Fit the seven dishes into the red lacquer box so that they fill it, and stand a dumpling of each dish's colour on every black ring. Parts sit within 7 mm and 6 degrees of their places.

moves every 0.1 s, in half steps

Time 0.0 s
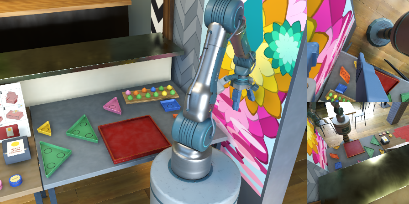C532 R597706568500600500417500445090e555579511

R499498497
R490498497500496500500
R473498498498492499500
R446500499499482497500
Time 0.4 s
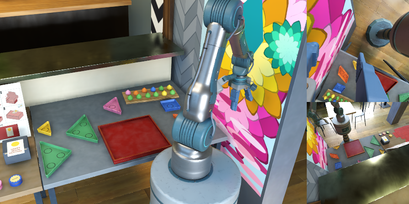C532 R593706568500600499419500442090e554579511

R416500500497472497500
R394502502495464494500
R386502501495460494460
R384502503495460496460
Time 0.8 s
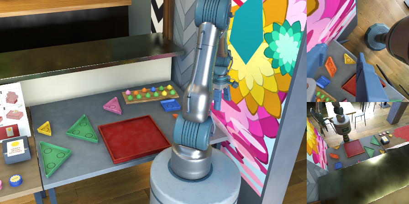C532 R572707570505600497436501423064e546577509

R384502501495460496460
R384504503495460496467
R384504503497460495500
R384504503497460495500
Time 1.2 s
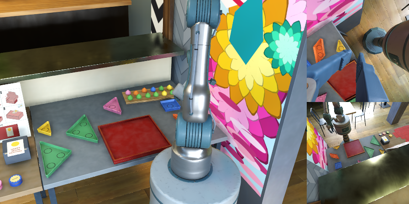C532 R549708571511599496459501409019e538576509

R384502503497460495500
R389506505497462495500
R400512504499464497500
R424518503499474497500
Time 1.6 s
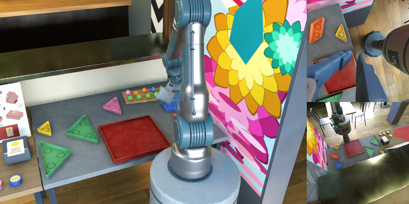C532 R528710572516599498484500401019e530577511

R454524500500484500500
R479522500
R494514498499498502500
hold
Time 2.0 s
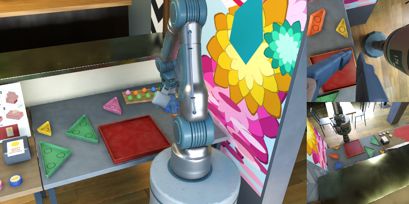C532 R524714573517599498489500401019e527578515

hold
hold
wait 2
R501496496
hold
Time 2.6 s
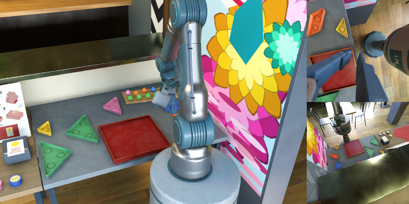C532 R524714573517599498489500401019e527578515

hold
hold
hold
B504497500
B513489500
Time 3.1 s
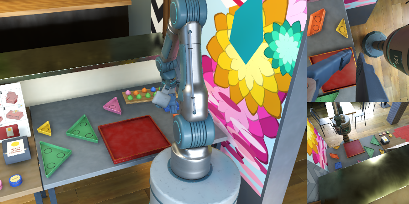C532 R524714573517599498489500401019e527578515

R500498500 B525479500
B536470500
B543463500
B546461500
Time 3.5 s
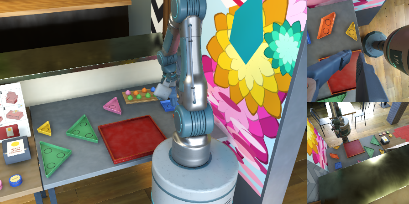C532 R526714590517599498489500401019e529578532

B544462500
B538468500
B528476500
B516487500
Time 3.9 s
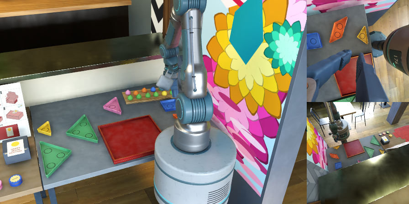C532 R529714612517599497489499401019e531578551

hold
hold
hold
hold
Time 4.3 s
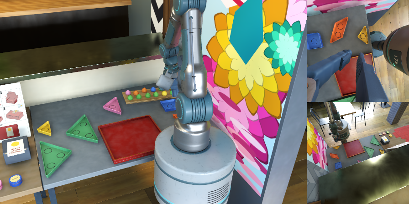C532 R529714611517599498489500401019e532578553

R497500501
R485498500500494500500
R467500498501488498500
R439502501501478496500
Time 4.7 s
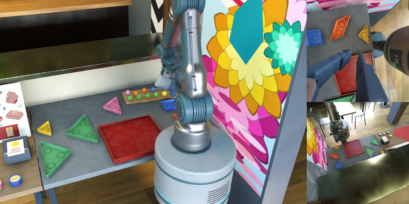C532 R524714612518598499494500400019e530578554

R413506504500470494500
R396508505500464494500
R389508505500462494500
R389508505502462494500
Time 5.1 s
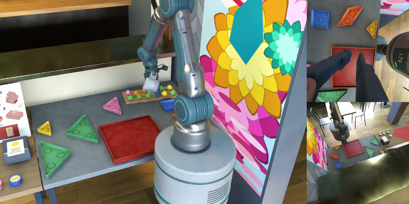C532 R503716614523597504519499402019e520581557

R389508505502462494500
R389508505502462494500
R389508507504460495500
R388508508504460495500
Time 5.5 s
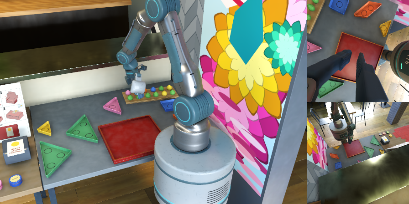C532 R481718616525596512545499411019e507586559

R391508507504462495500
R391508507503462497500
R388508508505462497500
R388508508505460497500
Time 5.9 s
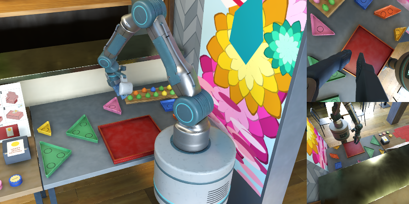C532 R458720618525595521567499426019e495592560

R391508507506460495500
R391508507507462498500
R390506509507462498500
R390506509507462498500
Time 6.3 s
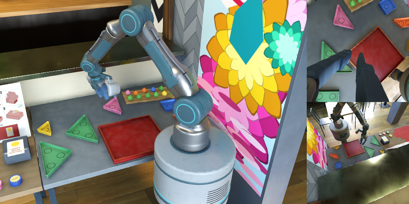C532 R435722620521593531584499446019e483599559

R388508508507460498500
R388508508506460500500
R388506510506460500500
R388506510508462501500
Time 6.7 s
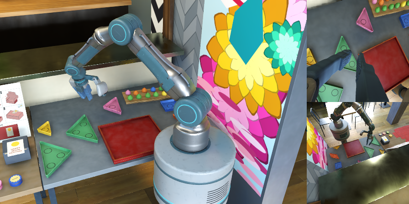C532 R412724622513591539596499471019e472608558

R388508508508462501500
R388506508508460501500
R388506508508460502500
R388506508508460502500
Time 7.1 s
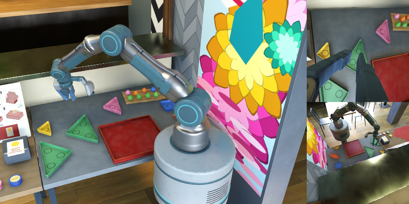C532 R389726623502589546600499498019e462619558

R388506508510462503500
R386506510509462505500
R388508508507462504500
R401512508507464504500
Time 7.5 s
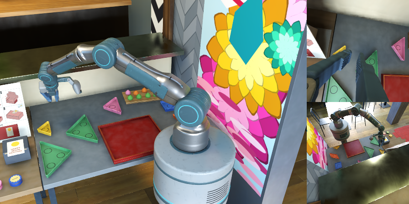C532 R368728625491587549598499521019e454633558

R418516507507470504500
R446520506505480504500
R472522504503490503500
R493516502501496503500
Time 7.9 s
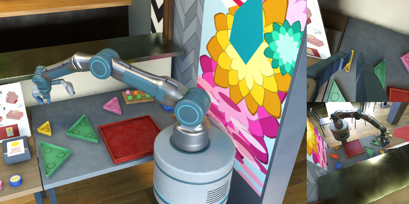C532 R355733626482585550594499535019e449645558

R502506501
hold
hold
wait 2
R506496500
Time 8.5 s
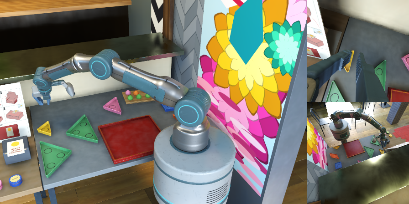C532 R355733626481585550593499536019e449646558

R508496501
hold
hold
hold
R504500499
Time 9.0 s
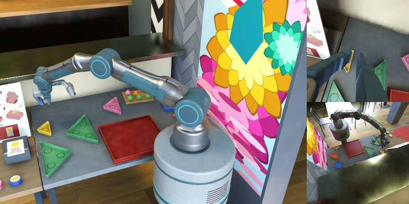C532 R355733627481585550593499536019e449645558

R504508499e497522503
R504522499e497536503
R503536499e497550503
R503546499e497556503
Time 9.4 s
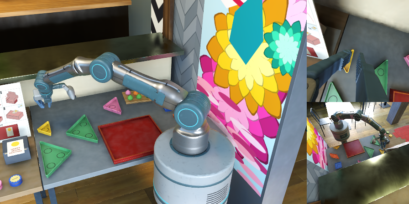C532 R355739627482585550593499536019e449650559

R503544499e497554503
R504538499e497550503
R503530499e499546502
R504534499e499550502
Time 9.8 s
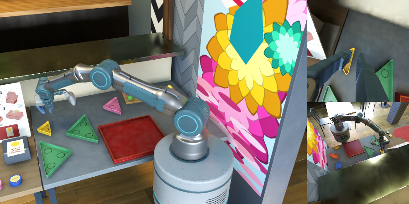C532 R356748627481585550593499536019e449658559

R503538499e499552502
R504538499e499550502
R503534499e499550502
R504538499e499552502
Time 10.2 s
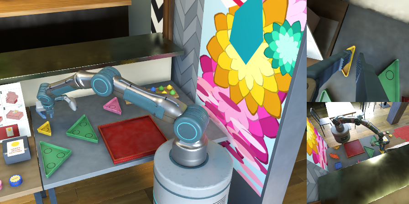C532 R356756627481585550593500536019e449666559

R503540499e499554502
R502538501e499552504
R503532499e499546502
R504528499e499544502
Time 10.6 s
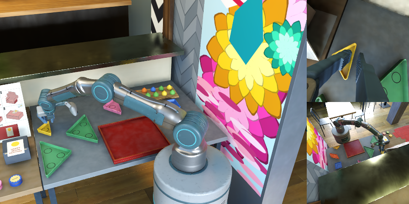C532 R356764627481585550593500536019e449675559

R504520499e502540501
hold
hold
R503494499
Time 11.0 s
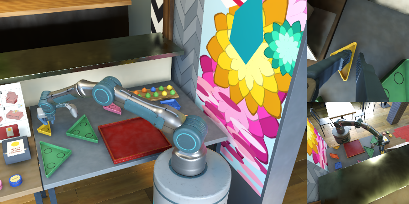C532 R356766627481585550593500536019e450678559

hold
hold
R503498499
R497502501499498502500
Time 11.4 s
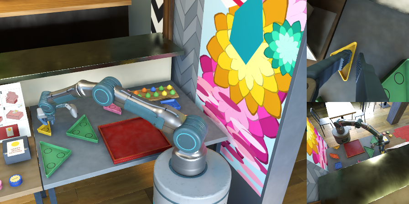C532 R355766627481585550593500536019e449678559

R491506503
R491510503
R494514500
R499520497
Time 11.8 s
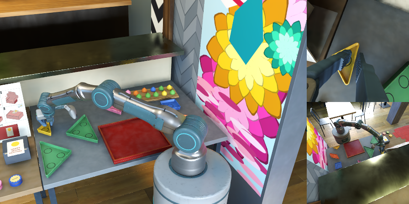C532 R353769627481585549593500537019e448683559

R501524498
R501524498
R503520499
R503510499
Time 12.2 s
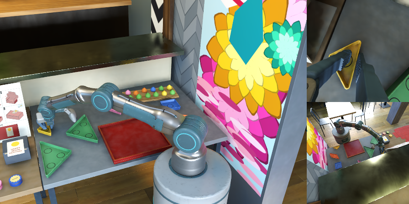C532 R353774627481585549593500537019e448687559

R503506499
hold
hold
hold
R503500499499500502481
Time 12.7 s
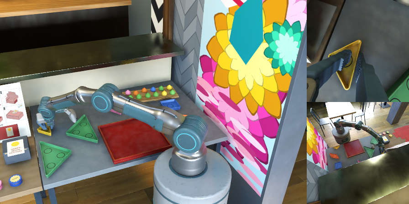C532 R353775627481585549593500537019e447687559

hold
hold
hold
hold
hold
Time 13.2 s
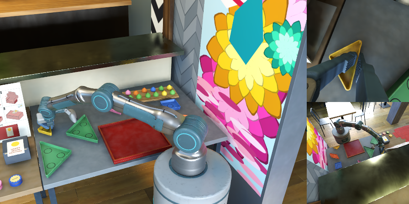C532 R353775627480585549593501536005e447687559

R503490499499500502500
R503478499498500506500
R501462498498500508500
R504448499495502509500
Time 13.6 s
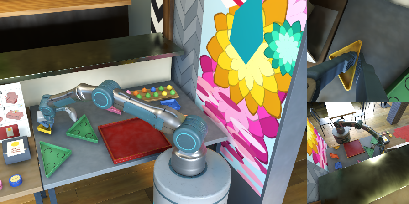C532 R352771627477585548593504537005e448683559

R515440499494510511500
R532438500496520513500
R549456499497530510500
R559476498499538504500
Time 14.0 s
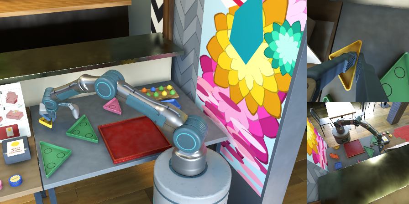C532 R359761627478584550597512521005e453670559

R563494499498542499500
R563496499500542500500
R565496500500542500500
R566494498501542498500
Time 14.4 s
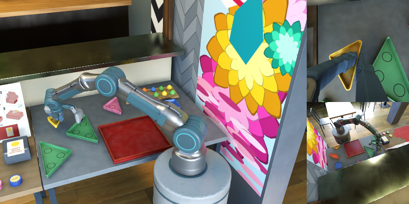C532 R371761627493584554599513492005e454665557

R566496498501542498500
R564498497500542500500
R562496497500542500500
R559496498500542500500
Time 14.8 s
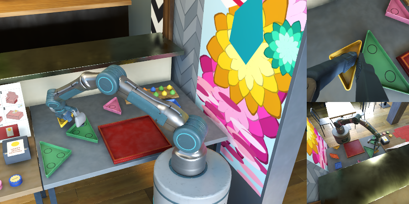C532 R384761626509584553592513464005e455663557

R558496497499542497500
R556498497499542497500
R553496498500542500500
R551496497502542501500
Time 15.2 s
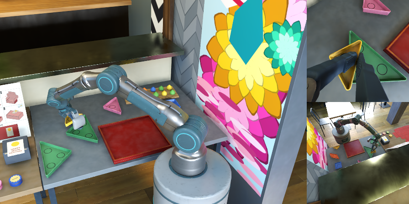C532 R394761625525584548578512438005e455664558

R549496497500542500500
R545496496500542500500
R545496496500542500500
R545496496500542500500
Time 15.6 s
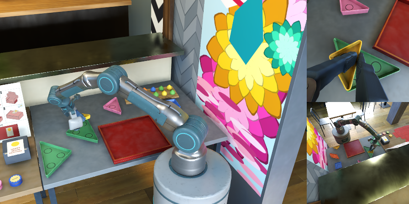C532 R403761624538584539556513418005e456665560

R545498496500542500500
R542498494500542500500
R540496494500540500500
R539496496500540500500
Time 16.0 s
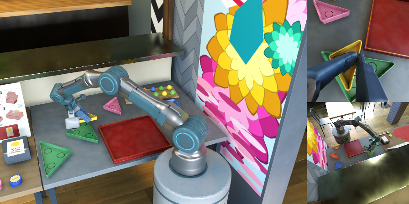C532 R411761623547584526530512406005e456667564

R539496496500542500500
R537496495500542500500
R537498495500542500500
R538498493500542500500
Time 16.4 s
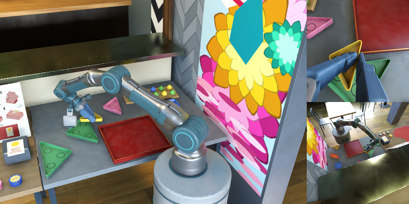C532 R418761622553584511501512401005e458669568

R535496494500542500500
R533496494500542500500
R532496493500542500500
R531498495500538500500
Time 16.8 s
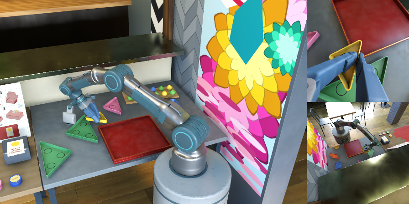C532 R424761621554584495472513405005e461670573

R520496496500524500500
hold
hold
R503496499500500500500
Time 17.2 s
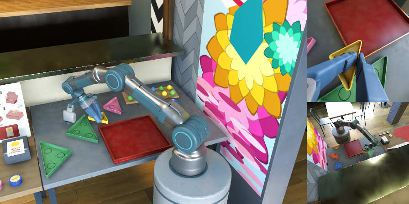C532 R426761621554584491466512407005e462670575

hold
R509496499500510500500
R518498497500524500500
R528498496500536500500
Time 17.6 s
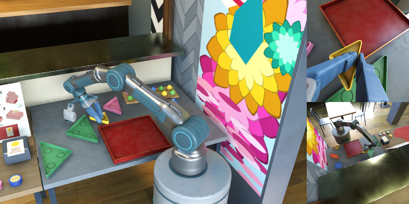C532 R427761621553584488459513410005e463670576

R531496495500542500500
R529494495500542500500
R529496495500542500500
R529498495500542500500
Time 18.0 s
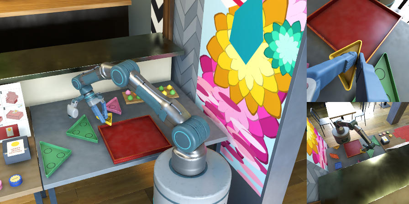C532 R433761620547584473435512425005e468668581

R527496494500542500500
R525496493500542500500
R525496495502542501500
R526498498502542501500
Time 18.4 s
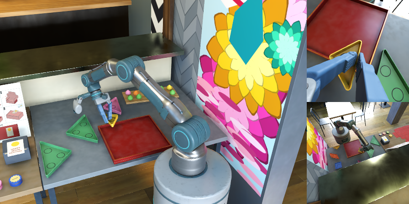C532 R438761619536584459414513451005e473664585

R524496497499542502500
R524496497499540502500
R524496497500540500500
R525496495501542498500
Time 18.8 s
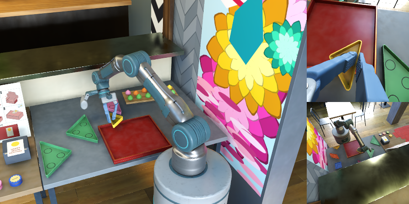C532 R442761618522584450403512478005e480659588

R522498497500542500500
R522496497500542500500
R522496497500542500500
R522496497500540500500
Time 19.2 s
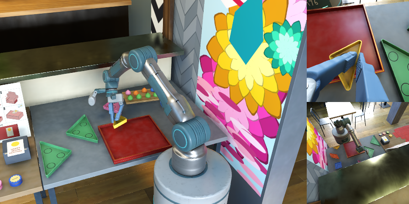C532 R446761617506584446401512508005e487653589

R521496498500540500500
R521496498500542500500
R523496499502542501500
R523496499502542501500
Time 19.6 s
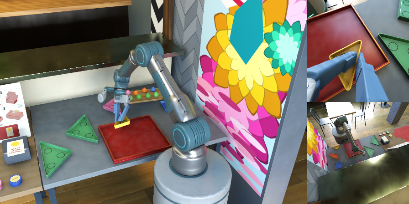C532 R451761617490584447407512536005e495647590

R521496498500540500500
R521498498501540498500
R521498500501540498500
R523496501500542500500
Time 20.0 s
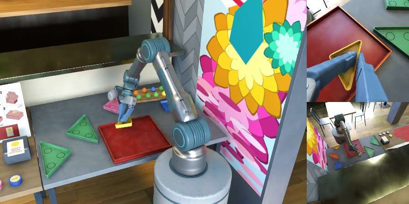C532 R455761618476584452422512561005e502642588

R523496501500542500500
R523496499500542500500
R521496498501540498500
R521498500501538498500
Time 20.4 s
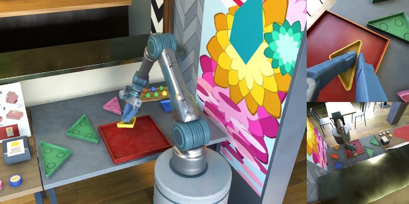C532 R459761618463584461443512581005e508636586

R521502500501538498500
R519508500500532500500
R513514498500522500500
R506516500500512500500
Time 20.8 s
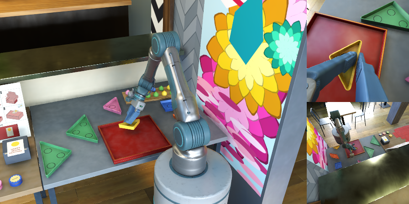C532 R462763618456584469460513591005e512633585

R503512499
R501504498
hold
R501498498
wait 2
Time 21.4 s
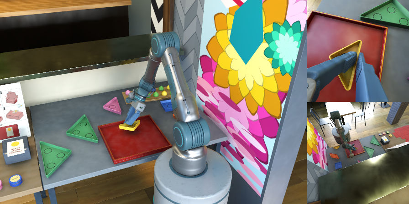C532 R462765618455584469461513591005e512634586

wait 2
R499498497
R497498497
R497498497
hold
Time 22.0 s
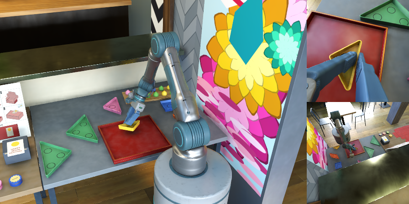C532 R462765618456584469461513591005e512634586

hold
R501502496498502508500
R501508496496504511500
R501514496497504510500
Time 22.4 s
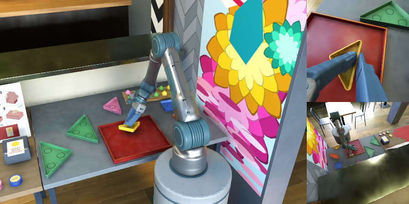C532 R462766618452582469462512592005e513635587

R501516498
R501518498499500502500
R501520498
R501516498504500501500
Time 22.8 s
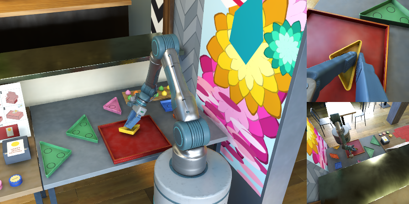C532 R462771618450580469462512592005e512638590

R501508498510500503500
R501502498513500504500
R500502500511500506510
hold
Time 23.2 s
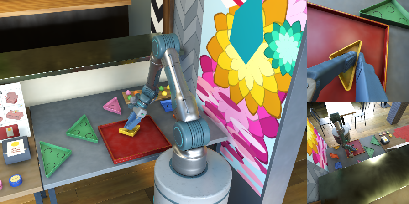C532 R462772618447581475462504592005e513637589

R500500500502500501500
hold
hold
hold
hold
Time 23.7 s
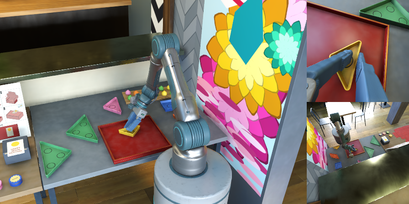C532 R462772618448581475462504592016e513637589

R499494502
R497488503499500502503
R497464503
R504444499502498501500
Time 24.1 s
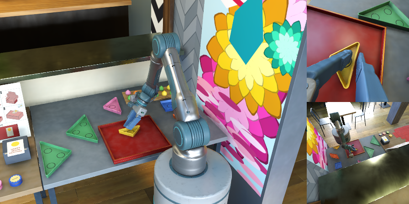C532 R461768619447581475462504592019e513636588

R532438493503490497500
R562448484504482495500
R595470480504474493500
R612488477505470491500
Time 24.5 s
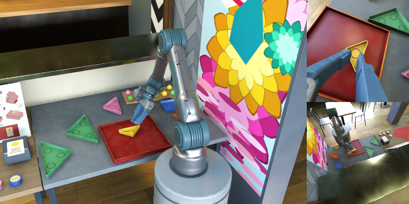C532 R475759616454584471450502587019e520629582

R623500476507466490500
R624500474507466490500
R624500474509464490500
R624500474509464490500
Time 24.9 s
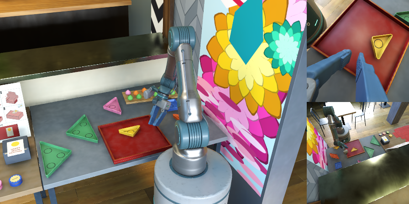C532 R500760611466588467431501573019e529625579

R626500475509464490500
R625500477509466492500
R623500476511466493500
R621502476511466493500
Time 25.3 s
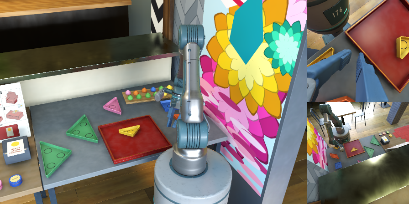C532 R525760606477592467417499555019e538622576

R610512478511468493500
R594522482508472494500
R561530488506482495500
R530532493
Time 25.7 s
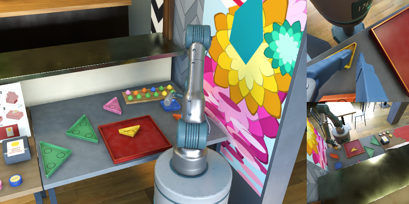C532 R541765603485594469409499541019e545622575

R509524497501496498500
R503512497
R501502498
hold
hold
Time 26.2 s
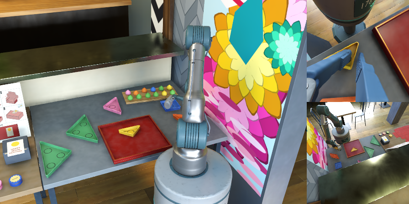C532 R542767603486594468408500540019e546624578

R501510496501502498500
R502522492
R503530490
R504528495
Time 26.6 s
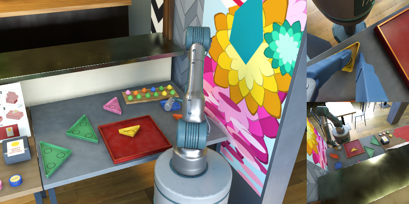C532 R542771602486594469409500541019e546626581

R503524497
R501520498
R501512498
R501506496
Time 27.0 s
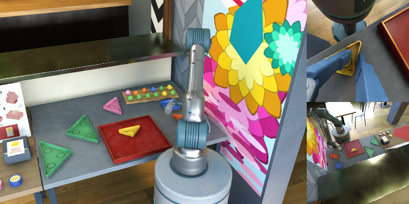C532 R543776602486594469409500541019e547629585

hold
hold
hold
R498498499500500500481
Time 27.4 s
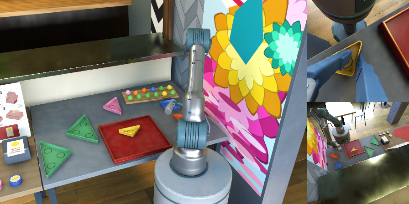C532 R543776602486594469409500541019e547629585

hold
hold
hold
hold
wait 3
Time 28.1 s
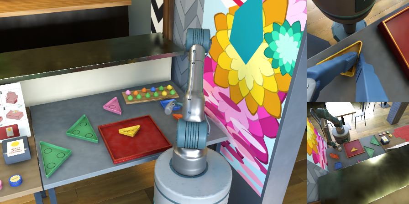C532 R543776602486594469409500541004e547629585

R501488498499500497500
R501476496499500496500
R501462496499500491500
R499452496495498490500
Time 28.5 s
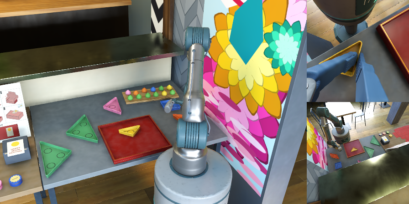C532 R543771602490594468409504541004e546626582

R493442496494490487500
R488442492495480488500
R479458487497470491500
R472478483497462495500
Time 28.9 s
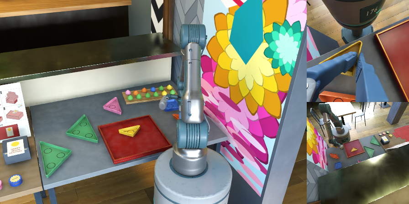C532 R540762600502593464404512526004e540621575

R469492484498458499500
R469496484500458500500
R469498484499460502500
R469498484500460500500
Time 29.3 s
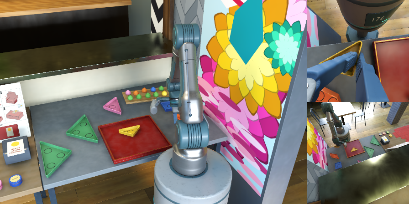C532 R534762597513593466401512497004e533620572

R469498484499460502500
R469496484500458500500
R469496484500458500500
R467498485502460501500
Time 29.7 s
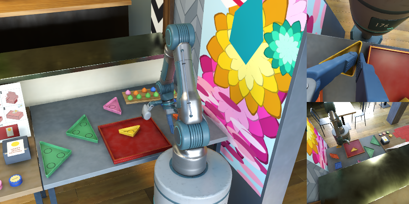C532 R527762595522593471406513468004e526619569

R469498486499460502500
R469498484499460502500
R469498486499458502500
R469498486500458500500
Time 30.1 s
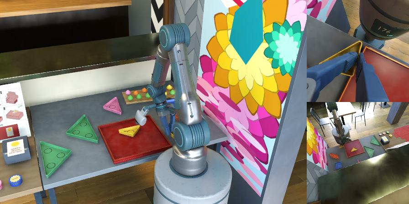C532 R521762592529593479419512442004e520618566

R469496486500458500500
R469496486500460500500
R469496486499460502500
R469498486499460502500
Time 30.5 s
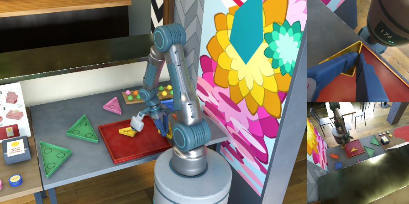C532 R514762590534593488439512421004e515617561

R469502486500460500500
R471504486500464500500
R478512491500472500500
R485518493499480502500
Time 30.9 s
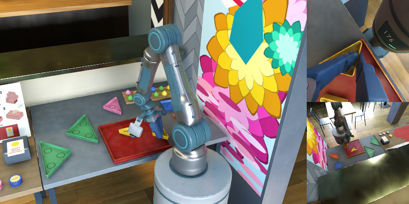C532 R509764588536593496459512410004e510617558

R493518496499488502500
R499510497
R501502498502500501500
hold
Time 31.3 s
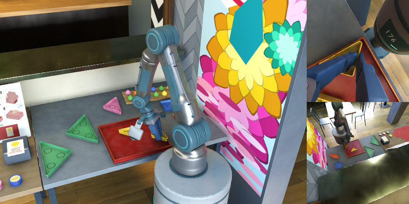C532 R508766588536593497462512408004e508619560

hold
hold
R502502501
R503508503501502498500
R503516503
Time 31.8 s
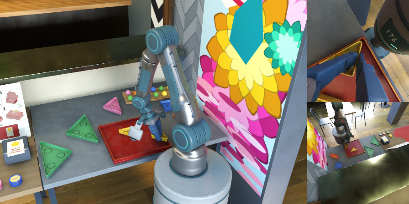C532 R508766588536593498462512408004e507619561

R502520501
R503520499
R503518499
R504514499497500503500
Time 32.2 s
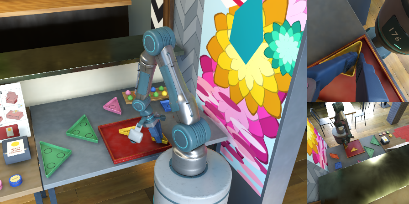C532 R509771588537593497462513409004e505622564

R504508499492500504500
R504504499490500505500
R503502499490500505510
R501500498492500504500
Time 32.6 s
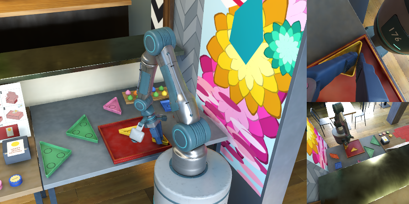C532 R509773588534594492461507408004e506624567

hold
hold
hold
hold
R499494496
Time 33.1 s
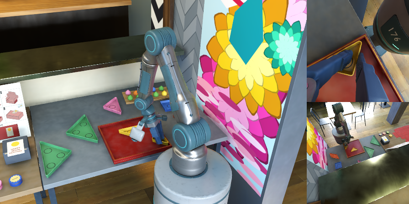C532 R509773588533594490461504408016e506624568

R500488494500500500503
R500464494
R504444501
R514438523503506505500
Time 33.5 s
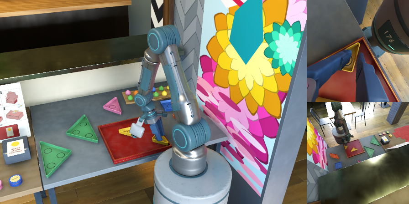C532 R509767588533594490462504408019e509620563

R527450548504514508500
R543472577505522512500
R551490590506526514500
R557500598507528517500
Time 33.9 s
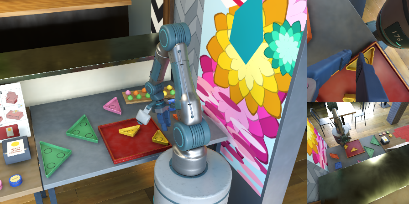C532 R518760603522597489447502415019e520617563

R556502600510528516500
R556504600512528516500
R554502599512530514500
R556502600512530514500
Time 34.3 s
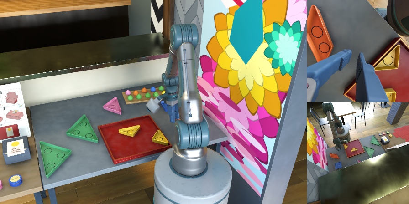C532 R528761621510599491433500426019e530620572

R555504597515528513500
R549516585513524511500
R538526567512518508500
R521532540507512504500
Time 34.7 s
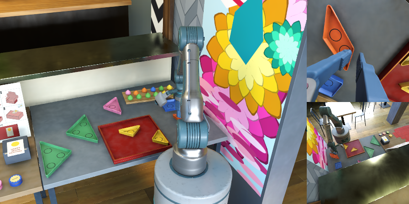C532 R539765640500600499420499440019e538625581

R509530518
R499520502
hold
R499500497
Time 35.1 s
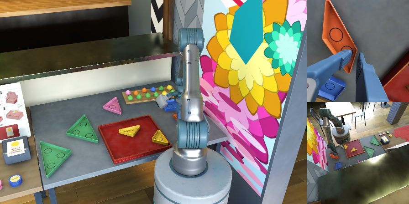C532 R539769641500600499419500441019e539628585

hold
hold
R503508497502500501500
R505520497504502501500
R505528497
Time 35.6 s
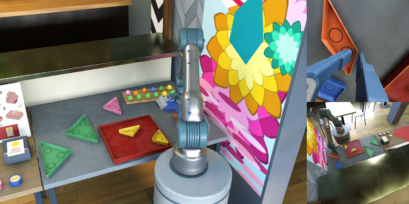C532 R540771641500600500419500441019e540629586

R503528499
R501524498
R501520498
R500512500
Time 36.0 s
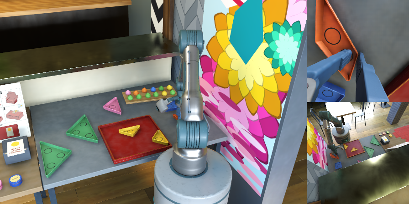C532 R540776641500600501419500441019e540632589

R500506500
R501500498
R501498498500500500481
hold
hold
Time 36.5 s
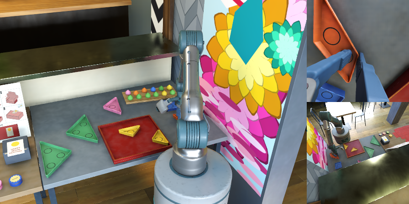C532 R540777641500600501419500441019e540633590

hold
hold
hold
hold
hold
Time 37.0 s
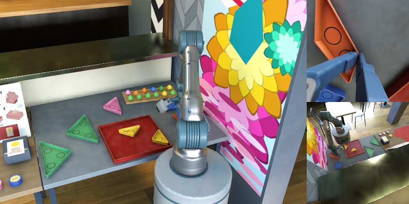C532 R540777641500600501419500441004e540633590

R501490498501500496500
R501478498504500495500
R500462500506500494500
R497450497507498492500
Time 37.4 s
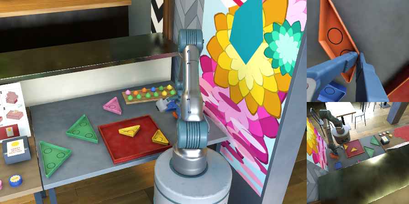C532 R541774641502600503419503442004e539631587

R479440493506496487500
R456438486506492487500
R423456478505488491500
R401478468503484497500
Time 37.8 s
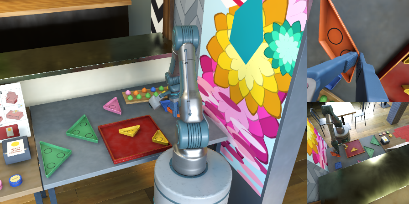C532 R530763638510599508423512437004e533624578

R389494467500480500500
R388496464500480500500
R388496464499482502500
R388496464499482502500
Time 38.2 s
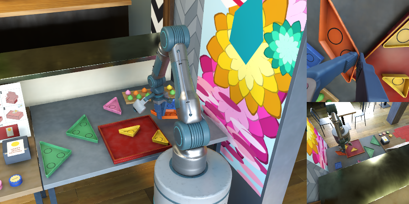C532 R507763632509599509432513427004e521623574

R388498464499480502500
R385498465499480502500
R385498465499482502500
R387498466499482502500
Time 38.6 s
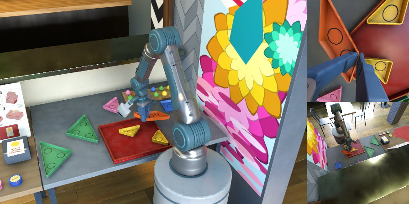C532 R484763626508599510443512419004e510624570

R388498464499480502500
R388498464501480503500
R387498466500480500500
R391498467500482500500
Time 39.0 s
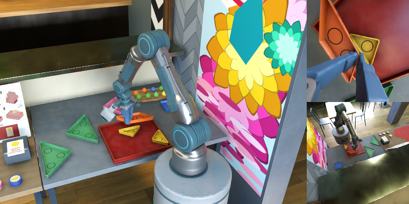C532 R461763619507599511454513412004e499626567

R398502470499484502500
R414508473499486502500
R443514482499490502500
R469518492499494502500
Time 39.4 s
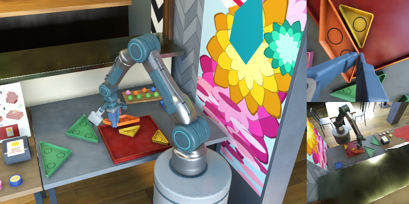C532 R446765615506599511462512408004e490630565

R489514496
R498506499
hold
hold
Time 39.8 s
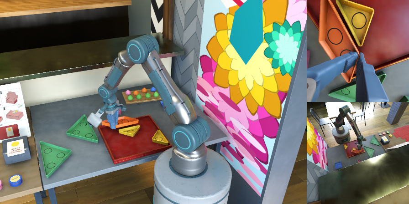C532 R445767615505599511462512408004e488632566

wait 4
R504496501
hold
hold
R503496499503500499500
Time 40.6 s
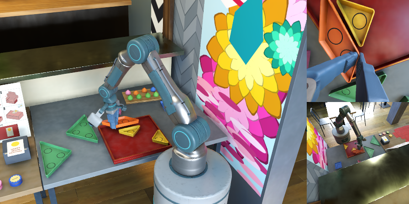C532 R445767615505599511462512408004e488632566

hold
R503498499
R504502499
R504508499502500501500
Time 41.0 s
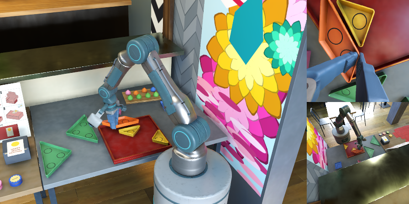C532 R445768615505599512462513408004e488632566

R504512499
R504516499
R503520499
R501518498
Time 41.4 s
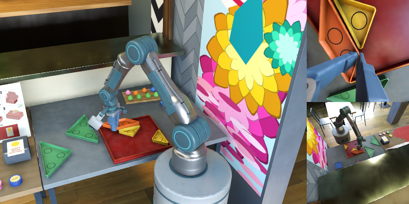C532 R446771615505599512462513408004e487634567

R499514497497500501500
R499508497493500502500
R501504498491500503500
R501500498488500505510
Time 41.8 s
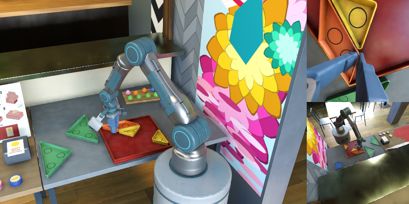C532 R445774615504600508462509408004e486636569

hold
hold
hold
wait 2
R501494498
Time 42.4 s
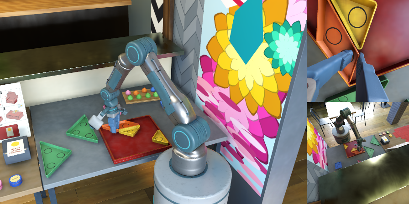C532 R445774614502600505462505408016e487636570

R499488496500500500503
R499464496
R500442494500498500500
R490436484498490499500
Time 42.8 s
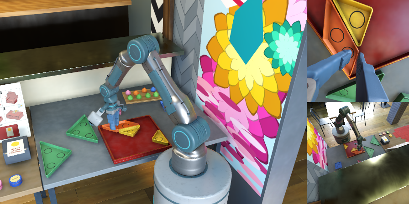C532 R445766613502600505463505407019e489633567

R477450472497478497500
R465470459498468493500
R460486454499464491500
R458494449497462491500
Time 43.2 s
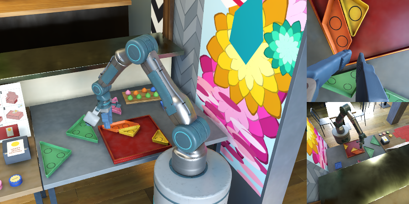C532 R437761605506600504484505401019e487630562

R459498449496462492500
R459496451498462493500
R459496451499462491500
R457496451499462491500
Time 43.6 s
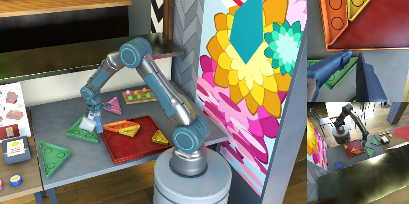C532 R428761596511599505512504401019e481632557

R459498451501462492500
R459498451501462492500
R459496451501464492500
R459496451501464492500
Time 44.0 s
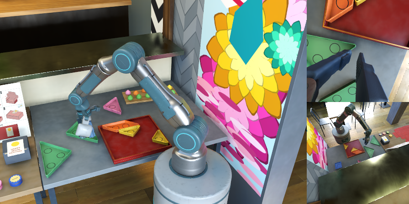C532 R419761586516598509537502407019e475635551

R459496451502462492500
R456496452502462494500
R458496453502462494500
R458498453504462493500
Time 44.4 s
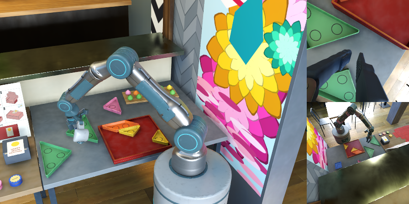C532 R410761577517597515561501421019e469638544

R459496451506462494500
R457496451506462494500
R456496452504462495500
R458498453504462493500
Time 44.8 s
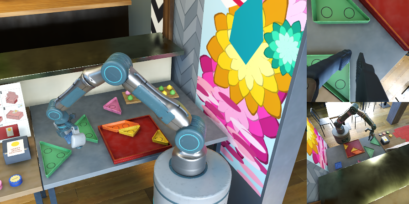C532 R401760567517596523580500440019e464641537

R458500455506462495500
R461510456508466496500
R468520462505470497500
R479528474503480499500
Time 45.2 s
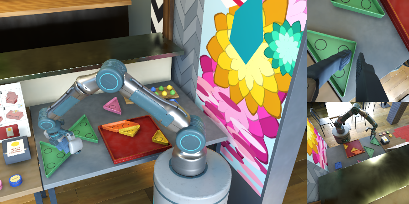C532 R393764559514594531592499460019e459645530

R491528489502490501500
R497518497
R501508498
hold
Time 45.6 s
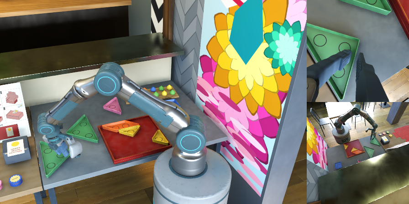C532 R392767558513594532592500462019e457648529

hold
hold
R501508503
R499518504
R499528504
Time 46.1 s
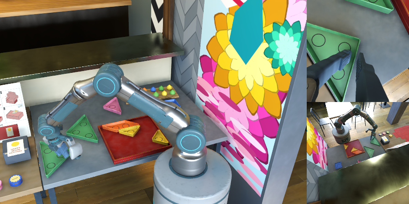C532 R391769558513594532592500462019e456649529

R497528501
R500526500
R500518500
R503512499
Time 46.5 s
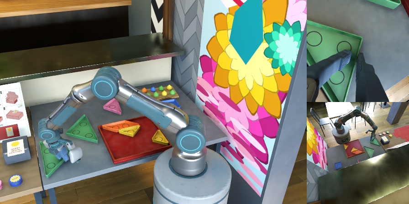C532 R391775559513594532592500462019e454653530

R502504501
R503500499
R503500499500498500481
hold
R503500499500500500500
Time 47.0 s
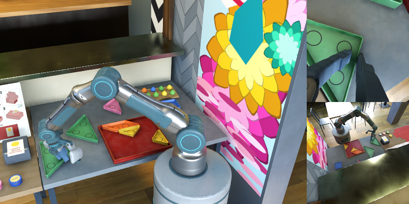C532 R391776559513594532593500462017e454653530

hold
hold
hold
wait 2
R502490501501500503500
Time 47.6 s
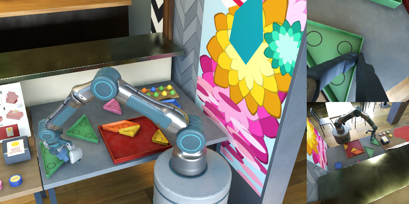C532 R391776559513594532592500462005e453653530

R502478501501500504500
R500462500501500509500
R504448501503500511500
R523438507504500514500
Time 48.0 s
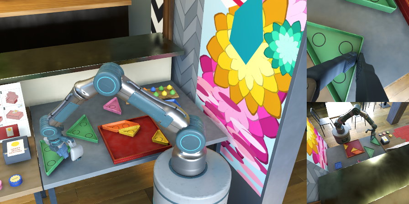C532 R391769559508594534592506462005e457648529

R546434519506500514500
R580452532505500510500
R603476539
R614492545
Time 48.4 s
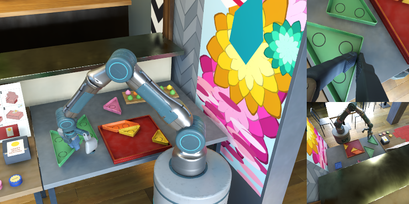C532 R407762566502593536592512463005e469634531

R614494545
R614494543
R614496543
R614494543
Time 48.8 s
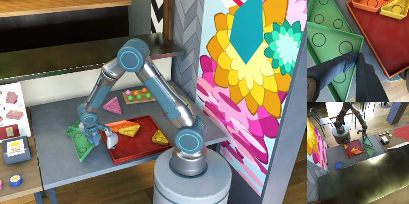C532 R430762574502593536592512463005e480626535

R616494545
R616494543499500502500
R614496543
R609498541
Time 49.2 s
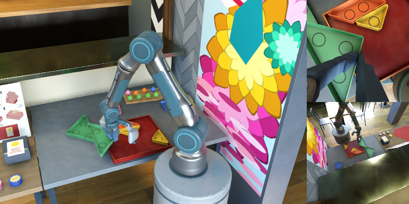C532 R453762583501593536592513463005e492619540

R599500538
R577508529
R551516518
R525516508
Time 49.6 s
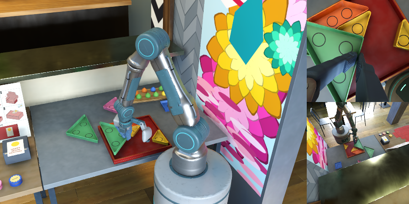C532 R467765588502593536592512463005e498617545

R510510503
hold
hold
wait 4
R500494500
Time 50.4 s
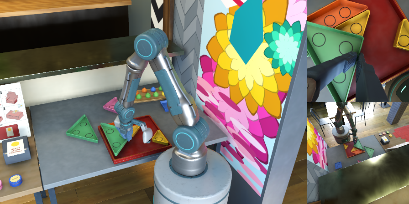C532 R467766589502593536592512463005e497618546

hold
hold
hold
R500502500496500505500
R497510501493500508500
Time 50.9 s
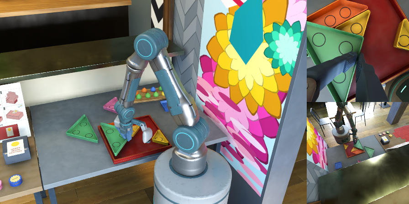C532 R467766589502594535592512463005e497618546

R499516502494500506500
R503518499
R501518498
R500516500500500500500
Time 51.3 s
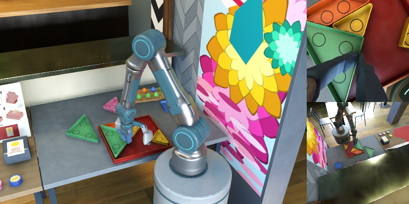C532 R467771589500594533592513462005e494621549

R499512504499500497500
R501506504498500493500
R501502503497500491500
R502502501495500490510
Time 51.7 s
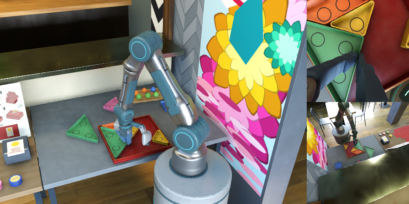C532 R467773590504595531592508462004e491623551

R502500501496500492500
hold
R501498498
hold
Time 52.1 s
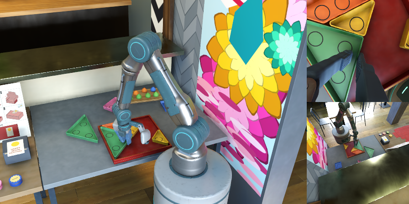C532 R467773590508595530592504462016e490624552

hold
R504496499
R507488498500500500503
R507464498
R503442503
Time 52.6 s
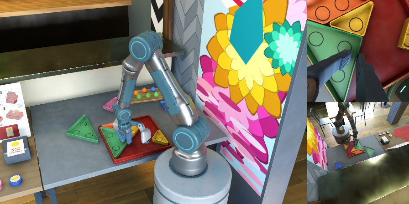C532 R467771590508595529592504462019e493622550

R497436528502496501500
R487446559503490499500
R479468592505484497500
R475486610508480496500
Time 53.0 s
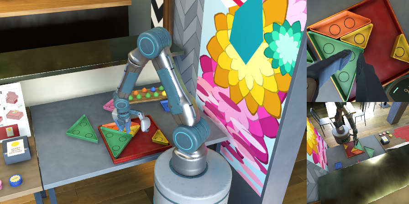C532 R465760600507595531595504468019e500618550

R475498618509478497500
R474498620509478497500
R474496622511478497500
R474496622511478497500
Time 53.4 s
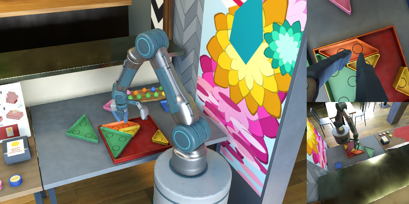C532 R460760624504593537598503482019e497624561

R474498622511478499500
R472498619511478499500
R472496619511478499500
R470496621511476499500
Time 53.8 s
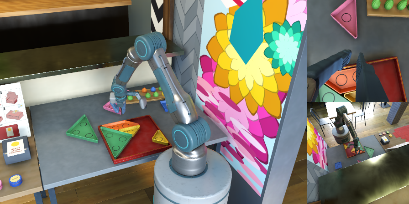C532 R455760645500591542600502496019e496631572

R472498621511478499500
R472498621513478500500
R472498621512478502500
R472498619512478502500
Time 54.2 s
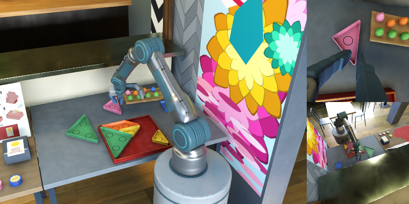C532 R449760673493588547599501513019e495641583

R475506612510480501500
R475516597510482501500
R483528566508486501500
R492532533
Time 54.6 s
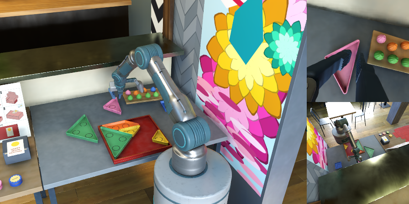C532 R445762691487586550597500525019e494653593

R497524510
R498514499
R499504497
hold
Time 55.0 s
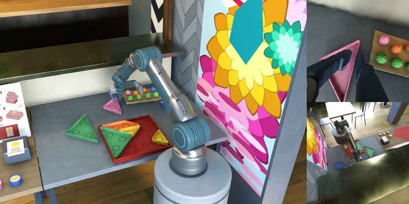C532 R445767694486585551596500526019e493656595

hold
hold
hold
R501498496
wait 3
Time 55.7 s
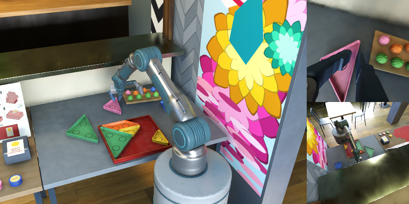C532 R445767694486585551596500526019e493656595

R503506499
R505516497499500502500
R503526497
R501528498
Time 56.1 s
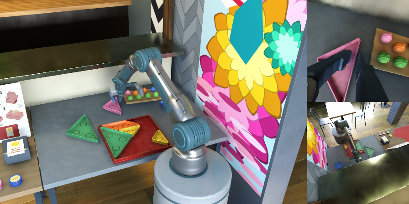C532 R445770694486585551597500526019e493657596

R497526497
R499520497
R499510497
R501506498
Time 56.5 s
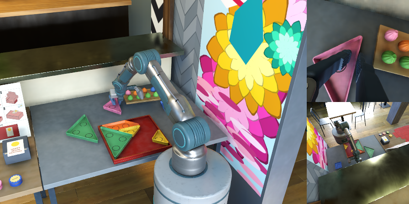C532 R444775694486585551597500526019e492660597

hold
hold
R501498498500500500481
hold
hold
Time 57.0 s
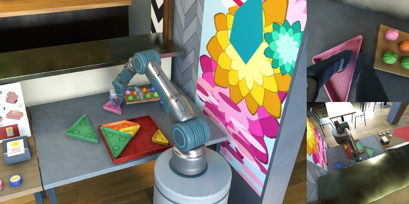C532 R444775694486585551596500526010e492660597

hold
hold
hold
R501488498499500502500
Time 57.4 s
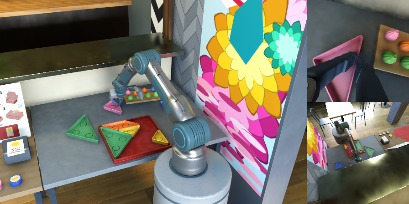C532 R444775694486585551597500526005e492660597

R501476498499500504500
R501460498499500508500
R501450496498502512500
R506440487496510513500
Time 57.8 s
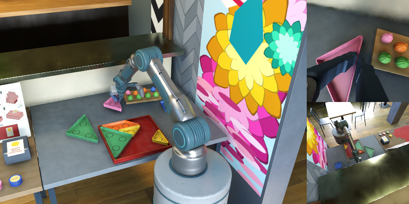C532 R444768693481584550597507525005e494656596

R513442479496518513500
R520458471497526510500
R524478466499530504500
R525492460498536499500
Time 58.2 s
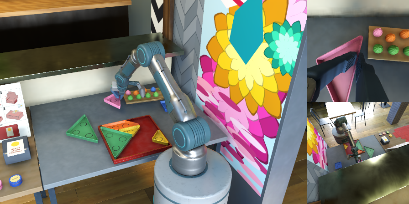C532 R448761688486584552599512507005e496648591

R528496459500538500500
R530498457500540500500
R533498456500540500500
R533496456500542500500
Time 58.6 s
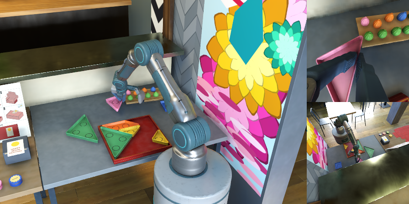C532 R454761680501584554597512479005e494644586

R535496457500542500500
R533498456498542499500
R534498454498542499500
R534498454500542500500
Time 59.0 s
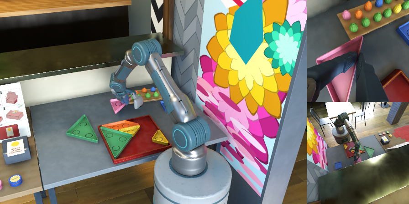C532 R461761671517584552587512452005e492642582

R534496454500542500500
R533496456500540500500
R531496455500540500500
R533498456500540500500
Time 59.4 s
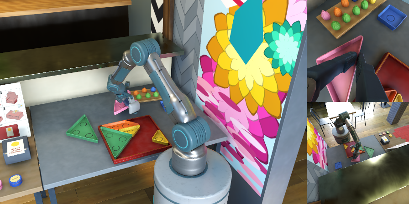C532 R467761662531584545570512429005e490641580

R534498454497542501500
R534498454497542501500
R532496453500542500500
R532496453500540500500
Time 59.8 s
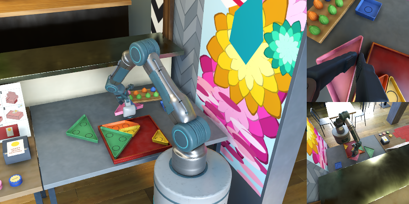C532 R473761652542584534546512412005e490640579

R532496453500540500500
R532496453500540500500
R532496453500542500500
R530496453500542500500
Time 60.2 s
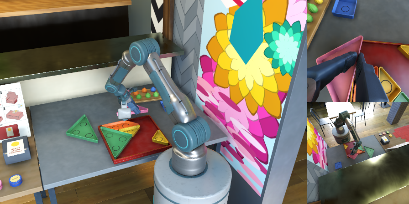C532 R479761643550584521519512403005e490640578

R531496455500542500500
R530498453500540500500
R530498453500540500500
R530498453500540500500
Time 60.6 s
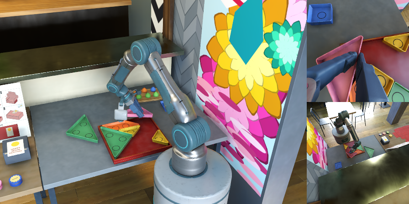C532 R485761634554584506491513401005e491639578

R529498455500540500500
R529500457500538500500
R523506461500534500500
R517514472500524500500
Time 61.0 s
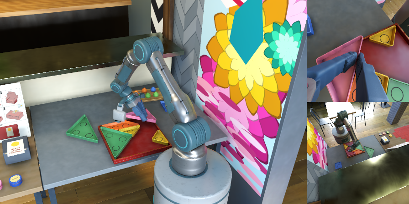C532 R489762625554584492467513407005e493638579

R510518482500514500500
R505514491500506500500
R503506497
hold
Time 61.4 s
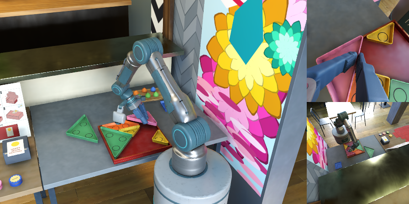C532 R490765624553584490463512408005e493640581

hold
hold
R502502501502502501500
R502508501
R502514501
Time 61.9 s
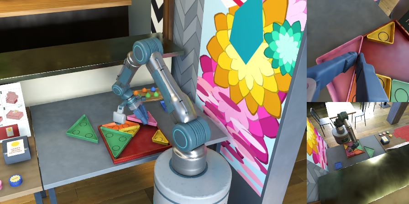C532 R491766624553584489462513408005e493640581

R502518501
R502520501
R502518501499500502500
R500514500495500503500
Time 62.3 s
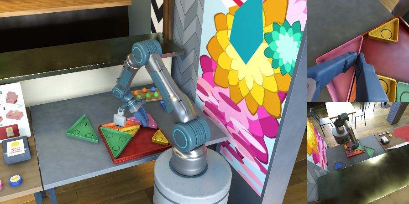C532 R491771625553584489462512408005e492643583

R500508500492500504500
R501504498490500505500
R503500497490500505510
R503500499
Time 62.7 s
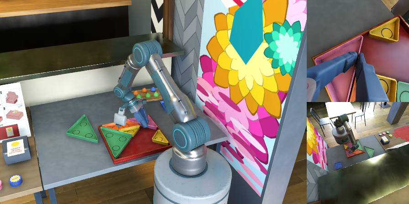C532 R491772625550585484462505408005e493644585

hold
hold
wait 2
R499494496
R500488494500500500503
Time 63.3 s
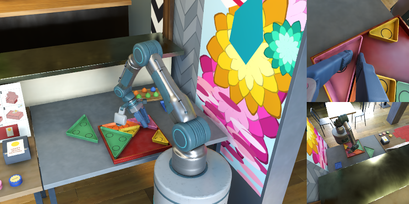C532 R491772624550585483462504408016e493645586

R500464494
R497444497500502500500
R475438498501512504500
R451450497502520507500
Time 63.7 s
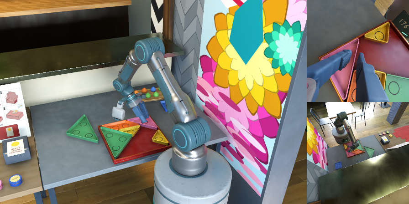C532 R487762624548586481457504410019e495640582

R427470498503530509500
R415488496505534510500
R409500496507536511500
R407500496506536513500
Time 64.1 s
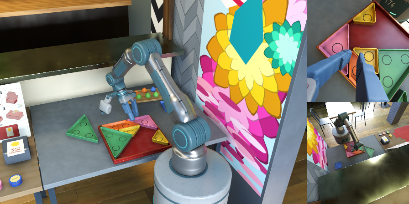C532 R470760624537590475437504422019e492641582

R409500496508538513500
R411502497509538511500
R408502498512538510500
R408502498512538510500
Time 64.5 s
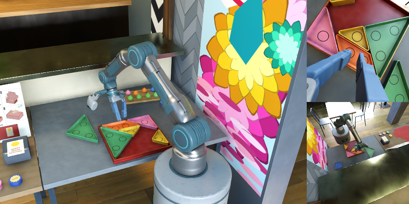C532 R451760624523593473419503442019e487645582

R408500498512536510500
R410500499512536510500
R410500501512538510500
R410500501514538509500
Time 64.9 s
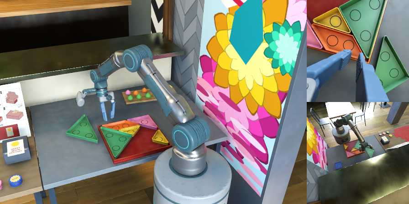C532 R433761624511596476406502465019e482649581

R410500501515536507500
R410500499513536506500
R410500501513536506500
R411500501515538505500
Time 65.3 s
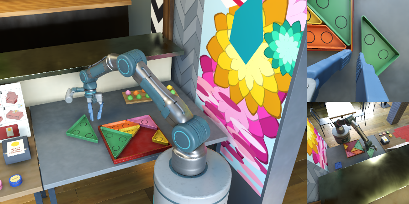C532 R414761624503599483401502490019e475654579

R411500501516536503500
R413498502514536502500
R413500502514536502500
R413500502515536500500
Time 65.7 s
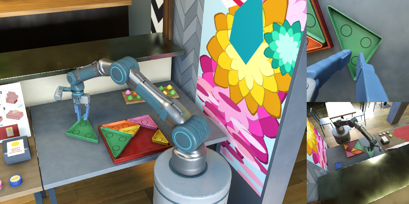C532 R396762625500600493401501516019e467662576

R422512500515534500500
R433522500513530500500
R458530499508520501500
R479530500
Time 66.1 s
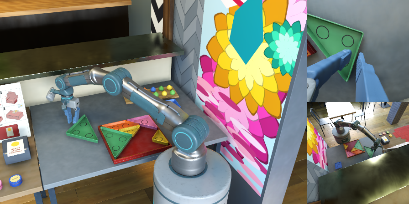C532 R384766625501600500406501534019e459674574

R497520501
R502508501
hold
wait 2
R503496499500502500500
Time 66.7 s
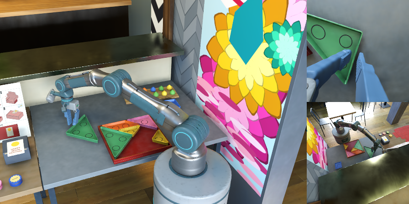C532 R383769626500600500406500533019e459677574

R504496499
hold
hold
R504496499
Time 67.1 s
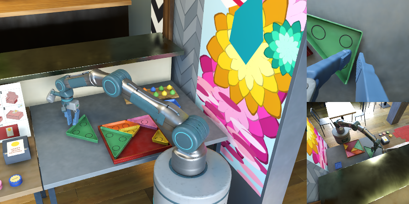C532 R383769626500600500406500534019e459677574

hold
hold
R504506499
R507516498500498500500
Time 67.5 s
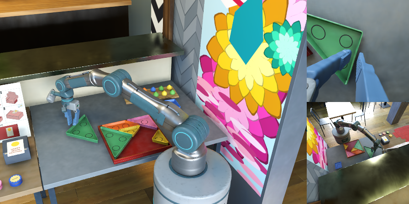C532 R384770626500600500406500534019e459677574

R509526499
R507528498
R507526498
R505520497
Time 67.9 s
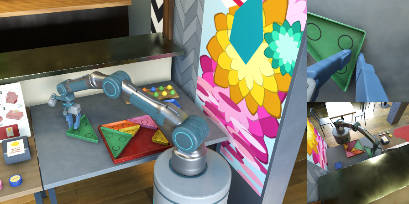C532 R384776625500600500406501533019e458679575

R504510499
R503504499
R503500499
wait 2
R503498499499500502481
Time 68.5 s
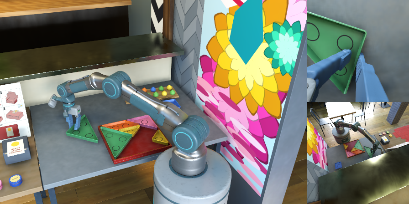C532 R385777625500600500406500533019e458679575

hold
hold
hold
hold
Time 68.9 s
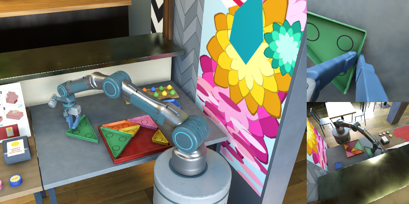C532 R384777625500600500406500533005e458679575

hold
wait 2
R504490499501500498500
R504478499499500496500
R504460499499500491500
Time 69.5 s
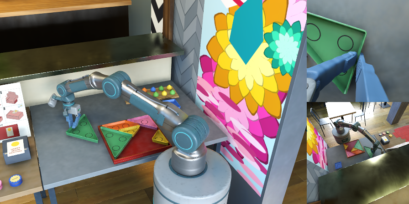C532 R385776625501600499406501534005e458679575

R507448498497502489500
R523440493496508486500
R547438485494518486500
R571452481495528490500
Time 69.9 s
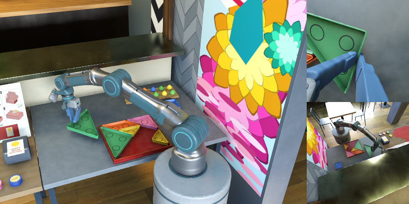C532 R390764624510599496410511541005e459676574

R588474475497536495500
R596490474499538497500
R595492473499538497500
R593494473499538497500
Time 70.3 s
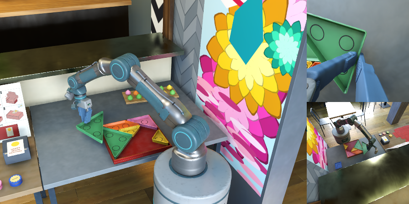C532 R408763618508599493424511564005e469656572

R592494475499540497500
R595494473497540497500
R592492475497540497500
R592494475497538497500
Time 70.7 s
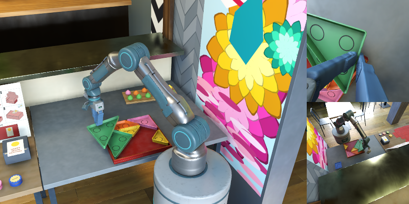C532 R426763613506599490445511583005e479643571

R592494475499538497500
R595494473499538497500
R593494473499540497500
R592494475498540499500
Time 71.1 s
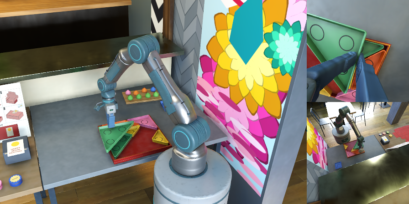C532 R444763608503599489470511595005e489633568

R592494475498538499500
R592494475496538499500
R590494474497538497500
R590496474497540497500
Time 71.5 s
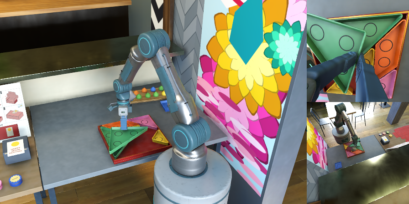C532 R462763603500599488497512599005e500625566

R590496474499540497500
R592496475498538499500
R590494476498536499500
R581500476498534499500
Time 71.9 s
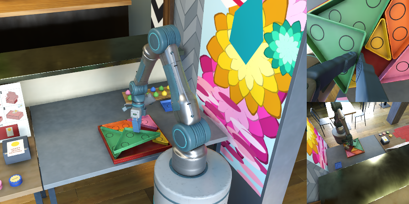C532 R480763598496599489524512596005e510620563

R570506478499530497500
R549514484499520497500
R528516492498512499500
R512514495
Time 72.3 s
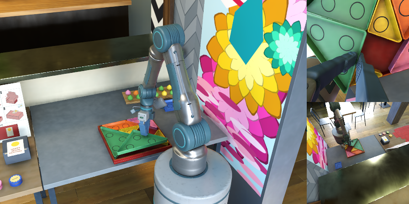C532 R489766595495599489537512592005e514619563

hold
R501498498
hold
R501498498497500501500
hold
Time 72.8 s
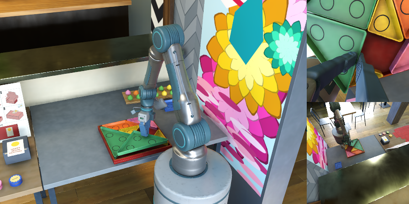C532 R489767595495599489537512592005e514619564

hold
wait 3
R498496499
hold
R499496497
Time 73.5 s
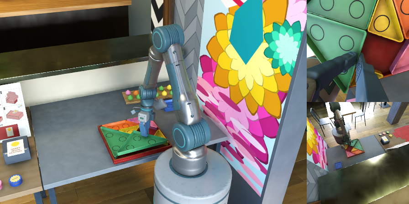C532 R489767595495599489537512592005e514619565

hold
hold
hold
R501502498
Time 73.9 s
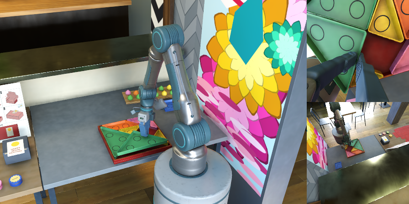C532 R489767595495599489537512592005e514619564

R499508496498502499500
R499514496
R501516498
R501518498
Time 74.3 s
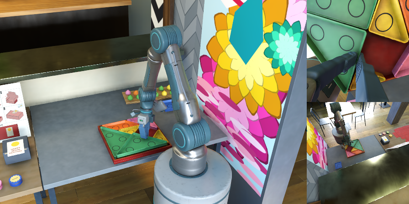C532 R489771595496599488538512592005e512621567

R501518498
R501512498503500499500
R503506499507500498500
R502502501509498497500
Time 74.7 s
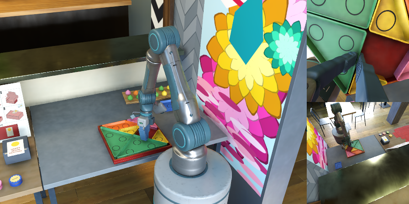C532 R489774595496600491538509592004e510623569

R502502501512498495510
hold
R501498498505500497500
hold
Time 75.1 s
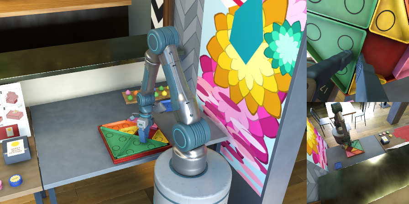C532 R489774595499600496538504592016e509622567

hold
hold
R502496501
R503488503500500500532
R501464503
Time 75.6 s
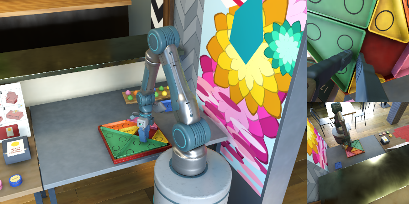C532 R489773596499600496538504592016e509622567

R503442505
R510436528502494501500
R520448557502488501500
R531470588503482499500
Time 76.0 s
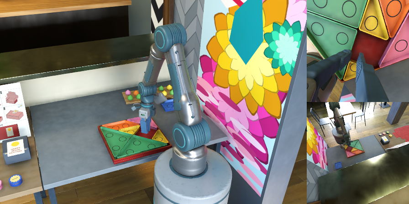C532 R492762603499600497533503594028e516617561

R536488604503478499500
R542498612504476499500
R541498614504476499500
R541498614507476498500
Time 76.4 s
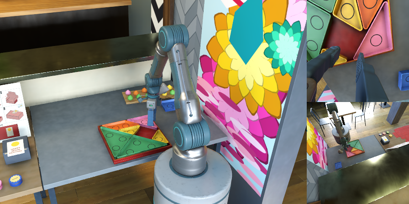C532 R500761626499600499517501599048e520621571

R539498613507476498500
R539500613507476498500
R539498615506476500500
R539498613506476500500
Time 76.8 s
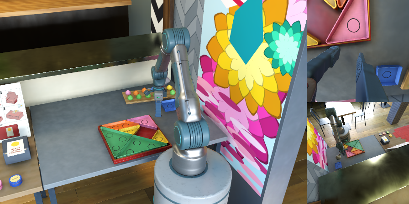C532 R508761649500600502500498600048e523628582

R539498613506476500500
R539498613506476500500
R539498613506476500500
R538498613506476500500
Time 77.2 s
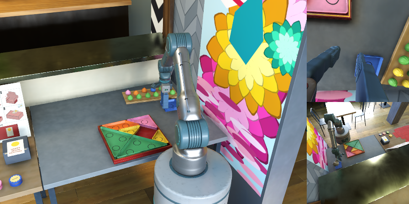C532 R517761672499600505483495598048e528637593

R536500610506476500500
R534506603506478502500
R529512587506482502500
R520522557506488502500
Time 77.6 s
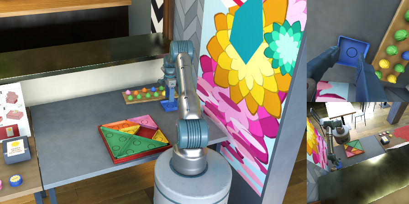C532 R524763692497600507469493595048e532650604

R508524528504494499500
R502518507
R497508501
R499502497502500501500
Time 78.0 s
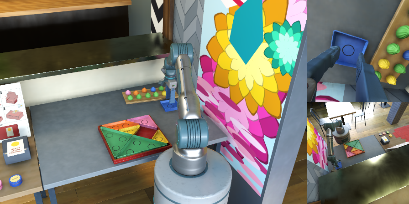C532 R525767694497600508467492594048e532654607

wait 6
R499496497
hold
hold
R502508494500502500500
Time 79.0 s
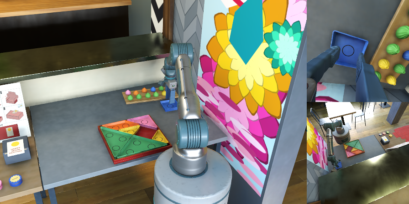C532 R524767694497600508467491594048e532654607

R502520492
R502530492500502500500
R501528496
R501522498
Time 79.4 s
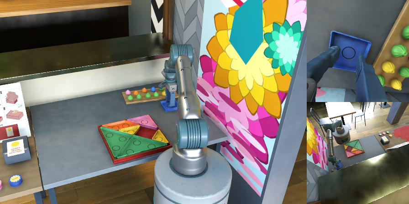C532 R525772693497600508468492594048e532657608

R501514498502500501518
R499506497
R499500497
hold
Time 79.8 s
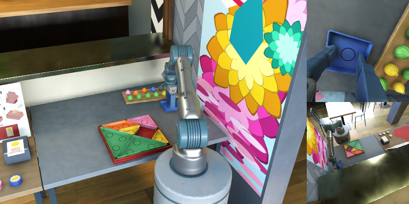C532 R525775694497600509468491594062e532658609

hold
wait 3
R501488498
R501476498
R501460498
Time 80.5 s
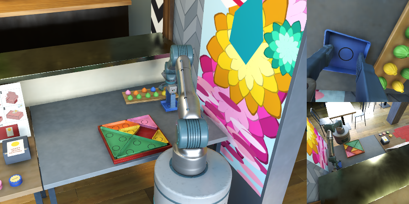C532 R525773694497600509468491594062e533657609

R498450493500502500500
R491442476500506500500
R482442452498512499500
R469458425498518499500
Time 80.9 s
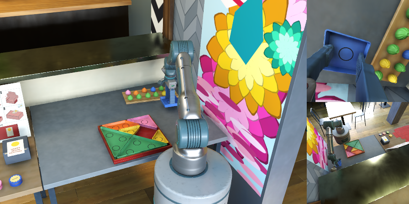C532 R524765691497600509471491595062e532649603

R461480404500524500500
R458494394500528500500
R459494392498528499500
R458494394498526499500
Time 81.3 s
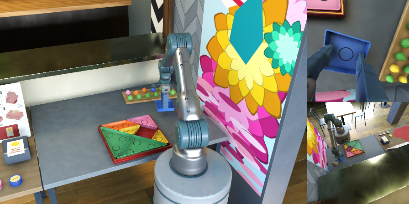C532 R515761670499600510490490599062e527636592

R457496392498526499500
R459496392498528499500
R459496392498528499500
R458496394498526499500
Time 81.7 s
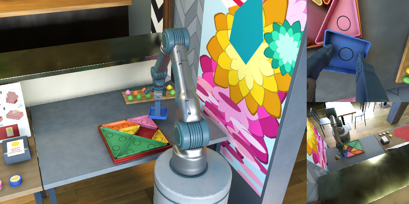C532 R506761649501600510509490599062e523627581

R457496392497526501500
R457496392497526501500
R458498394498526499500
R463502406498524499500
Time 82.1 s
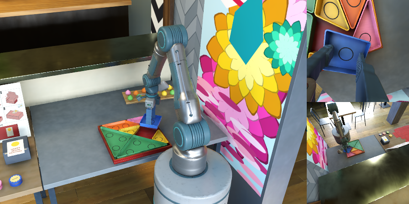C532 R498761628503600509527490596062e518621570

R470508423497520501500
R480514450497514501500
R490518472
R497514489
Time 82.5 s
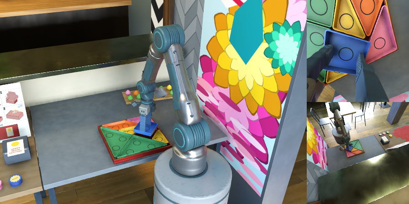C532 R493764617503600509537490592062e514620566

R501506496
hold
hold
hold
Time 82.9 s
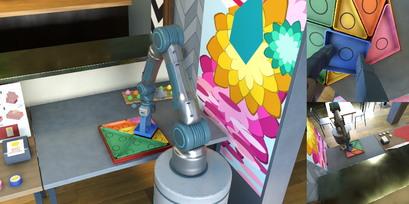C532 R493765616503600508537491592062e514621567

R501498503500502500500
R505502506
R505504506
R503504503
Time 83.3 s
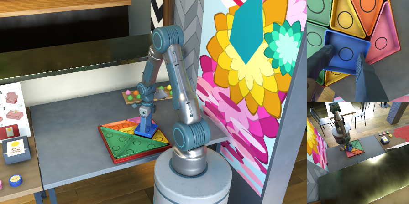C532 R493766617504600508538491592062e514621568

R502508501
R503514499
R501518498
R501518498
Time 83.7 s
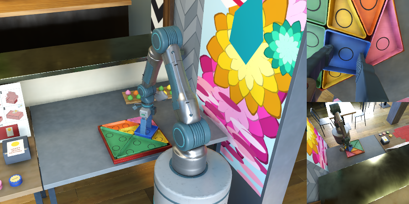C532 R493770618504600508538491592062e513623571

R499514497
R501510498
R501506496
hold
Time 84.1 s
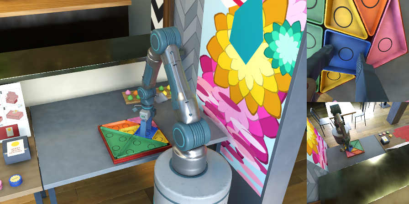C532 R493772618504600508538491592062e512624573

R501500498
hold
R501500498499502502490
R501498498499502502490
R501498498498500499490
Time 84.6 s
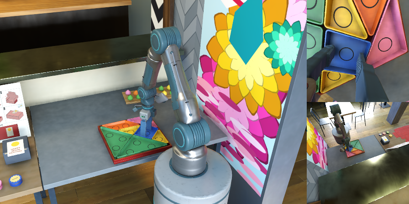C532 R493772618503600508539491592054e512624573

R501498498500500500490
R500500500500500500496
hold
hold
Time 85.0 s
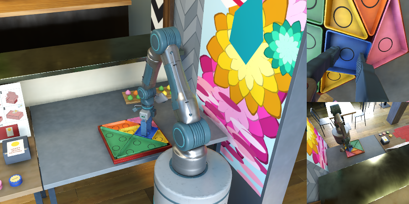C532 R493773618503600508539491592048e512625573

R501498498
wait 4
R502498501
hold
hold
hold
R499494496
R500488494500500500495
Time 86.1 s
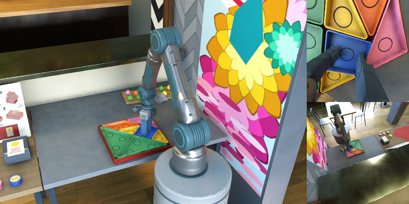C532 R493772618503600508539491592048e512625573

R500464494
R500444500500498500500
R494442513500488500500
R490458526499476497500
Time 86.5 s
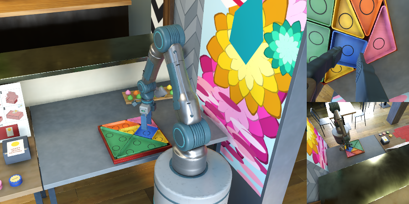C532 R493763619503600508534492594043e515620567

R485478539497468495500
R484488545497462495500
R483496547499460496500
R484496545502460494500
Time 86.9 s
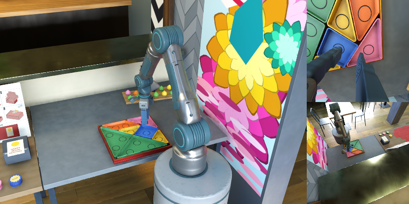C532 R489761628505600507508492599043e514622570

R483496547502460494500
R483496547501460496500
R485498548501460496500
R485498546502462494500
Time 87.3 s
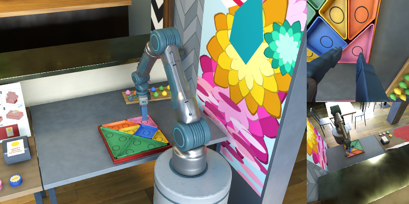C532 R486761638506599509479492597043e511626574

R483496547502462494500
R481496546504460495500
R483496547504460495500
R483496547504460495500
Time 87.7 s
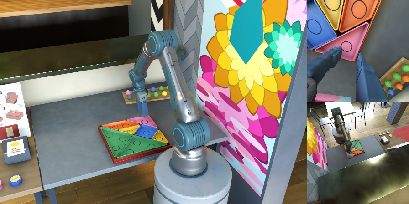C532 R483760648507599512453492588043e509630579

R483496547504462495500
R484498545506462495500
R483496547506462494500
R483496547508462494500
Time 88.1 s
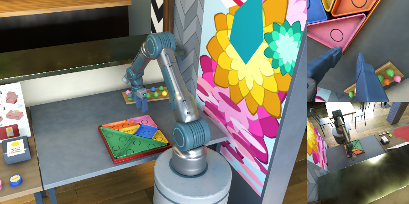C532 R479760658508598517430493571043e507633583

R483496547508462494500
R484498545508462496500
R483496547508462494500
R484496543509464497500
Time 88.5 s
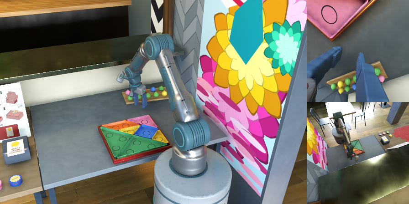C532 R476760668506597524414493550043e506637586

R490498526507478498500
hold
R498496499
hold
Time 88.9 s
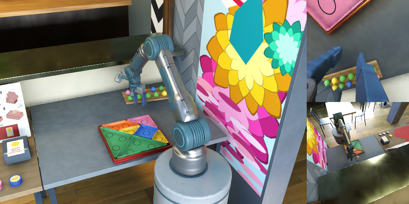C532 R475760670505596526411492544043e505638587

hold
hold
R495498517505484497500
R487498536509470497500
R483498547511462497500
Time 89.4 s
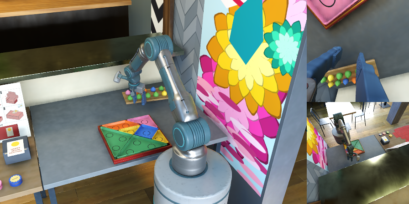C532 R474760674503595530407493535043e505639588

R484496545511462497500
R484496545511464497500
R482496545513464498500
R482498545515464500500
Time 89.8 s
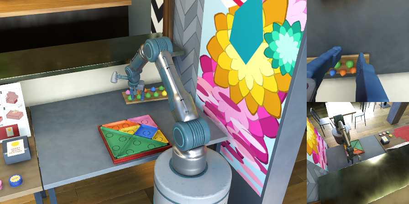C532 R470760683497593537401493509043e505642591

R480496544515464500500
R480496544514464502500
R480496544514464502500
R482496543513464504500
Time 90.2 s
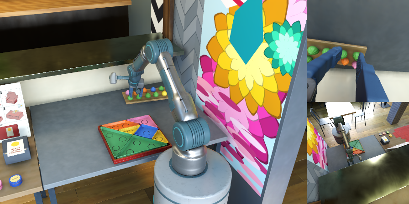C532 R466760692486589543402493483043e506646594

R482494543515464505500
R483498541513466504500
R483496539513468504500
R482498536513466504500
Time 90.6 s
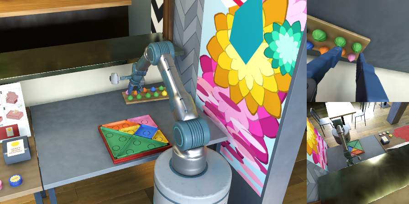C532 R462759701473585546409493459043e508650599

R483496539513466506500
R483496541512466508500
R479498539512464510500
R480502536512466510500
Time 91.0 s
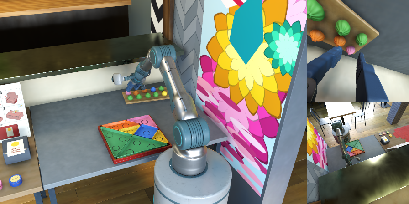C532 R459759710458579544422493438043e511657605

R484506531510470509500
R489512522508480507500
R492516512505488504500
R495514503504494501500
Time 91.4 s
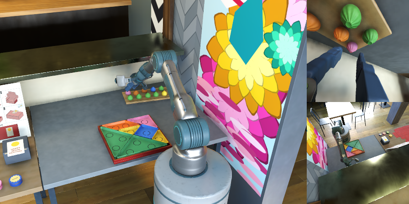C532 R456762715447574541433493426043e513666610

R498508499
hold
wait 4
R499496496
hold
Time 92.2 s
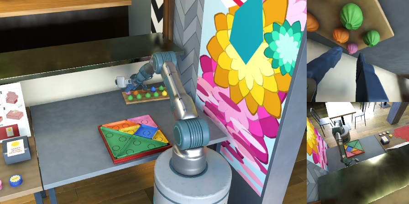C532 R456763715447574541434493425043e513667610

hold
hold
R497504501
R492514506500498500500
R488522511
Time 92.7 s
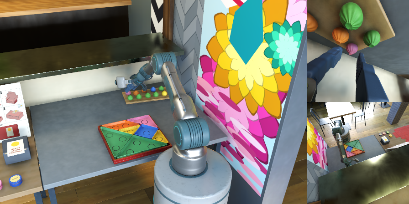C532 R455765716447574541434493425043e513669611

R486526510
R489520509500500500500
R490516505
R492506504
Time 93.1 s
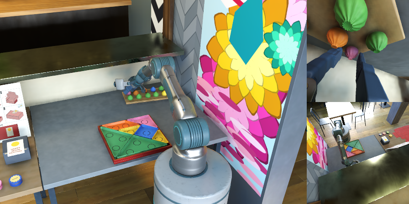C532 R453769719446574540434493425043e511675613

R496504501
hold
hold
R501496496500500500491
hold
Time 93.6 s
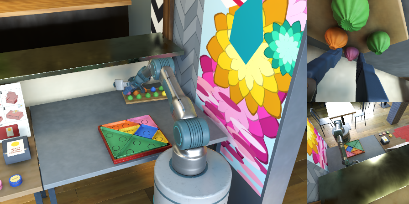C532 R452770719446574540434493425043e511676613

hold
hold
hold
hold
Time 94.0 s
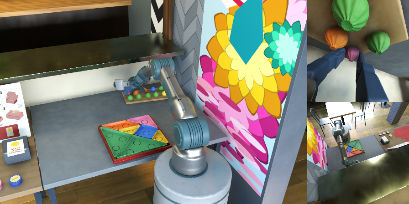C532 R452770719446574540434493425035e511676613

R499498497500500500497
R499498497500500500496
R499496496500500500509
R501496496
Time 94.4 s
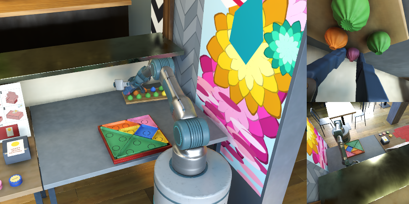C532 R452771719446575540434493425033e511677613

hold
hold
hold
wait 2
R504488493
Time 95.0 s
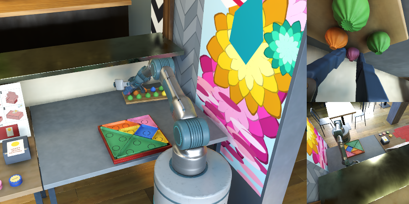C532 R452770719446575540434493425034e511677613

R511478487
R519462481
R524454472
R531450455500496500500
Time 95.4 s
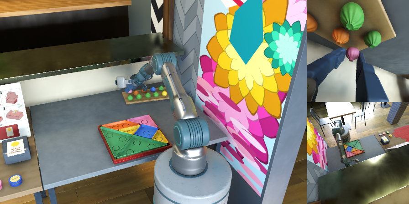C532 R456763715446574540434493425034e513669611

R536456432500492500500
R541470406500486500500
R540486387500480500500
R539496378498478499500
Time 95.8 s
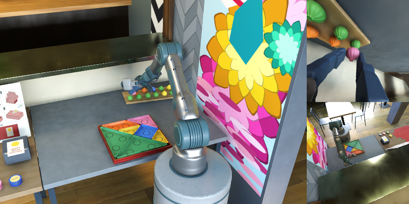C532 R463759699443574536441493420034e518652603

R537498377498476499500
R535498377498476499500
R538500376498476499500
R538498376498478499500
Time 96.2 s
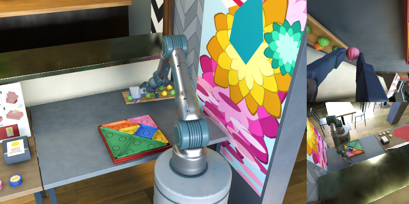C532 R470759676438574527454494412034e523641596

R537498377498476499500
R535498377498476499500
R537500377498476499500
R536500381498478499500
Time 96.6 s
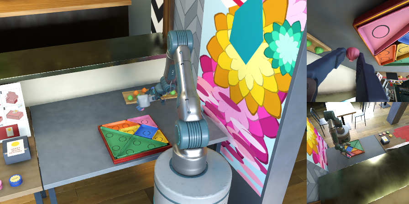C532 R478759652435574518468494406034e528632588

R532502393498480499500
R524510419498484499500
R515516446498488499500
R507516471
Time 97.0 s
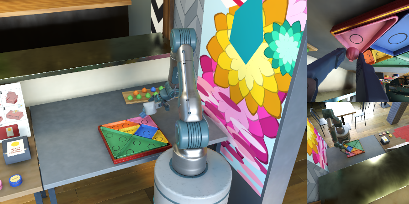C532 R483761634434574510479494403034e531629585

R502510486
R501504496
hold
hold
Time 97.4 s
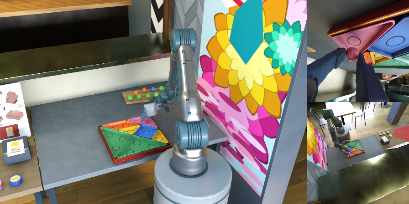C532 R483762634434574509479493402034e531630586

hold
R500506500
R499516502
R499524502
R500524500
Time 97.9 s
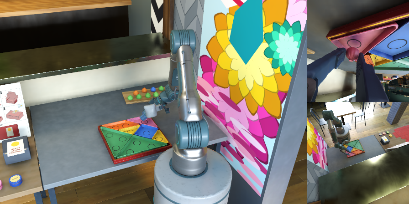C532 R483765634434574509479493402034e531632588

R499522497
R499518496
R499512496
R501506498500500500506
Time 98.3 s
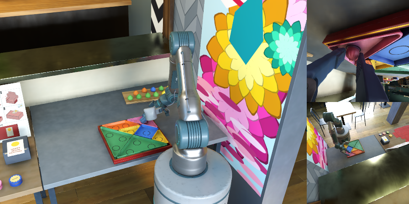C532 R483769634434574509479493402034e530635591

R501500498
hold
hold
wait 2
R499488496
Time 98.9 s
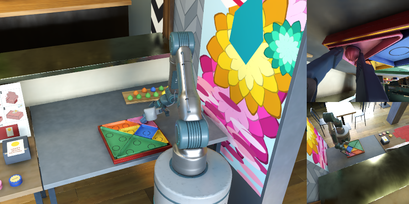C532 R483770634434574509479493402040e530635592

R499476496502500501503
R499460496
R499452502
R502454532
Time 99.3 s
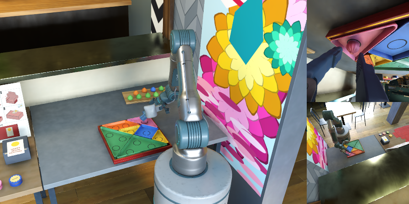C532 R483763634433574510479494402043e531631587

R506464567499500497500
R509480597497498495500
R510492612498498493500
R510498619500500494500
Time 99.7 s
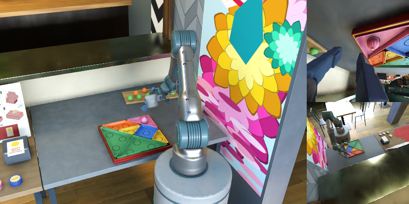C532 R485759648435576508480493402043e532634590

R510498621500500494500
R510498619500500494500
R512498619500500494500
R512498619502500494500
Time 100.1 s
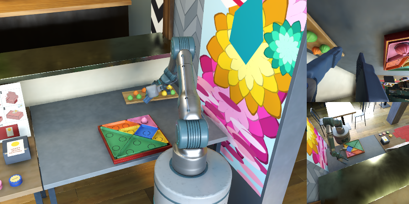C532 R488759676439579506480492402043e533646601

R510498619502500494500
R508500614502500494500
R509504604502502494500
R507512578501502496500
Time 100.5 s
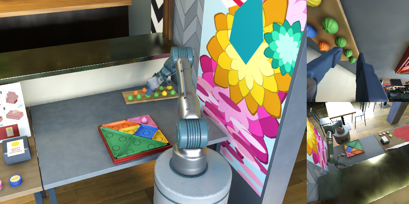C532 R491760699443582505480492402043e533663612

R503520549
R499518523503500499500
R498510508
hold
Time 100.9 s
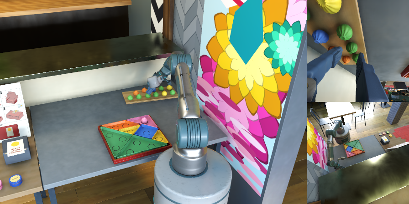C532 R491763706444583505480493402043e533672616

R499500496
hold
hold
hold
R498506499
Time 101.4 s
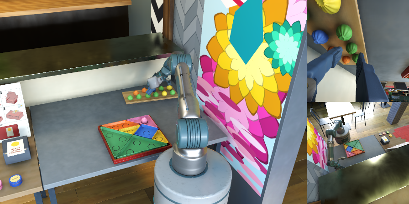C532 R491764706444583506480493402043e533672616

R493514502
R489524503
R486524504
R487522500
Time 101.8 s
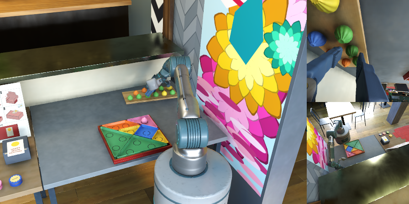C532 R490768707444583505480493402043e532676617

R490516499
R492506499
R496502499
hold
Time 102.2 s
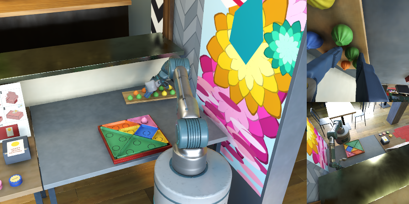C532 R488771708444583506480493402043e531678618

R501498496
R501498496500500500492
hold
hold
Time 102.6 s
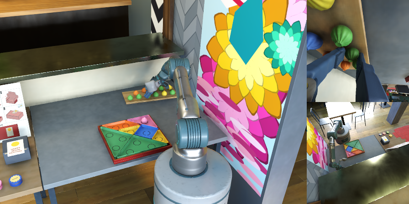C532 R488771708444583505480493402035e531679618

R499496497
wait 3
R499496496500500500497
hold
hold
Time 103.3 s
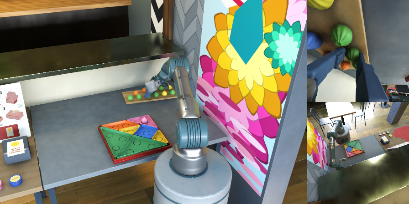C532 R488771708444583505480493402035e531678618

R501496498
R501496498502500501496
R501498498500500500490
R499496497500500500510
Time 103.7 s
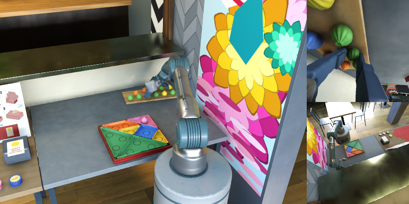C532 R488771708444583506480493402030e531678618

hold
R499496496
hold
R501498496500500500491
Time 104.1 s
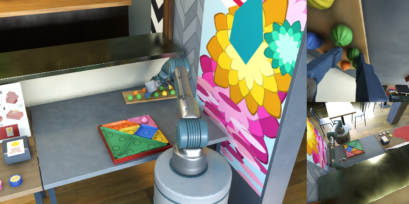C532 R488771708444583505480493402042e531678618

R501496498
hold
hold
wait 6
R504488495
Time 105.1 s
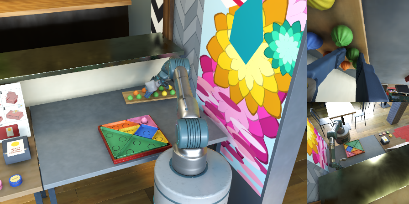C532 R488771708444583505480493402033e531679618

R510476495
R518462495
R520454490
R509450465500494500500
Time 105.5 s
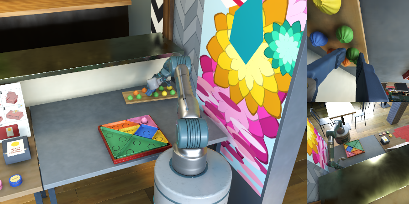C532 R491765707444583505480493402033e533674616

R493454435500488500500
R472468409500480500500
R456484394500476500500
R446496386500474500500
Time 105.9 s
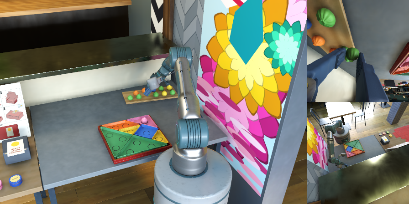C532 R486759691443582499492493401033e531659609

R444498386498474499500
R444496386498472499500
R446496386498472499500
R446496386498474499500
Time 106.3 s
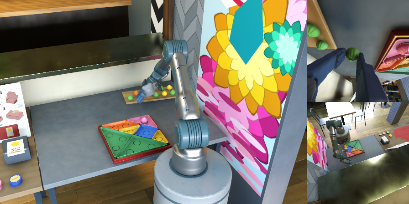C532 R475759669445583489510494401033e524648602

R446498386498474499500
R446498386500474500500
R448496387500474500500
R448496387498474499500
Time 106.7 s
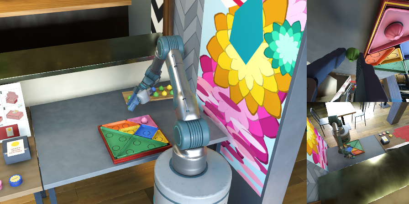C532 R464759647448583480527494404033e517640594

R447496389498474499500
R445498388498474499500
R447496389500474500500
R447498389500474500500
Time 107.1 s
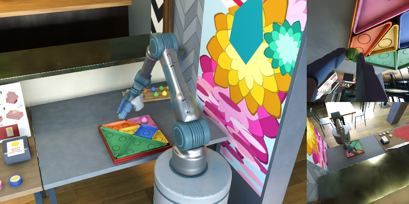C532 R453759625453583471543493410033e509635586

R449496389499474502500
R453500397497476501500
R459502411498478499500
R471510438498484499500
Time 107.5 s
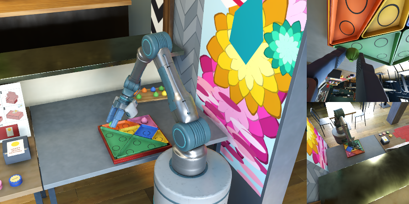C532 R443760604458583463558493419033e502632578

R483516461
R495514484499498502500
R500506494
hold
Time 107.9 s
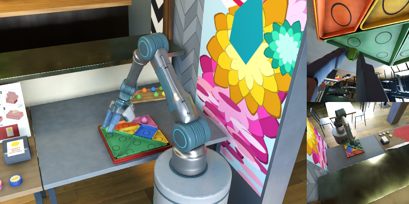C532 R440763599459583461561493421033e499633578

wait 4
R502498501
hold
hold
hold
R502508501500498500500
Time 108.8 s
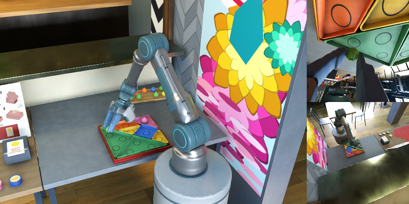C532 R440763600459583461561493421033e499634578

R501516503
R501524503
R502524501502500501500
R503522499
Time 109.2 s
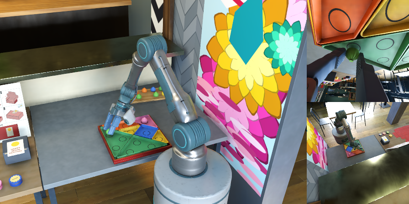C532 R440768600459583461562494421033e498636580

R501518496
R501512498
R501506498500500500507
hold
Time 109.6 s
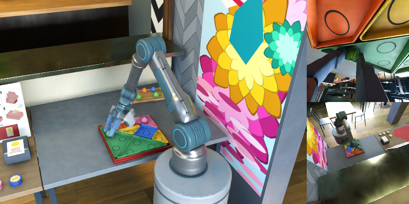C532 R440770600459583461562494422034e497638582

hold
hold
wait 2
R503488499
R503476497500500500503
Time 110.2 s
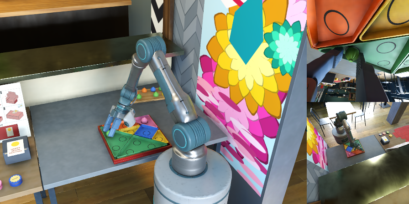C532 R440770600459583461562494422040e497638581

R503460497
R503452503500502500500
R507454530500510500500
R512462561500520500500
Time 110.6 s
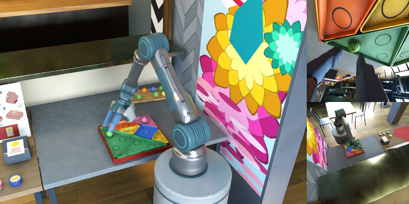C532 R441762602458583463559494420043e500633578

R517478591500530500500
R521490605499536502500
R523498612499538502500
R522498614500538500500
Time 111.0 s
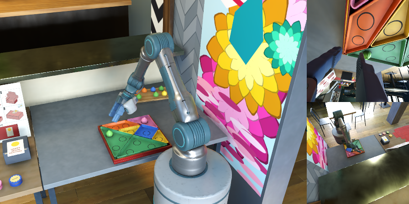C532 R445759622451582472540493408043e506635584

R520498614503538499500
R520498614503538499500
R523500612502538501500
R522500614502538501500
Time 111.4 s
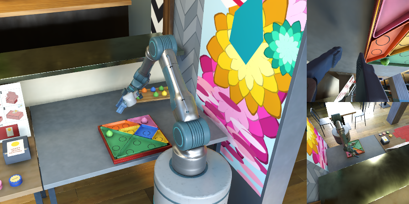C532 R450759645446583486515493401043e510640591

R522498614502538501500
R522496614502538501500
R523498612502538501500
R523500612502538501500
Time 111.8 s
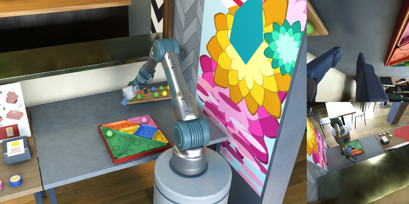C532 R455759669444583500488492401043e514646598

R521498612503538499500
R521498612503538499500
R519502598502534501500
R518510583502528501500
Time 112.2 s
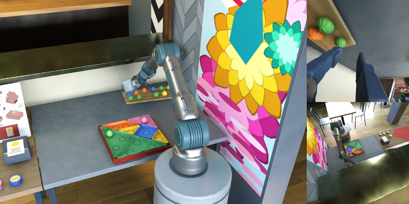C532 R460760691446583514464492407043e516655604

R512514554502518501500
R504518528502510501500
R499512508
R500506500503502499500
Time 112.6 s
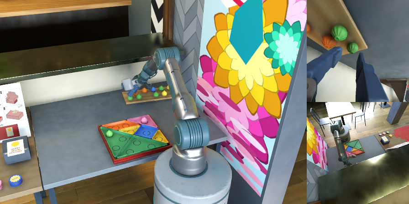C532 R461763699447583519456492411043e516661608

hold
R499498496
hold
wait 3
R497496495
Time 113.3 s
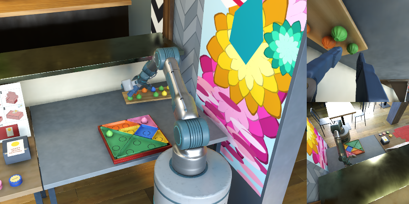C532 R461764699448583520455493411043e516660608

hold
hold
hold
R496506499
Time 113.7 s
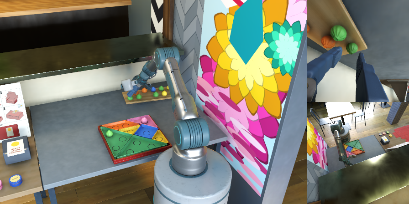C532 R461764699448583520455493411043e516660607

R491516501
R486524504
R488524505
R491522503
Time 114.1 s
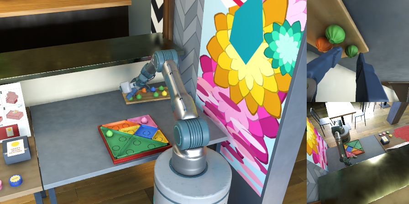C532 R459768700448583520456493411043e514664609

R492516504
R493508502
R496504499
hold
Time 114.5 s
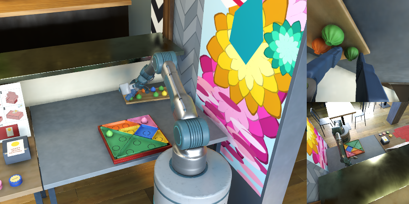C532 R458771701448583520455493411043e513667610

hold
hold
R501496498500500500491
hold
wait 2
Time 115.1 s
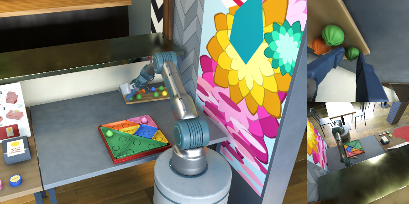C532 R458771701448583520455493411035e513667610

hold
hold
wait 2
R499498497500500500497
hold
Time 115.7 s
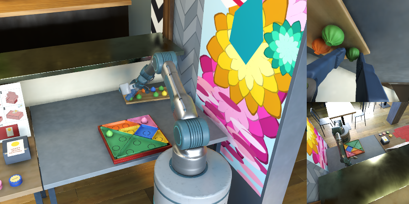C532 R458771701448583520455493411034e513667610

hold
hold
hold
hold
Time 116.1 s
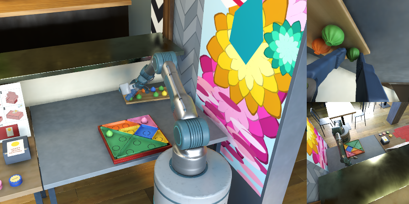C532 R458771701448583520455493411033e513667610

R504488495
R511476493
R518460489
R521454481
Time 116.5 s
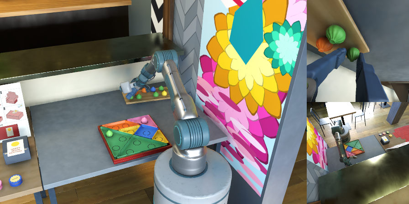C532 R460768700448583520455493411032e515664609

R520452458500492500500
R516456431500482500500
R508470402500472500500
R501484385498466499500
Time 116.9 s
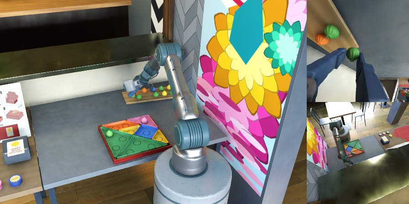C532 R463759688445583515465493407032e517652603

R496496373498462499500
R495496372498462499500
R495498372498462499500
R495498372498460499500
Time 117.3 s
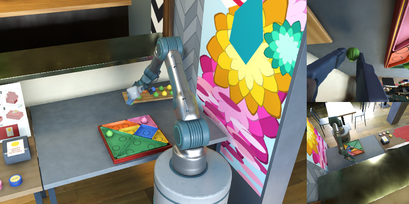C532 R462759663444583501489493401032e517642595

R495498372498460499500
R495498372498462499500
R497498371498462499500
R497498371498460499500
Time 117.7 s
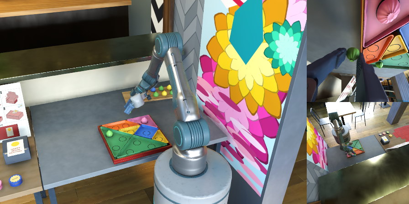C532 R461759638446583486515493401032e516635588

R496496373498460499500
R498498374498460499500
R498498374498462499500
R498498375498462499500
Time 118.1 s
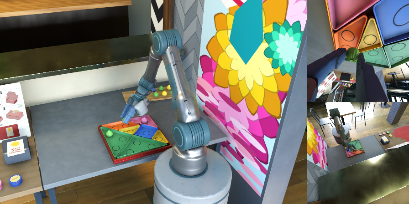C532 R460759613451583472541493409032e513629580

R497500384498464499500
R499504399498468499500
R499512430500478500500
R501516458500488500500
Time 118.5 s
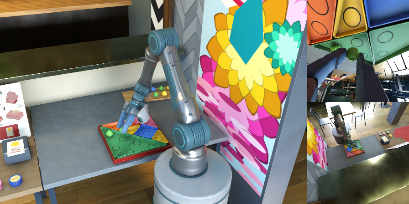C532 R459760593459583463559493420032e509626574

R502514482498494499500
R502506492
R501502498
hold
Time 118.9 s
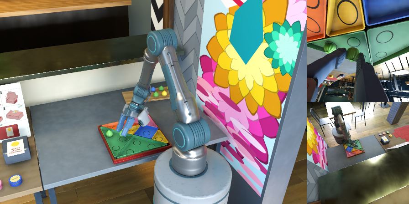C532 R459763591460583461561493421032e508627575

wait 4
R502498501
hold
hold
hold
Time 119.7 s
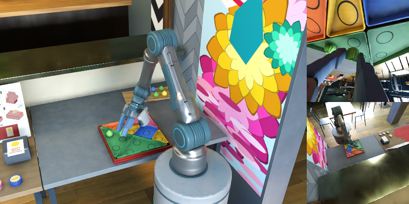C532 R459763591460583461561492421032e508628575

R502506501501500503500
R504514501503500503500
R504522501
R503524499
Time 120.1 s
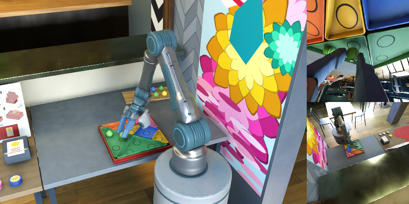C532 R459766592459583462561494421032e508629577

R501524498
R501520498
R501512498
R501504498500502500508
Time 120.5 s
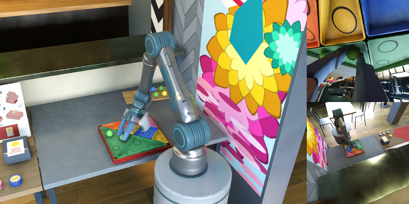C532 R459770592459583462561494421032e506632580

R501500498
hold
hold
hold
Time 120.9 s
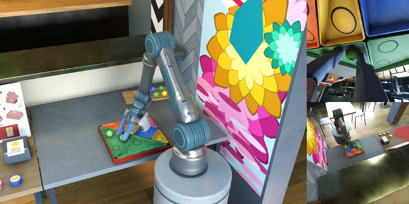C532 R459771592458583462561494421040e506632580

hold
R503488497
R503476497502500501503
R503460497
R503452503
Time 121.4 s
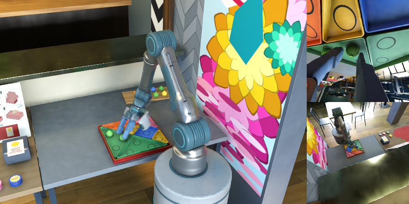C532 R459768592458583463561495421040e508629577

R504454533500510500500
R510464568498520499500
R515478599497530501500
R516492614500534500500
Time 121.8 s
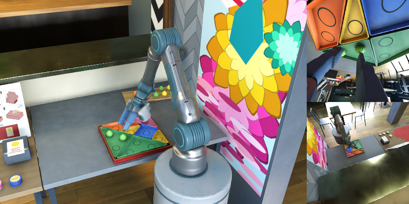C532 R461759603454583467551494414043e513627577

R518498621500536500500
R518498621500536500500
R518498621502538501500
R518500621502538501500
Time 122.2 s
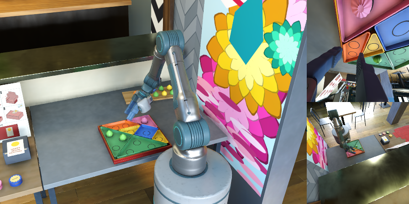C532 R465759625448582477531493405043e518632585

R518500621503538499500
R518498621503538499500
R518498621502538501500
R518498621502538501500
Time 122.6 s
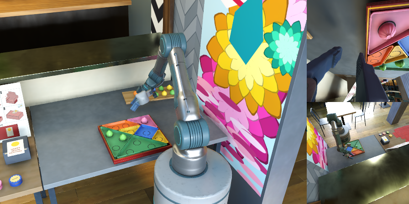C532 R470759653444583493502493400043e521638593

R517500623502538501500
R517498623503538499500
R518498621502538501500
R518496621502538501500
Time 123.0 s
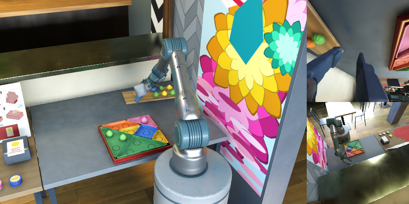C532 R474759678444583507477493403043e524646600

R518498621502538501500
R519498624503538499500
R519498624503538499500
R518496621502536501500
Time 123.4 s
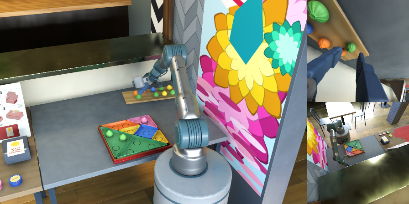C532 R479759703448583521452492412043e525658608

R517500610504534501500
R515506597504530501500
R508514566504522499500
R505520537503514499500
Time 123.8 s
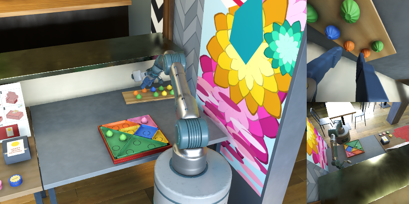C532 R482761722453583531436492424043e525672615

R500514515
R499506504
hold
hold
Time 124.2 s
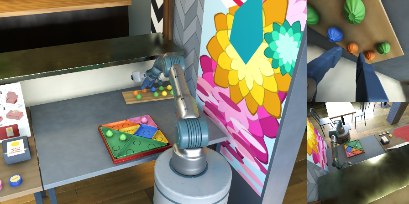C532 R483764725455583532434493425043e525675616

hold
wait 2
R499496496
R497496495
hold
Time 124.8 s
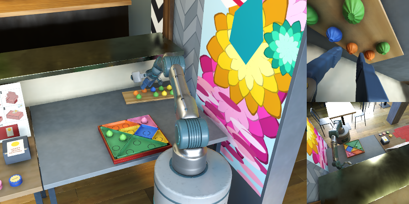C532 R482764724455583533434493425043e525675616

hold
hold
R498506499
R495516503
R492524506
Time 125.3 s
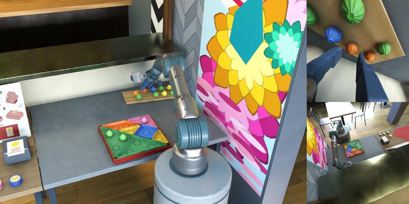C532 R482766725455583532434493425043e524677616

R491522510
R492520506
R492516504
R496508501
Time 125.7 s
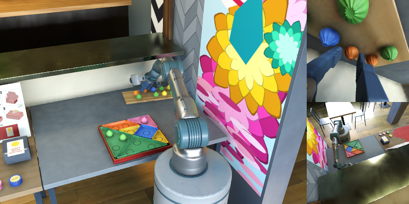C532 R480770727455583532434493425043e523682618

R498502499
R499498497
R499498497
R499496497502500501491
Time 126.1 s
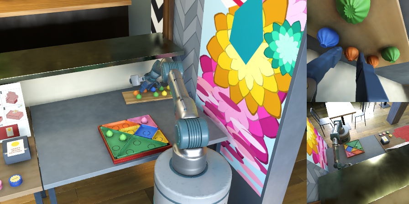C532 R480771727455583533434493425043e523684618

hold
hold
hold
hold
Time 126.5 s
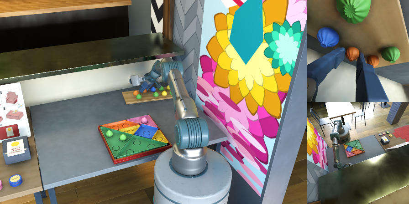C532 R480771727454583533434493425035e523683618

hold
R499498496500500500497
hold
hold
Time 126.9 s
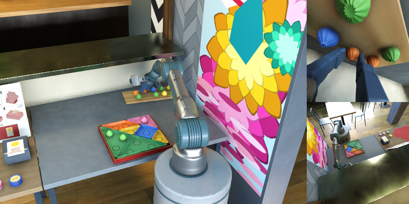C532 R480771727454583533434493425033e523683618

R499496496500500500496
R499496497500500500490
R501496498500500500510
hold
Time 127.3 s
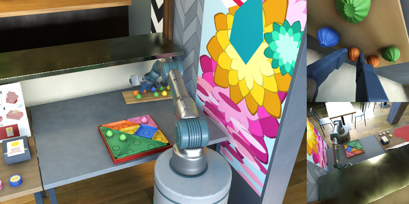C532 R480771727454583533434493425029e523684618

R501496496
R499496496500500500491
hold
hold
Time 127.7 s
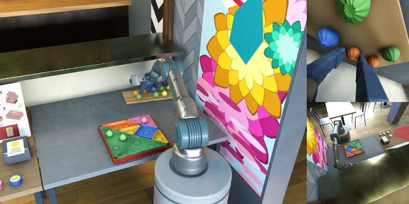C532 R480771727454583533434493425033e523683618

hold
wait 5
R504488493
R507476490
R515460486
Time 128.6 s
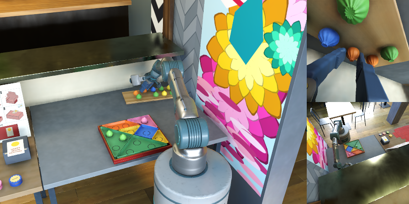C532 R480770727454583533434493425033e524681618

R516452478
R510450457497508497500
R498454434494518494500
R480468412490526491500
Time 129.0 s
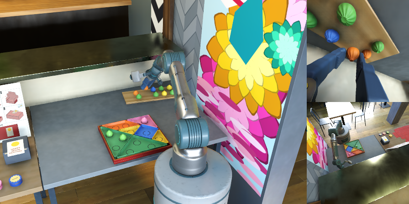C532 R482762721456584533431493428033e524666612

R466484401489530488500
R459494397487532488500
R458496396487534489500
R457496392486534491500
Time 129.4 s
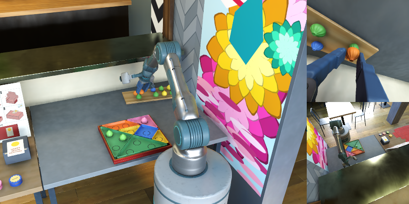C532 R475759699472589535415493448033e515649601

R456496389487534494500
R454496389490532497500
R454496389494532498500
R454496389496528499500
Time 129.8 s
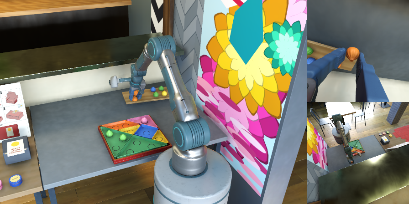C532 R467759680481592534406493466033e507639589

R456496394499526502500
R461498406503522503500
R464498415504518501500
R467498425506516502500
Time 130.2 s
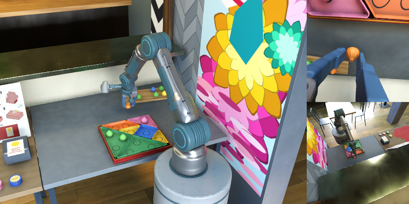C532 R457759659487591538402493484033e501632578

R472498430506514502500
R473500433508512502500
R474500435508510501500
R472500430510512501500
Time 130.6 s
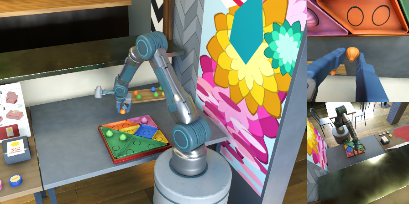C532 R451759645490589545401493492033e497629570

R469498425513514500500
R467500418515514500500
R471506421515514500500
R479514441510510501500
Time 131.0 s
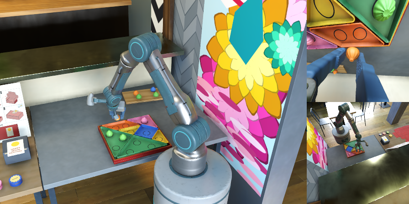C532 R444760630495584554400493501033e490628560

R488518465506506500500
R496514486
R502508494
hold
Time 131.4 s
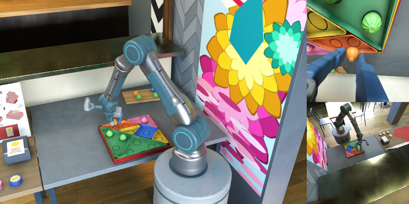C532 R442763626496582557400493503033e486630559

hold
hold
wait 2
R503498503
hold
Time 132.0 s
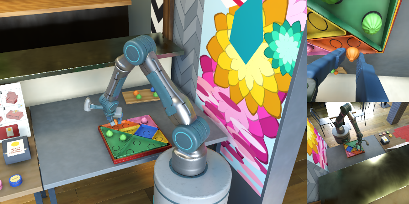C532 R442763626496583556400493503033e486630559

R504498501
hold
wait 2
R504504499500502500500
R506512500500504500500
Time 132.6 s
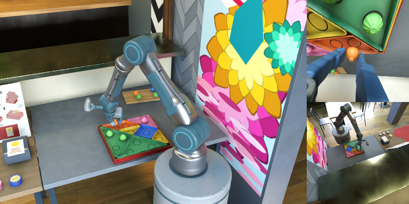C532 R442764626497583556400493504033e485630559

R504520499
R503524499
R503522499
R503518499
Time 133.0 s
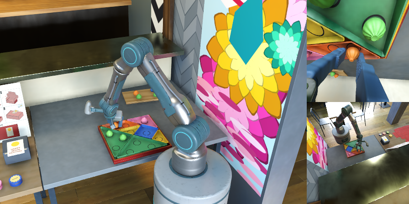C532 R443769626497583556400493505033e483633561

R503510499
R503506499500500500507
hold
hold
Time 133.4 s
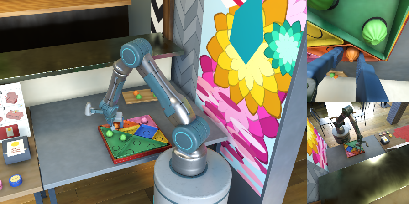C532 R443770626497583556400494505040e482634562

hold
hold
hold
R500486500
R498474499499500502503
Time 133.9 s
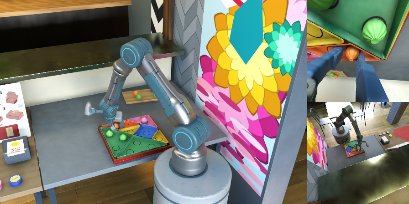C532 R442769626498583556400494505040e482634561

R498460499
R503452505
R511454531496494501500
R518464560489488501500
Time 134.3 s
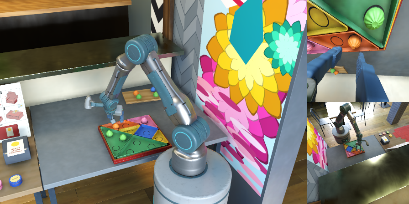C532 R442761628496583555400493504043e487629560

R525480579485486500500
R525490579485486500500
R522496570487486500500
R521496566489486501500
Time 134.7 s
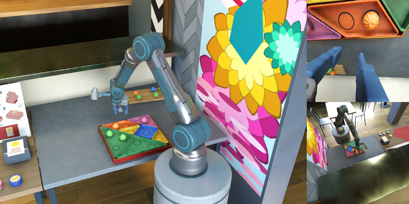C532 R448759645491589545400493494043e494630568

R521496566490486499500
R522496568490486499500
R524496575492482499500
R528498582494478498500
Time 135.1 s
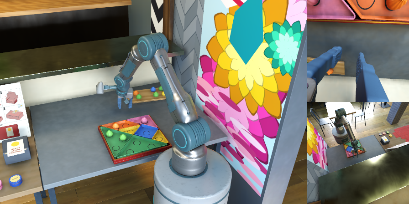C532 R453759659487592537402493483043e499633577

R531498594496474499500
R532498603498470499500
R534498610504466501500
R534498612508464502500
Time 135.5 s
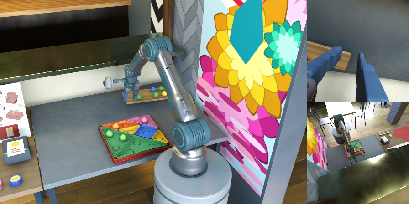C532 R459759680479592533407493463043e504641589

R531498606511464504500
R529498600515464507500
R527498593516464509500
R525498588515464511500
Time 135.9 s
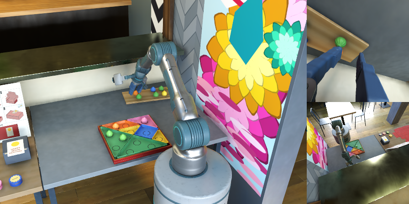C532 R465759700466588534420492440043e511651600

R523502581513468511500
R519506571512472510500
R513514550508480507500
R507518530507486504500
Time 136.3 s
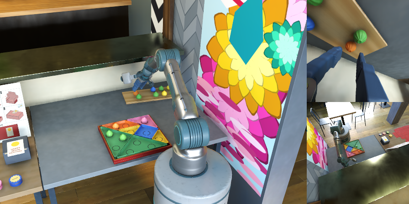C532 R469761713456584532432492427043e517663609

R503516511
R501506503
hold
hold
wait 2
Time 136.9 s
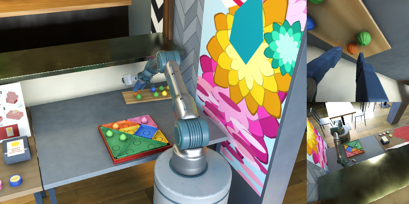C532 R469764715454583533434493425043e518666611

R497498495
hold
R497496495
hold
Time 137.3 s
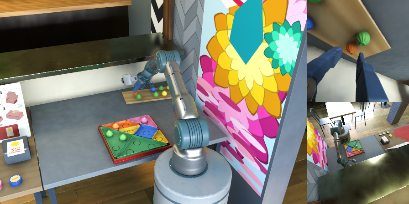C532 R469764715454583533434493425043e518666611

hold
hold
R496506499
R493516502
R491526508
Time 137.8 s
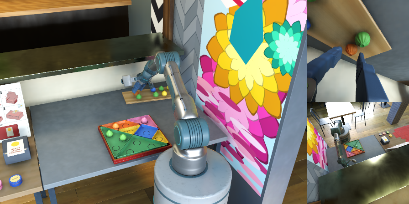C532 R468766715454583533434493425043e517668612

R491524510
R492522506
R492514504
R496508501500500500500
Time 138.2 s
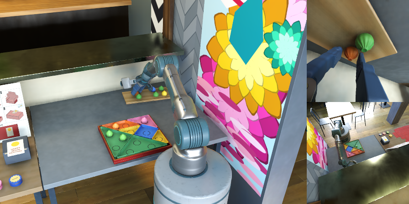C532 R466771717454583533434493425043e516673613

R497502501
hold
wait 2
R501498496500500500491
hold
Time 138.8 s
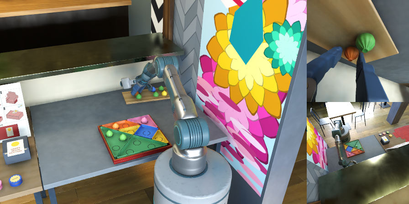C532 R466771717454583532434493425043e516674614

hold
R499496497
hold
hold
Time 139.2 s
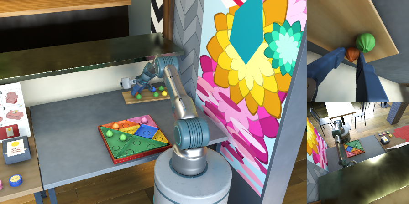C532 R466771717454583532434493425035e516674614

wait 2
R501496496500500500497
R501496496500500500496
R501496498500500500508
R499498497
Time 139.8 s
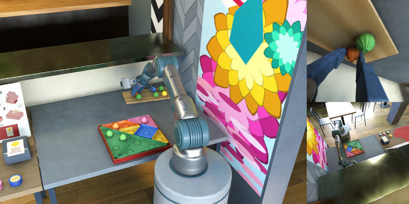C532 R466771717454583532434493425033e516674614

R499498497500500500490
hold
hold
R501496496502500501505
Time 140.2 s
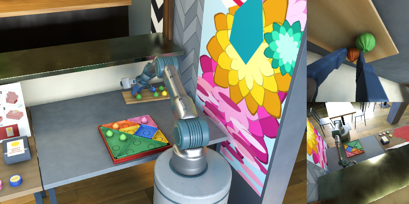C532 R466771717454583532434493425029e516675614

hold
R501496496500500500505
hold
R499498497
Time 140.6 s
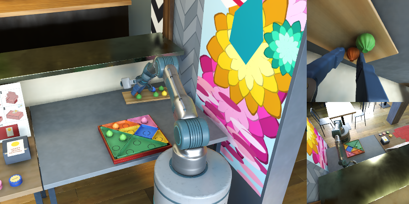C532 R466771717454583532434493425037e516674614

hold
hold
hold
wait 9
R504488493
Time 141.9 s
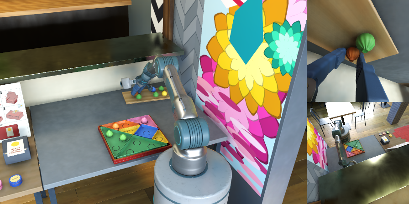C532 R466771717454583532434493425034e516674614

R507476490
R513460485
R517452480
R516450457497508495500
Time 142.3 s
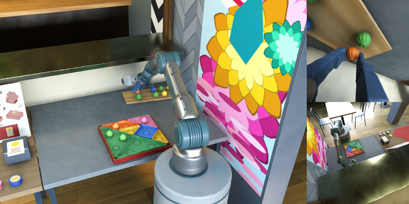C532 R469764714454583533434493426034e517668612

R509454433495516490500
R496466413492524487500
R489484402488528484500
R483494396486532485500
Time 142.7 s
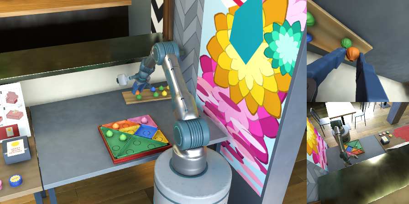C532 R469759700466588534423494437034e514651601

R481496395488532486500
R482496393489534488500
R482496393492534491500
R482496398495532494500
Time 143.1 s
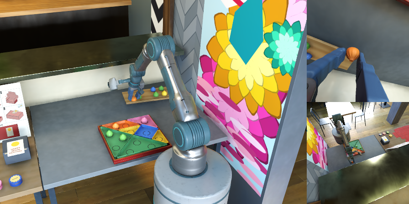C532 R465759677483592534409498459034e508640590

R482498404499530496500
R483498415501528498500
R485498422503526499500
R488498431506524500500
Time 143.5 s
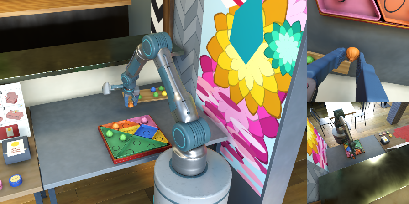C532 R461759660491592538403500478034e503633580

R489498436506522500500
R492500441509520499500
R492498441509520499500
R491500436511522499500
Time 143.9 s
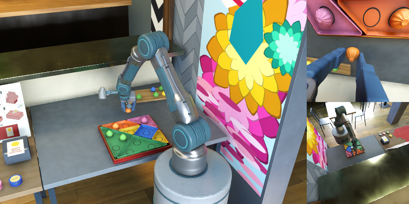C532 R459759648498589545400502492034e499629572

R490498432513524498500
R490502427516524497500
R491506430516524497500
R494512448511520497500
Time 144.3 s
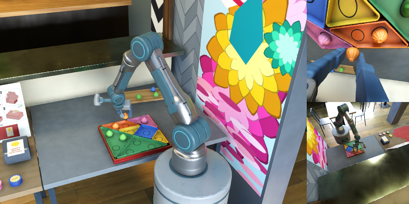C532 R456760634507584554400503508034e493628564

R498516466506512500500
R500514485502506501500
R502508494
hold
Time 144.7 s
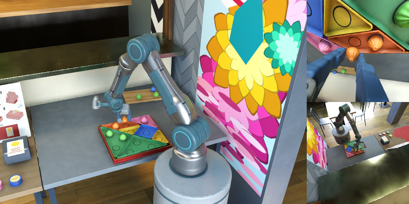C532 R456763632510583555401503512034e489630563

R503500499500500500500
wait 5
R504498501
R506498502
hold
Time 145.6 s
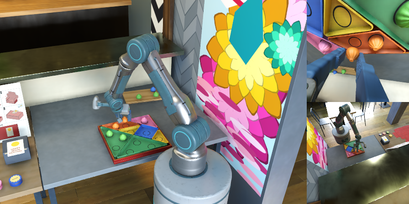C532 R456763632510583555401503512034e489630563

hold
hold
R501504498
R501514496
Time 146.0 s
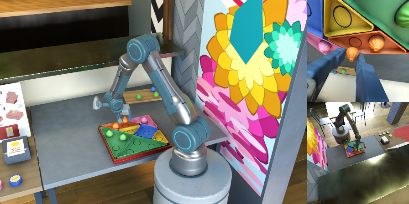C532 R456764632510583555401503512034e489630563

R503522497
R503524499500502500500
R503522499
R503518499
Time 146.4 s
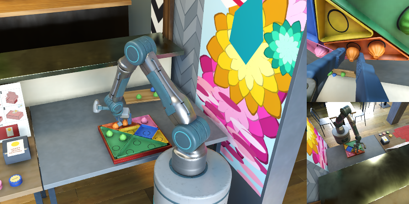C532 R456769632510583555401504513034e486633565

R503512499
R503504499500500500507
hold
hold
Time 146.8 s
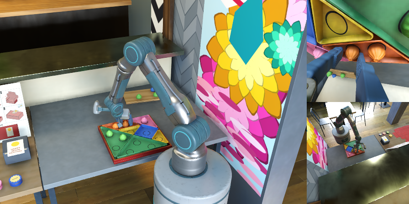C532 R456770632510583555401504513041e485634566

R502498501
hold
hold
hold
R501488498
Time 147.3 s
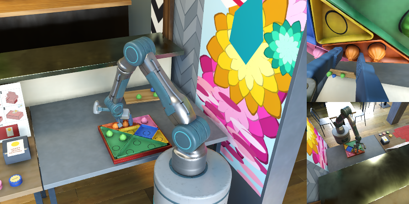C532 R456770632510583555401504513041e485634566

R498476499502500501503
R498460499
R501452504500498500500
R508454528493494502500
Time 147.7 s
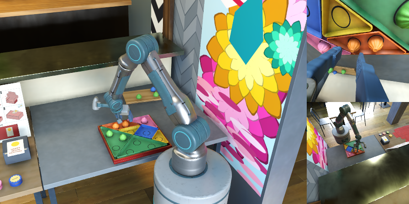C532 R456763632510583555401504512044e488631563

R512462554486492504500
R516478574482490505500
R517490577480488504500
R519496578480486502500
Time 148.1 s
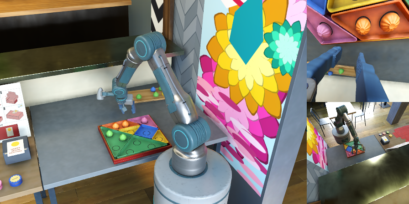C532 R459759647504590544400502505044e496629569

R518496575482486503500
R519498578485484501500
R519498584487480502500
R523498593489476503500
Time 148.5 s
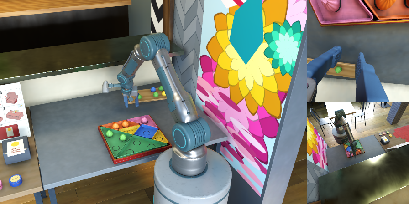C532 R463759663498594534400501492044e501634580

R524498602491472503500
R524500608496466505500
R524500610500462506500
R525500607504462508500
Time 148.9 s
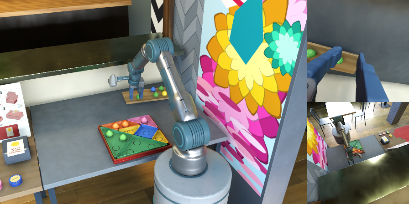C532 R467760682489595529404497473044e506644593

R522500602506462508500
R520504590506464508500
R516508576506470506500
R511516552505480504500
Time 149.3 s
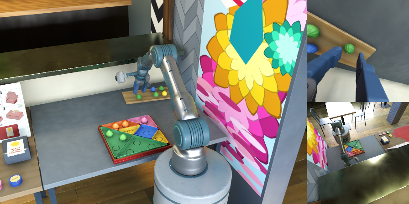C532 R472761703476593527415493448044e512655604

R505520529503488503500
R501514511
R499506502502498501500
R499500496
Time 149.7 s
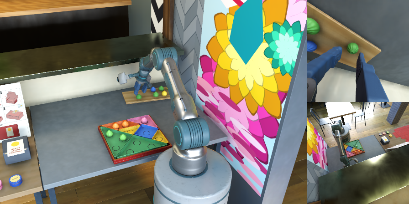C532 R472764706474593527417493445044e513660607

hold
hold
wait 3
R497496495
hold
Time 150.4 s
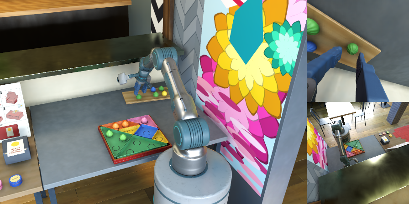C532 R472764705474593527417493445044e513660607

hold
R499496497
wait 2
R498506499
R497516501
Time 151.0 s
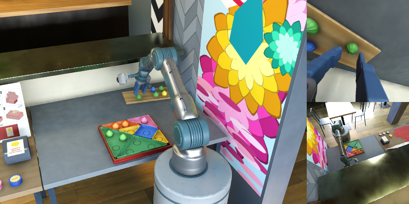C532 R472765705474593527417493445044e513660607

R497524503
R496524505
R496522505
R497516503
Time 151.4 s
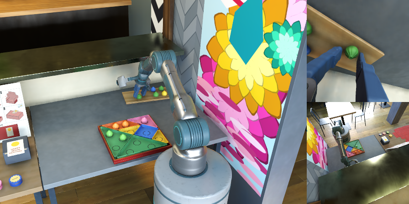C532 R471771707474593527417493445044e512665609

R497508501
hold
R501500498
hold
R501498496502500501491
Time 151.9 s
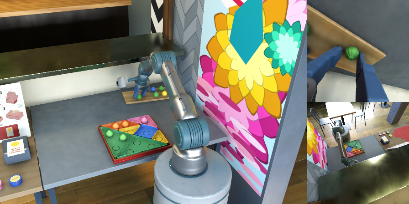C532 R471772707474593527417493445044e512666609

hold
hold
hold
hold
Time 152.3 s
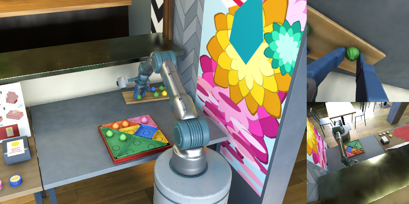C532 R471772707474592528417493445035e512666609

hold
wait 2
R499496497500500500497
hold
hold
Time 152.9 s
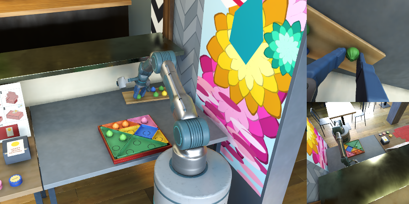C532 R471772707474592528417493445033e512666609

hold
hold
hold
R501488496
R504476493
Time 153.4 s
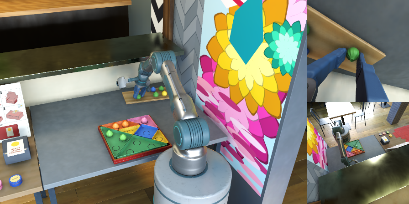C532 R471771707474592528417493445032e512666609

R507462490
R508454482500502500500
R509450459500510500500
R509454432500520500500
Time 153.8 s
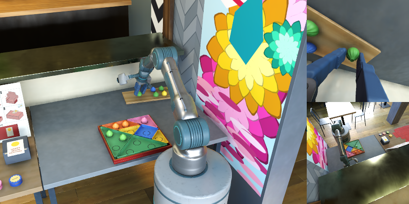C532 R473765705474592528416493446032e513657605

R508466408500532500500
R508484397498538499500
R504496394498540499500
R504498396499540497500
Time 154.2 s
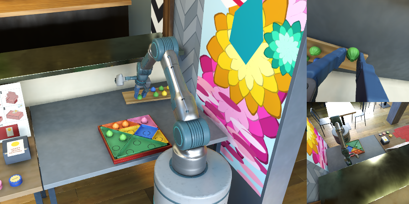C532 R474760684482592534405493470032e512641593

R504496401500538500500
R504496407500536500500
R505498411498534499500
R504498415498534499500
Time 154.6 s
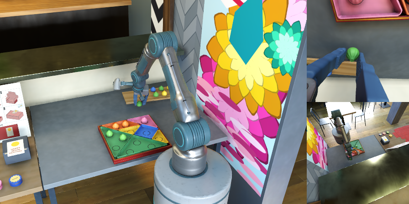C532 R475760665491592537400493494032e509632582

R505498413498534499500
R506498408500536500500
R507498399498538499500
R508498396498540499500
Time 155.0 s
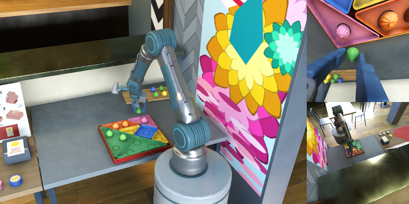C532 R476760647501592538402493519032e506626572

R507498393498542499500
R507498391500544500500
R508498389500544500500
R510498390498542499500
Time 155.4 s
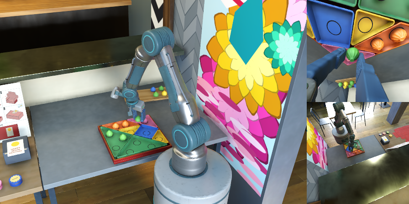C532 R477760626512592537412493546032e503622562

R507500391498542499500
R507500391498542499500
R508500397498540499500
R508504408498536499500
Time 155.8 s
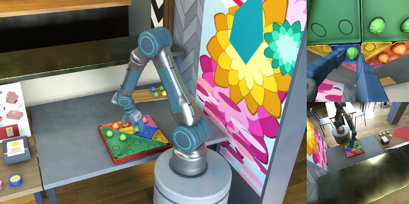C532 R477760604521592532428492569032e501619552

R507512433498528499500
R503518457498518499500
R502516480498510499500
R503510490
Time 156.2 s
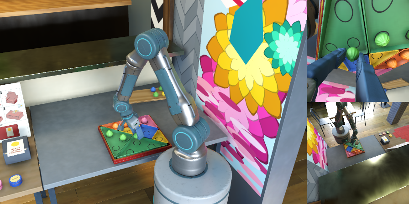C532 R478763594526592529438493579032e497620550

hold
R503498499
hold
hold
hold
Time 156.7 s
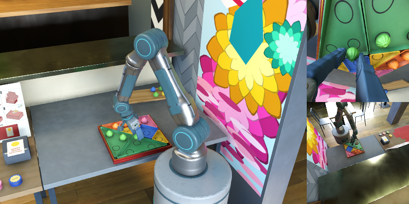C532 R478763594526592528439493579032e497620550

hold
hold
R504498501
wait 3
R503508499
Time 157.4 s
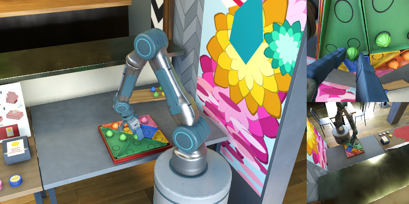C532 R478763595526592528439493579032e497620551

R501516498499500502500
R501522498
R501524498
R503524499
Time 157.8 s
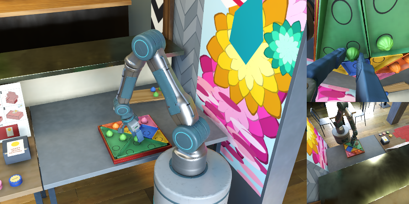C532 R478768594525593528439493579032e494622553

R503520499
R503512499
R503504499502500501508
hold
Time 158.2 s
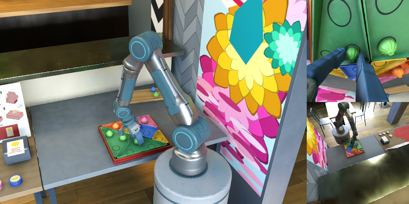C532 R478771594525593528439493579032e491624554

hold
R502498501
hold
hold
hold
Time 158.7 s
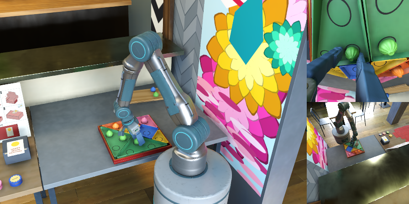C532 R478771595525592529439492579040e491624554

R500488500
R499476502500500500503
R499460502
R502452507
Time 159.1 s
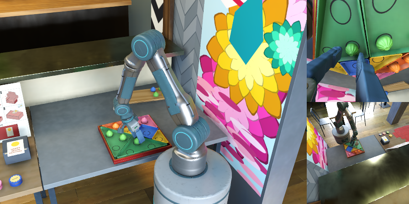C532 R478766595525592528439493579043e494622552

R513454531500492500500
R526466565500482500500
R537480594500474500500
R541492608500472500500
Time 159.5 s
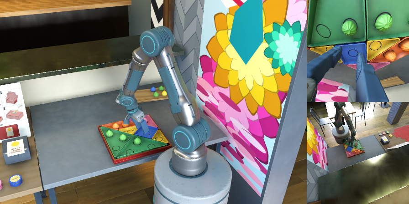C532 R483760609522593531429493570043e502619554

R544498613500470500500
R544498613502468501500
R544498613502468501500
R542496612502468501500
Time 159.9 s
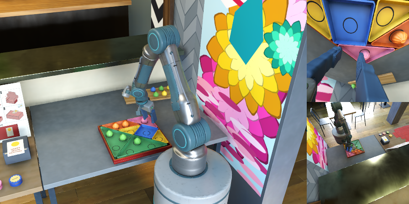C532 R492760631514593534416493553043e509620564

R541498614502468501500
R541498614502468501500
R543498610502470501500
R539496607502472501500
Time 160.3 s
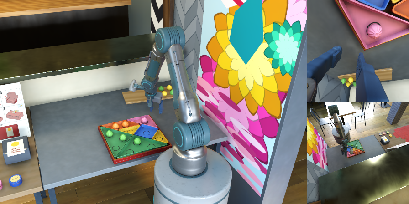C532 R501760654506593536406493534043e516625575

R537496600502472501500
R535496595503474499500
R534496591503474499500
R534496591503474499500
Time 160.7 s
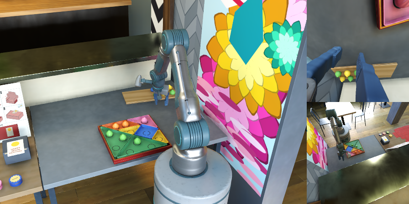C532 R508760673500593537402493516043e523630585

R538498598502472501500
R541498603502470501500
R543498608502470501500
R541496610503468499500
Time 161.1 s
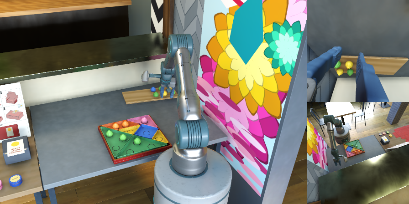C532 R517760694492593536400493496043e529639596

R541498610503468499500
R541498608502468501500
R540502599502472501500
R533506586502476501500
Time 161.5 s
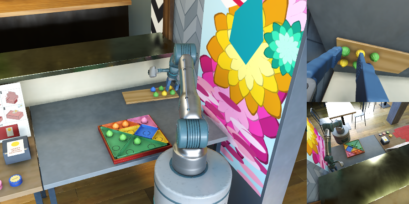C532 R525761715484593534403492475043e536655608

R521514559503482499500
R512518533503490499500
R505514512
R501504503
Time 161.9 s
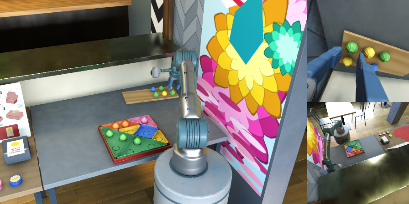C532 R528764722482593533405493469043e539666613

R501500498502500501500
hold
hold
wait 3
R497496495
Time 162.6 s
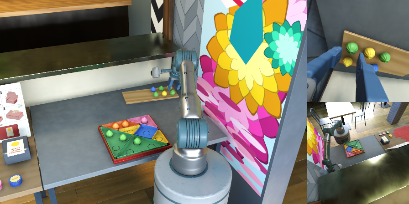C532 R528765722482592533405493469043e539666614

R495494494
hold
hold
hold
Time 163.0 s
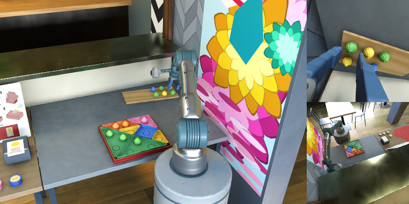C532 R527764722482592534405493469043e539666613

R501506498
R503514499501500498500
R501522503
R500522506
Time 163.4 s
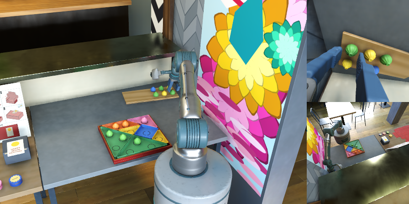C532 R527768723483593534405494469043e539668614

R499522504
R499516502
R497508501
R498502499
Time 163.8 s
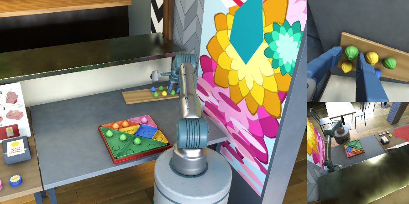C532 R527771724483593534405494469043e539671616

hold
hold
R501496498500500500491
hold
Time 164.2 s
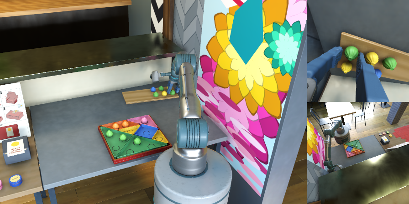C532 R527771724483593533405494469037e539672616

hold
hold
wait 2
R499498496500500500497
hold
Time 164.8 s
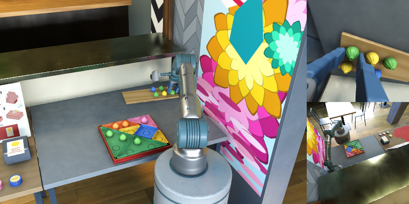C532 R527772724483593533405494469035e539672616

hold
R499496497500500500496
R499496497500500500509
hold
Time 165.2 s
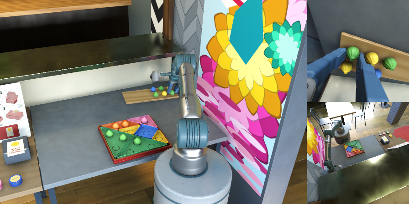C532 R527772724483593533405494469032e538672616

hold
hold
hold
R502488494
R502476492
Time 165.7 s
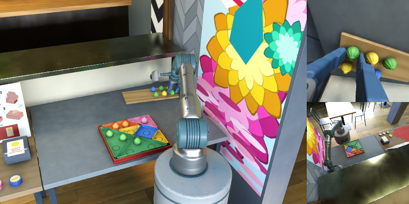C532 R527771724483593533405494469033e539671616

R504462489
R502454480
R499450458499506497500
R492452432497516497500
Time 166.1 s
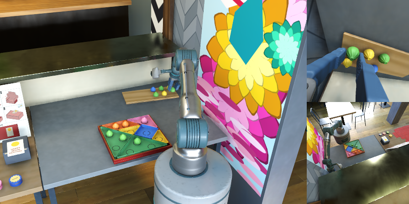C532 R528764720483593533405494470033e539663612

R484466407495524496500
R478482392495530494500
R474494383494534494500
R473496382492534493500
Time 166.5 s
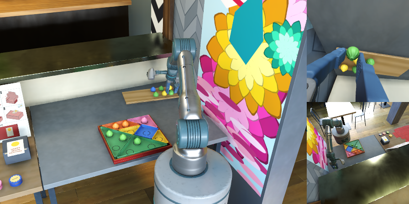C532 R524760703492594533401496486033e533645600

R474496383491534495500
R474496383493534496500
R474496383495534494500
R473496382495534494500
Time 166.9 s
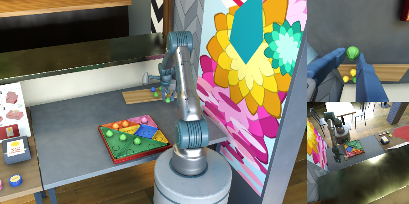C532 R518759677504595530401500514033e527633589

R472496384495536494500
R474496383497536495500
R474498383500534494500
R474498383500534494500
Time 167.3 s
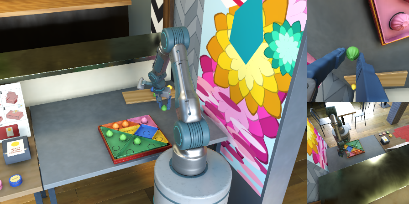C532 R513759653514595527407504537033e521625578

R474498385502536492500
R476498383503536490500
R474498383506534489500
R476498383506534489500
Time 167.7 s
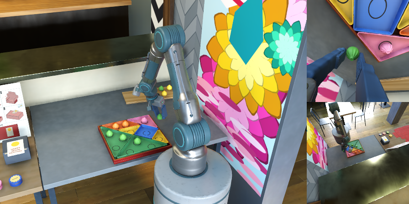C532 R507759631526593525419507558033e515620567

R476498383506534487500
R478498384505536485500
R476500383505534485500
R478500386505534485500
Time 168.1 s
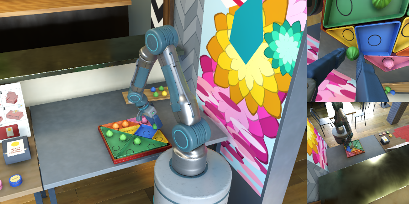C532 R502759607540589522436511576033e506619558

R479502395504532487500
R483506409502528488500
R487512435499520491500
R493516462497512495500
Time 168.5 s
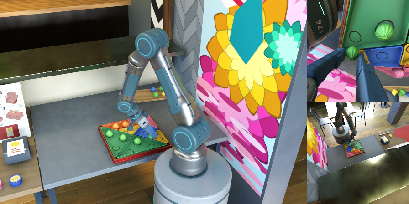C532 R498760589551584516451513586033e497621553

R497514484499506497500
R500508494
R501502498
hold
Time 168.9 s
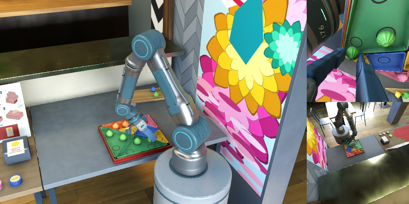C532 R497763587553584515454514588033e494622554

hold
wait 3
R504500501
hold
hold
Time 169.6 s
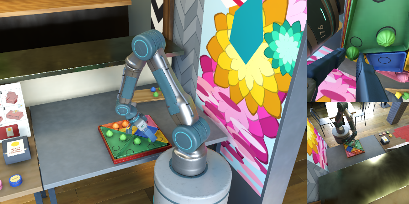C532 R498763588553584514454514588033e494623554

hold
R501508498
R499518496499502502500
R501526496
R503524497
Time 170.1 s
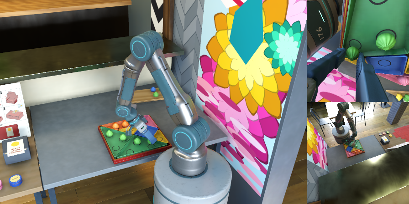C532 R497766587552584514454514588033e492625556

R503524499
R501518498
R501512498
R503506499500500500507
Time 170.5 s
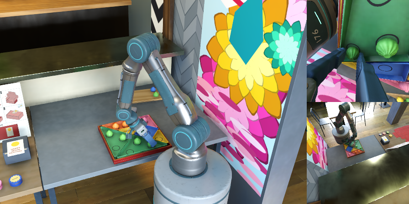C532 R497771587552584514455514588033e489627558

R502502501
hold
hold
hold
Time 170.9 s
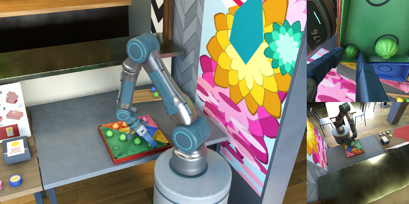C532 R497771587552584514455514588039e489628559

hold
R503490499
R503478499500500500505
R502462501
R503452505499498502500
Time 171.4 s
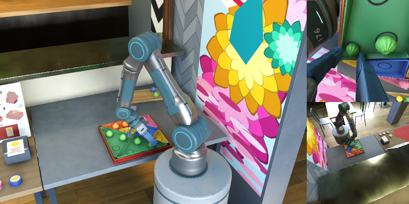C532 R497767587553584514455514588041e491625557

R505452525498492508500
R508458549496484511500
R509474570493476515500
R510488581492472518500
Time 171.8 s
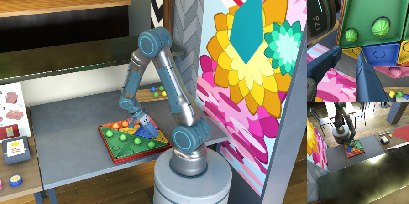C532 R498759596545588516445513582044e502619555

R511496585491470520500
R511496585490470520500
R511496585490470518500
R511496585490468518500
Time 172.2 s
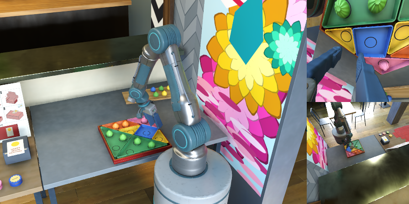C532 R500759611531594517430511570044e511618561

R512496588489468515500
R511496590489466513500
R512498594490464512500
R513498597493462510500
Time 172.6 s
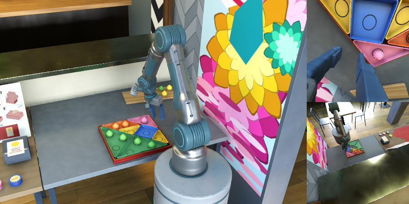C532 R503759632516598514413507549044e517621569

R516498600495462509500
R516498602499460508500
R515498604503460505500
R515498605505458504500
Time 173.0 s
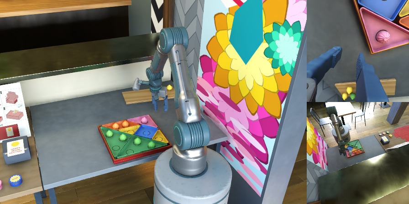C532 R506759652507599514403503524044e521627580

R515498604510460503500
R514498601513462504500
R513498597517464505500
R512498594519464506500
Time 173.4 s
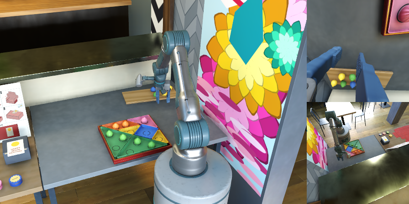C532 R510759673499598522400499497044e525634589

R511498590521466507500
R511500585521468507500
R511498585522468509500
R511498583522468509500
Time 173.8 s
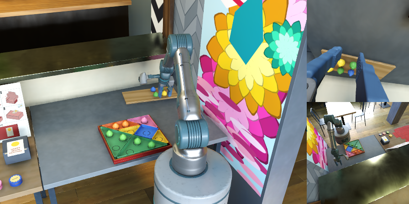C532 R512759692487593533404496473044e529640596

R509498583522470511500
R508500580519470512500
R507504576519472512500
R507508565517476512500
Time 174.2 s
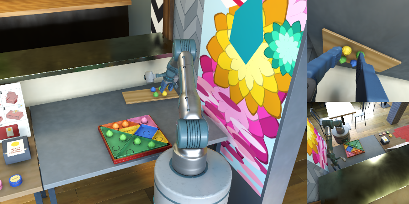C532 R514760709472587541412494453044e535649604

R502514545512482510500
R500516525506488506500
R499514508
R499506502
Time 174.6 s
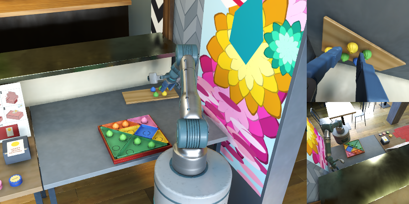C532 R515763716464583543417493445044e538657609

hold
hold
R499498496
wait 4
R497496495
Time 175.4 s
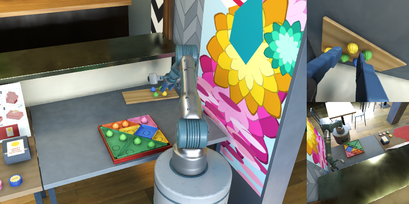C532 R515764716464583543417493445044e538657609

hold
hold
hold
R497506501502500501500
R494514505
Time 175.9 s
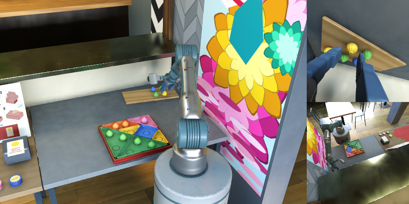C532 R515764715464583543417493445044e538657609

R491524508
R491524510
R493520508
R496516507
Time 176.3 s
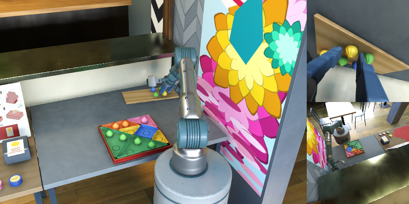C532 R513769718464583543417493445044e537662611

R499508504
hold
R499498497
hold
R499498497500500500491
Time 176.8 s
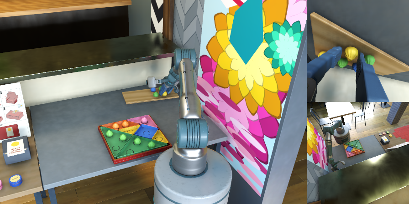C532 R513771719464583544417493445044e537663612

hold
hold
hold
hold
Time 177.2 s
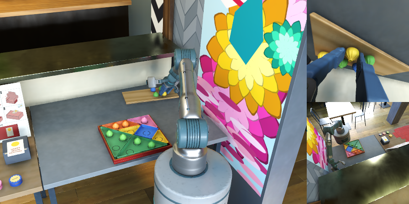C532 R513771719464583543417493445035e537664612

hold
R501496498502500501497
hold
R499496496500500500496
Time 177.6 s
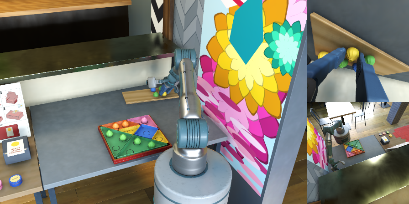C532 R513771719464582544417493445034e537664612

R499496497500500500509
R499496497
hold
hold
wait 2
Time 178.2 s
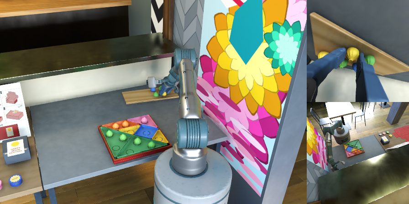C532 R513771719464582544417493445034e537663612

R502488492
R506476487
R510462482
R510454476501500498500
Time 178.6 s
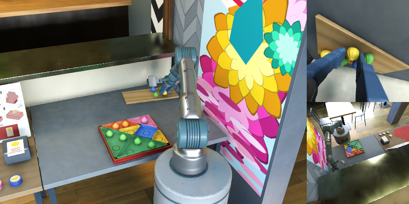C532 R514767717464582544417493445034e538660610

R502450454497504495500
R490454432495510490500
R471468413494516487500
R458484403492520485500
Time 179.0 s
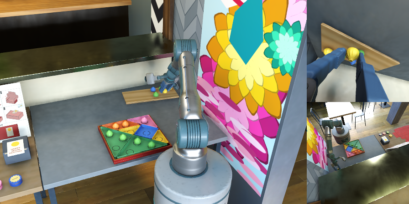C532 R512759705471585544413496450034e535646602

R453494405490520484500
R456496415490518484500
R460498420492516487500
R462498421491516489500
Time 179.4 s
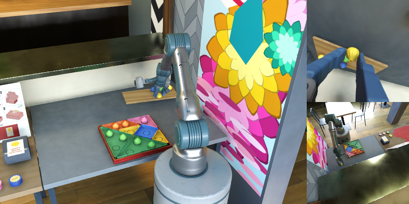C532 R504759690485590542408502461034e525637592

R459496418492516491500
R456496415494516492500
R451496404494516492500
R448496399496516492500
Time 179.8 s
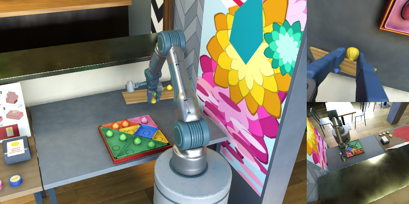C532 R495759671496592539404507473034e518631584

R447496397500514494500
R447500395502512494500
R449498398505510497500
R448500399507506498500
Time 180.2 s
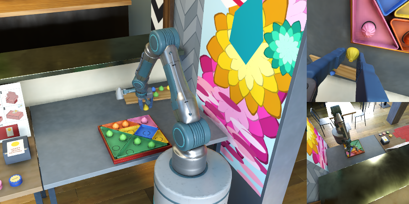C532 R484759651504591540402512482034e510626573

R451500404511504499500
R452500407512502502500
R451500404514502502500
R449500402514502502500
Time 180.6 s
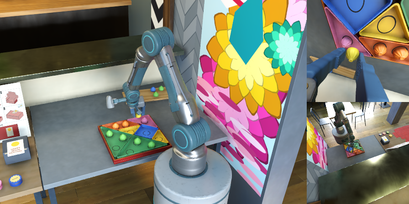C532 R474759635504588547402513484034e503622563

R452504407514502502500
R458506421512500502500
R471512445508500501500
R485516468504500501500
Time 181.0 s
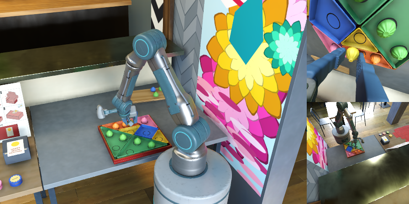C532 R464760617504583556402514486034e495622554

R496514486
R501508496
R503500499500500500500
hold
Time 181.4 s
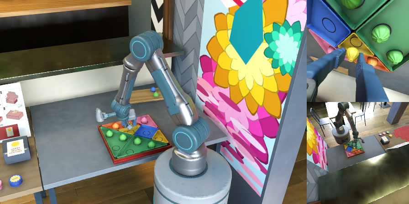C532 R463763615504582557402514486034e492624554

hold
R502498501
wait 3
R504498501
hold
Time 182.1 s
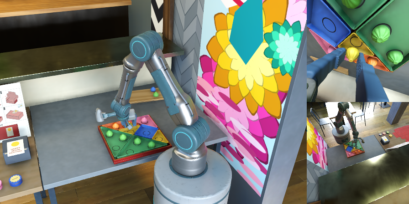C532 R463763615504582557402514486034e492624555

hold
hold
R504506499
R506514500502500501500
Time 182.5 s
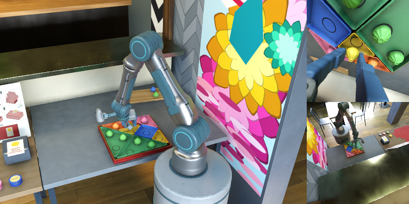C532 R463764615504582557402514486034e492624555

R506522500
R503524499
R503522499
R503520499
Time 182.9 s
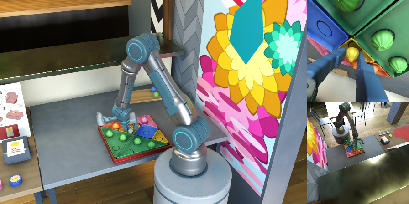C532 R463768615504582557402514486034e489627557

R503512499
R503506499500502500506
hold
R503498499500500500500
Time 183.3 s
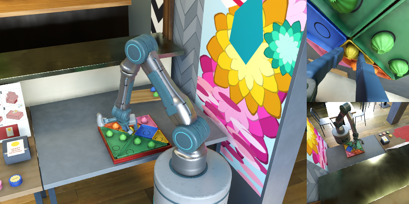C532 R463770615504582558402514487039e487629558

hold
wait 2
R502488501
R500478500500500500504
R500460500
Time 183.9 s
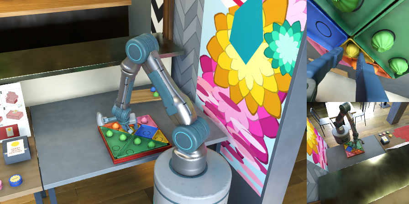C532 R463768615504582557402514487040e488627557

R501452503
R512452529496500501500
R522464557489500501500
R532478584485500500500
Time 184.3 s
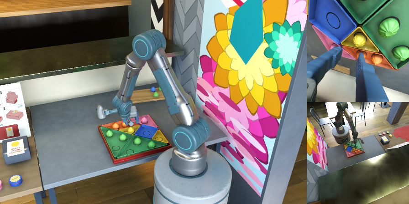C532 R465760621504584555402514486043e496622557

R537490594484500499500
R537496594484500499500
R534498591485498500500
R533496588487498500500
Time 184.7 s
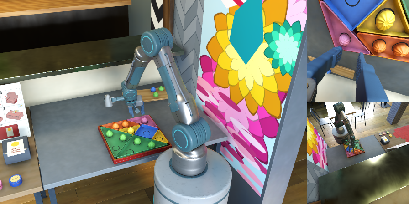C532 R473759639505590544402513485043e503624567

R535496589487496500500
R537496594489494501500
R539498596491490501500
R539500601493488502500
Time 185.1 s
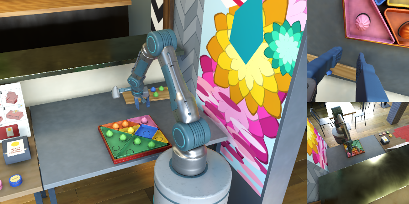C532 R479759656503593537402511481043e508629578

R538498605494486505500
R540500605496484507500
R540498605498482508500
R538500605499478508500
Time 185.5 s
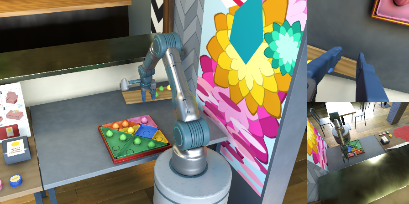C532 R488760679495595532405505469043e515637590

R536500606501476511500
R536500606500476513500
R537500602500476513500
R532504592503478511500
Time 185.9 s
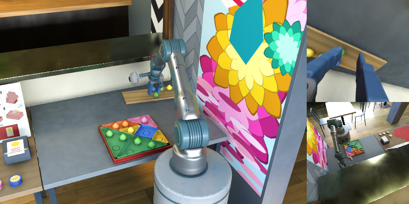C532 R496760701482594529411497454043e523649603

R528510576503482509500
R518516550502488507500
R510518526501492503500
R501512509
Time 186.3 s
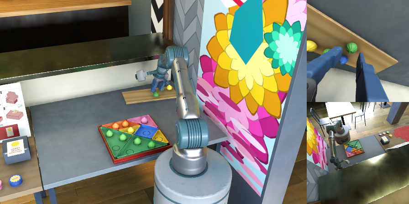C532 R500763712474593527416493446043e527661610

R500504500502500501500
hold
hold
R499498497
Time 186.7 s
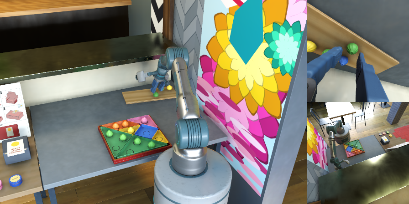C532 R500764713474592528417493445043e528662611

hold
hold
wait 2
R497494495
hold
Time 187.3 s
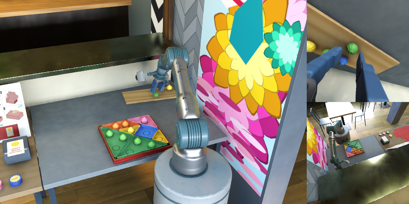C532 R500764713474592528417493445043e527662611

hold
hold
R498506499
R497516501
R497524503
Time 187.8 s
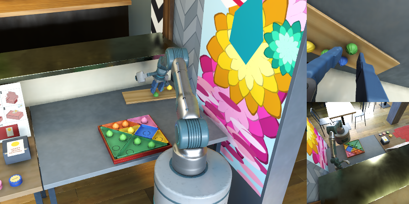C532 R500766713474592528417493445043e527663611

R497524503
R497522503
R497514503501500498500
R497508501
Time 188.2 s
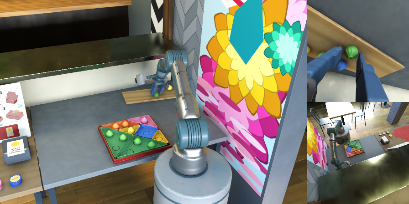C532 R499771714474593528417493445043e527667613

R498502499
hold
R501498498
R501498498500500500491
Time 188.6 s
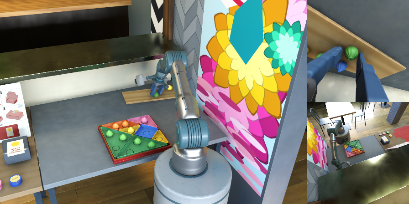C532 R499772715475593528417493445043e526667613

hold
hold
hold
hold
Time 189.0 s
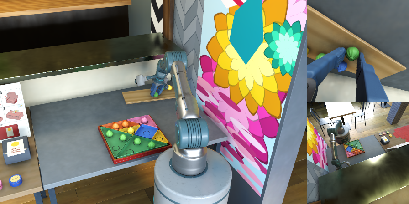C532 R499772715475593527417493445035e526668613

hold
R499496496500500500497
R499496496500500500496
R499496497500500500508
hold
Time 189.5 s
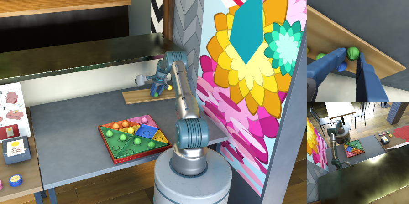C532 R499772715475593527417493445033e526668613

R501496498502500501490
R501496496502500501510
hold
R499496497
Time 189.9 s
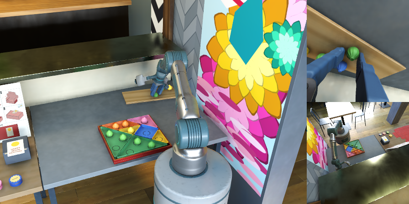C532 R499772715474593528417493445042e527667613

R499496497500500500496
hold
hold
hold
hold
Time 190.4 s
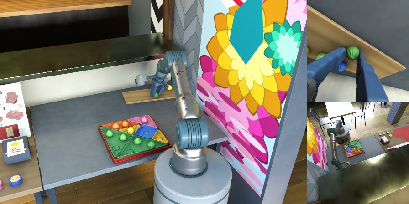C532 R499772715474593528417493445034e527667613

hold
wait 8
R501488496
R502478492
R506462489
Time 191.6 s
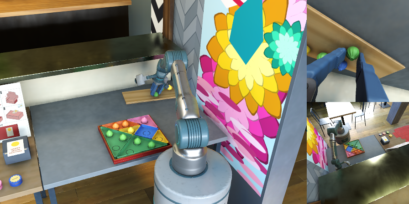C532 R499770714474593528417493445033e527666613

R506454481
R503450459501508498500
R496456434501518498500
R486468407501526496500
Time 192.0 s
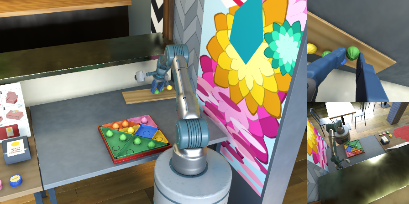C532 R500761707476593530414494450033e526654606

R480484393501532496500
R475494387502534494500
R475496389502534494500
R476496398501532496500
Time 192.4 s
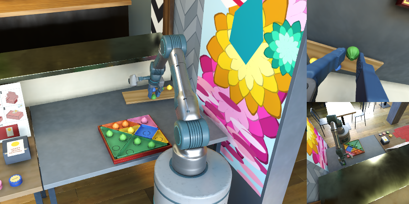C532 R496760688486593535405497468033e521638593

R480498405499530497500
R481498414499526497500
R481498416499526496500
R481496414499526496500
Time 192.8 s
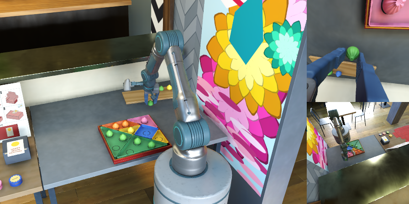C532 R491760668496593537400500490033e516631583

R482496410499528496500
R481498402499532496500
R478498392499534496500
R476498385497536495500
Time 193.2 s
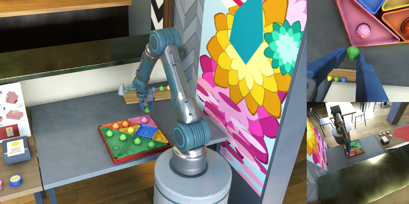C532 R487760649507592537401503511033e510626573

R476498383497536495500
R476498383497538495500
R477500381497538495500
R477500381497538495500
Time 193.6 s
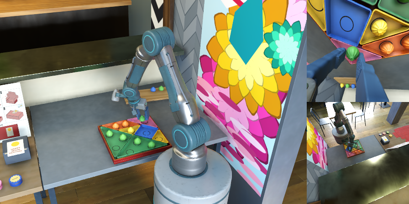C532 R481760626519592533407506536033e503622563

R477500381497538495500
R477498381495538496500
R477498381495538496500
R477498381495538496500
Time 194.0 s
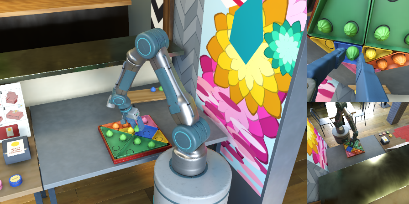C532 R476760602530592526419510558033e497621553

R476500383495536496500
R478502392494534498500
R482506406494530498500
R488514433494522498500
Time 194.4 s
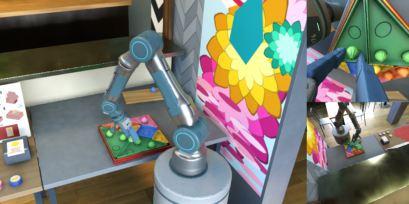C532 R471760581536592517435512575033e492621546

R491520462496512499500
R497516484497506501500
R500508494
hold
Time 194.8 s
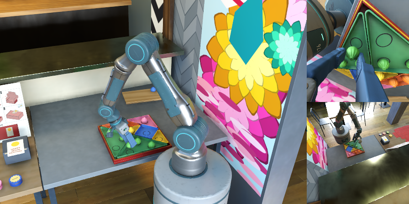C532 R470763576538592513439513578033e488623545

hold
hold
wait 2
R504498501
hold
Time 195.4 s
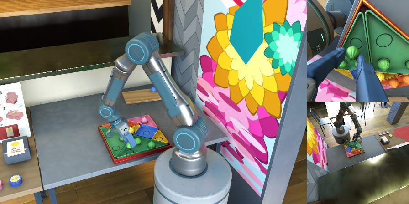C532 R470764576537592513439514578033e488623546

R504498501
R502498501
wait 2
R501506498
R499516496498502499500
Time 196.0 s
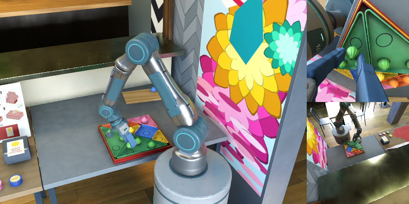C532 R470764576537592513439514578033e488623546

R499524496
R501524498
R503522499
R503518499
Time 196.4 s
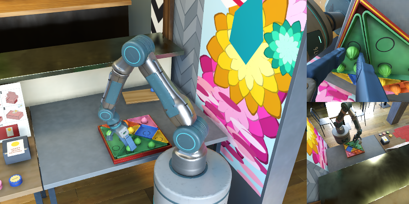C532 R469769576538592512440515579033e484626548

R503512499
R500506500501500503507
hold
R503498499500500500500
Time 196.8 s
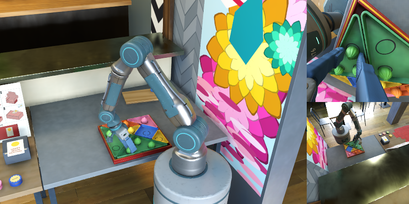C532 R469771576537592512440514579037e483627548

hold
hold
hold
R502488501
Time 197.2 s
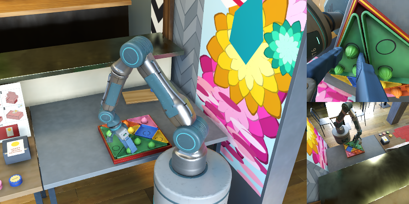C532 R469771576538592512440514579040e483628548

R502476501500500500503
R502462501
R503452505499498502500
R511452533498490506500
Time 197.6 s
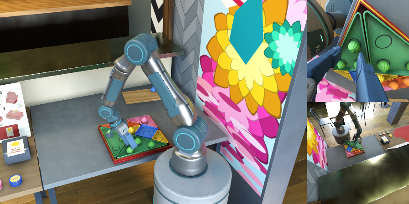C532 R469764577537592512439514578043e487624546

R522458564497482510500
R532474592496474511500
R536488606494470513500
R538496613493466515500
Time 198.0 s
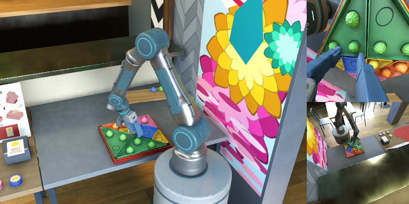C532 R475760595527595514425511565043e498620551

R539496615493466515500
R539494613493466515500
R539496613492466512500
R539498613492466512500
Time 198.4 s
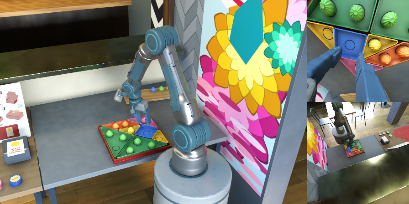C532 R483759618514598513411507544043e507620562

R539498615495466509500
R539496615498468508500
R539496615500470506500
R539498613503470505500
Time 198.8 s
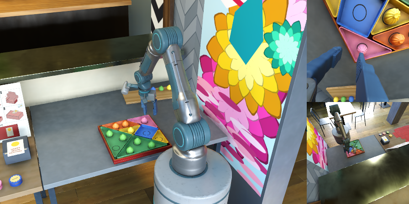C532 R491759638506599512403503526043e514624573

R539498613505472504500
R539498615509474505500
R539498615511474504500
R539498613514476502500
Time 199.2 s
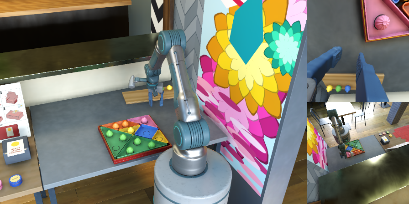C532 R500759665500598518400499504043e519631584

R539498615516478503500
R539500615520480504500
R538500617523480505500
R536498617525482506500
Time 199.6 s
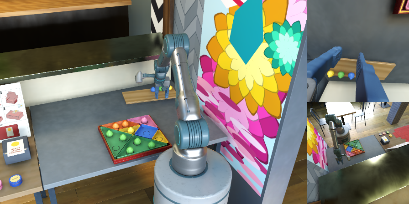C532 R508759688493595530401496490043e525638594

R536498617527484507500
R536498617531486508500
R536498617533488508500
R536498617533488508500
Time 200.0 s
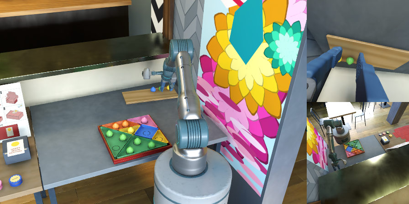C532 R516759712485587547402494479043e531648603

R535500614531488508500
R534502605529488509500
R529504593524490510500
R517512564518492508500
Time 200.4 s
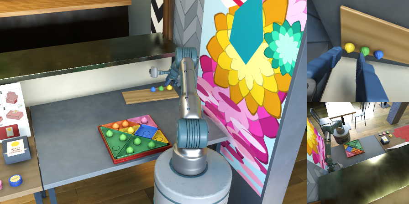C532 R524760733476577559405493470043e538661611

R507518536511496504500
R501514511506498502500
R499506502
hold
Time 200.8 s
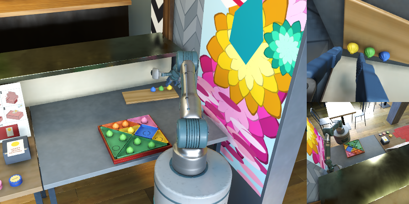C532 R524763736474575561405493468043e540667614

hold
hold
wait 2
R497496495
R496496492
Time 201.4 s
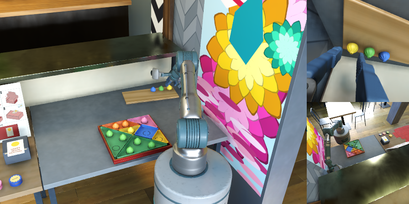C532 R524763736474574561405493468043e540667614

hold
hold
hold
R499506504
R497514510502502501500
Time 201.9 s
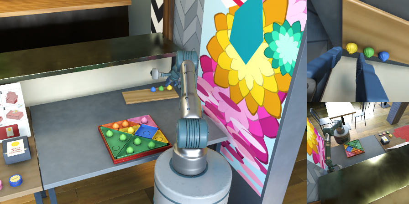C532 R524763736474574561405493468043e540667614

R496524513
R495524515
R496522513
R497516510
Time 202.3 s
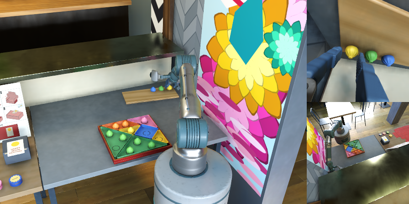C532 R523769740474574562405493469043e539674617

R498508506
hold
R499498497
R499496497
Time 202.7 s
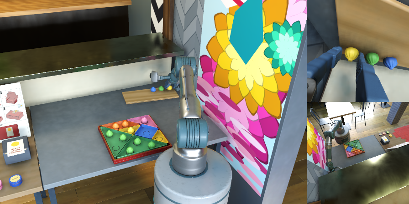C532 R523770741474574562405493469043e539676617

hold
R501496498500500500491
R501496496
hold
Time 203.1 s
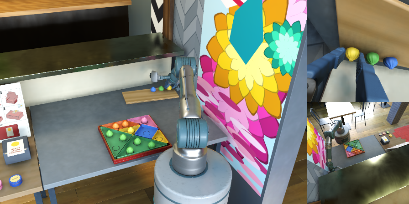C532 R523770741474574562405493469035e539676617

hold
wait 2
R499496497501500498497
hold
hold
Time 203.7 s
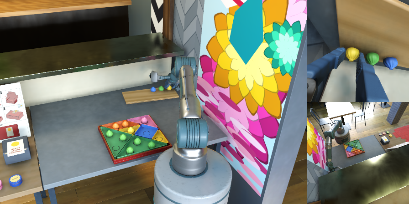C532 R523770741475574562405494469034e539676617

hold
R499496496502500501496
R499496496502500501509
hold
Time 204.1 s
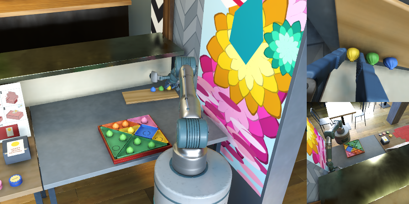C532 R523770741475574562405494469032e539676617

hold
hold
hold
R503488490
R505478483
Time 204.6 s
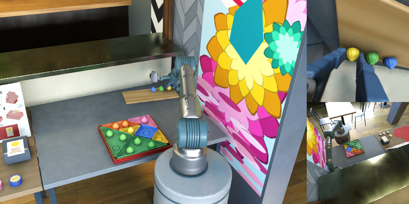C532 R523769740475574563405494469032e539676617

R509462473
R510456463498500499500
R508450448494506498500
R507456433489514496500
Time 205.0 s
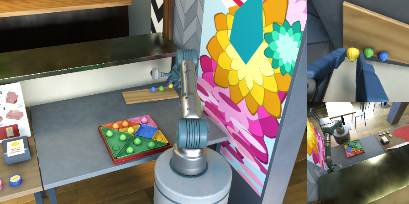C532 R524762734476575562405493471033e539664613

R500470429485518493500
R497484432482520492500
R493496435481522494500
R494496433479524493500
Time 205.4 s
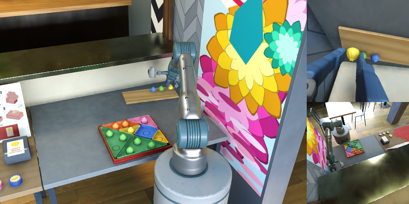C532 R524759719489583555401495487032e535652606

R491498428477526495500
R493496424477530495500
R492498420476530497500
R492496420476530497500
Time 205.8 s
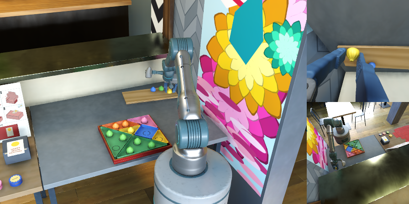C532 R522759704501591542400497508032e531646601

R491496417475532498500
R489496415475534498500
R489496410477534501500
R487496408481534500500
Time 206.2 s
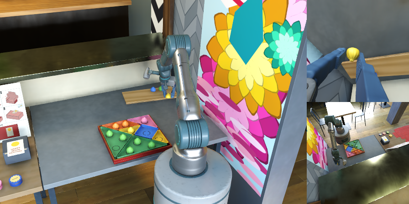C532 R520759687508596526405500531032e527640596

R489496404485538501500
R487496401487538500500
R488496400490540499500
R487498397495540496500
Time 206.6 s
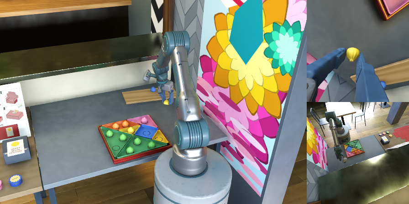C532 R518759668514598515417503556032e524634589

R487498397497540495500
R488496400501540492500
R491498405504538489500
R489498408506536487500
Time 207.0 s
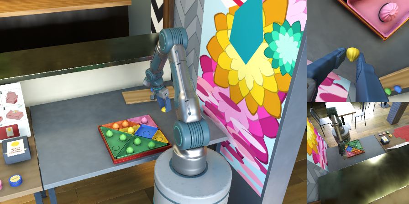C532 R515759649524596512435506576032e520627580

R490498413507534485500
R491498415506534481500
R494498420507532479500
R493498422507530477500
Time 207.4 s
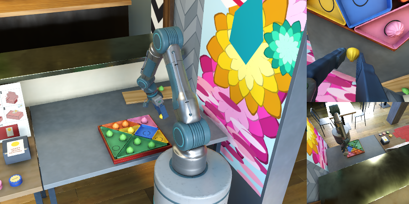C532 R513759632538592510455509589032e514625574

R495498423505528477500
R495498423505528477500
R495498423503530476500
R495498423502528475500
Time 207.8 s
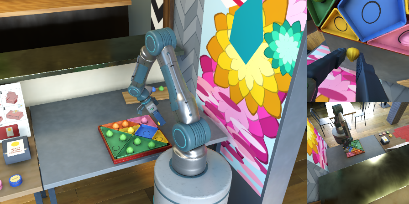C532 R512759617555584504475511596032e506625571

R495500425502526475500
R495504429501524477500
R497510444499520483500
R498516460498516487500
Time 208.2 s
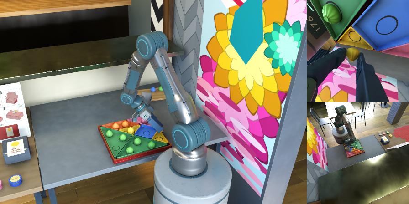C532 R511760604566575496492513599032e498629571

R500514479
R501510490
hold
hold
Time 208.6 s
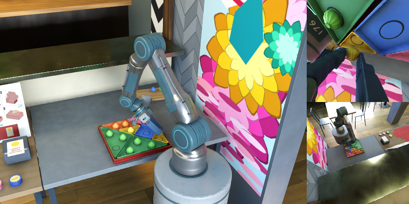C532 R510762602567574493495514599032e495632572

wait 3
R501500503
R503500503
hold
hold
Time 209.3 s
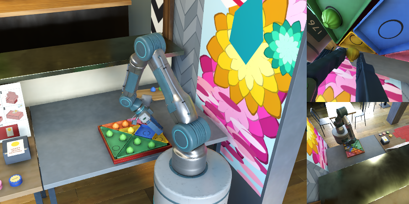C532 R511763603567574493495514599032e495632573

hold
R501506496500502500500
R501516496
R501524498
R501524498
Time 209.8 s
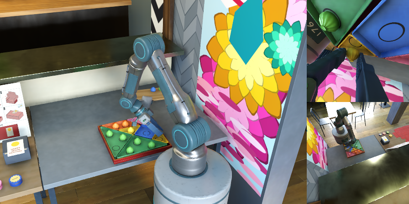C532 R511766603567574493496514599032e494634574

R501522498
R501520498
R501512498
R501506498500500500508
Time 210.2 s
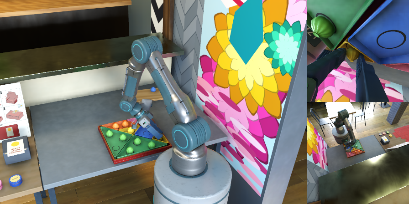C532 R510770603567574493496514599033e492637576

R503502499
hold
hold
hold
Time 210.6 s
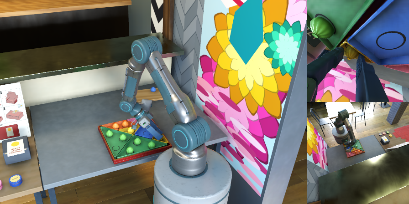C532 R510770603567574493495514599038e492637577

hold
R503488499
R503476499500500500505
R502462501
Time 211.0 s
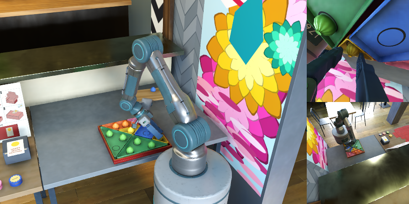C532 R511767603567574493495514599043e493636576

R501452504
R501452523501490504500
R502460547501480509500
R502476566500472513500
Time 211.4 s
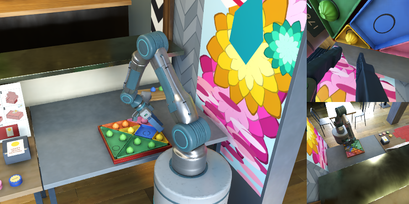C532 R511759609565576499486513598043e498629571

R501490576500468513500
R500498580501464515500
R498500579501464515500
R498498579500464515500
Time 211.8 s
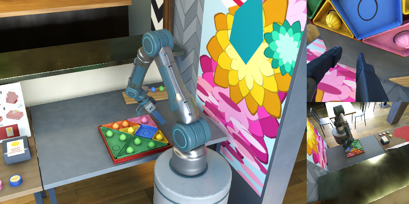C532 R511759625555582513462511592043e504627572

R498498579498464514500
R500498580498464514500
R500498578498464514500
R498498579498462514500
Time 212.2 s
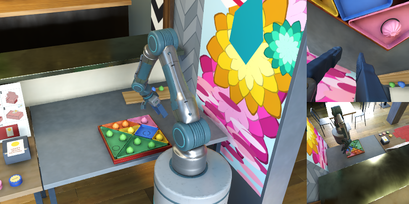C532 R511759642543587523439509579043e509627575

R498498579498462512500
R497498581499462510500
R499498582498462508500
R499498582498462508500
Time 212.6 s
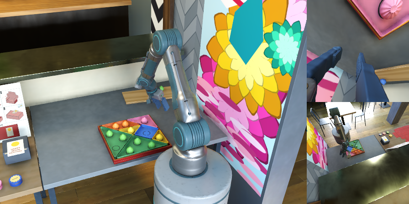C532 R511759658530590531420506560043e514629580

R499498582499460508500
R499498584502460507500
R499498584503460505500
R498498585503460505500
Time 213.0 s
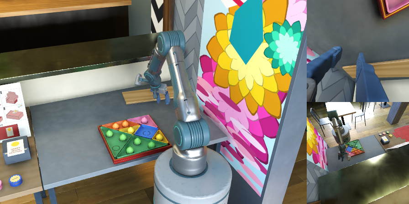C532 R511759676517591537407503536043e518633586

R499496584503458505500
R499496584505458504500
R499498582506460502500
R500498580508462502500
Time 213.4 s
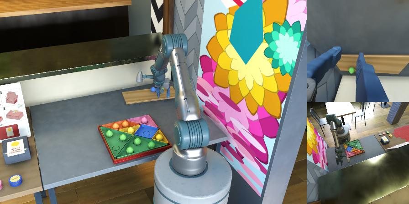C532 R511759693503591542400500508043e523639594

R498498577507462504500
R500496573509464505500
R498498571509464505500
R498498573509464505500
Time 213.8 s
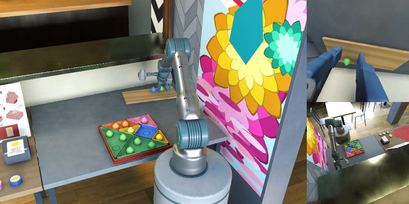C532 R511759708489588545402497483043e527646601

R499498575509462505500
R498498577510462507500
R497498575510462507500
R497502568508466507500
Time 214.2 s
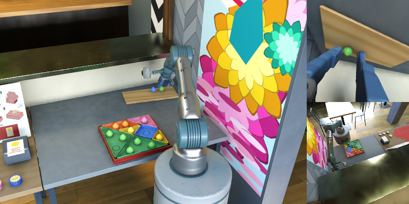C532 R511760724473585545410494458043e532658609

R496506560506470506500
R497514541505478506500
R498518525503486503500
R499514510
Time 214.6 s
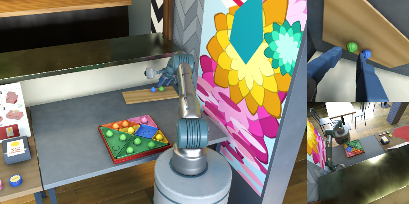C532 R510763732465583543417493445043e536672616

R499506502502498501500
hold
hold
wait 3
R497496495
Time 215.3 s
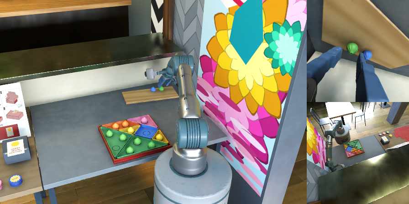C532 R510764733464583543417493445043e536674616

R498494493
hold
R499496496
hold
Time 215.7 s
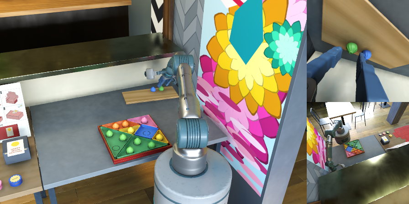C532 R510763732464583543417493445043e536673616

hold
R497506501
R498514506
R495524509
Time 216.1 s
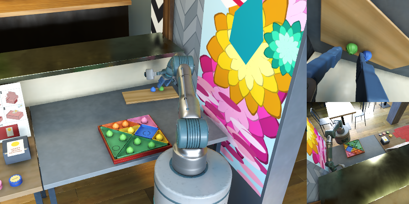C532 R510765733464583543417493445043e536675617

R494524511
R493522508
R494516505502502501500
R495508503
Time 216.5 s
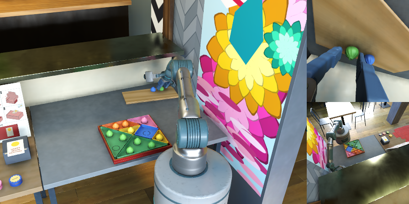C532 R509770735464583543417493445043e535681619

hold
hold
hold
R501496496500500500491
hold
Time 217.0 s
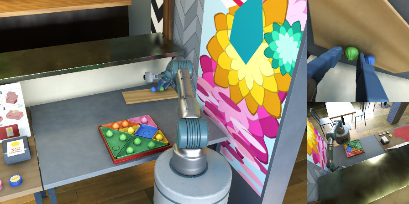C532 R509771736464583544416493446043e535682619

hold
R499496497
hold
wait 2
R499496496500500500497
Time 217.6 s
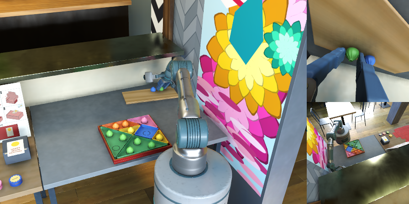C532 R509771736465583544416493446035e535682619

R499496496500500500496
R501496498500500500508
R501496498
hold
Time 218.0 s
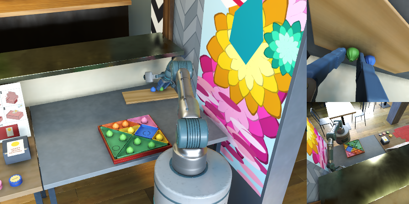C532 R509771736464583543416493446034e535682619

hold
hold
R499496496500500500490
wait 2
R499496497502500501510
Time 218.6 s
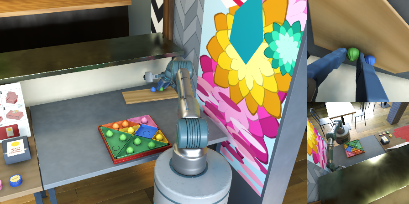C532 R509771736464583543416493446031e535682619

hold
hold
hold
R501496496500500500490
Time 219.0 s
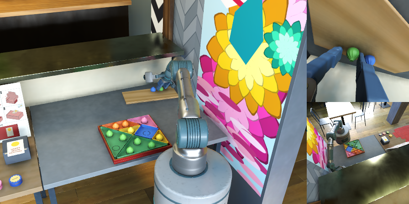C532 R508771736464582544416493446043e535682619

hold
hold
hold
hold
hold
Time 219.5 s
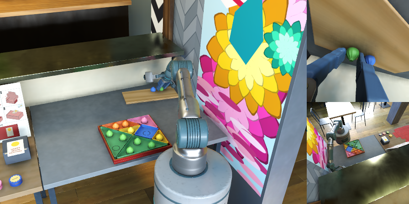C532 R509771736464582544416493446033e535682619

hold
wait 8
R502488492
R506478487
R510462482
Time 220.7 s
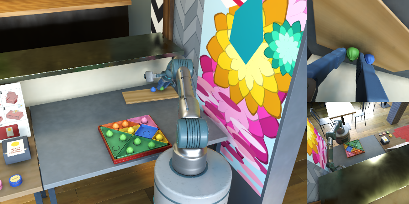C532 R509769735464582544416493446033e535680618

R510454474500498500500
R503448453500492500500
R492454426500484500500
R477468402498476499500
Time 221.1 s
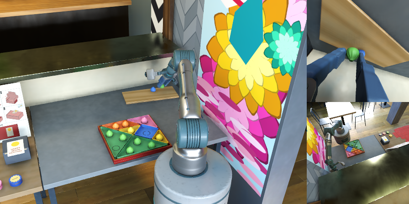C532 R509760724461582542421493440033e536666613

R464486388498468499500
R456496381498464499500
R455498379498464499500
R453496378498464499500
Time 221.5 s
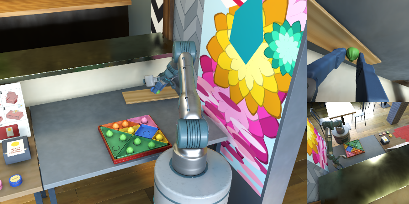C532 R501759701453582532437493423033e535651605

R453498378498464499500
R455498379498464499500
R455498379497464501500
R455498379497464501500
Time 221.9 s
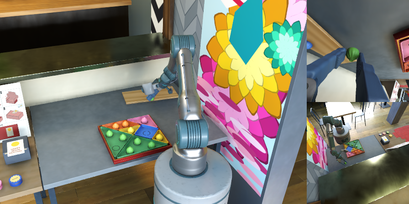C532 R491759677447582520457494410033e532641597

R456498381498464499500
R454498380498464499500
R455498379498462499500
R457498379497462501500
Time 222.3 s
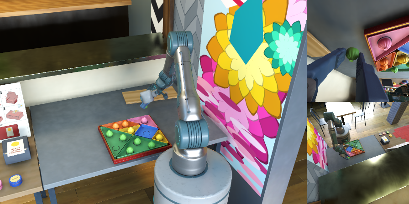C532 R482759654444583506480494402033e528634590

R457498379497464501500
R457498379498464499500
R457498379498464499500
R457496379498464499500
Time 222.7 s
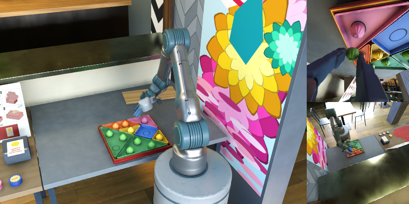C532 R473759630444583492504493400033e524629583

R458496382498464499500
R459498380500464500500
R458498382499464502500
R459498380497464501500
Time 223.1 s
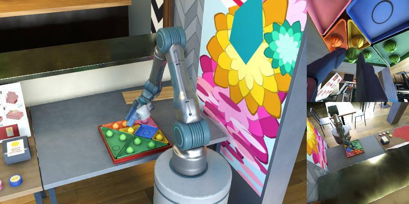C532 R465759607448583479528494404033e517625576

R460496382498464499500
R460498382498464499500
R461498385498466499500
R465500392497468501500
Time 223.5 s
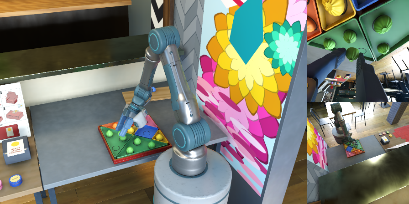C532 R456759584455583467550493414033e510622568

R469504406499472502500
R479512434499480502500
R487516460500488500500
R495514484
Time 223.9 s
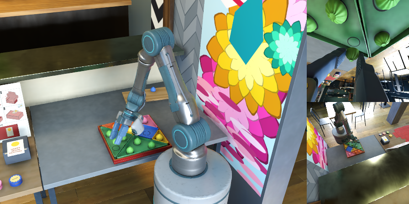C532 R452762572460583462561493421033e504623565

hold
R502502501
R502498501
hold
hold
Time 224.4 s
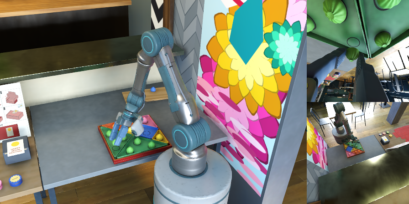C532 R452763572460583462561493421033e503624565

hold
hold
hold
R504500501
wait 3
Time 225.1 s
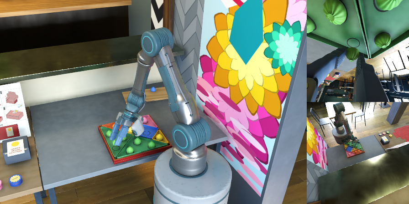C532 R452763572459583462561493421033e503624566

R501506503499498502500
R501514504
R501522504
R500522500
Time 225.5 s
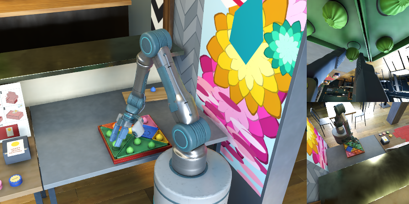C532 R452767573459582461562493422033e501626568

R503522497
R503520497
R503512499
R501506498500500500507
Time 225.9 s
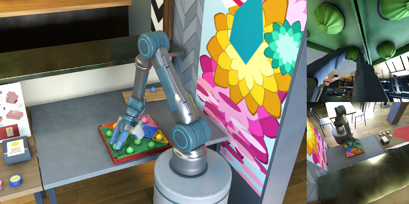C532 R452770573459582461562493422033e499629571

hold
hold
hold
R502498501
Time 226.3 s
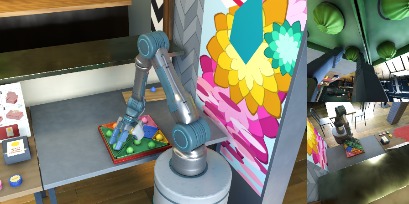C532 R452771573459582461562493422040e499629571

hold
hold
hold
R503488497
R504476495500500500503
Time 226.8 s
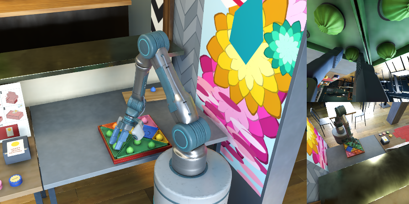C532 R452770573459582461562493422040e499629571

R503460497
R503452503500502500500
R509454532500508500500
R517464566499518502500
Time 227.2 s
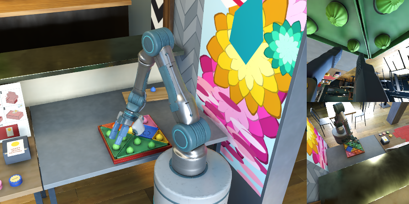C532 R453762574458583462560493420043e504623566

R525480598499524502500
R532490611500528500500
R532498617501530498500
R532498617502532501500
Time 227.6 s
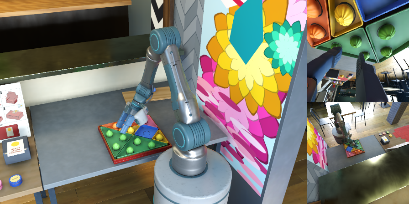C532 R459759596452582470544493411043e512624573

R531500619502532501500
R533498620502532501500
R531500619501532498500
R532498617501532498500
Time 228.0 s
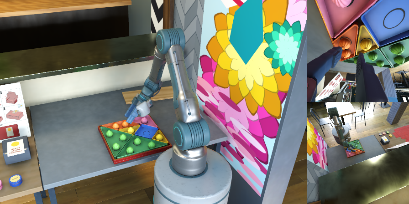C532 R465759617447582479527493404043e518629581

R532500617503532499500
R533498620502532501500
R531500619502532501500
R531498619503532499500
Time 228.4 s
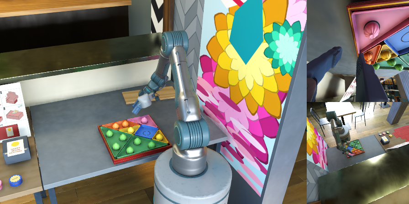C532 R473759644444582492502492400043e523634589

R532498617503532499500
R534498618503530499500
R531500619502530501500
R531498619502532501500
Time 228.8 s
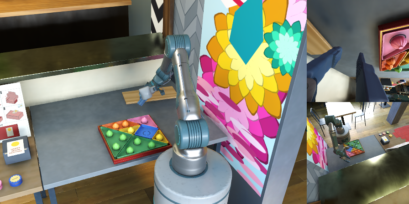C532 R480759668444583504481492402043e527641597

R531498619503532499500
R532496617503532499500
R531498619503532499500
R531498619502532501500
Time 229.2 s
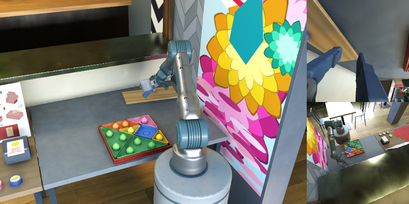C532 R487759693447583516460492408043e530651605

R531498619502532501500
R532498617502532501500
R530500610504530499500
R527504599504526499500
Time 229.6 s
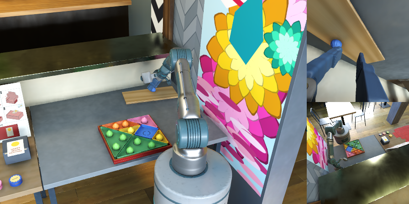C532 R495760716451583527442492419043e532665613

R517512573503520499500
R511518545502514501500
R503516518
R501508504
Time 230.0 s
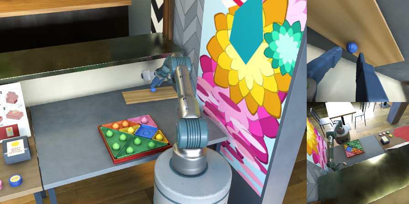C532 R498763727454583532434492425043e533677617

hold
hold
hold
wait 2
R498496493
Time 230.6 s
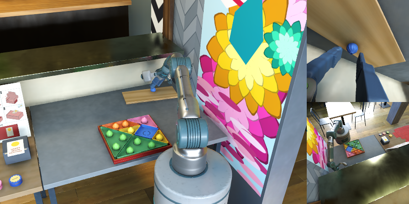C532 R498764728454583533434493425043e533677617

R496496492
hold
hold
hold
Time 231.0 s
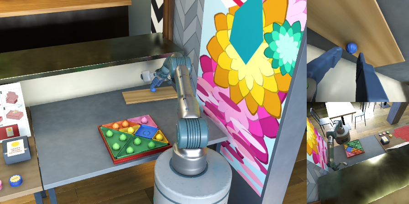C532 R497763727454583533434493425043e533676617

R497506503
R494516506
R489526509
R489526509
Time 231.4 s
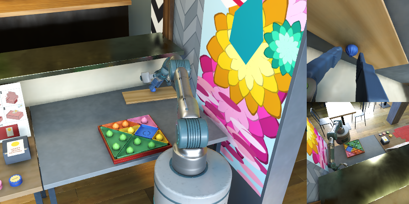C532 R496767729454583532434493425043e532681618

R489520507
R492514504
R496508501
hold
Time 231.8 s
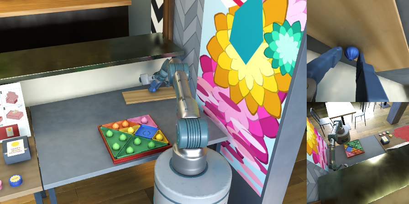C532 R495771731454583532434493425043e531686620

R499498497
R499496497501500498491
hold
hold
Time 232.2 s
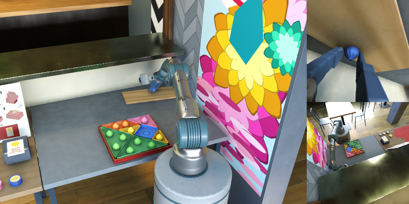C532 R494771731455583532434493425035e531686620

R501498496
hold
hold
hold
R499496496500500500497
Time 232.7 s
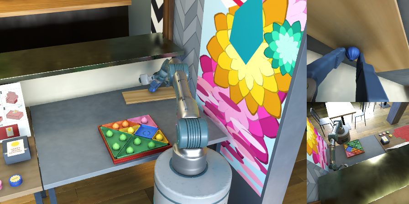C532 R494771731455583532434493425035e531686620

R499496496500500500496
R499496496502500501508
hold
R501496496500500500490
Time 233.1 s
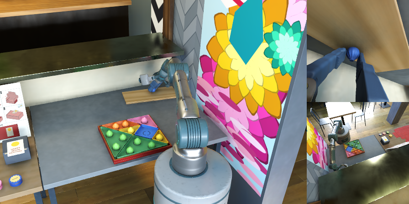C532 R494771731455583533434494425033e531686620

hold
hold
hold
R499496496500500500505
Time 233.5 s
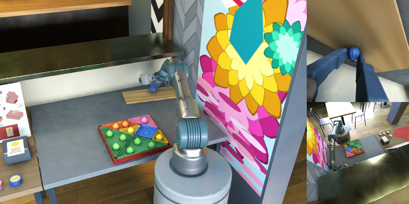C532 R495771731455583532434493425030e531686620

hold
hold
R499496497502500501505
hold
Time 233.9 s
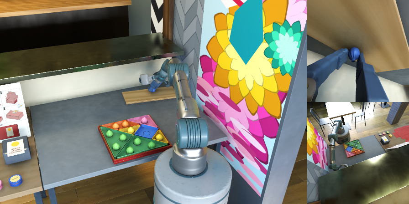C532 R495771731455583532434493425027e531686620

hold
hold
hold
hold
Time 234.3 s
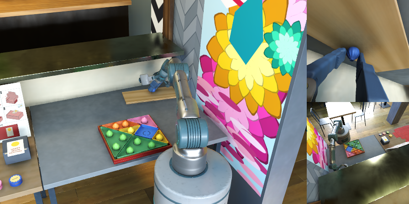C532 R494771731454583533434493425033e531686620

hold
hold
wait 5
R504488493
R508476488
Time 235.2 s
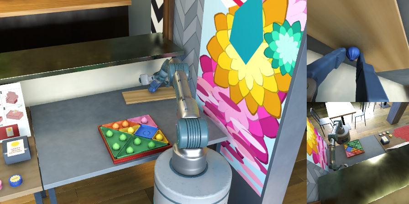C532 R495771730454583533434493425033e531685619

R514460483
R516452478
R516450455500492500500
R513454426498482499500
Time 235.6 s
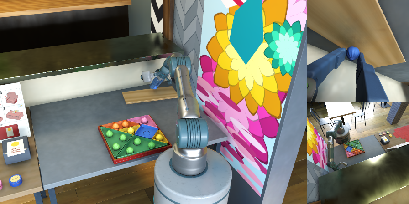C532 R498763726454583532435493424033e533674616

R506468397498470499500
R497484379498462499500
R491496371498458499500
R489498370498458499500
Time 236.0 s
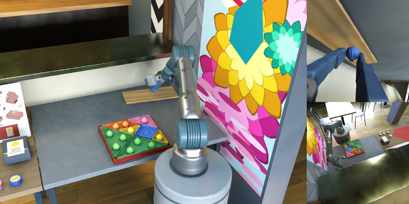C532 R497759704448583521454494411033e535657609

R491498369498458499500
R491498369498456499500
R491498369498456499500
R489498369497456501500
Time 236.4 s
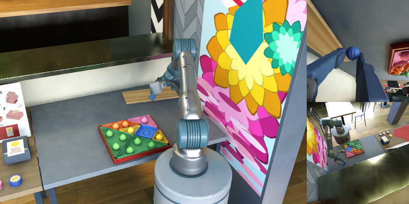C532 R495759679444583506481494402033e535646601

R491496369497458501500
R493496370498458499500
R493496370498456499500
R491498369498456499500
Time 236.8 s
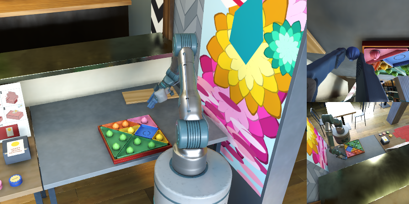C532 R494759653445583490510494401033e534637594

R491498369496456499500
R494498368496456499500
R495498370498458499500
R495498372498458499500
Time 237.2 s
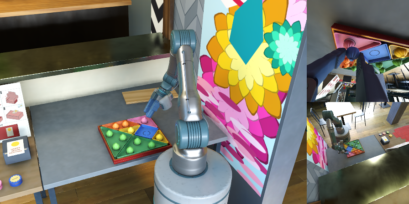C532 R492759631449583475535493406033e531631587

R494500381498460499500
R496504394498464499500
R498510422498474499500
R499516451498484499500
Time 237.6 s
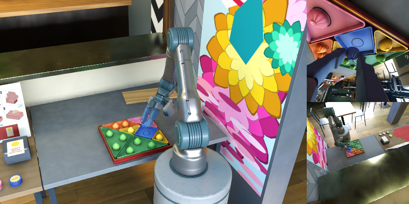C532 R491760607458583463558493419033e527627582

R498514479500492500500
R501508492
R501502496
hold
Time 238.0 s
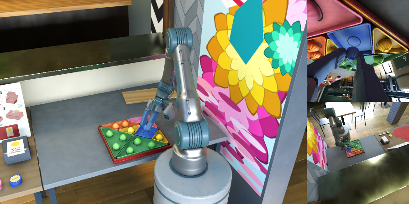C532 R491763604459583461561493421033e526628583

R499498497
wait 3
R501498498
hold
R500500500
hold
R501498498
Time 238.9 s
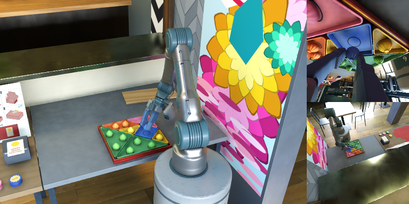C532 R491763605459583461561493421033e526628583

hold
hold
R498506499
R498514499
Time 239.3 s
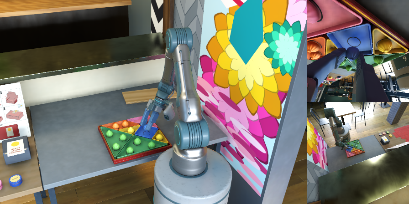C532 R491763605459583461561493421033e526628583

R498522499
R501524498
R501522498
R501520498
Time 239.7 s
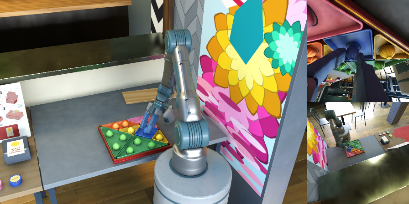C532 R491769605459583461561493421033e526631587

R501512498
R501506498500500500507
hold
hold
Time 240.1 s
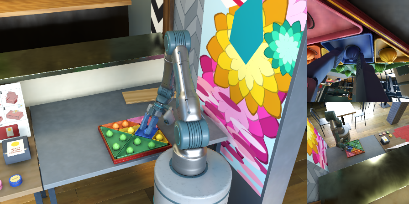C532 R491770605459583461561493421038e525633588

R499498497
hold
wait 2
R501488496
R502476494
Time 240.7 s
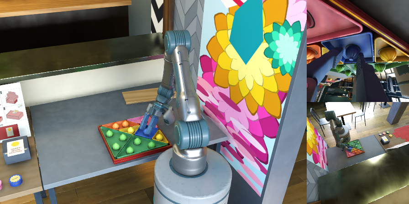C532 R491769605459583461561493421040e525632588

R501460496
R503448497500500500540
R516432501500500500540
R533420502500500500540
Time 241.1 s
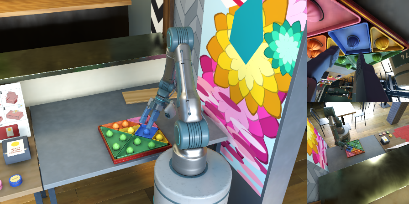C532 R493758605459583461561493421061e528626581

R551410504502500501540
R563406506
R566412504
R558422504
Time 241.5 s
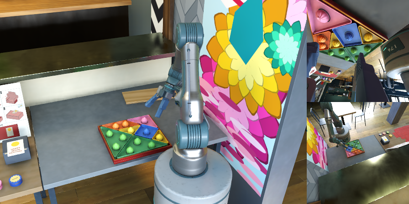C532 R505741606459583462561494421090e535617568

R541444503
R527462502
R513480500498498499500
R507488498
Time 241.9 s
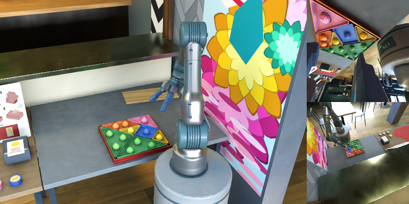C532 R510734606459583462561494421090e538615563

hold
hold
hold
hold
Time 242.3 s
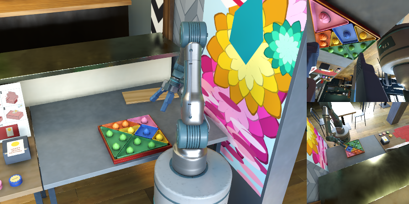C532 R511733606459583461561493421090e538615563

hold
R499498497
hold
hold
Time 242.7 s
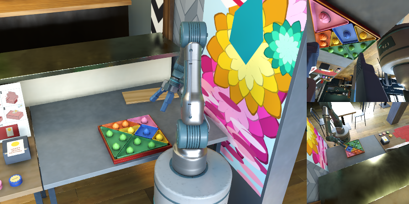C532 R511734606459583461561493421090e538615563

done
